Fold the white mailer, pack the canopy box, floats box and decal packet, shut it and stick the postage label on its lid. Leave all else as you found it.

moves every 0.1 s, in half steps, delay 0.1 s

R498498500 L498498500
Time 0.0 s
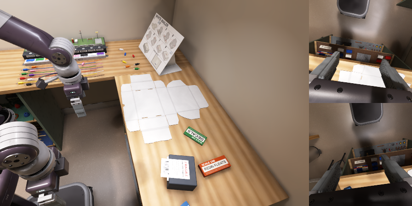C547 R443630285501600500471500596094e393533258 L437626357499600500471500596094e377536347

R498494500 L498492500
R498480500e500482500 L498480500e500482500
R498464500e500464500 L498464500e500464500
R498452500e498456500 L498452500e500456500
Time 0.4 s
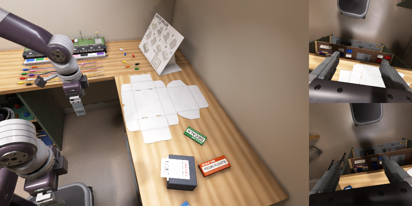C547 R443624285501600500471500596094e392529258 L437620357499600500471500596094e377532347

R498448500e497458497 L498450500e498456500
R498452500e498458500 L498452500e498456500
R498462500e502458500 L499460498e502460500
R498474500e507462504 L499474498e506464501
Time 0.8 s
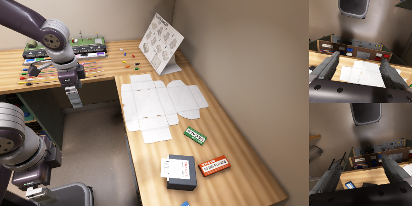C547 R443615285501600500471500596094e392520258 L437611357499600500471500596094e377523347

L498490500
hold
hold
hold
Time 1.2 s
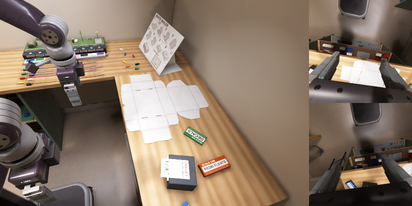C547 R443614285500600500471500596094e393517258 L437610357499600500471500596094e377520347

hold
B500501500
B503506499
B507514499
B512523498
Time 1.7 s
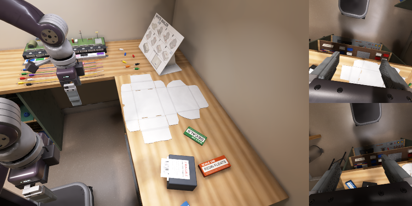C547 R443614287501600500471500596094e393517261 L437610359499600500471499596094e378520350

B516531497
B520538496
B523545495
B525550495
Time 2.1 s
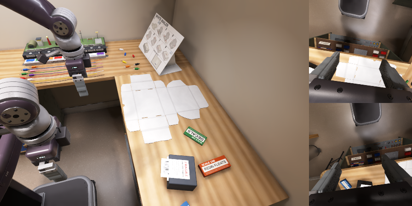C547 R446614302501600500472500596094e396517279 L441610374499600500472500596094e382520368

B528554494
R500498502 B530557494
B530560494
B530560494
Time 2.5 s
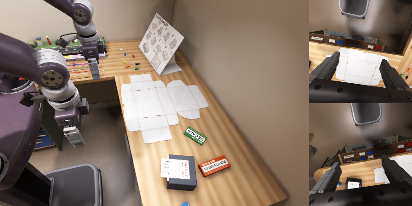C547 R452614327501600500474500597094e401517306 L447610399499600500474500596094e388520395

B530559494
B530557494
B528554494
B525549495
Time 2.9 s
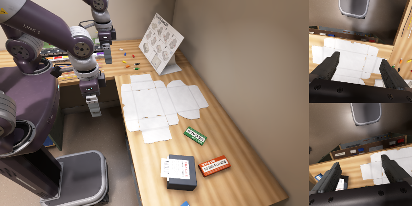C547 R457614355500600499476501597094e406517333 L455610427499600500475500597094e395520422

B522544496
B519537496
B515530497
B511522498
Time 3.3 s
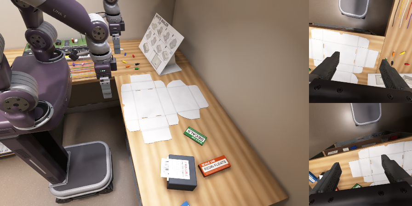C547 R462614374500600499477501597094e410517351 L460610446499600500477500597094e400520440

B507513499
hold
hold
hold
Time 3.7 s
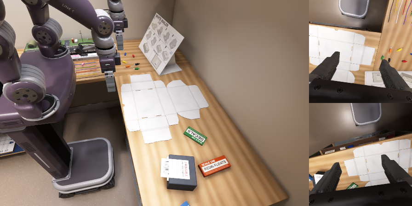C547 R463614378500600500477501597094e411517354 L461610450499600500477500597094e401520444

hold
hold
hold
hold
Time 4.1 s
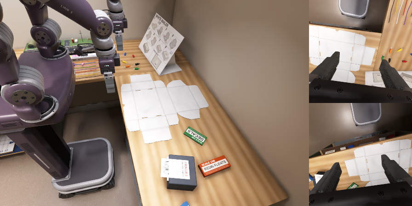C547 R463614378500600500477500597094e411517354 L461610450499600500477500597094e401520444

hold
R502502500500500500479 L502502500500500500483
R525526521500500498500 L528520515501500496500
R552550542501500496463 L557542532502500490467
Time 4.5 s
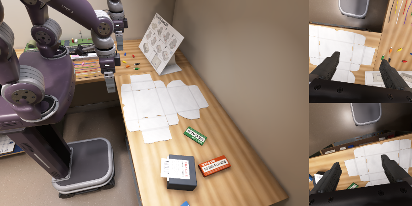C547 R464615379501600500477500597075e415518356 L462611450500600500477500597078e404521445

R566560552 L570554543504500490500
R568562555503500496479 L572554543504500490483
R566562552503500494500 L570552541502500488500
R562560550503500494479 L566550540502500488483
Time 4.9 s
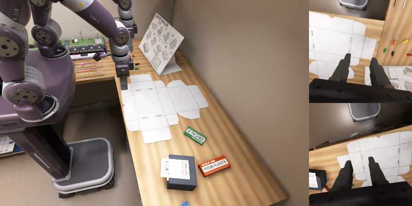C547 R478628390502600500477500597031e433526367 L478622459506600501477500597042e418528449

R560562549503498494500 L566550540504500489500
R558566549501498494490 L568552540504500489484
R557570547501500494500 L566556538504500487500
R554574542503500494500 L564558538504500487491
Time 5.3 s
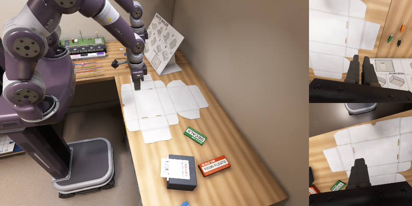C547 R494645402505600500477501597000e447538377 L495636469515599504477500597009e431538454

R546580537 L559562535504500489500
R541584534503500496500 L552566529502500490500
R539586531503500494500 L546572526501500492500
R534582528 L540580525503500492500
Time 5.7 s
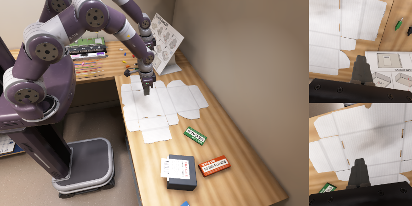C547 R502661409507600501477500597000e458555385 L506649475520598505477500597000e442552459

R519552518 L537584523503500492500
L535584520501500492500
R500498498 L535584520501500492500
L531578518503500492500
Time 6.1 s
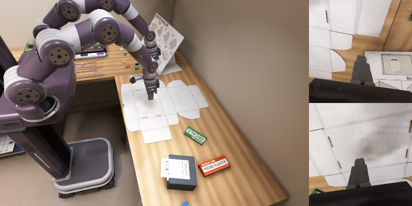C547 R506670412508600502477500597000e461561387 L515667480524597505477500597000e450569463

L519550509
hold
hold
hold
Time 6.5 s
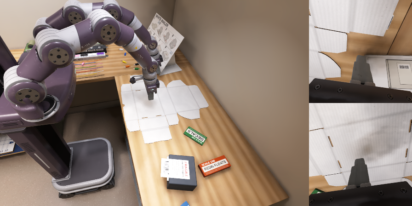C547 R506670412508600502477500597000e461561387 L519676482527596507477500597000e452575464

hold
hold
hold
R498496498
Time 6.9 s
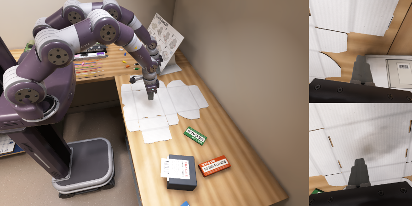C547 R506670412508600502477500597000e461561387 L519676482527596507477500597000e452575464

L496496497
hold
hold
hold
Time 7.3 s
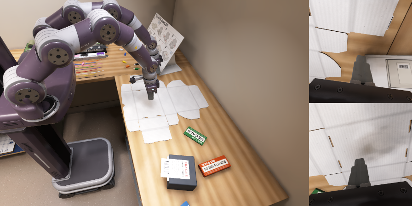C547 R506670412508600502477500597000e461561387 L518676482527596507477500597000e452575464

R497520491500500500534
R497540483500500500540 L499500496
R498546479500500500540 L498518479
R497546481500500500540 L494536462
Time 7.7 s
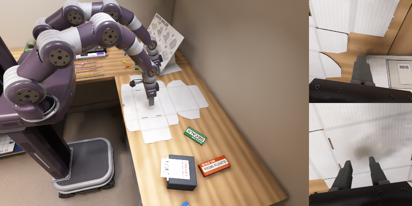C547 R506677409508600502477500597052e463565386 L518678480527596507477500597000e452576463

R497544483500500498540 L496538467500498500500
R497538485 L498532479
R495534491 L498518486
R497526495 L498504486
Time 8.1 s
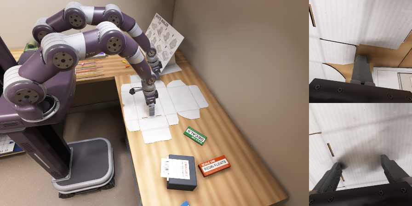C547 R506686406509600502477500597092e465571386 L518685475527596507476500597000e454581460

R498518498 L500498486
L504498487
L504488487498500500500
L504474487494500499500
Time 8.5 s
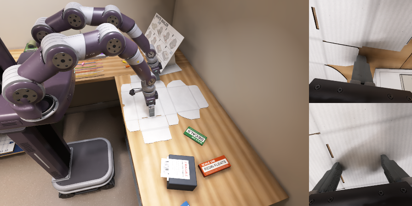C547 R506686406508600502477500597092e466572386 L518683474527596507476500597000e454580459

L501466484484500497500
L501464482474500495500
L502468478468500494500
L503472472467500492500
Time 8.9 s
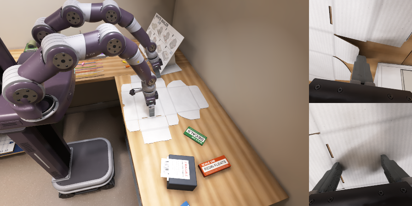C547 R506686406508600502477500597092e466572386 L519676471531595492476516596000e452575462

L507476463475500494500
L514476456
L513488448508500503500
L516498442521500506500
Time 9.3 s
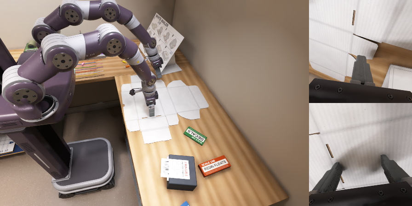C547 R506686406508600502477500597092e466572386 L521673461532593484477524594000e452573459

L517506438529502507500
L515512438529502507500
L513524448523500506500
L511534461514500502500
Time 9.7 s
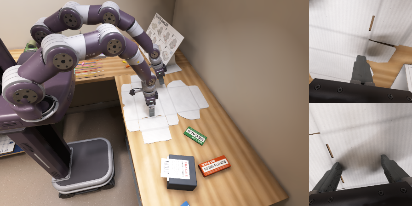C547 R506686406508600502477500597092e466572386 L524676449527596504476503597000e456576445

L506538475
L503536484502500500500
L501522492
hold
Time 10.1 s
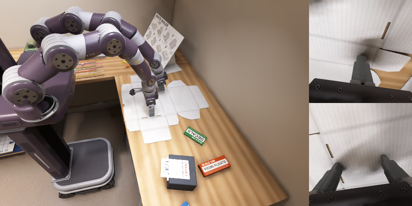C547 R506686406508600502477500597092e466572386 L525683445527596507476500597000e457583442

hold
hold
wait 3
L502500500
hold
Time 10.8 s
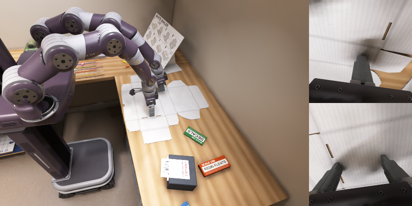C547 R506686406508600502477500597092e466572386 L525683445527596507476500597000e457583442

hold
hold
L497480506
L495462515
L490470543
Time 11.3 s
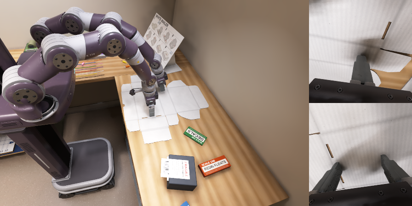C547 R506686406508600502477500597092e466572386 L525680447527596507476500597000e456579443

L484488570
L481496586
L478498588
L479496588
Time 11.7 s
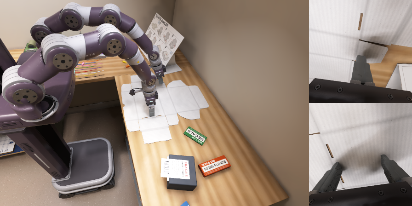C547 R506686406508600502477500597092e466572386 L522677462527596506477500597000e455576454

L480500582
L487518549
L496536513
L500536498
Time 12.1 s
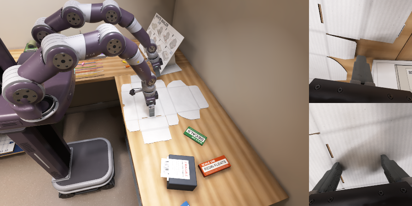C547 R506686406508600502477500597092e466572386 L518680476527596506477501597000e454579461

L503526494
L502512490
L503504484
L505498483
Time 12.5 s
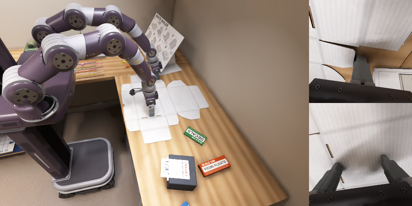C547 R506686406508600502477500597092e466572386 L518685475527596506477500597000e455582460

L505496483
L502486486498500500500
L502476486494500499500
L502470486484500497500
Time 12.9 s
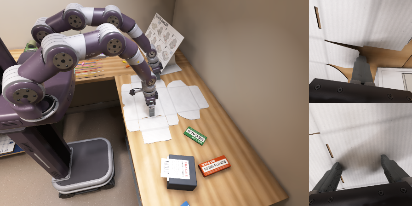C547 R506686406508600502477500597092e466572386 L519683473527596506476500597000e454579459

L501468484475500494500
L501470482469500492500
L504472476469498492500
L508474467479500494500
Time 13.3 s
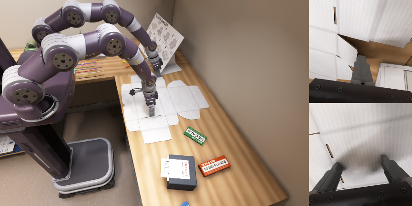C547 R506686406508600502477500597092e466572386 L520675469532593485477523595000e452575463

L512476457
L513488448508500501500
L514502442521500506500
L517510438529500507500
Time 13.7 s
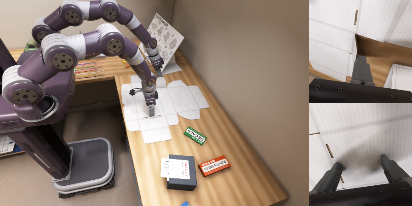C547 R506686406508600502477500597092e466572386 L522673460532594486478522595000e453573456

L517514438531500508500
L513524448524500504500
L511534459514500502500
L507538473
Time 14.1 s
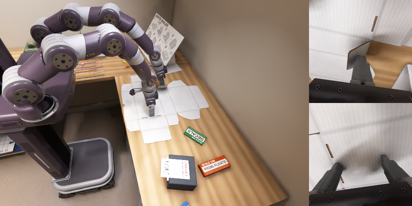C547 R506686406508600502477500597092e466572386 L525677448527596505477501597000e457578443

L505536485
L501522494
L500506498
hold
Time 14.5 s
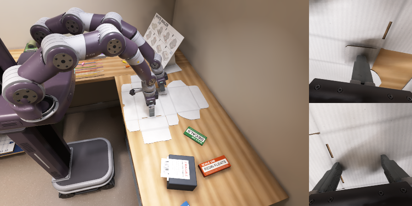C547 R506686406508600502477500597092e466572386 L525683445527596506477500597000e457583442

hold
L494460501
L485422503
L476410508
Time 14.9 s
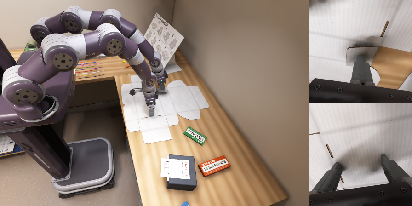C547 R506686406508600502477500597092e466572386 L524675446527596506477500597000e455575442

L467422513
L452446518499500506500
L435470523498500512500
L420490529497500516500
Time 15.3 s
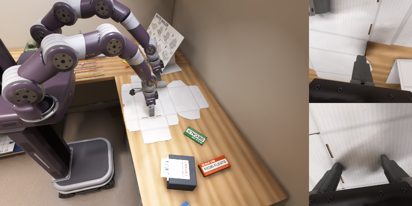C547 R506686406508600502477500597092e466572386 L514663449524597506477500597000e449560445

L409502531497500516500
L405506530497500516500
L405508530497500516500
L408514528497500516500
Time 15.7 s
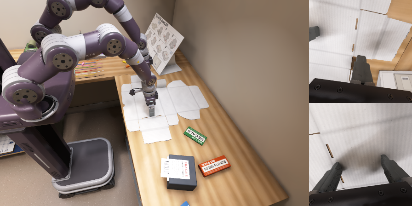C547 R506686406509600502477500597092e466572386 L494664456514599503477500597000e443553450

L412522525498500514500
L415534522498500514500
L415546520498500512500
L418550516498500510500
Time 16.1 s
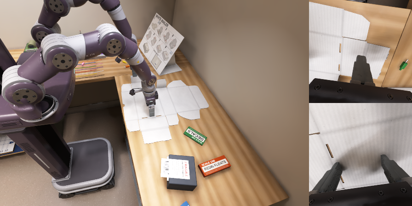C547 R506686406509600502477500597092e466572386 L475671461505600501477500597000e441552455

L427550513498500510500
L454548506
L486546498
L499538496
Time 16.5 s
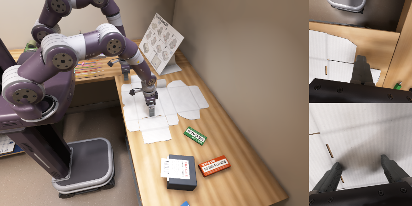C547 R506686406509600502477500597092e466572386 L465683463500600500477500597000e443559458

L501526496
L503512492
L504502487
L505498485
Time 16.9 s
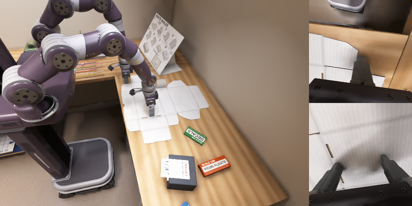C547 R506686406509600502477500597092e466572386 L465686462500600501477499597000e445562457

L505496485
R496518499 L507486485498500500500
L506474487494500499500
Re500512502 L506466487484500497500e487470514
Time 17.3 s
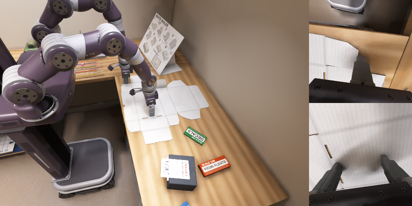C547 R506686407509600502476500597092e466572386 L465683460500600499477500597000e444560456

L504464487477500494500e479474525
L505466481469500492500
L508468475467498492500
L510472465477498494500
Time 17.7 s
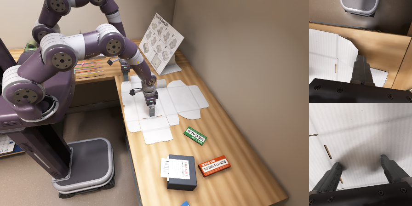C547 R506686407509600502476500597092e465572386 L466676456505597478477523595000e438556461

L514480456
L516494444508500501500
L519510436521500506500
L520524430529502507500
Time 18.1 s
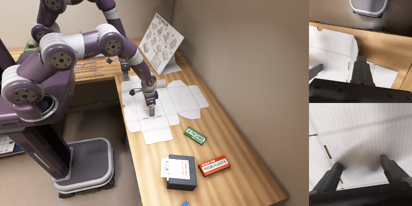C547 R506686407509600502476500597092e465572386 L468673446504598482477519595000e440553452

L519518436530502505500
L516524446522500504500
L512534457512500502500
L507538471
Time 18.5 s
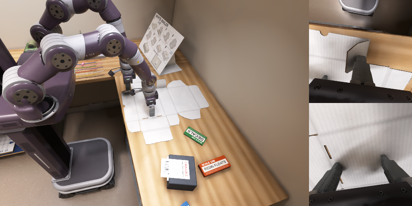C547 R506686407509600502476500597092e465572386 L472680434500600500477500597000e447557437

L503534484
L501520492500498500500
L500508498
hold
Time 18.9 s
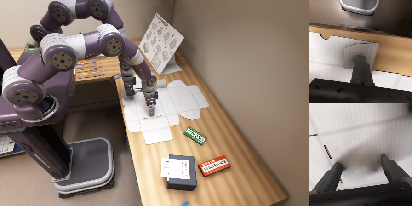C547 R506686407509600502476500597092e465572386 L472684432500600500477500597000e449561435

hold
R499490494 L502458498
R504464490500500500493 L507418497
R511446484 L511410494
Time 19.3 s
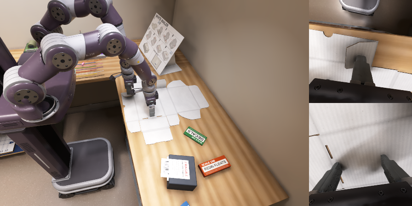C547 R507683406508600502476500597084e465569385 L473676432500600500477500597000e445554435

R513448474502500498468 L519422493500502500535
R523466459503500494500 L543454495
R532482445502500490464 L569488498500500500540
R540490436502500490500 L581518500500498498532
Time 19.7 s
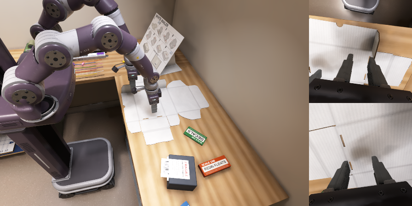C547 R513675395514599504476500597019e465563378 L485666431500600500477500597065e444550436

R544492433502500490477 L579536500501498494540
R550494438502500490500 L567554502504498489500
R556496447502498490500 L552564503505496485500
R568502457502498490500 L530544501
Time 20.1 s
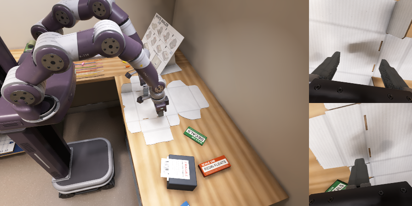C547 R523674383519598506475499597000e469563369 L498676431506600502475499597092e452564435

R581508466502500490500
R586510471502500490500
R580508473502500490500 L496500501500500498500
R550504482
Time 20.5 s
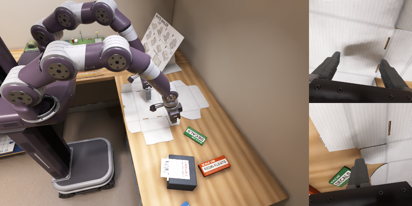C547 R541676376525596507475500597000e475574363 L500678432508600502475500597092e452566435

hold
hold
hold
hold
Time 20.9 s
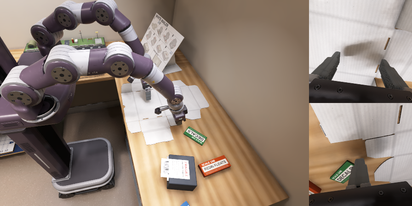C547 R544676375527596507475500597000e476575363 L499678432508600503475500597092e452566435

hold
R497500504 L498498502
hold
hold
hold
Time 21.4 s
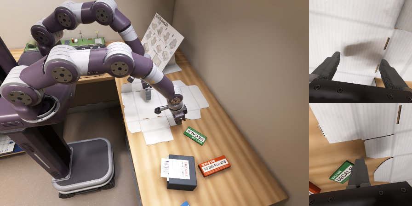C547 R544676375527596507475500597000e476575363 L499678432508600503475500597092e452565435

R496524499 L498520498
R496548499 L499540494
R498548502 L501540496
R497534504 L500526500
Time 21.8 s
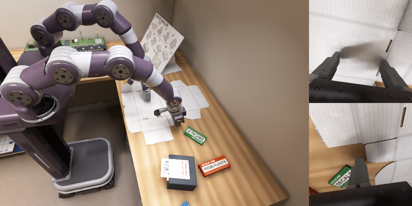C547 R543683375526596507475500597000e477582364 L500684431508600503475499597092e454571434

R495516507 L496512501
R494506511 L496510501
R493506517
R493504519
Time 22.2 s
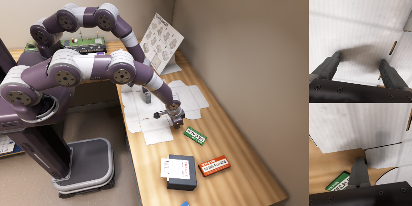C547 R543686376527596507475500597000e477583365 L500685431509600503475500597092e454572434

R493492517
R496480513506500501500
R494468513517500505500
R491462517527500509500
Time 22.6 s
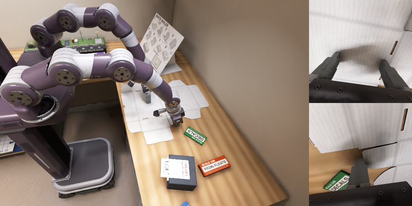C547 R543683378527596509475498597000e477580364 L500685431508600502475500597092e454572434

R490464521533500510500
R491468527533500508500
R489472539523500506500
R485478548
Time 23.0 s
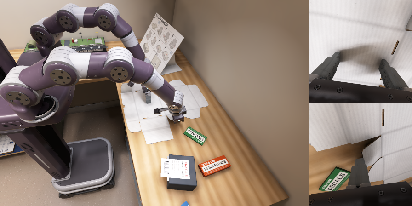C547 R542676382521593530476475594000e476577360 L500685431508600502475500597092e454572435

R481494560494498499500
R483502560479500494500
R482508558469500492500
R484512558467500492500
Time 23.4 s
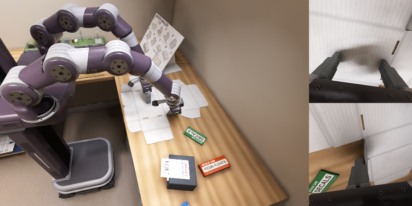C547 R538675396523595519475487596000e474574371 L500685431508600502474500597092e454572434

R485528552477500494500
R491538541487500496500
R493540527494500497500
R495536515
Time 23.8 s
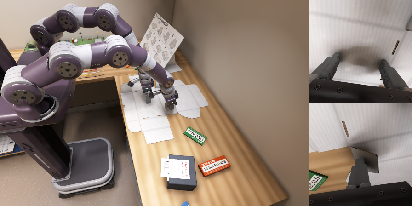C547 R536681404526596507475500597000e472581381 L500685431508600502474500597092e454572434

R497520508
hold
hold
R492464499 L496512501
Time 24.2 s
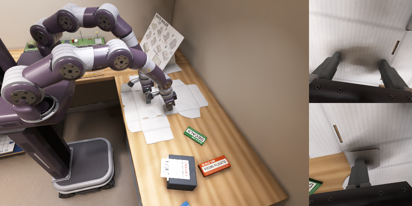C547 R536684405527596507475500597000e472583382 L500685431508600502474500597092e454572434

R487424496 L496514501
R481410491
R477420482500500502500
R466444464497500506500
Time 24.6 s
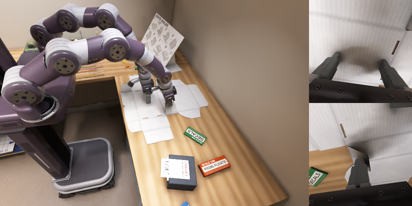C547 R532670404527596507475500597000e468567379 L500685431508600502474500597092e454572434

R452470449496500511500
R444490437495498515500
R438500428495498515500e496460467 Le500510500
R434504425495500515500
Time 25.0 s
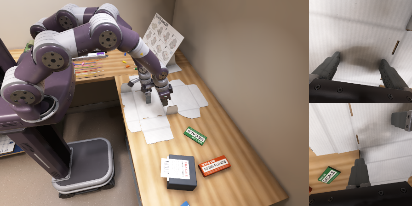C547 R520665390518598505474500597000e465557373 L500685431508600502474500597092e454572434

R436506428495500515500
R435516430496500513500
R435522434496500513500
R436534438496500513500
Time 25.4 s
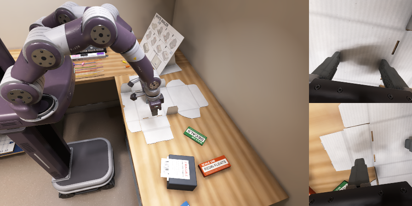C547 R508667377510599503474500597000e464552366 L500685431508600502474500597092e454572434

R437544442498498512500
R437550444498498510500
R442550451497500508500
R462548473
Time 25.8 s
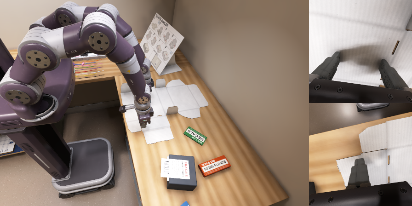C547 R494677365502600501473499596000e466557360 L500685431508600502474500597092e454572434

R485544495498500502500
R495536503
R499526504
R499512508
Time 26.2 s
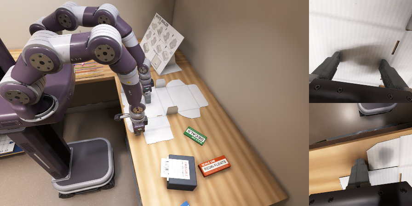C547 R491687363500600500473500596000e469563361 L500685431508600502474500597092e454572434

R498504512
R495504517
R495502519
R495492515504500503500
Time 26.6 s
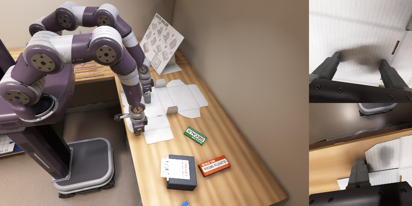C547 R490687365501600500473501596000e469563363 L500685431508600502474500597092e454572434

R496478510506500503500
R498466512515500505500
R497462516525500506500
R496464522533500508500
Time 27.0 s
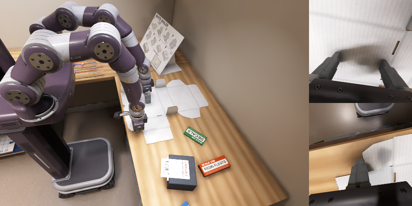C547 R489681367497599510473490596000e467559359 L500685431508600502475500597091e454572435

R495466530533500508500
R493472539523500506500
R489478549
R485492560494500497500
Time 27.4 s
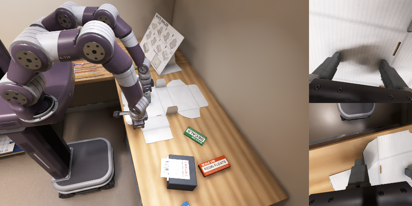C547 R487675373493596526474473593000e464556357 L500685431509600503475500597091e454572435

R483504562479500494500
R482510558469500492500
R482514556469500492500
R485524550477500492500
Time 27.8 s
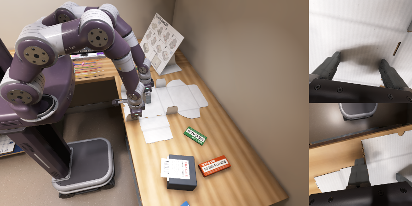C547 R485676385497600509473491596000e462554374 L500685431508600502475500597091e454572434

R489536541487500496500
R491540527
R495536515
R497520506
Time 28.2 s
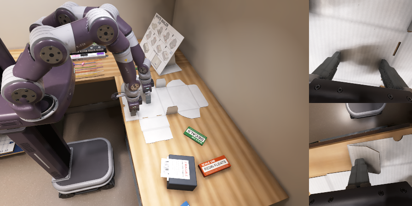C547 R482685393500600500473500596000e462561383 L500685431508600502475500597091e454572434

R498506502
hold
hold
R496482499500486500500 L499488506501514496500
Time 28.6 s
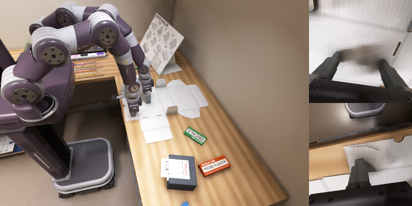C547 R482685393500600500473500596000e462562383 L500685431508600502475500597091e454572434

R494460499500470500500 L500464510499528492492
R490446496500464500500 L503454509500534488500
R489442494500462500500 L502462500500534490486
R491448494500462500500 L509474494500536490500
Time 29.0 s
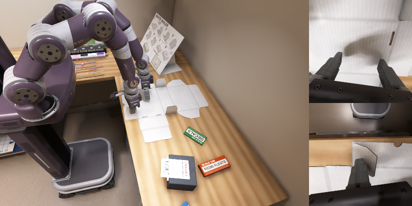C547 R481675392500600500449500586000e458552381 L501678432515599499498501600069e451564436

R493456495500464500500 L516482491500536490485
R493464495500464500500 L519488487500536490500
R489472492500464500500 L519492485500536490486
R482480489500464500500 L515494486500536490500
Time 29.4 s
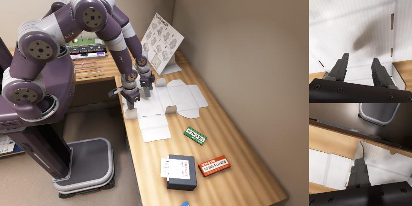C547 R479667391500600500427500569000e454545378 L505675429522597493526501597040e451563437

R478484486500464500500 L515494486500534490485
R476490484500464502500 L517494487500534490500
R475496481500464502500 L517496485500536490485
R475500481500464500500 L517496483500536490500
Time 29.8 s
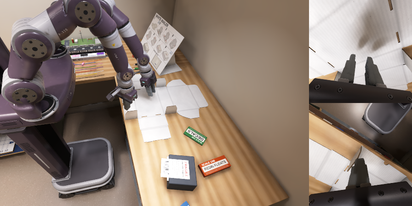C547 R474665387500600501410499543000e451542376 L509674425527595485554498584010e450564437

R476500484500464500500 L518498479500536490490
R476500484498464500500 L516500476500538490500
R478502484500462500500 L517502475500536490500
R484506487500462500500 L516504466500536490500
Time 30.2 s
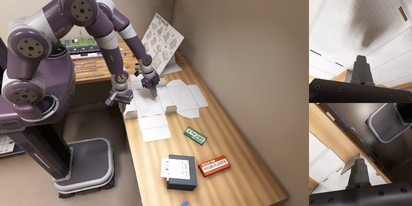C547 R470665384500600500402500519000e450541374 L513674420529593478572494569000e451568437

R490512490500464498500 L517508458498536489500
R493518493501464496500e502506500 L520510453498536489500e517528487
R497522493501464496500 L523512447500536490500e519530483
R501524494499464496500 L522514445500536490500
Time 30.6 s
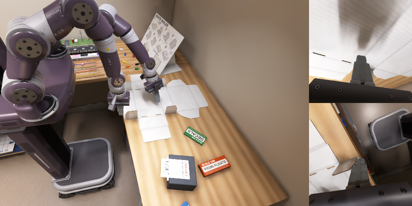C547 R469670382502600501401502487000e451544374 L518677409528591468589488543000e453574434

R501524496499466496500 L521510449498534489500
R500514500500480498500 L514504468499520494500
R498504500 L504500490498506498500
L498498500
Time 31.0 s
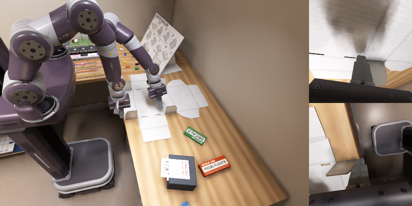C547 R469672382503600501403503475000e453547375 L521679403527589464594485532000e455580432

hold
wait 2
R498498500
R498498498
hold
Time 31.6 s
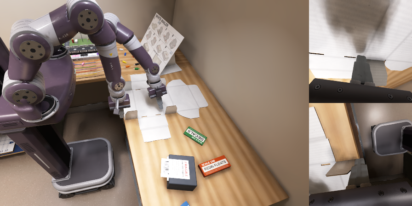C547 R469672381503600501403503475000e453547375 L521679403527589464593485532000e455580432

hold
hold
L496512501500502500500
R497500504 L493526503500504500500
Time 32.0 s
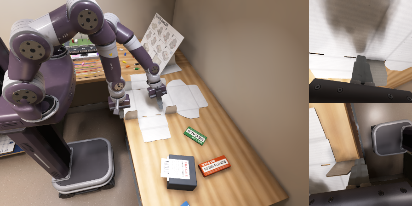C547 R469672381503600501403503475000e453547375 L520680403527589464594485531000e455581432

R498512512500502500500 L493532505500504500500
R501522518500504500500 L493528505
R511510516500504500500 L495516503500502498500
R524490512500502502500
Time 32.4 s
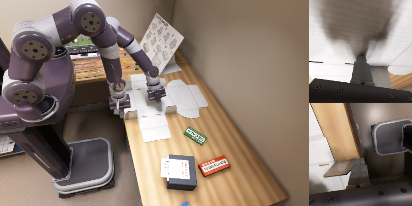C547 R470675384503600501403503477000e454550377 L520683403527589463594484529000e455584432

R533476510499500504500 L495516503502500502500
R537470511499500504500
R542474514499500504500
R546478514
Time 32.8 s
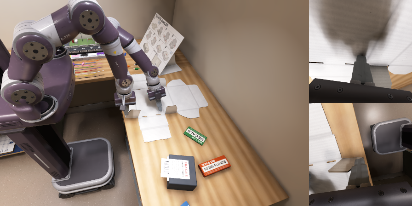C547 R476669386498600499403498478000e455547376 L520683404527589463594483529000e455585432

R550484515500500502500
R552490513499500504500
R552498513501500504500
R551506513500500502500
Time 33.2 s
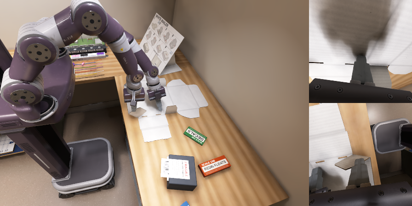C547 R488666388494600499403494477000e458549375 L520684404527589463594483529000e455585432

R547514512499502504500
R543520512
R533528510499500504500
R523532506 L493512503
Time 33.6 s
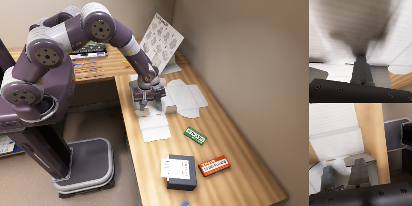C547 R497668390493600499403492478000e463555376 L520684404527589463594484529000e455584432

R508526501 L488490510
Re517510505 L480466521502500502510
L469444529499502504507
Re515506507 L455436535499504508500
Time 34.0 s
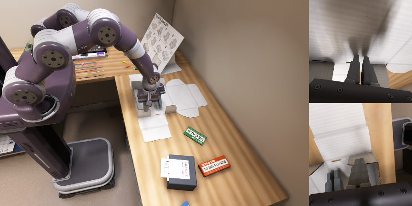C547 R499670391493600499403492478000e464557376 L517677408525589463595485529005e453576435

L448434542498504510504
Re515508507 L442436543500506512512
L428450526500506514500
L418466506498506512509
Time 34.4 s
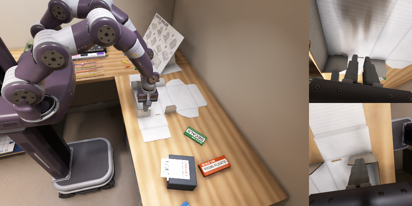C547 R499670391493600499403493478000e464557376 L502664416516591461597494525025e447562440

L411478488498504510500
L410488478500504510503
L431508476501504508500
L459526477
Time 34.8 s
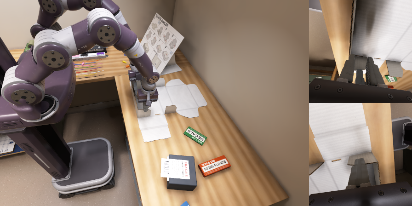C547 R499670391493600499403493478000e464557376 L487663412511591461597498523028e440554438

L482540476499502504500
L496544477
L500528486
hold
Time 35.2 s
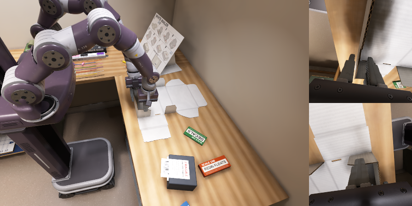C547 R499670391493600499403492478000e464557376 L485671408509591460598500522028e443560435

hold
L498498500500500500472
hold
hold
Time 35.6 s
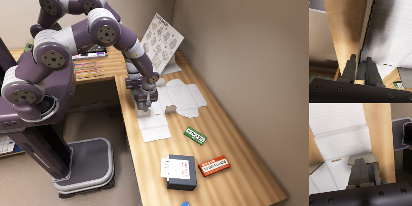C547 R499670391493600499403493478000e464557376 L485671408508591460598501522003e443560435

hold
hold
hold
R490510496 L502500500
R492490499 L502506500
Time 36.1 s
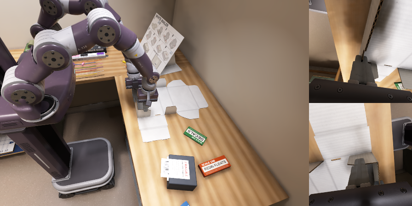C547 R499670391493600499403493478000e464557376 L485671408508591460598501521002e443561436

R502472500 L502514500
R535468508501500494500
R567480514503500484500
R588490520505500481500
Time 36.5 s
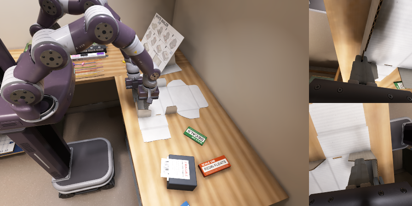C547 R503665392495600499403495478000e464556376 L485671408509591460598500521002e443561436

R597494523506500479500
R599494524504500476500
R599494524504500476500
R599498524506500475500
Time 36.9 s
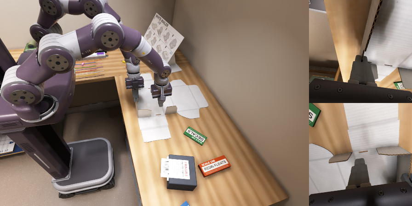C547 R524663397511599502403511478000e469564377 L485671408508591460598500521002e443561436

R597506523506500475500
R590526520506500477500
R578542516506500479500
R547532508503500484500
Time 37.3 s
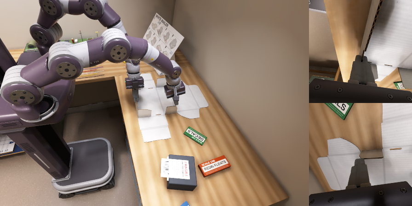C547 R545667401527596506406527479000e474578378 L485672408508591460598500521002e443561436

hold
R502500500
hold
hold
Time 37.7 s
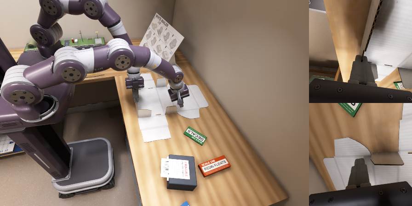C547 R549670402531595507408532479000e474580378 L485672408509591460598500521002e443561436

R496518497
R491532494
R481518493
R473494493500500502500
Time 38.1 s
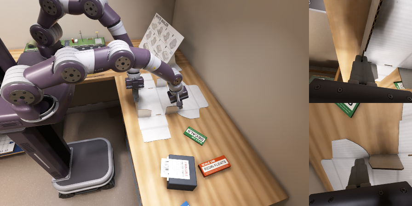C547 R547674401532595507408532479000e474581378 L485672408508591460598501521002e443561436

R468476494499500504500
R463474491499500506500
R457476490499500508500
R453480490499500508500
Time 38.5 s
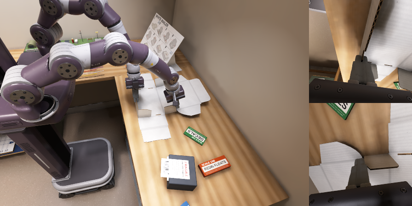C547 R540669399529595507407530479000e472571377 L485672408508591460598501521002e443561436

R449486487497500508500
R448492487496500510500
R448500487498500510500
R449508487498500510500
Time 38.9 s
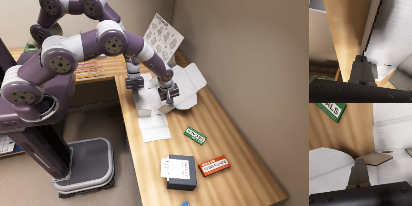C547 R531665397526596506406527479000e468562376 L485672408509591459598500521002e443561436

R449514487496500510500
R453520488497500508500
R463528491499500506500
R471532493499500508500
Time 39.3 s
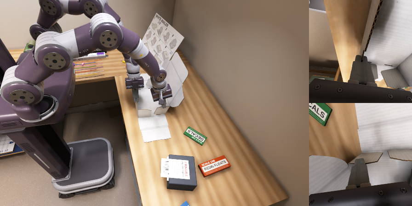C547 R521668395522597505405523478000e466560376 L485672408509591459598500521002e443561436

R477528494495500515500
R480522497494500523514
R482516499493500527500
R472518495493500527518
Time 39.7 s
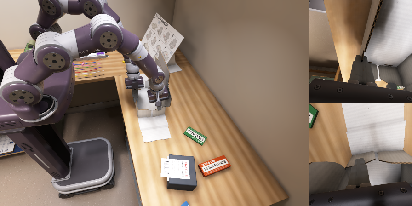C547 R517670394508600502403509478016e467562376 L485672408508591459598501521002e443561436

R468518494495500519500
R474518495498500512512
R467520494499500508500
R470520495499500504510
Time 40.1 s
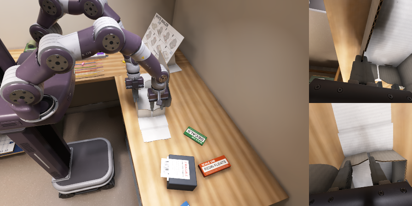C547 R514670393503600501403503478043e467562376 L485672408509591459598500521002e443561436

R463520491497500504500
R467520492497500506510
R471518493499498508500
L506514501
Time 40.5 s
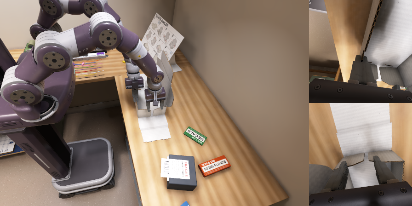C547 R511669393507600502403507478061e465559376 L484672408508591459598501520002e443561436

R479522494
R481522495496500510496 L508514501502494498524
R483522495
R489518496 L506510503
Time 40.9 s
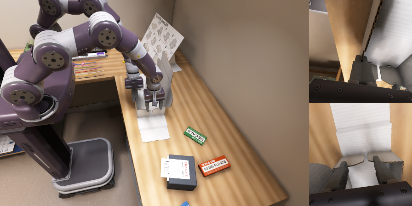C547 R510670393506600501403506478056e465559376 L485672408508591460598500521017e443562436

L500472510
L495442519
L492440533500494500500
L492450547501486504492
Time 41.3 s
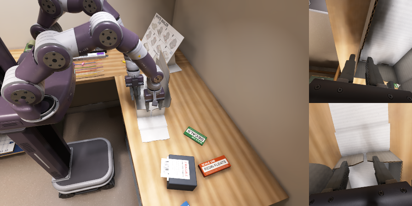C547 R510670393504600501403504478056e466559376 L485666411510591460597499523026e440554438

L492470568505470509500
L491488584506452511494
L490496594508444512500
L489500600508442512496
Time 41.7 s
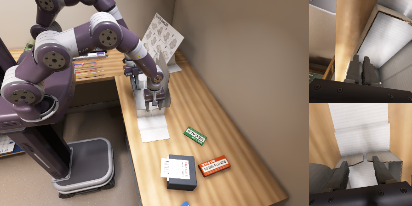C547 R510670393504600501403504478056e466559376 L483660427514593466587504548012e436549446

L491500600508442512500
L491502600510442512494
L492504602510442512500
L494508601508442512500
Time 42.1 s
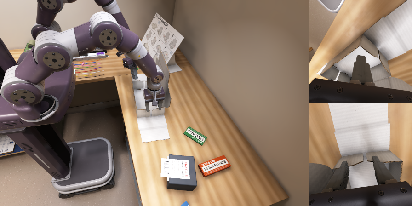C547 R510670393504600501403504478056e466559376 L481661449517596479558507581000e435547455

L501520598508444512500
L507532597508444512500
L512540595508444512500
L516542596508444512500
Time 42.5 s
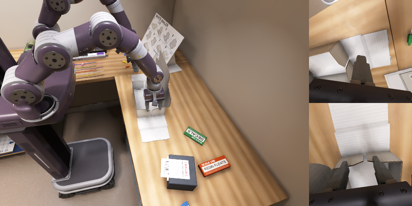C547 R510670393504600501403504478056e466559376 L483666471515598491519507598000e439552465

L518544596510444512500
L515542590508448512500
L508526556507468505500
L503508519504488501500
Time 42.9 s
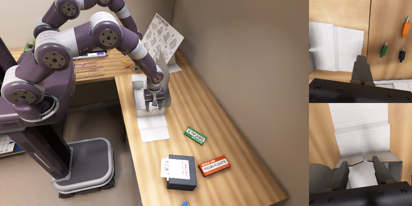C547 R510670393504600501403504478056e465559376 L486675491507600500480501598000e443563473

R490520496
L498498498502500500500
hold
hold
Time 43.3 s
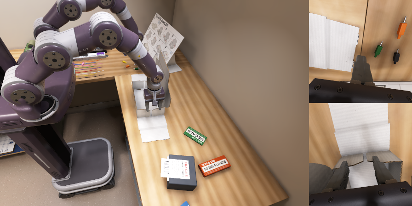C547 R510670393504600501403504478056e466559376 L486676492507600502478500597000e444563473

hold
hold
L500498498
L501498496
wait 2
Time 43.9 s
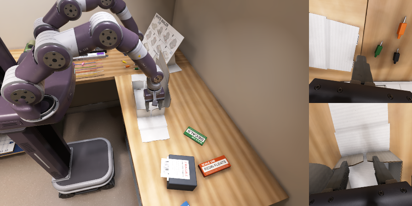C547 R510670393504600501403504478056e466559376 L486676491507600502478500597000e444563473

hold
L505526497500502500500
R490522496 L507550495500504500500
L505548497500504500500
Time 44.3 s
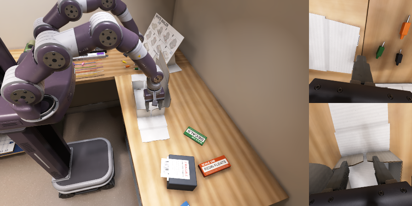C547 R510670393504600501403504478056e466559376 L487683491506600501480500598000e446568473

L501534494
L502518486
L503502480
L503490484
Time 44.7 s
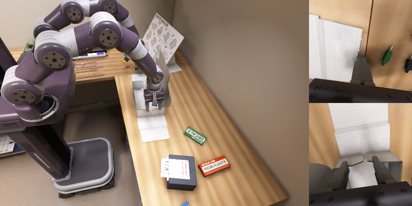C547 R510669393504600501403504478056e466559376 L487686490507600502480499598000e447571472

L502478486496500499500
L502468486490500498500
L503466482482500497500
L503466480474500495500
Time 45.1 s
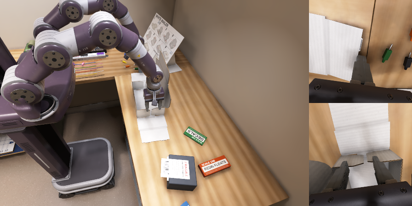C547 R510670393504600501403504478056e466559376 L488680488508600495480506598000e445567473

L504468476467500494500
L506470468465500494500
L509474461465500492500
L510480455469498492500
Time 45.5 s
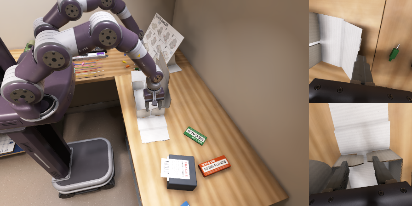C547 R510670393504600501403504478056e466559376 L489673482513595471481531593000e442566477

L510486453474498495500
L509492449478500496500
L509502449484500497500
L506518465490500498500
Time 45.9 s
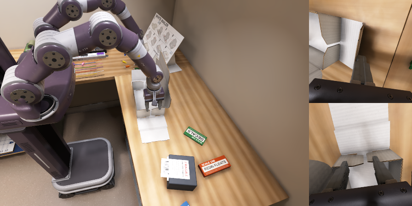C547 R510670393504600501403504478056e466559376 L491672472516589457482545587000e443567477

L503532482
L498540498502500500500
L497536504
L498504500
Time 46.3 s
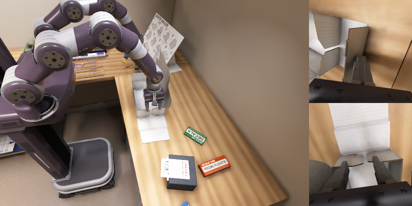C547 R510670393504600501403504478056e466559376 L491679471516589456482546587000e445573477

L501470492498500500513
L506456477494500497500
L509456463492500497535
L511464449
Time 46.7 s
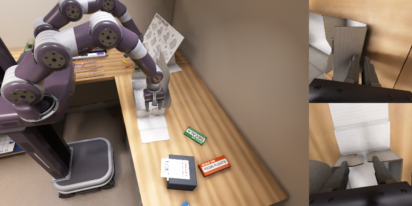C547 R510670393504600501403504478056e466559376 L492672468517587453483549585037e444568475

L512476441498498500508
R493522495 L512486441502498500500
L514492442504500501500
L514496444508500501500
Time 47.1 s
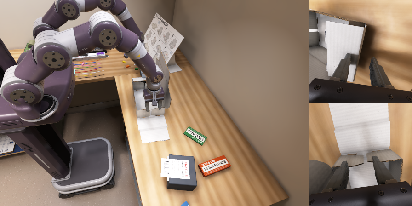C547 R510670393504600501403504478056e466559376 L494668455517587454483549585045e445563468

L511500447514500502500
L510512457522500504500
L508524469530500505506
L507530483536498502500
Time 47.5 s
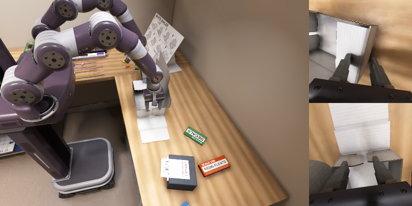C547 R510670393504600501403504478056e466559376 L496670446514593467481535592052e447561457

L509532495541498497496
L511530504542498491500
L515526507539498485495
L516520503528498481500
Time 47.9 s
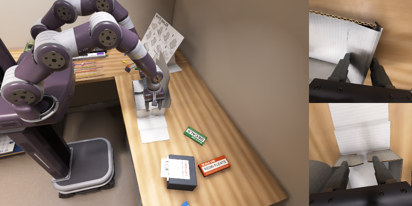C547 R510670393504600501403504478056e466559376 L499677447522598499480505598043e450562447

L513514498517500483500
L511514498513500484500
L510514500511500484496
Re510516504 L506510501511500482500e441544488
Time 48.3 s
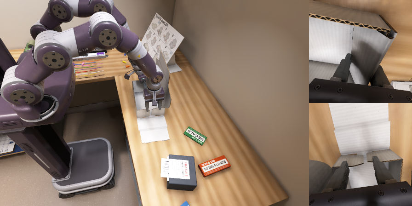C547 R510670393504600501403504478056e466559376 L501680447533594508480498598039e446567443

L502508502512502480500
L497508504512502478497
Re510516504 L493504507509500483500e442540494
L492500509505500495490e480510500
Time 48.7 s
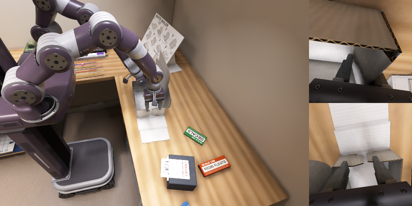C547 R510670393504600501403504478056e466559376 L502680449548586515480494598037e431576441

L496498511502500500486
L496498511502498500490
L496496510502498500486
L497498506
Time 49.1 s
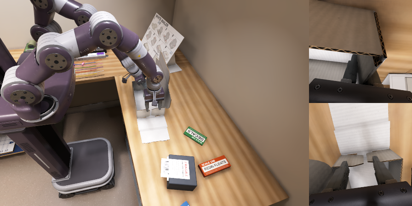C547 R510670393504600501403504478056e466559376 L501680450548586514480495598014e430576442

hold
hold
hold
hold
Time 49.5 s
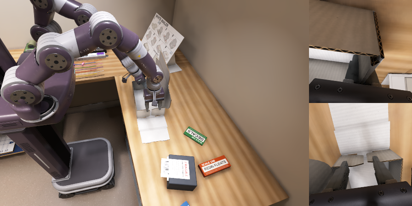C547 R510670393504600501403504478056e466559376 L501680450548586514480495598014e430576442

hold
hold
hold
hold
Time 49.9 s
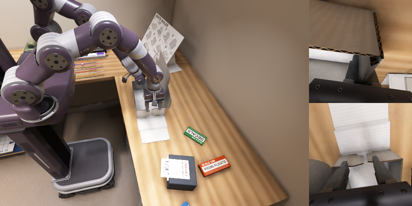C547 R510670393504600501403504478056e466559376 L501680451548586515480495598013e430576442

hold
hold
hold
hold
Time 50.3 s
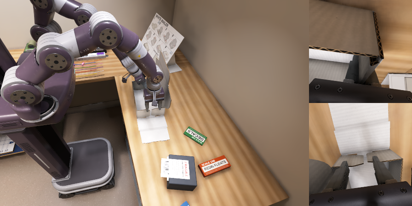C547 R510670393504600501403504478056e466559376 L501680451548586515480495598013e430576442

L498510500504500501508
L497520495
L497524493
L497530493504500503508
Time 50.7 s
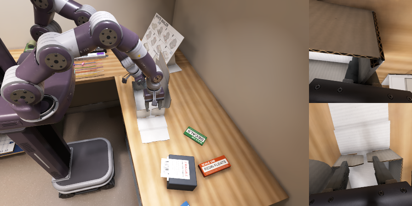C547 R510670393504600501403504478056e466559376 L501682451549586515480495598015e430578442

L497530495
L497528495
L499528494
L499528494
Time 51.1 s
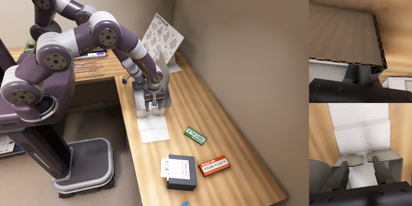C547 R510670393504600501403504478056e466559376 L501683451547587515479494598016e432578442

L499528494505502497508
L499528494505502497500
L501530494
hold
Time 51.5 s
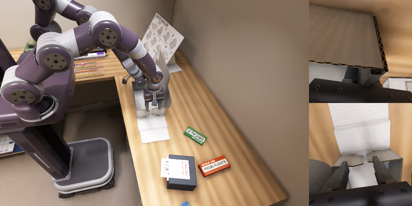C547 R510670393504600501403504478056e466559376 L501683451547587515480494598016e432578442

L501532496
L499532496505500497510
L499532496505500497505
hold
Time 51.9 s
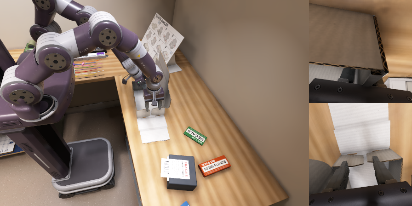C547 R510670393504600501403505478056e466559376 L501683450547587514480495598026e432578442

L499534496504500499500
hold
hold
hold
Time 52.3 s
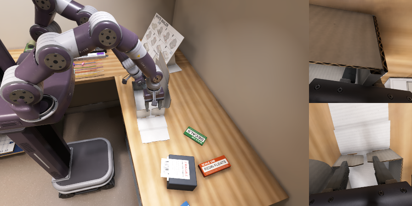C547 R510670393504600501403505478056e466559376 L501683450547587514481495598021e432578442

hold
R494500491499502504500 L499520496505498497490
R494480487499508504485 L498510498
R498476475502528502500 L500508498
R498480463502548500474
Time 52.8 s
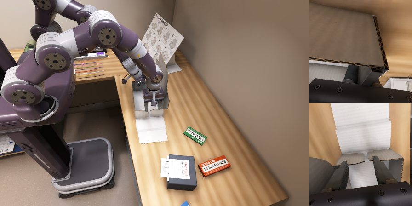C547 R509667391503600501401503483041e465556374 L500683450546588514481495598015e432577442

R497490457502556500500 L502508500
R500494453502558500485
R498498451502558500500
R499500449502558498488
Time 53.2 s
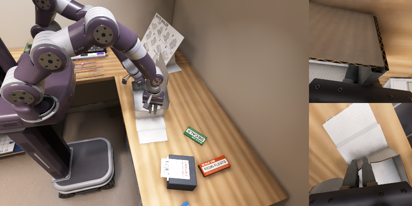C547 R509665381503600502403503526012e465553368 L501683450547587514481495598015e431577442

R501504447502558498500
R505508446502558500500
R512518445502558500500
R514526444502558500500
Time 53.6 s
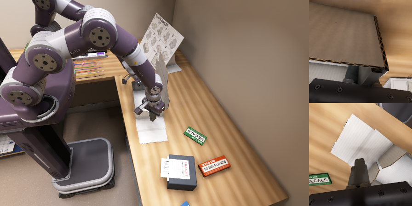C547 R510667368505600502428502569000e467554361 L501683450547587514481495598014e431577442

R517530438502558498500
R520534434502558498500
R520534434502558498500
R519532440502554498500
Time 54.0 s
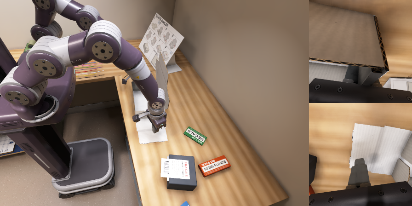C547 R514674356506600502460500592000e471560352 L501683450547587514481495598014e431577442

R511518463500534500500
R504504487
hold
hold
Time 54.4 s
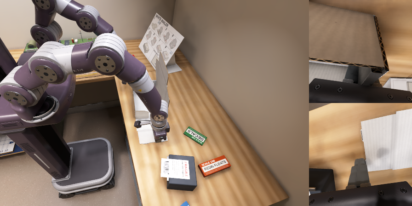C547 R516677349506600502480500598000e472562350 L501683450547587514481495598014e431578442

hold
hold
R488526498500502500500
R481548495500504500500
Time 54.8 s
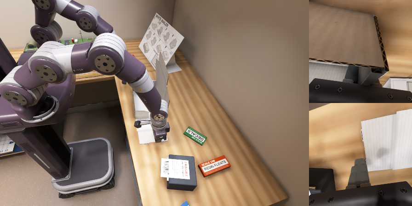C547 R515679349506600501481500598000e473564349 L501683450547587514481495598014e431578442

R485548493
R490536498500502498500
R492520509
R495504519
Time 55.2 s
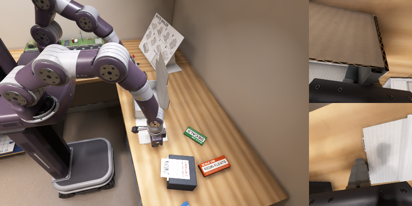C547 R513686349507600501482500598000e475569349 L501683450547587514481495598014e431578442

R495496519
R496484513502500500500
R496472511510500502500
R495464515520500503500
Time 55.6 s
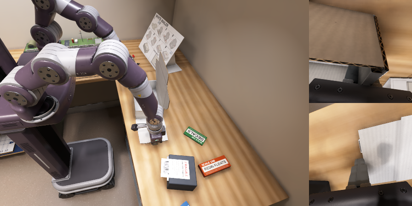C547 R512683351506600505482496598000e473566350 L501683450547587514481495598014e431578442

R495464519527500507500
R494468525533500508500
R492470531537500507500
R493472539537498507500
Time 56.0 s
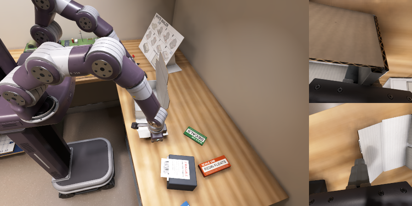C547 R512676355503597526483475595000e472563344 L501683450547587514481495598014e431578442

R492478545532498506500
R492484547526500505500
R489492549522500504500
R489502549516500503500
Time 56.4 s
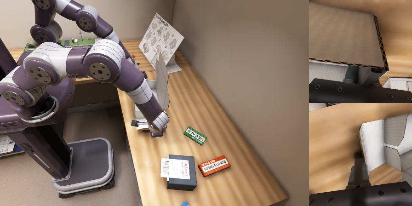C547 R510673364499590544484457589000e472564343 L501683450547587514481495598014e431578442

R492520535510500502500
R495534517
R498538502500500500500
R499534494496500499500
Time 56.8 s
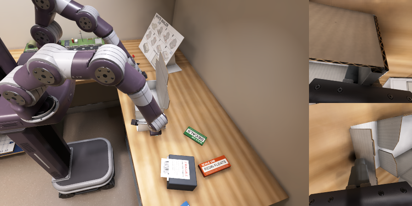C547 R509679368498588547484453587000e474569344 L501683450547587514481495598014e431578442

R499504496500500500500
R497472506504500501513
R494456521506500501500
R491456539506500501524
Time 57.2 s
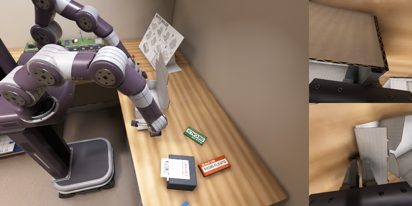C547 R509675369498587549484452586013e473567345 L501683450547587514481495598014e431578442

R489464551504500501500
R488476557502500500508
R488486559500500500500
R486492558498500500500
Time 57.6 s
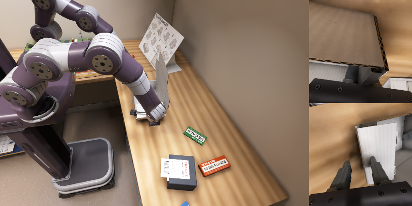C547 R507669382499587550485450585045e470562352 L501683450547587514481495598014e431578442

R486498556492500499500
R487502551486500498500
R489512541478500496500
R491524531471500493506
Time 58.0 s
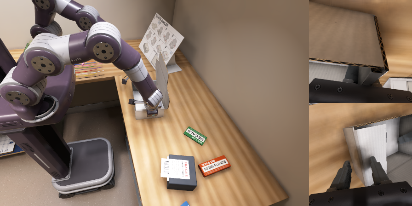C547 R505671392501592539484462591045e468559362 L501683450547587514481495598014e431578442

R499532518466500488500
R504534503462502483500
R509528497469502480496
R511520496475502479500
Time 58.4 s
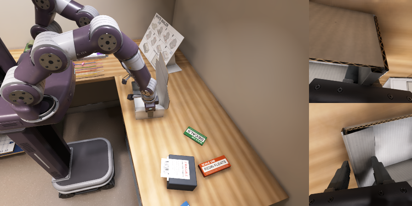C547 R506677394511598518482484597050e467560373 L501683450547587514481495598014e431578442

R511518494479502480492
R511516496485502481500
R510512500491502482500
R508510501495500483500
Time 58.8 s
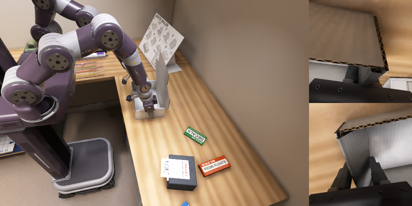C547 R508680394524597507482497598042e465562378 L501683450547587514481495598014e431578442

R510508500495500483500
R509508497493500483497
R507508495494500479500
R503508492497500473500
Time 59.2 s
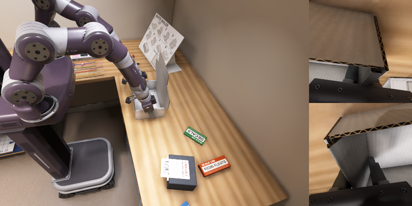C547 R510682394538592504482504598039e454570376 L501683450547587514481495598014e431578442

R501508492499500471500
R500504490499500482500e458530484
R500498486499500494483e491502492
R501498482e503494494 Le487518496
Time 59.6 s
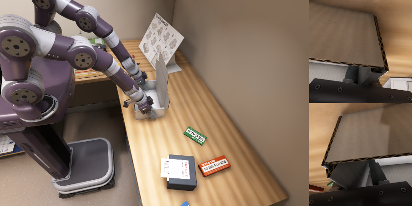C547 R511682393550586504482506598025e444577372 L501683450547587514481495598015e431578442

R499498484498500500490e503494494 Le487520496
R498498486496500499490
R497500491496502499491
hold
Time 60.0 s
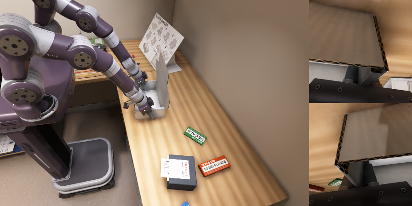C547 R511681391550586505482505598015e444576371 L501683449547587513481496598015e431578442

R497502491
hold
hold
R497502493494500499505
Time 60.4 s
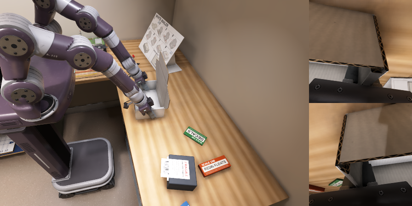C547 R511681391550586505482505598013e444576371 L501683449547587513481495598015e431578442

hold
hold
hold
R497500493
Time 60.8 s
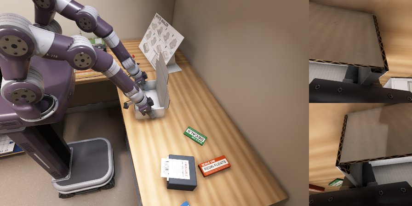C547 R511681391550586505482505598014e444576371 L501683449547587513481495598015e431578442

hold
hold
R501512496496500501508
R504520499496498501500
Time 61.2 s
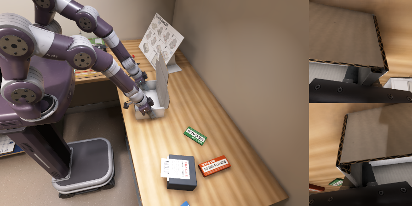C547 R512682391550586505481506598015e444577371 L501683449547587514480494598015e431578442

R502524498
R500530498496498499508
R500532498
R500532498
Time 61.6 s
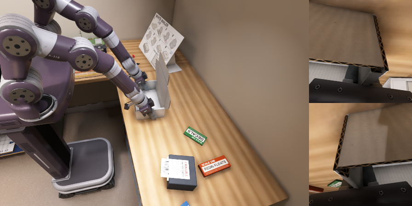C547 R512683391550587504481506598016e446578371 L501683449547587515480494598015e431578442

R500532498
R500530498
R500532498498498498500
R500534498
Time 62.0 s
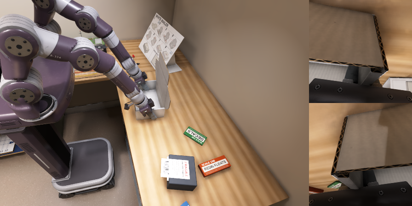C547 R512684391549587505481505598015e446578372 L500683449547587515480494598015e431578442

hold
R502536498
R502536498
R502536498497498495510
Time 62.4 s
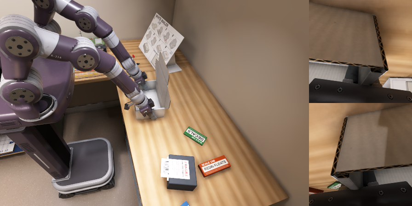C547 R511684391549587505481505598015e447578372 L500683449547587515480494598015e432578442

R502538498497498495506
hold
hold
hold
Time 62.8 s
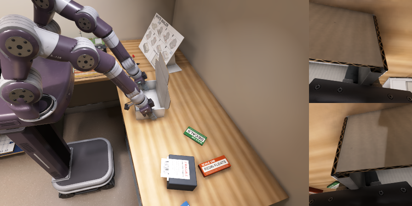C547 R512684391549587505480506598021e447578372 L500683449547587515480494598015e431578442

hold
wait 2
R498508500500500500503 L501484494497502504511
R495482503503500505509 L497460485492502511515
R501468504503502505500 L496452487494500511500
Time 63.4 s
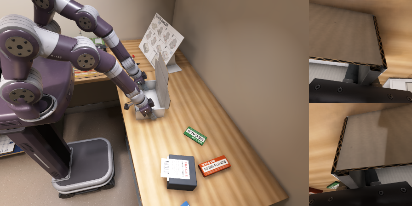C547 R511684391546589505480505598030e448574372 L500681448544589512480497598030e435571442

R496466499503502509500 L489462494496500511500
R489472496502500511500 L488470500494500511500
R490474498502500513500 L492474501494500511500
R492476499500500514500 L492478501494500511500
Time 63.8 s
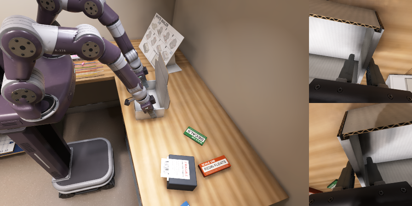C547 R510676391539592507480501598030e454564373 L498672447535593507480500598030e443558443

R492476497500500514500 L493478505496500510500
R490478496502500513500 L493476505497500508500
R490486496501500508500 L494484501497500506500
Re506498499 L496492499
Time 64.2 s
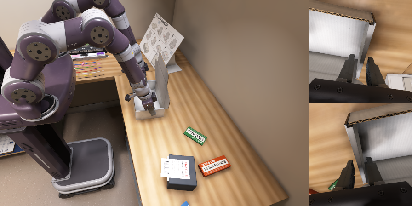C547 R509672391531595507480499598030e461555375 L497669448529596505480501598030e447552444

Re494508497
Re487512494
Re481516491
R496500499502500500500e474520487
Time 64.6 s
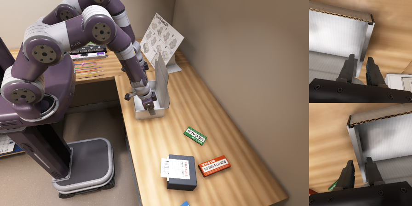C547 R509671391530595507480499598030e461555375 L497668447528596504481502598030e447551445

R494496497502500502500e469520482 L498496502500500502500e500502500
R488478490502500513500e483496481 L490476508499504508500e486488508
R478458484504498525500 L483454513496510513500
R478452474503496527510 L486444522495516515503
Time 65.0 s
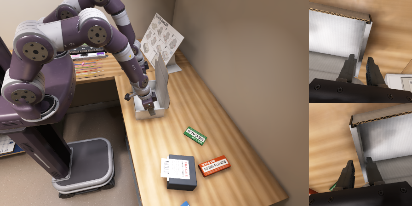C547 R508669389526596507481498598030e458553371 L495665448524597502483503598030e444548446

R488468441501492518500 L494438546502528511500
R499482411498490510510 L498434569508540503500
R502490395497490506500 L499434575508544499500
R503492393495492503508 L501434577508544499505
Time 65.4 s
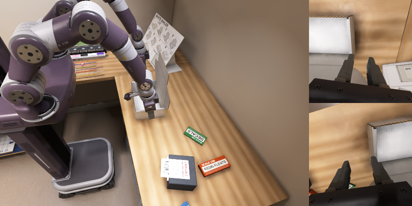C547 R506662371513599508474495597048e459548360 L494649461518598498511500599033e438541454

R501492392495492503500 L502432580510544500500
R503492391495490503508 L500434579510544500500
R505492391495490503500 L501434577510544500500
R503492391495492503508 L501434577510544500504
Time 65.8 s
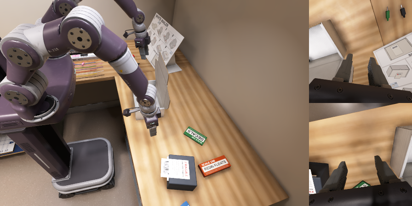C547 R507661351511599508469496595064e459548347 L495637476519598498539495592038e431537461

R503492391495492503500 L500434579510544500500
R503492391495490505509 L500442569508538499500
R503490391495490505500 L499468538506520501500
R501492403495492503500
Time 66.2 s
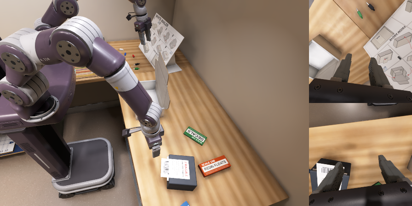C547 R508659328507600506462497593081e459550334 L495624492518598498564489576042e428537466

R500496443496496501500
L498498498500500500500
R498498498
hold
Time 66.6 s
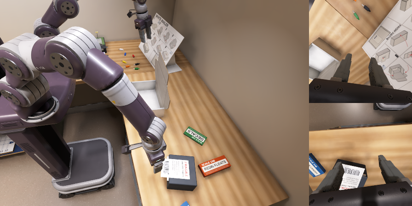C547 R508659317506600505460498591081e459551331 L496623492518598499565489575042e429537466

hold
hold
L496500499
L496500501
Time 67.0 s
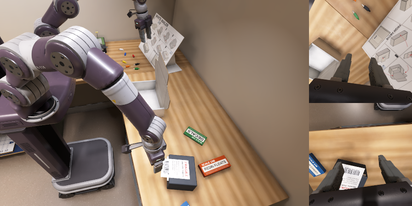C547 R508659317506600504460498592081e460551331 L495623492518598499565489575042e429537466

hold
hold
hold
B501498501
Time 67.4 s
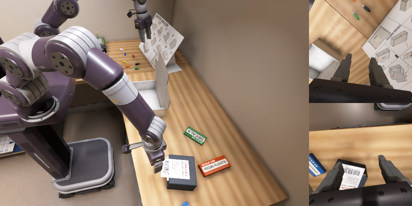C547 R508659317506600504460498592081e460551331 L495624492518598499565489575042e428537466

B507491503
B515480506
B524468509
B530460512
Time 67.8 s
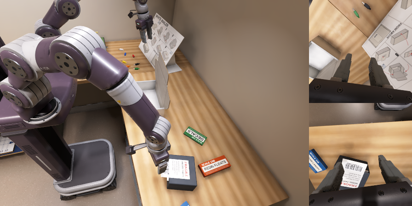C547 R516658314506600504458499591081e469551325 L500624489518598498564489577042e435537460

B533457513
B532458513
B527463511
B520473508
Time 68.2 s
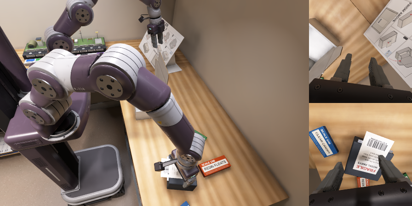C547 R538659304505600505455498589081e488551315 L516624477517598500561489579042e450537448

B511486505
hold
hold
hold
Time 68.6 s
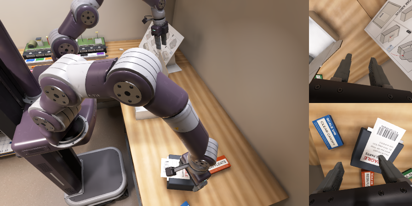C547 R541658303506600505454498589081e492550313 L517623476518598500560489579042e452536446

hold
hold
hold
hold
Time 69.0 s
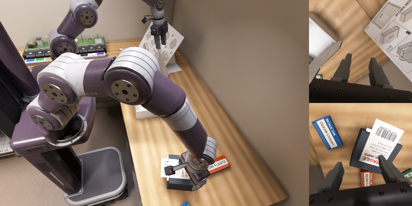C547 R542659303505600505454498589081e492551313 L518624476518598500560489579042e453537446

hold
R491504461498494501500
R491514420495490503500
R491532411495488503500
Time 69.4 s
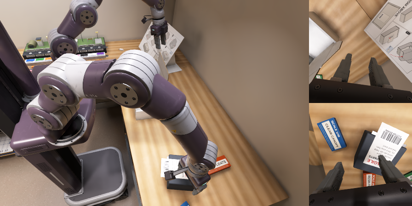C547 R541660294504600503451499587081e493553308 L518624476518598500560489579042e453537446

R491548418495488503500
R489560425495488505500
R489562436495488505500
R493540461496492501500
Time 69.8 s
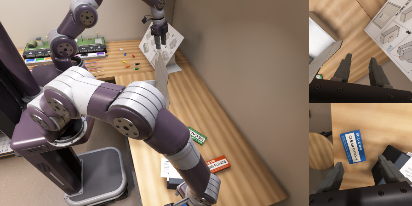C547 R539674277500600501442499582081e496564299 L518624476518598500560489579042e453537446

hold
hold
hold
hold
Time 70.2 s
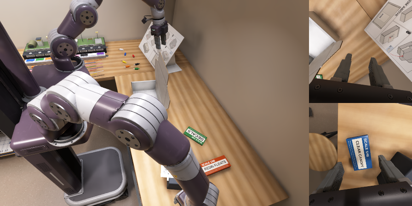C547 R539674276500600500442500581081e496566298 L518623476518598500560489579042e453537446

hold
R491518496
R485536494500502500497
R489542495
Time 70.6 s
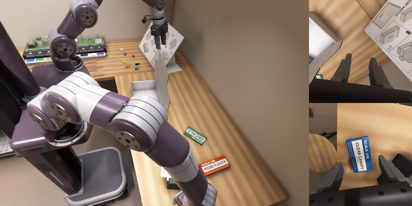C547 R537680276500600500443500582078e497568297 L518624476518598500560489579042e453537446

R494540499500500500497
R498532501
R500524502499500498497
R498512501
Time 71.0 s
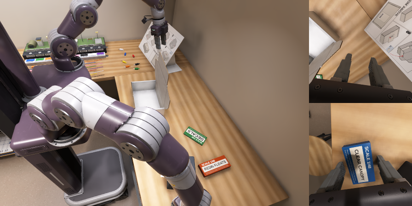C547 R537686275500600500442500582072e498574296 L518624476518598500560489579042e453537446

R498502500500500500500
hold
R498500501500500500497
hold
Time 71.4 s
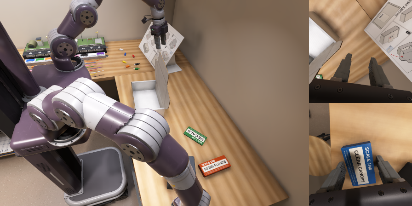C547 R537687275500600500442500582069e499574296 L518624476518598500560489579042e453537446

R498500501500500500497
hold
R498500501500500500497
hold
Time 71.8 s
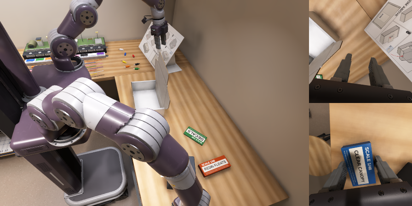C547 R537687275500600499442501582063e499574296 L518624476518598500560489579042e453537446

R498500500500500500497
hold
R498500501500500500497
hold
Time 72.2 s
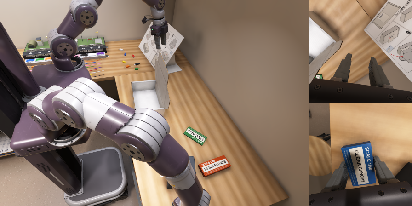C547 R537687275500600499442501582057e499574296 L518624476518598500560489579042e453537446

R498500501500500500497
hold
R498500501500500500497
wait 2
R498494500
R498468501
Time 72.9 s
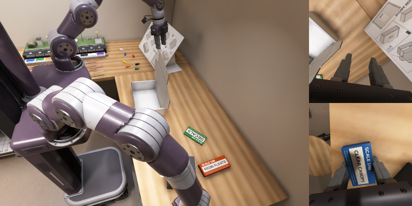C547 R537687276500600500442500582054e499574296 L518624476518598500560489579042e453537446

R497436503
R494420515500494500500
R489416528502488500500
R486412542502484500500
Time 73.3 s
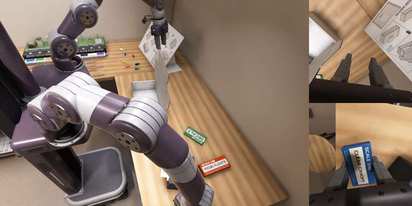C547 R536674278500600499440501580054e494561299 L518623476518598500560489579042e453537446

R483410552500480500500
R481418561500478500500
R477434570501476502500
R471464584501476502500
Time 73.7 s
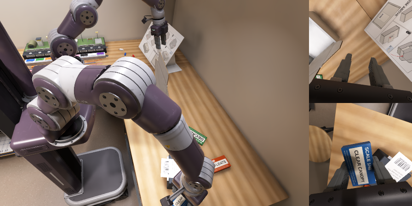C547 R533656289501600499429501570054e487546309 L518624476518598500560489579042e453537446

R469490595502478500500
R467502603502478500500
R466506605502478500500
R464508605502478500500
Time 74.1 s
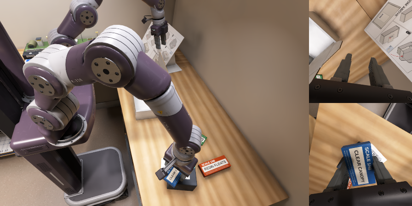C547 R527654310501600500418501557054e484541321 L518624476518598500560489579042e453537446

R464508605502478500500
R464510605501476502500
R465508603502476500500
R465508603502478500500
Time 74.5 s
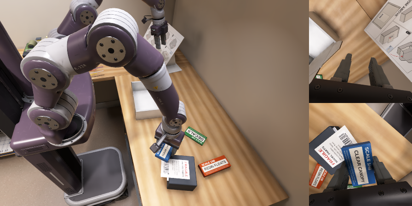C547 R520656333500600499409500542054e481540333 L518624476518598500560489579042e453537446

R467508603502478500500
R466508605502478500500
R464508605502478500500
R465510603502476500500
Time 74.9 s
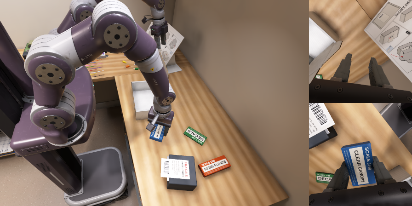C547 R513658356500600499404501526054e479541347 L518624476518598500560489579042e453537446

R467510603502476500500
R467508603502478500500
R466508605502478500500
R470508606502478500500
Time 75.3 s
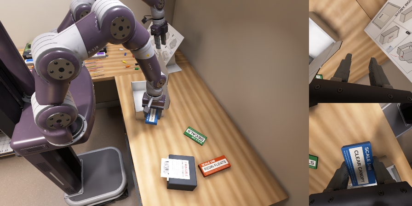C547 R507660379501600499400501510054e475544360 L518624476518598500560489579042e453537446

R475508605504478501500
R478508606504476501500
R482506607502476500500
R480506606502478500500
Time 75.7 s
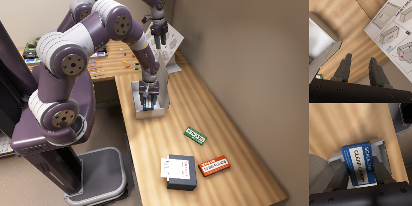C547 R502662405500600499400500490054e472550373 L518624476518598500560489579042e453537446

R482506601502480500500
R487504561502486500500
R495500519
hold
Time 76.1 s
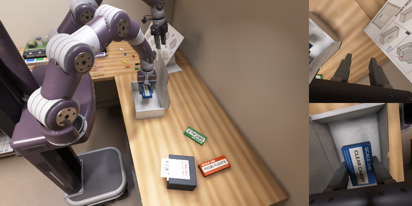C547 R499663419500600499402500480054e470555381 L518624477518598500560489579042e453537446

hold
hold
R498500500
R498518500
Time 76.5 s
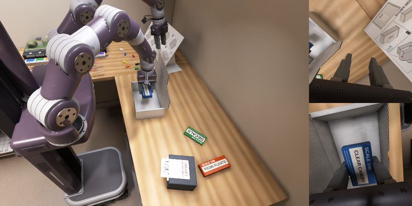C547 R499663419500600500402500480054e470555381 L518624476518598500560489579042e453537446

R499550498
R501572496
R501580494
R501570496
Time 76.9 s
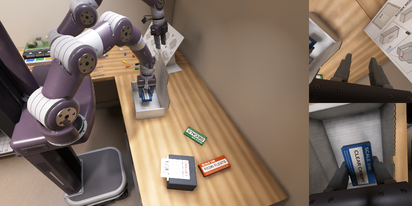C547 R500675419500600500402500480054e473565384 L518624476518598500560489579042e453537446

R499554496
R499534496
R499514498
R499500498502500499516
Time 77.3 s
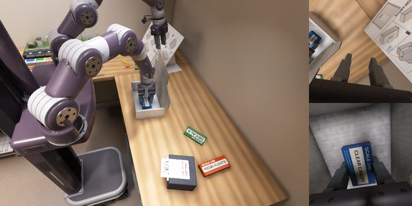C547 R500686419500600500402500480054e475572386 L518624477518598500560489579042e453537446

hold
R499498498500500500500
hold
R498476500
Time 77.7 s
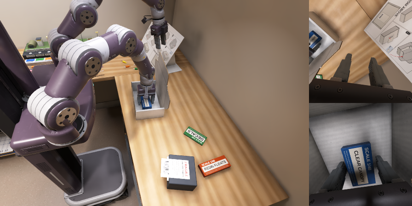C547 R500686419500600500402500480070e475572386 L518624476518598500560489579042e453537446

R498436500
R499410498
R499404494
R501416480500508500500
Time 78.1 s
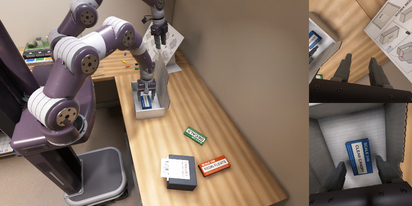C547 R500669418501600501402501480070e472559382 L518624476518598500560489579042e453537446

R506440456504524499500
R511466429507538498504
R514486407507548496500
R517496395510554494500
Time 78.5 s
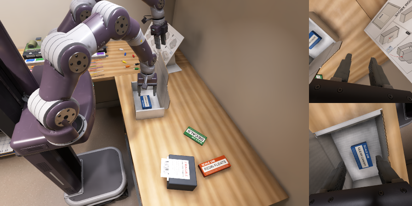C547 R501661407503600504400503501074e471548371 L518624477518598499560490579042e453537446

R516498393510558494500
R518500393510558494504 L499498498
R523502397508556494500
R539504407507548496500
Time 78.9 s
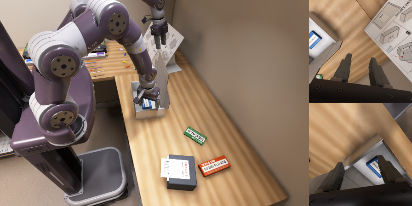C547 R506661382511599510412505548078e473542357 L518624476518598500560489579042e453537446

R558506422505534497500
R576510432503524497500
R585514436503520497500
R587514439503520497500
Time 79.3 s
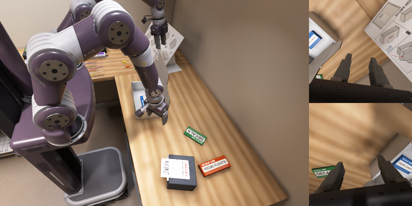C547 R519663369515598511423504564078e481546348 L518624476518598500560489579042e453537446

R587512439503520497500
R588512441503520497500
R588514441503522497500
R588514441503522497500
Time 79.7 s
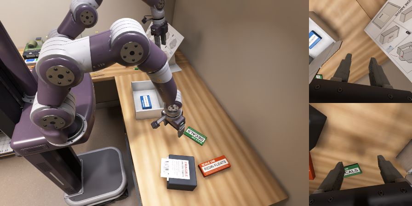C547 R538666356518598512434503575078e491553340 L518624476518598500560489579042e453537446

R588512441503520497500
R588512441503520497503
R588512441503520495500
R588512441503520495500
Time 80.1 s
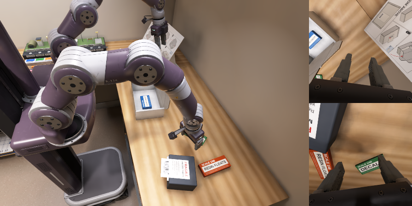C547 R558669343521597511447502584081e500562333 L518624476518598500560489579042e453537446

R588512441503520497500
R588512441503520497500
R588512441503520495500
R569510455501516496500
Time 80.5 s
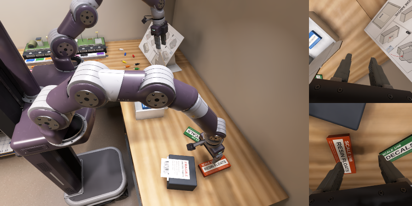C547 R577672330524597511460500592081e508577326 L518624476518598500560489579042e453537446

R532504479
hold
hold
R498498501500502498500
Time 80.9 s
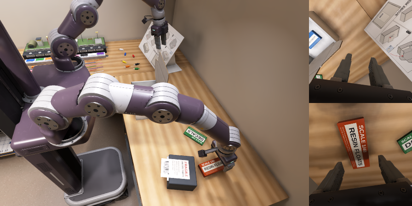C547 R584673326525596509465500594081e509581324 L518624476518598500560489579042e453537446

hold
hold
R495518495
R490538489500500500497
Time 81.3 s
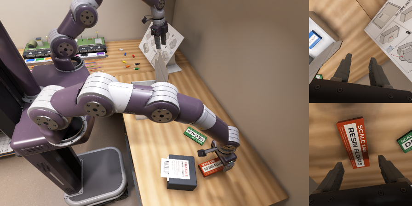C547 R584673326526596509465500594081e510582324 L518624476518598500560489579042e453537446

R492544492
R497542497500500500497
R498534500
R498526500500500498497
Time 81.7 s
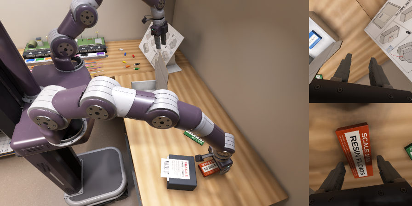C547 R583684324525596510465500594075e511589323 L518624476518598500560489579042e453537446

R498512500
R496502501500500500497
hold
R498500500500500500497
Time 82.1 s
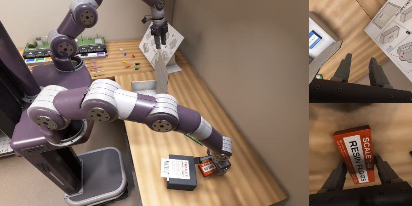C547 R583686324526596510465500594069e511590323 L518624476518598500560489579042e453537446

hold
R498500501500500500497
hold
R498500501500500500497
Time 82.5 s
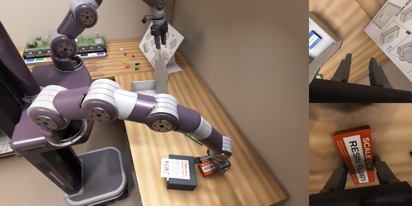C547 R583686324526596509465501594063e511590324 L518624476518598500560489579042e453537446

hold
R498500501502500500497
hold
R498500501500500500497
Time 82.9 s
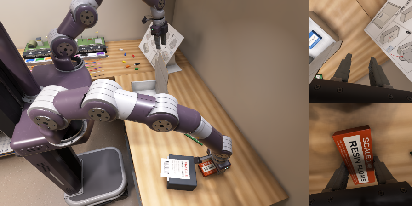C547 R583686324526596509466500594057e511591324 L518624476518598500560489579042e453537446

hold
R498500501502500500497
hold
R498494500
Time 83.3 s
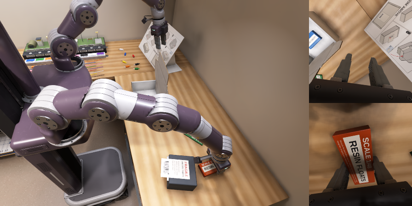C547 R583686324526596509466500594054e511591324 L518624476518598500560489579042e453537446

R498468501
R500436500500500498500
R502418500
R501414504500496500500
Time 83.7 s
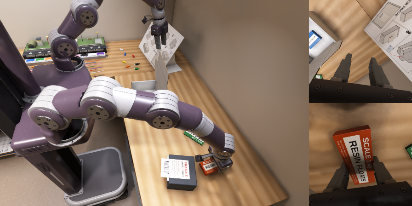C547 R583677324526596509466500594054e509582324 L518624476518598500560489579042e453537446

R482420514500480500500
R457432523500460500500
R436444528500448500500
R425450529500444500500
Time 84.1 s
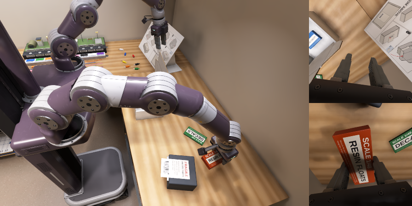C547 R578662328524596514448501585054e504566324 L518624476518598500560489579042e453537446

R420458534501444502500
R414466539501446502500
R411480544500450500500
R408490550500456500500
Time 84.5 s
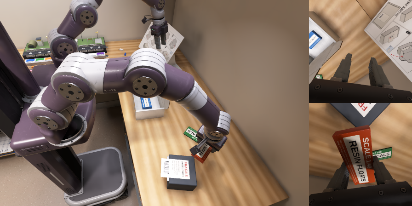C547 R560654336517596523418501557054e495554326 L518624476518598500560489579042e453537446

R405496551500460502500
R403498553501460502500
R403498553501458502500
R403498553500460502500
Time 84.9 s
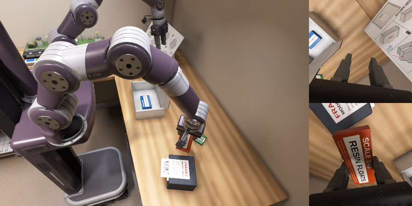C547 R540653347509596526404501530054e486546331 L518624476518598500560489579042e453537446

R403498553500460502500
R403498553502460500500
R403500553502460500500
R408500556501460502500
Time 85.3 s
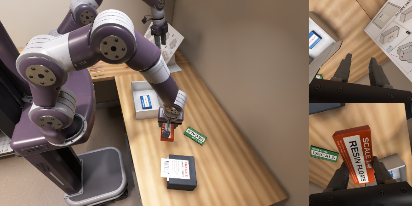C547 R517653361500596528400501496054e477541337 L518624476518598500560489579042e453537446

R426504566500470502500
R448508580500482500500
R465512594
R477514602
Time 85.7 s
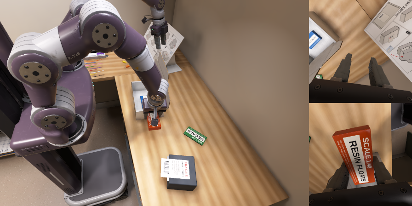C547 R506655375496596526402501481054e473542347 L518624476518598500560489579042e453537446

R483516605501500502500
R485514605
R483514605
R483514605
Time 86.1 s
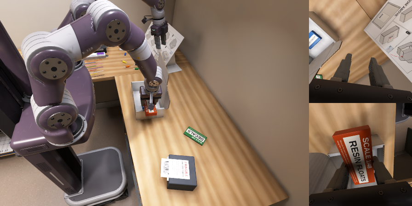C547 R502659398495596526402500481054e473547361 L518624476518598500560489579042e453537446

R483514605
R484514599
R489508561
hold
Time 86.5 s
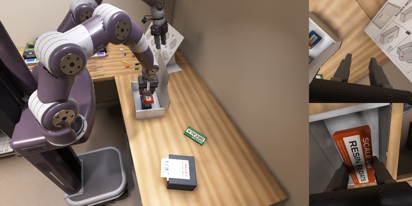C547 R499662420495596526402500481054e472553372 L518624477518598500560489579042e453537446

R500496502
hold
R500504500
R500528498
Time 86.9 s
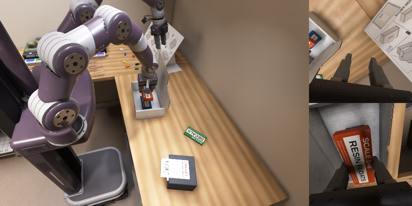C547 R499662421495596527402500481054e472553373 L518624476518598500560489579042e453537446

R500552498
R500562498
R499560496e516546518
R497548495e515538514
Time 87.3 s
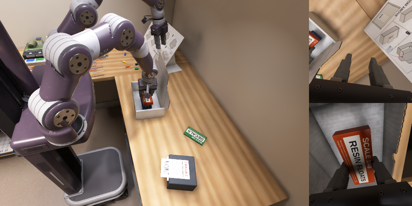C547 R499675421494596527402500481054e476563376 L518624477518598500560489579042e453537446

R499534498502498499500e510528511
R499516498e505516505
R499504498500500500516
R499498498
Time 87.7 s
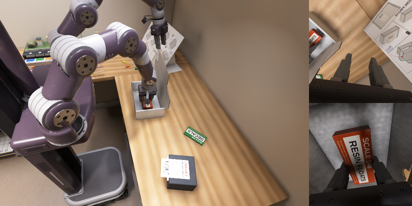C547 R499680421495596528402500480054e477566378 L518624476518598500560489579042e453537446

hold
hold
R499492498
R499458498
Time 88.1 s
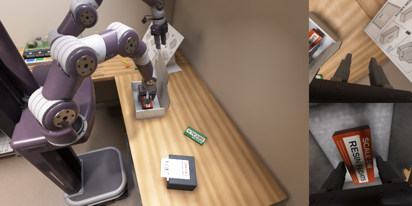C547 R499680421494596527402500480070e477566377 L518624476518598500560489579042e453537446

R499422496
R499414485
R503424470498496500503
R510452443495490497500
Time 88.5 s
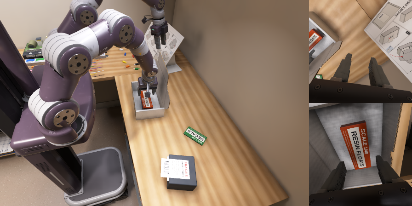C547 R500663418495596527402501479071e473553372 L518624476518598500560489579042e453537446

R516478417491484496500
R516494401489482495500
R515498395489482493503
R516498393489482493500
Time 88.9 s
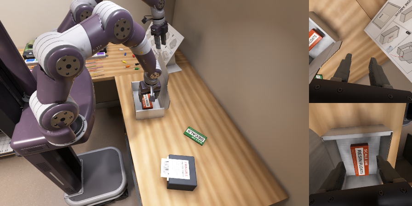C547 R504661396496598519406503465076e474547362 L518624476518598500560490579042e453537446

R516500391489480493500
R518500391489480493500
R519502396489482495503
R533508407489482495500
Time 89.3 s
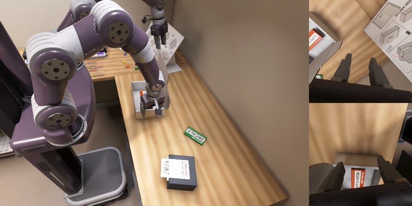C547 R508661373498599512412504452079e477544351 L518624476518598500560489579042e453537446

R548514419489482493500
R567522438487482493500
R584528452487480493504
R591530463489480493500
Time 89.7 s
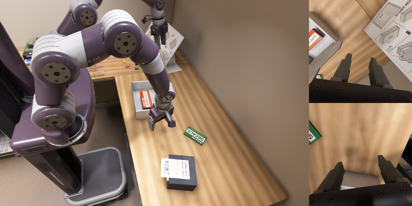C547 R522665362501600506419504441083e485549347 L518624476518598500560489579042e453537446

R593530471489482493500
R595526488490482491500
R598522503490482491500
R600520514490482491500
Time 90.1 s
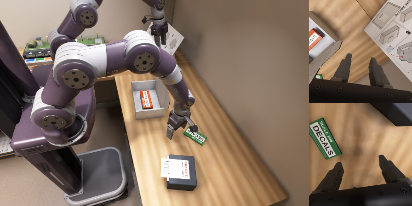C547 R545672359505600498429502429083e496561347 L518624476518598500560489579042e453537446

R602520521490480491500
R602520523492480492500
R594520519492482492500
R557512510
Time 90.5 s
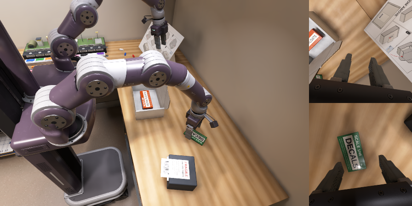C547 R566676363509599492440499420083e505578351 L518624476518598500560489579042e453537446

hold
R500498500
hold
R498502500500500498497
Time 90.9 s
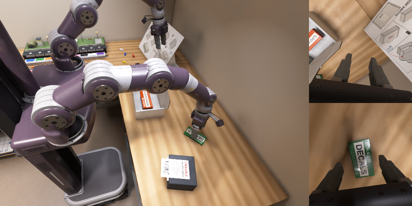C547 R567676364510599492440500420083e505581352 L518623476518598500560489579042e453537446

R499524498
R499544498500498500497
R497546497
R497534497500500498497
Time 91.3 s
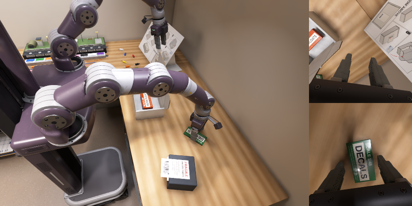C547 R567685363511599492440500420074e506587352 L518624476518598500560489579042e453537446

R496516499
hold
hold
R498498500500500500497
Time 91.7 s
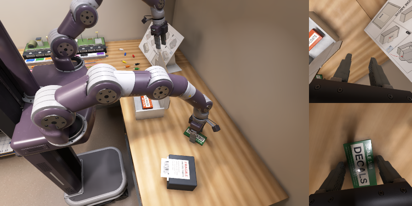C547 R567686363511599492440500420074e506588352 L518624476518598500560489579042e453537446

hold
R498498500500500500497
hold
R499498498500500500497
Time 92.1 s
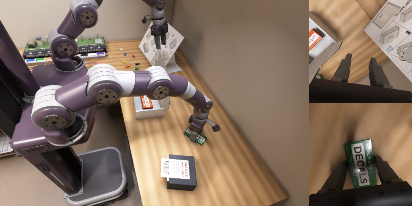C547 R567686364511599492440500420068e506588352 L518624476518598500560489579042e453537446

hold
R498498500500500500497
hold
R498498500500500500497
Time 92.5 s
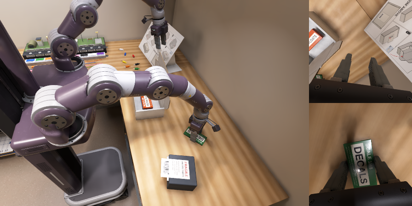C547 R567686364511599492440500420062e506588352 L518624476518598500560489579042e453537446

hold
R499498498500500500497
hold
R498498500500500498497
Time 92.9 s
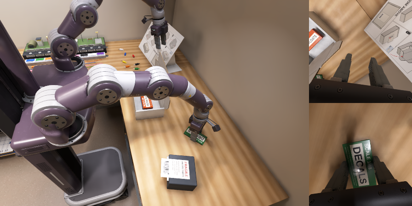C547 R567686363511599492440500420057e506588352 L518624476518598500560489579042e453537446

hold
hold
R499494498
R497468497
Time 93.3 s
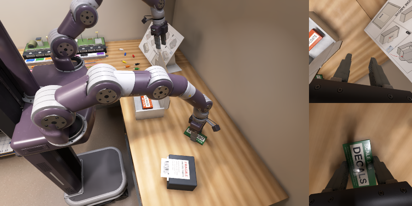C547 R567685363511599492440500420057e506588352 L518624476518598500560489579042e453537446

R492438498
R479426495
R459428490
R440430485
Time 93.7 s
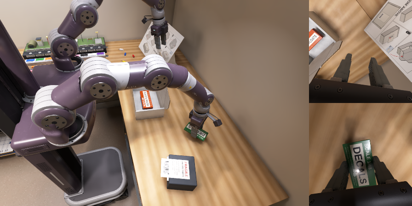C547 R563672363512599492440501420057e502573351 L518624476518598500560489579042e453537446

R424430484
R418428482
R418430482
R415432484
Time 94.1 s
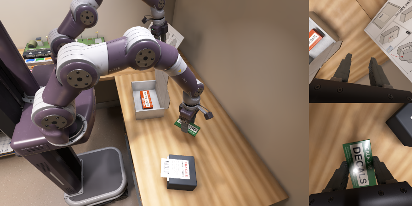C547 R546657359513599492440501420057e490552348 L518624476518598500560490579042e453537446

R415438487499504504500
R411456501499514504500
R405476518500522502500
R404490532500530502500
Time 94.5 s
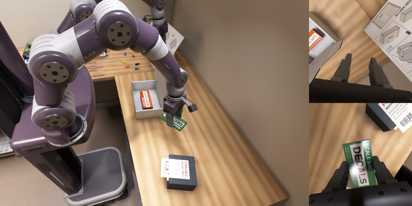C547 R527647360512599491433501426057e476539347 L518624476518598500560489579042e453537446

R409500546500532502500
R425510562500532502500
R444518579500530502500
R457522591501530502500
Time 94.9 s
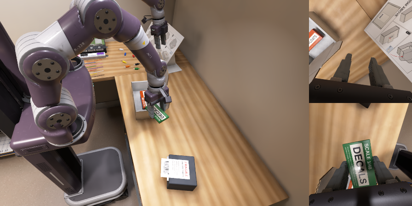C547 R511649374509599488418501443057e469539355 L518624476518598500560489579042e453537446

R460524595501530502500
R462526598501528502500
R464526598502528500500
R464524598502530500500
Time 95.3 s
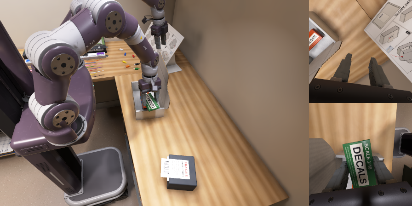C547 R503655395506599486407500463057e468546369 L518624476518598500560489579042e453537446

R466526597502528500500
R482532592502522500500
R498534584502516500500
R504524550
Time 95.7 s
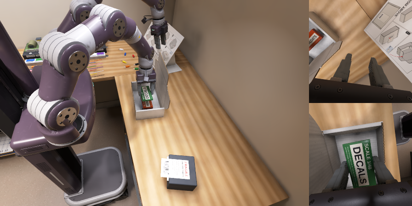C547 R500661415503599485402500479057e468558382 L518624477518598500560489579042e453537446

hold
R498500500
hold
hold
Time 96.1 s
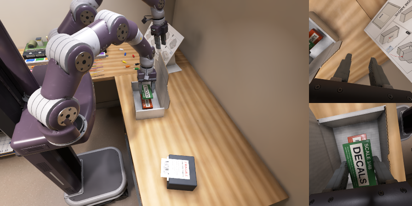C547 R500663417503599486402500480057e469559383 L518624476518598500560489579042e453537446

hold
hold
R501498496
R501498496
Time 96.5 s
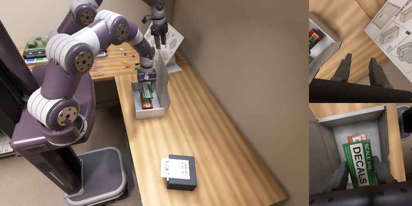C547 R500663418503599486402500480057e469559383 L518624477518598500560489579042e453537446

hold
hold
R499532498500502500500
R497562497
R497560497
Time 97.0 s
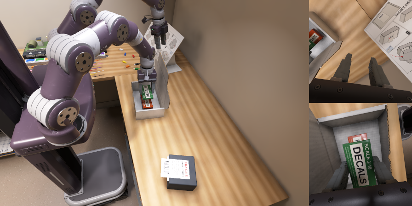C547 R500670417502599486402500481057e470564385 L518624476518598500560489579042e453537446

R499544496
R499522496
R499504498502500499516
hold
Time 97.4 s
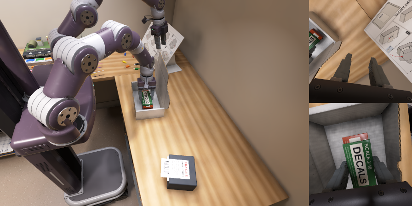C547 R500676417503599487402500481065e471568386 L518624476518598500560489579042e453537446

hold
hold
R499492498
R499456498
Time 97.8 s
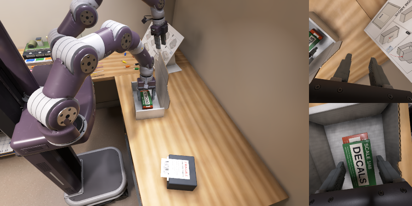C547 R500675417503599487402500481073e471568386 L518624477518598500560489579042e453537446

R499420494500500500497
R501408478
R504412460502500500497
R508418442504498499500
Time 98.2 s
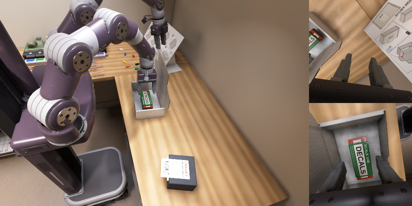C547 R501658413503599488402501480067e468554378 L518624476518598500560490579042e453537446

R509420428504498499497
R509422422502498500500
R511424422502498500497
R512426425504498499500
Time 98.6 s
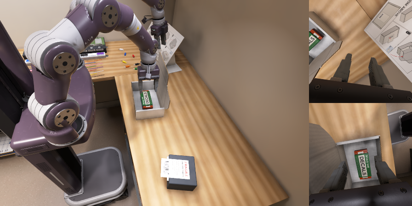C547 R503641398504600492402502479061e464539363 L518624476518598500560490579042e453537446

R520430427504498499497
R540444436502498500500
R564460448502498500497
R585472457504498499500
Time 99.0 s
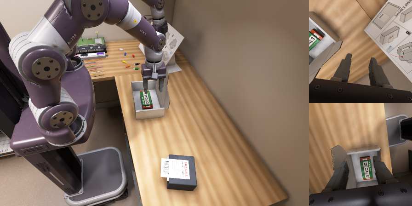C547 R511629384505600495403503477055e463532352 L518624476518598500560489579042e453537446

R596480462504496499497
R600482462504496499500
R593484465505498497497
R557490477
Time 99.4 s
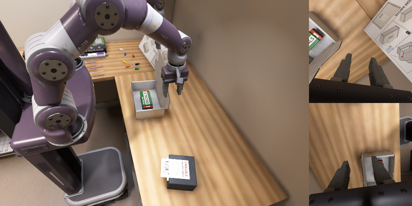C547 R532625376505600499403504475049e474536349 L518624476518598500560489579042e453537446

R519496490500500498497
hold
R496498499499500498497
hold
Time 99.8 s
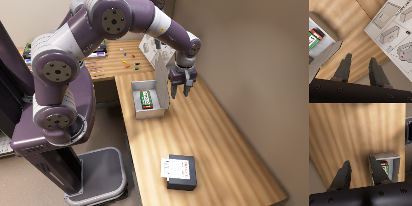C547 R535624375506600499403505475043e475536349 L518624476518598500560489579042e453537446

hold
hold
B495506497
B486517492
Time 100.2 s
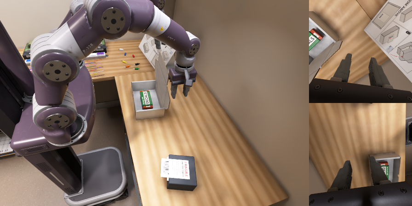C547 R535625375506600499403505476043e474536349 L518624476518598500560489579042e452537446

B477529486
B470538482
B466543480
B465543480
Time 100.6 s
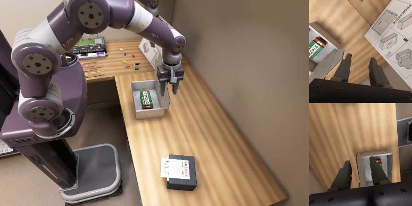C547 R517624380506600499402506481043e457536357 L506623482518598499564489576042e439537455

B468539481
B474532484
B482522489
B492510495
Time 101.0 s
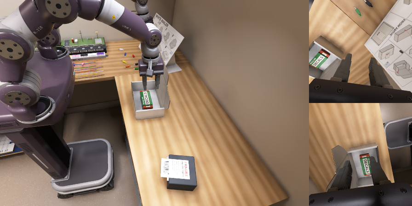C547 R502624386506600498401506486043e441536365 L496624488518598498568489573042e429537464

hold
hold
hold
hold
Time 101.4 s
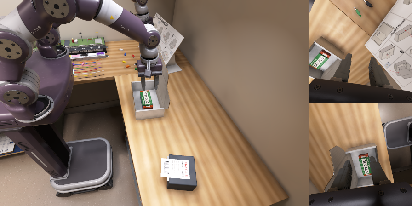C547 R504625384505600499401505486043e441536365 L497624487517598498568489573042e429537464

hold
hold
hold
hold
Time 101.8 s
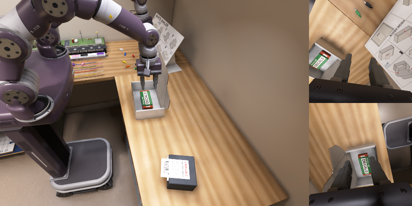C547 R503624385506600498401506485043e441536365 L496624488518598498568489573042e429537464

hold
R533494496504498497500 L517510464504522499500
R565494495507496491500 L534520428508544499500
R576510490510496489500 L544526415510552499500
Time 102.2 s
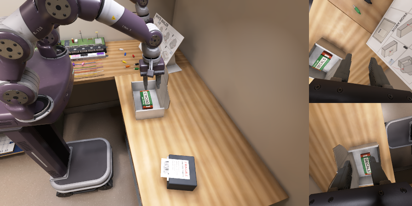C547 R510624385509600501402509484043e445539365 L500626480518598498579487560042e432538461

R572528490509496491500 L544526415510554497500
R566542493510496489500 L542524415510552497500
R557546496508496489500 L539522422508548497500
R533530496505498493500 L521514452504530499500
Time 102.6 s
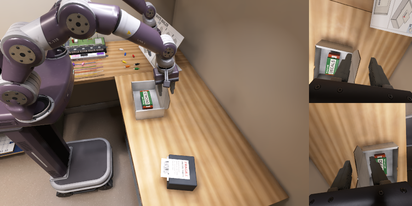C547 R525633383514599508403516482043e454547364 L510632462518598499595483525042e438543453

L504502482
L496496497500502498500
R496496501
hold
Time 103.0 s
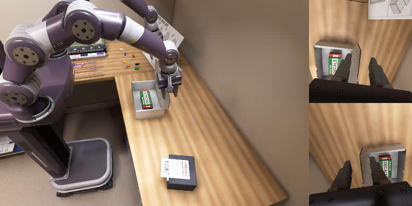C547 R526634383516598509403517482043e455548364 L511632460518598499596482520042e439544452

L500500500
hold
L500498502
hold
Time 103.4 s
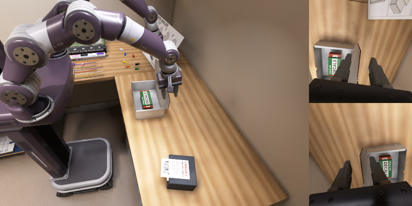C547 R526634383516598509403517482043e455548364 L511633460518598499596482520042e439544452

L498498500
hold
hold
R500518500 L500518500
R504538503 L500536498500498500500
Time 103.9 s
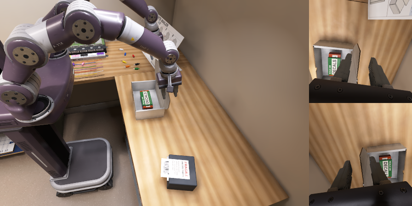C547 R526635383516598509403517482043e456549364 L511634460518598499596482520042e440545452

R506546503 L500544498
R500542502500500498497 L498540498500500498497
R480526497500498498500 L481524493
R465508493500498498497 L463506491500500500497
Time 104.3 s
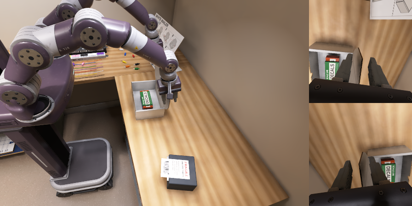C547 R526645383516598509403518481040e457553364 L511643460519598499596482520039e442547452

R473498494500498500497 L471496494
R488496496500500500497 L488498498500502500497
R498500500500500500497
R500500500500500500497 L500500500500500500497
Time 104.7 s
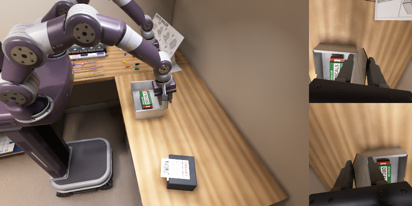C547 R523644383517598509404518481034e456551364 L507643459519598498596482520033e441545452

R498498500500500500497 L498498500
R496496499500500500497 L496498499500500500497
R496498499500500500497
R498498500500500500497 L498498500500500500497
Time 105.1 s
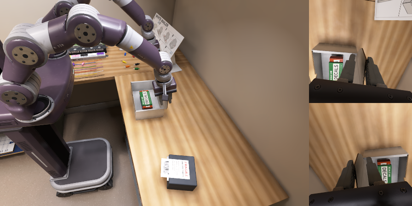C547 R523644383517598509404518481028e455551364 L507643459519598499596482520027e441545452

R498498500500500500497 L498498500
R498498500500500500497 L498498500500500500497
R498498500500500500497
R498498498500500500497 L498498500500500500497
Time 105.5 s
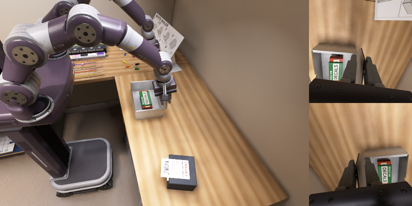C547 R523644383517598509404518481022e456551364 L507643459519598498596482520021e441545452

R498498498500500500497
R498498500500500500497 L496498497500500500497
R498498500500500500497
R496498499500500500497 L498498500500500500497
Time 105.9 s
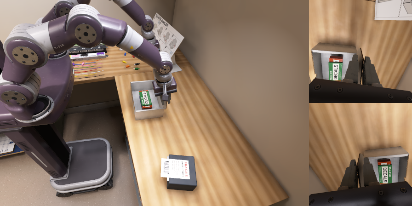C547 R523644383516598509403518481014e456551364 L507643459519598498596482520012e441545452

R496498499500500500497
R498498500500500500497 L498498500500500500497
R498498500500500500497
R498498500500500498497 L498498500500500498497
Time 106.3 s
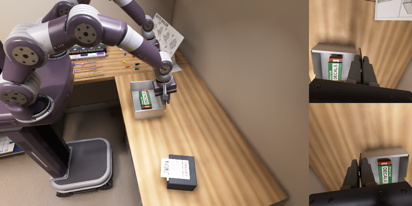C547 R523644383516598509403518481010e456551364 L507643459518598498596482520008e441545452

hold
R498498500500500500497
L498498500500500500500
R496498499500504500500 L496498499500496500500
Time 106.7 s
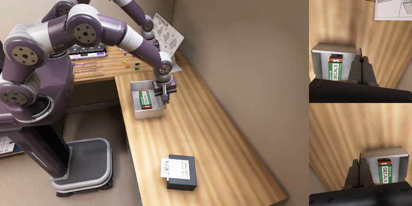C547 R523644383516598509403518481006e456551364 L507643459519598498596482520006e441545452

R488500498504524499500 L488500496496476497500
R478502499508544499500 L479502491493456495500
R472504500510554499500 L475502489491448493500
R473504502510556499500 L478502487489444492500
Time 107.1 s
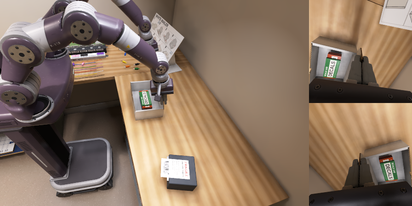C547 R519645382520598509402519509006e453548364 L504644458522598500587481546006e438543451

R475504505512556500500 L478504483489444494500
R475504507512556498500 L480504481489446494500
R476504511510556497500 L483504479491446495500
R478504513510554499500 L483504478491444495500
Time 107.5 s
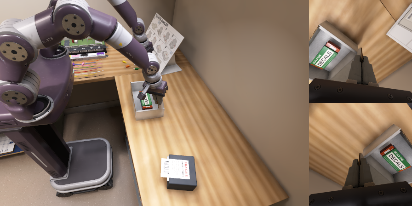C547 R514646384525597507415518550006e448545365 L500645455526597503559482579006e436540448

R478504513510554499500 L485504476489444492500
R480504515510556497500 L487504474489446492500
R481504518510556497500 L490502472491446495500
R483502520510556497500 L492502473491446495500
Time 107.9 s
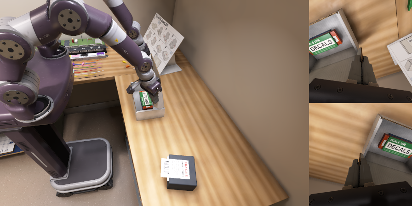C547 R510647387529596504444514582006e445544368 L497646450528596508520486597006e435538444

R485502520510554499500 L496502473491446495500
R487502520508552497500 L496502473493448495500
R488506515509538491500 L493506477495462491500
R487510508508524485500 L490510483496478483500
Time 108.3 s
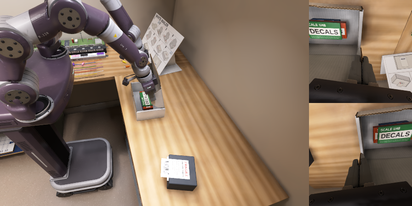C547 R508648391533594500478508597006e443545371 L496647446530595514482492598006e435538440

R485512504506514483500 L486514486498488482500
R486514502507510481500 L484516488500492482500
R488516502505506476500 L481520489501494480500
R488518500503502474500 L481522491503498476500
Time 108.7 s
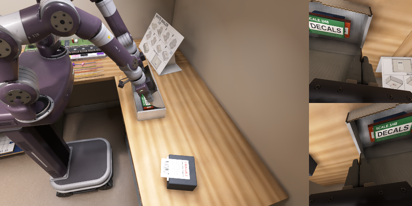C547 R505651391547588503488504599006e435550369 L495649444544588517472495596006e431541438

R490520499503500474500 L484526496505500476500
R492520497501500476500e454558482 L488526498507502477500e472534498
R496518497499498478500 L492526501507502479500
R499518496499498480500 L496524499505502480500
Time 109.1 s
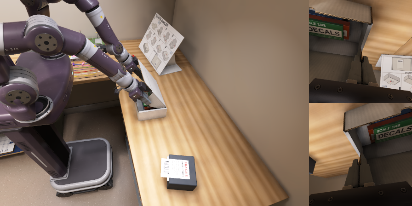C547 R503656391563577506488502599006e424562364 L492654444560577520472497596006e422550437

R498520498499500478500e518500519 L496524501507502481500
R489530494499500478500 L496526503509502479500
R497514504501498480500e520508519 L496522503506502483500
R498506502499500492500
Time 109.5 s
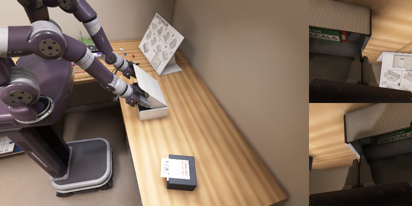C547 R503660391575566509486503599006e426564367 L492658444572566521474497596006e420558436

L498504500
hold
hold
L498502500502500500520
hold
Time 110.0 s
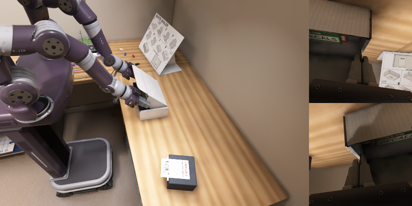C547 R503660391575565509486503599006e427564367 L492658444573565522474497596007e420558436

R500498498
hold
L486486496
L465466489
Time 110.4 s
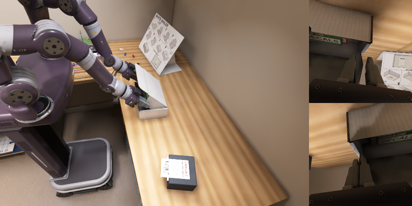C547 R503660391575566508486503599006e427564368 L491659444572565522474497596026e419558435

L458452494503504510497
L466446510504512527500
L481450520507516535497
L493458523507516535500
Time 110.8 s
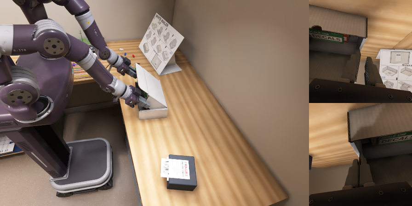C547 R503660391575566508487504599006e427564368 L484648444565573520480491598020e413544438

L499464522507516535497
L504470519506516531500
L510478515505516525497
L512482514506516519500
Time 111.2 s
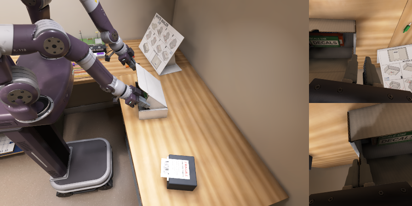C547 R503660391575566508487504599006e427564368 L485641449545587518497481598014e422532441

L514482516508516517497
L518484517508520517500
L526486514506526517497
L535486513506532515500
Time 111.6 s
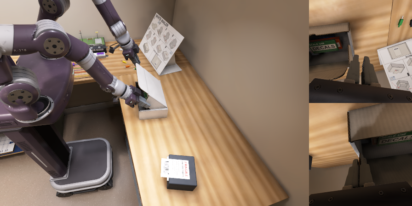C547 R503660391575566508487504599006e427564368 L487639452535592517512478597006e425531443

L541488514508538517497
L551490513507546523500
L555496507507552523500
L558504502508554515500
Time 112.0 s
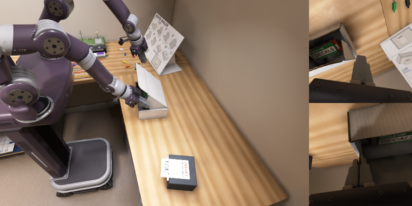C547 R503660391575566508487504599006e427564368 L497637455524597511545479587000e433537446

L559512494511556508500
L563520484510556499500
L564526474511556495500
L563530466511554493500
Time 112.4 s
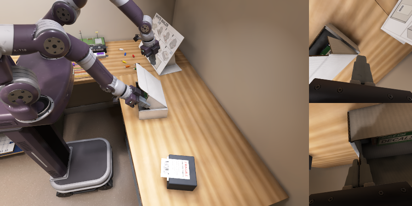C547 R503660391575566508487504599006e427564368 L511641452523597508577477560000e442546445

L555534451511544491500
L540540429510532489500
L529542419510524489500
L525544421510520489500
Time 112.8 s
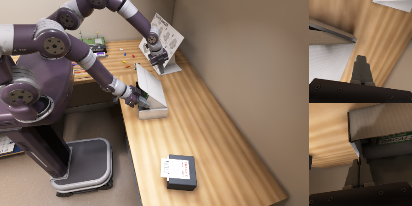C547 R503660391575566508487504599006e427564368 L522649440530595508590469532000e448556437

L521546432505516491500
L519552450
L519558466500502498500
L517558476
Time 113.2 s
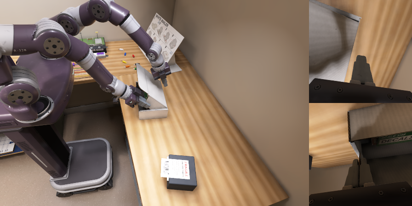C547 R503660391575566508487504599006e427564368 L527660427534594509591465523000e453567431

L512552484
L505546491
R498498500500500498520 L501536496
hold
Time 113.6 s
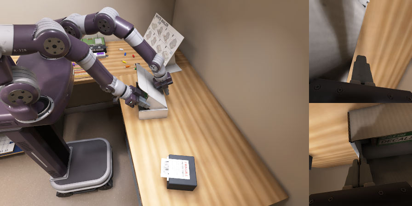C547 R503661391575566508487504599006e427564368 L530670424534594509591465523000e455575429

hold
hold
R488488500
R464468497e484460498 Le500502498
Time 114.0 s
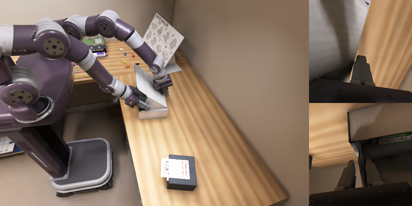C547 R502660391576565508487504599026e426563367 L530672424533594509591466523000e456576429

R445450503500498502497e478436501 L500510502e500504500
R437444516501496504500 L502514502
R433442529501492508497 L504518503
R432440539501488508500e480418511 L504518503e502514500
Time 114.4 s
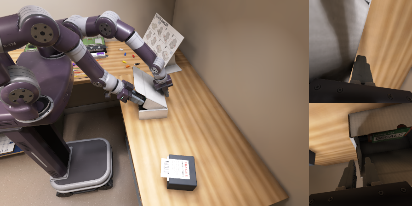C547 R491649393574566510484503599020e418550366 L530673424533594509591466523000e456578429

R440442542501488508497e489418519 L504522503e502518500
R454450544501490508500e485436510 Le500510498
R472452545501494506497e483456504 Le500504500
R498454544e495468509 L498506502e500500502
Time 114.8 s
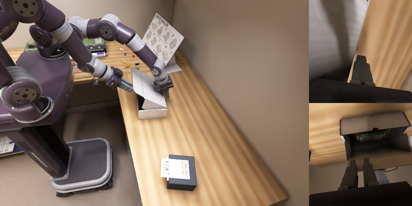C547 R480637402570570516477501597014e415535369 L531675424533594509591466523000e457580429

R509468536500498502497
R508484519
R501496506500500500497
hold
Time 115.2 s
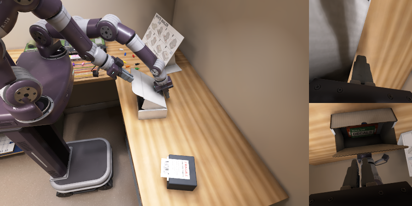C547 R481632408569571517476500597006e415533370 L531675424533594509591466523000e457580429

R496498499500500500497
hold
hold
hold
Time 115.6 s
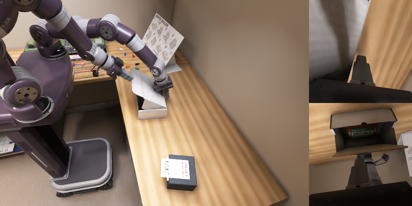C547 R481632408569571517476500597000e415533370 L531675424533594509591465523000e457580429

hold
R498498502
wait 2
R501514510500508498500
R503528521500516498500
R502534518500514500500
R499536510500508500500
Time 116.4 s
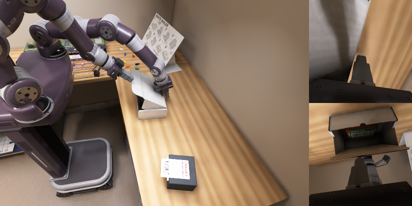C547 R482636411570570512483500599000e418537377 L531675424533594509591465523000e457580429

R497538504
R500542502
R502548502
R508552503
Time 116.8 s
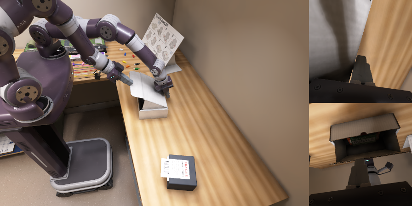C547 R479644411570571510485501599000e420543381 L531675425535593509591464523000e457581430

R515552506
R520552505
R525548505
R531542506e532540518
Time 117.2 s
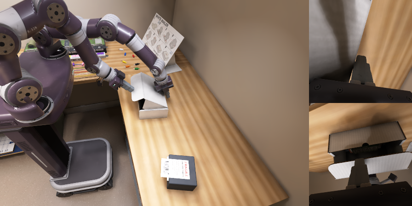C547 R482656411570571510485501599000e425553386 L531675425534594509591465523000e457580429

R537530507e534530515
R539520507
R524516503 L498514500
R504514501 L500522502
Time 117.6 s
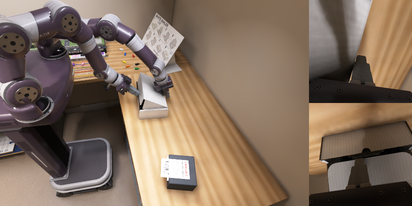C547 R490663413570571510485501599000e431558388 L531675425534593509591464523000e457581429

R494512499 L500528502
R490506499 L502530502
R482484496 L500526502
R479458493
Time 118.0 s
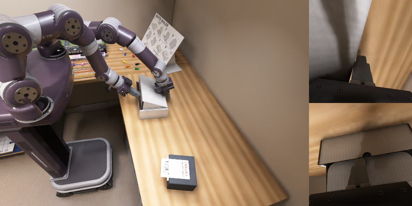C547 R488665412570571510485500599000e430558388 L533678425533594509591466523000e457585429

R489438488
R506432483
R528444488
R543466496 L496510501
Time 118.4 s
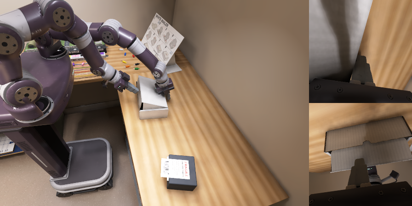C547 R488652410570570511485500599000e427548382 L533679425533594509591466523000e458585429

R542496500
R534522503
R516540504
R502550502 L496504501
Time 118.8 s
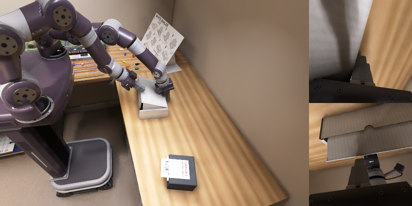C547 R497653410570571510485500599000e432552383 L533679425533594509591466523000e457585429

R496550499 L488476498
R494544499 L482440496
R492538499 L476428497496502499500
R490534497 L471434502491504505500
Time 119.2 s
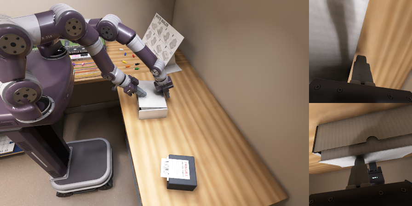C547 R497663410570570510485501599000e434560385 L530672424534594508591465523000e455574430

R494522499 L466442510485506510500
R496504497 L461450517476508515500
R489480488 L459454521471510518500
R481456477 L459456521471512520500
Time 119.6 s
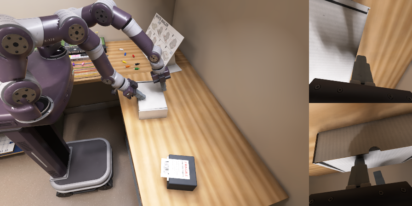C547 R496666409570570510485500599000e434561385 L523661427526596493594476522000e452563437

R479440475 L457454516471512520500
R477438473 L458456514472510516500
R479438473 L473472508483506510500
R481442475500502500500 L490488503493504505500
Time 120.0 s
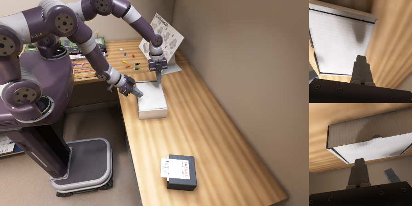C547 R492654404570570511485500599000e427549377 L515652430513595472598492518000e449558445

R488464482
hold
R500496500
hold
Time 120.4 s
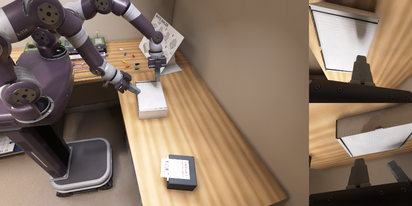C547 R490648401570571510486500599000e425545375 L514651430511595470598494516000e450559446

hold
hold
hold
R498498498 L496498499
hold
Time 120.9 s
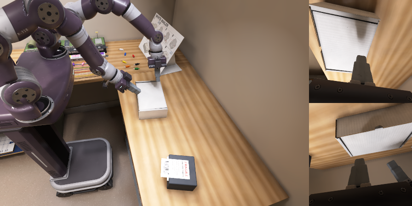C547 R490648401570570510486500599000e425545375 L514651430511595470598494516000e450558446

L496498499
hold
hold
R483514463499512520506
R465528429500524542507
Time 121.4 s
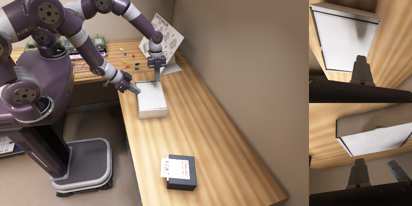C547 R490648400569572509487500599000e425544374 L514651430511595470598494516000e450558446

R456526425505528549500 L498498498
R452516439510528548509
R450508453516528547500
R450502465522528543510
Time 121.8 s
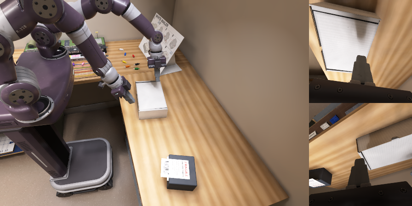C547 R480653386541591503508493599005e431536369 L514651430511595470598494516000e449558446

R457500478529528540500
R463502489534530535500
R476502501539532527500
R487500506543532522505
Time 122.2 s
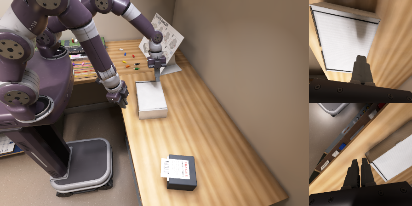C547 R472653382516597519534477591010e439532363 L514651430511595470598494517000e449558446

R505500509545532512500
R523500507544532504500
R541500497543534494500
R554500487542536488504e520542454 Le504504501
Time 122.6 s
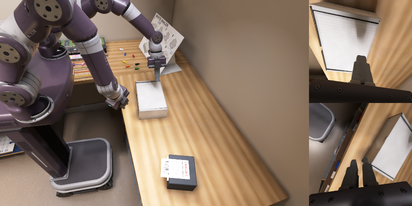C547 R475653384518587546556452568015e445537354 L514651430511595470598494516000e449558446

R564498474537538481500e523542453
R566498460531540476503e525546453 Le500502500
R568498447526542471500
R567498434522540469500
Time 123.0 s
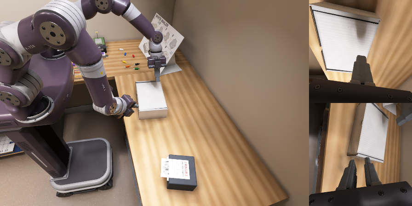C547 R489653377545567558562429534022e450547343 L514651430511595470598494516000e449558446

R563498424516540468500
R556500417512540467503
R545500409506540469500
R533500404502540470500
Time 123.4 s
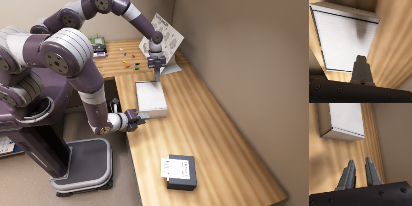C547 R504653357578544545547412505025e453559332 L514651430511595470598494516000e449558446

R525500403500538472500
R521500402496538471503
R511498401492538473500
R498498399489538476500
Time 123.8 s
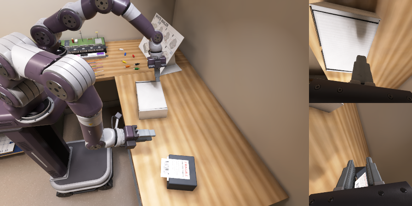C547 R509653337593528522529404497028e454569324 L514651430511595471598494516000e449558446

R491500400489538476500
R491500406489536478500
R494498443494522487500
R496498483499508496503
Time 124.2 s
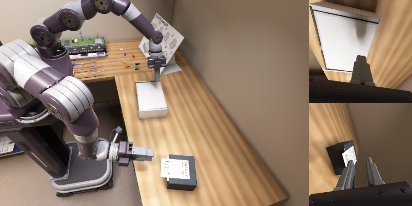C547 R507653316599513496513401499028e452577317 L514651430511595471598494516000e449558446

hold
hold
hold
hold
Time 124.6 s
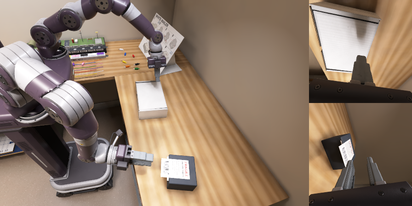C547 R507653315599512494512401499031e452577318 L514651430511595471598494516000e449558446

hold
hold
R499498504
hold
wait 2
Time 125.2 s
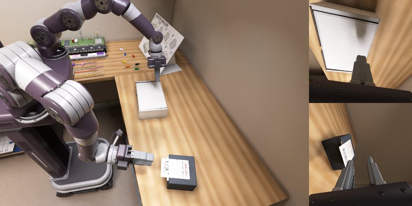C547 R508653316599512494512401499031e453577318 L514651430511595471598494516000e449558446

R506528501
R518556498
R525560497
R527550498
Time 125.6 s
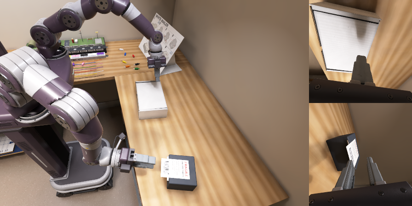C547 R512662315599512494512401499031e456587318 L514651430511595471598494516000e449558446

R530532500
R534514501
R534506499
R533502498
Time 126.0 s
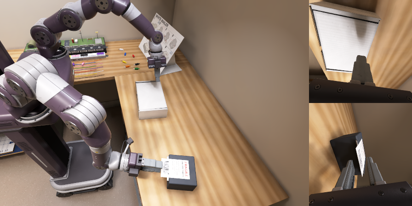C547 R519668314599512494512401499031e459592320 L514651430511595471598494516000e449558446

R518500500
hold
R498496502
R498496502500500500495
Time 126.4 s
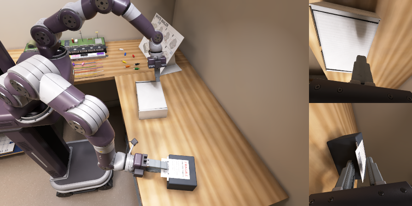C547 R522668314599512494512401499031e459592321 L514651430511595471598494516000e449558446

hold
R498498502500500500495
hold
R498498502500500500495
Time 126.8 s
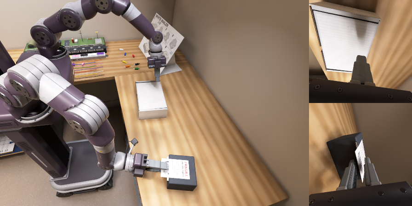C547 R522668314599513494513401499021e459592321 L514651430511595471598494516000e449558446

hold
R498496502500500500495
hold
R498498500500500500497
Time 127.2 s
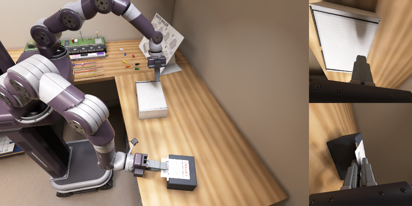C547 R522668314599513494513401499011e459592321 L514651430511595471598494516000e449558446

hold
R498498502498500498497
hold
R498500502
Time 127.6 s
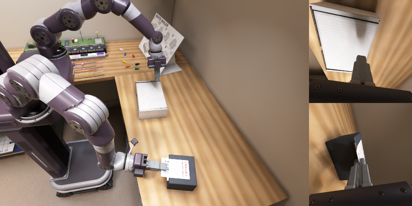C547 R522667314599511494511401500000e459592321 L514651430511595471598494516000e449558446

R498488502
R500472502
R500460502
R499456504
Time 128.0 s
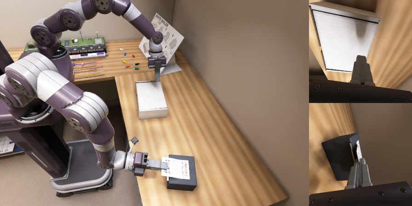C547 R523663314599512494512401500000e459587321 L514651430511595471598494516000e449558446

R501450508500500500500
R502448518
R498452542
R493458566500498500500
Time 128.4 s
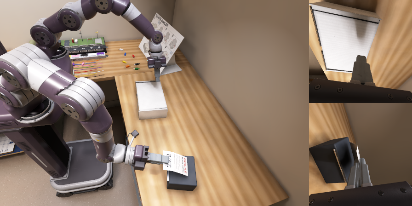C547 R523652319599513494513401499000e458577326 L514651430511595471598494516000e449558446

R485472585499496504500
R475488594499492506500
R471496595499490506500
R469498597499490506500
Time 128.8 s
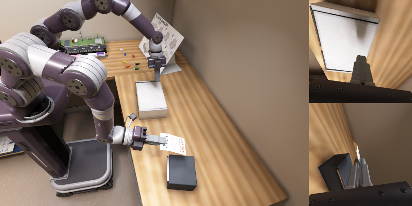C547 R519649338599517499517401500000e458571340 L514651430511595471598494516000e449558446

R469498599499492506500
R469498599501492508500
R469496599501490508500
R469498599499490506500
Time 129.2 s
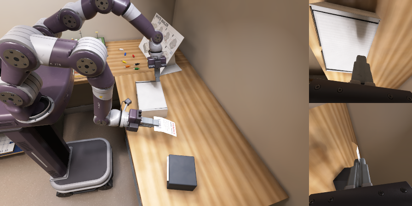C547 R512649360597523505523403502000e456567358 L514651430511595471598494516000e449558446

R469498597499490506500
R469498597499490508500
R469496597499492508500
R469498595501492506500
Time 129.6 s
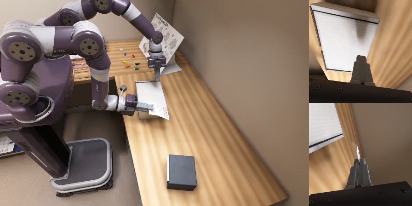C547 R506649382595528511528404504000e449564376 L514651430511595470598494516000e449558446

R474500587501492506500
R479502580499494504500
R482506576500496502500
R486508575
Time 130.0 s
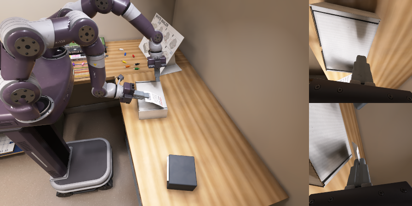C547 R501650400594531514530405505000e441563389 L514651430511595470598494516000e449558446

R488508573
R489510563
R493506537
R496500512
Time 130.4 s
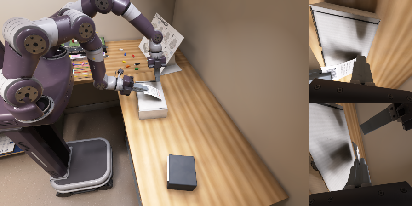C547 R500652413594531514530405505000e437566397 L514651431511595470598494516000e449558446

hold
hold
hold
hold
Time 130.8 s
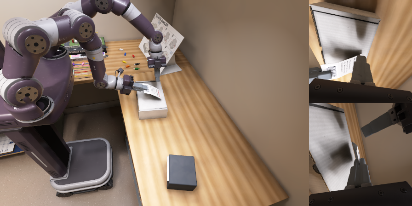C547 R500652413594531515530405505000e437566397 L514651430511595470598494516000e449558446

R499498496
hold
R499498496
hold
hold
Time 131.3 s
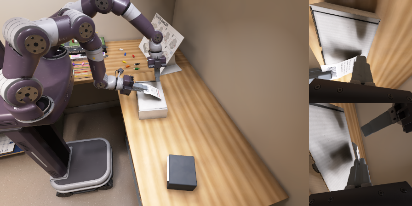C547 R500652413594531515530405505000e437566397 L514651430511595470598494516000e449558446

R496520499
R496540499 L499500496
R492544499 L499514476500498500500
R488538496 L500528454
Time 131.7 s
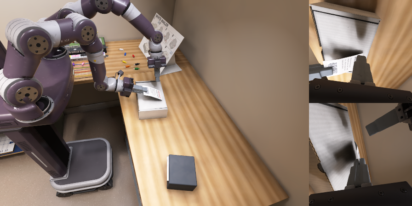C547 R499657413594531515530405505000e438573399 L514652430511595470598494517000e450559444

R487534494 L500534441500498500500
R488530496 L499536445
R492518497 L498540467500498498500
L499540490
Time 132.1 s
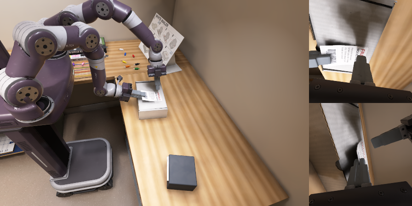C547 R497665412594531515530405505000e438579401 L514660418511595471598494518000e452564439

R498498500 L498536500
L498528500
L498516500
hold
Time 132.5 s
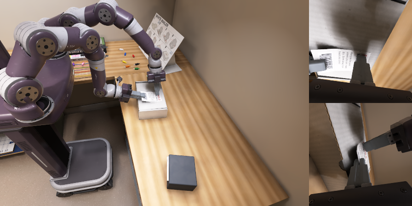C547 R497665412594530515530405505000e438579401 L514666418513595471598493519000e454568438

hold
L496510499
L486494498
L475480495
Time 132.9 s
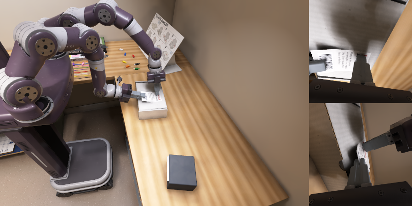C547 R497665412594531515530405505000e438579401 L514666418513595471598493519000e453567438

L465482493
L457496492
L467514493
R500498500500500500515 L484524498
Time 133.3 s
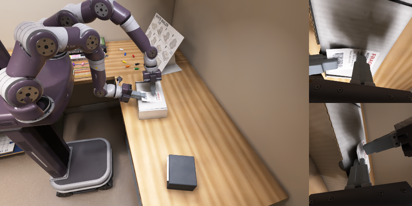C547 R497665412594531515530405505000e438579401 L506665417513595471598493519000e451561438

L494520499
L494514499
R498504500
R496504499
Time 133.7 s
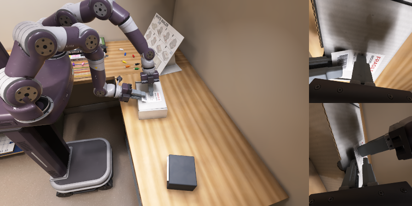C547 R497664412594530515530405505015e438579401 L506666417513595471598492519000e451562438

R482504496
R469502492
R462500485
R467496477499500504509
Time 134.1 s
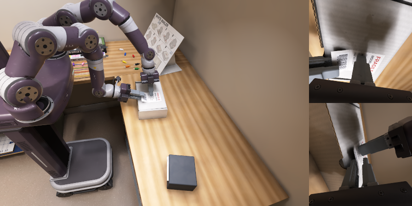C547 R494664412594530515529405505015e436578401 L506666417513595471598492519000e451561438

R481486459500500502500
R496478443500500500514 L494510499
R505474432 L488496498
R510470423500500500516 L478484497
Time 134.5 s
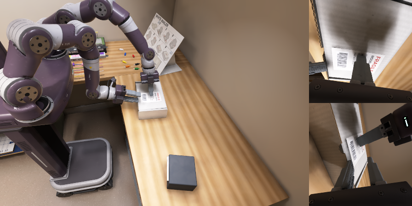C547 R490661402594531515530405505033e438574395 L506666417513595470598492519000e451561438

R515464421e545468437 L467480493e494484499
R519460420500502500515 L457486492e485472494
R523460418 L460500495502500500500e491484495
R523460416500500498516 L472512496e498498498
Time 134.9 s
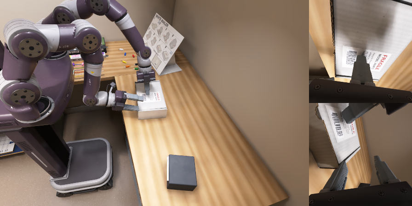C547 R495652382594531515531405505064e448566379 L498664415513595471598493519000e447555437

R525460417 L482522498e506510497
R524462425 L490522499e508514499
R512478453 L492514499e506512499
Le504510499
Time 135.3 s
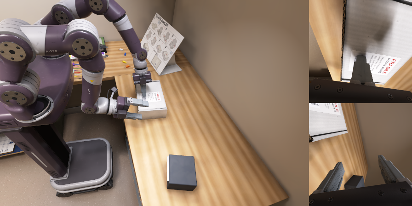C547 R499645368594531516530405505080e451559360 L496667415513595471598492519000e448556436

hold
hold
hold
hold
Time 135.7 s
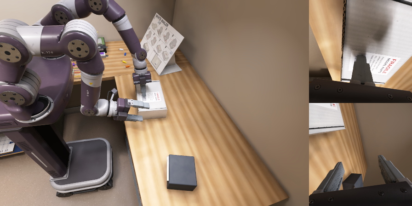C547 R499645367594531516530405505080e451559360 L496667415513595471598492519000e448556436

hold
hold
R500498502
R499498504
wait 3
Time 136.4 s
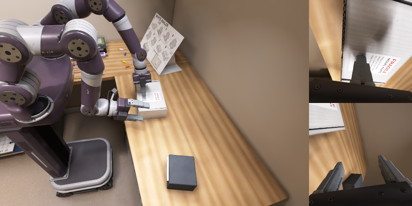C547 R500645368594531515530405505080e451559361 L496667415513595471598492519000e448556436

L491488505
L490464513499500504513
L495450536
L490454557498500500520
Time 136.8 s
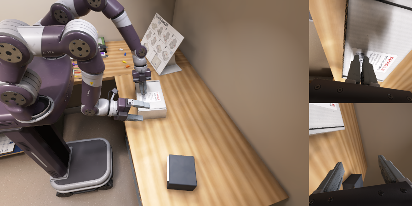C547 R500645367594531516530405505080e451559361 L495661419512595471598493519013e445551439

L488460573
L489462583500500500517
L486462587
L486462587502500502517
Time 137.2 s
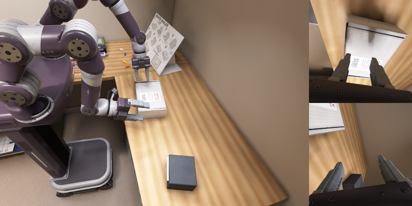C547 R500645368594531516530405505080e451559361 L493652436512595470598493519046e440545449

L488462587
L488460587500500500517
L488460587
L489464581
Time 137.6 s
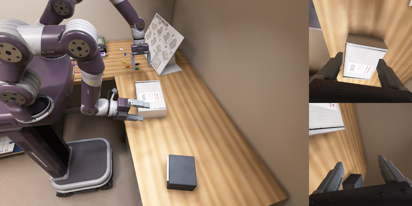C547 R500645368594531516530405505080e451559361 L490644455512595470598493519080e435541459

L491478549
L496492516
hold
hold
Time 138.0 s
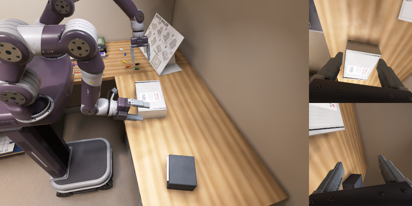C547 R500645368594531515530405505080e451559361 L490641462512595470598494519080e433541462

hold
hold
hold
L498498500
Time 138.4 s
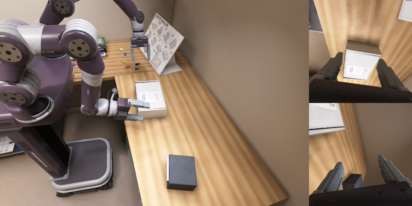C547 R500645368594531515530405505080e451559361 L490641462512595471598494519080e433541462

hold
hold
hold
hold
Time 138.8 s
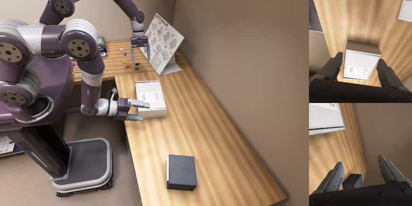C547 R500645368594531515530405505080e451559361 L490641462512595471598494519080e433541462

hold
hold
hold
hold
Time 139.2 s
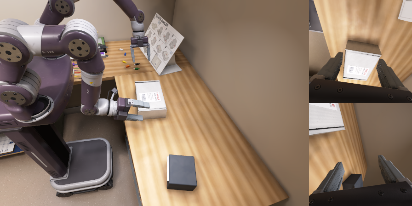C547 R500645368594531515530405505080e451559361 L490641462512595471598494519080e433541462

done
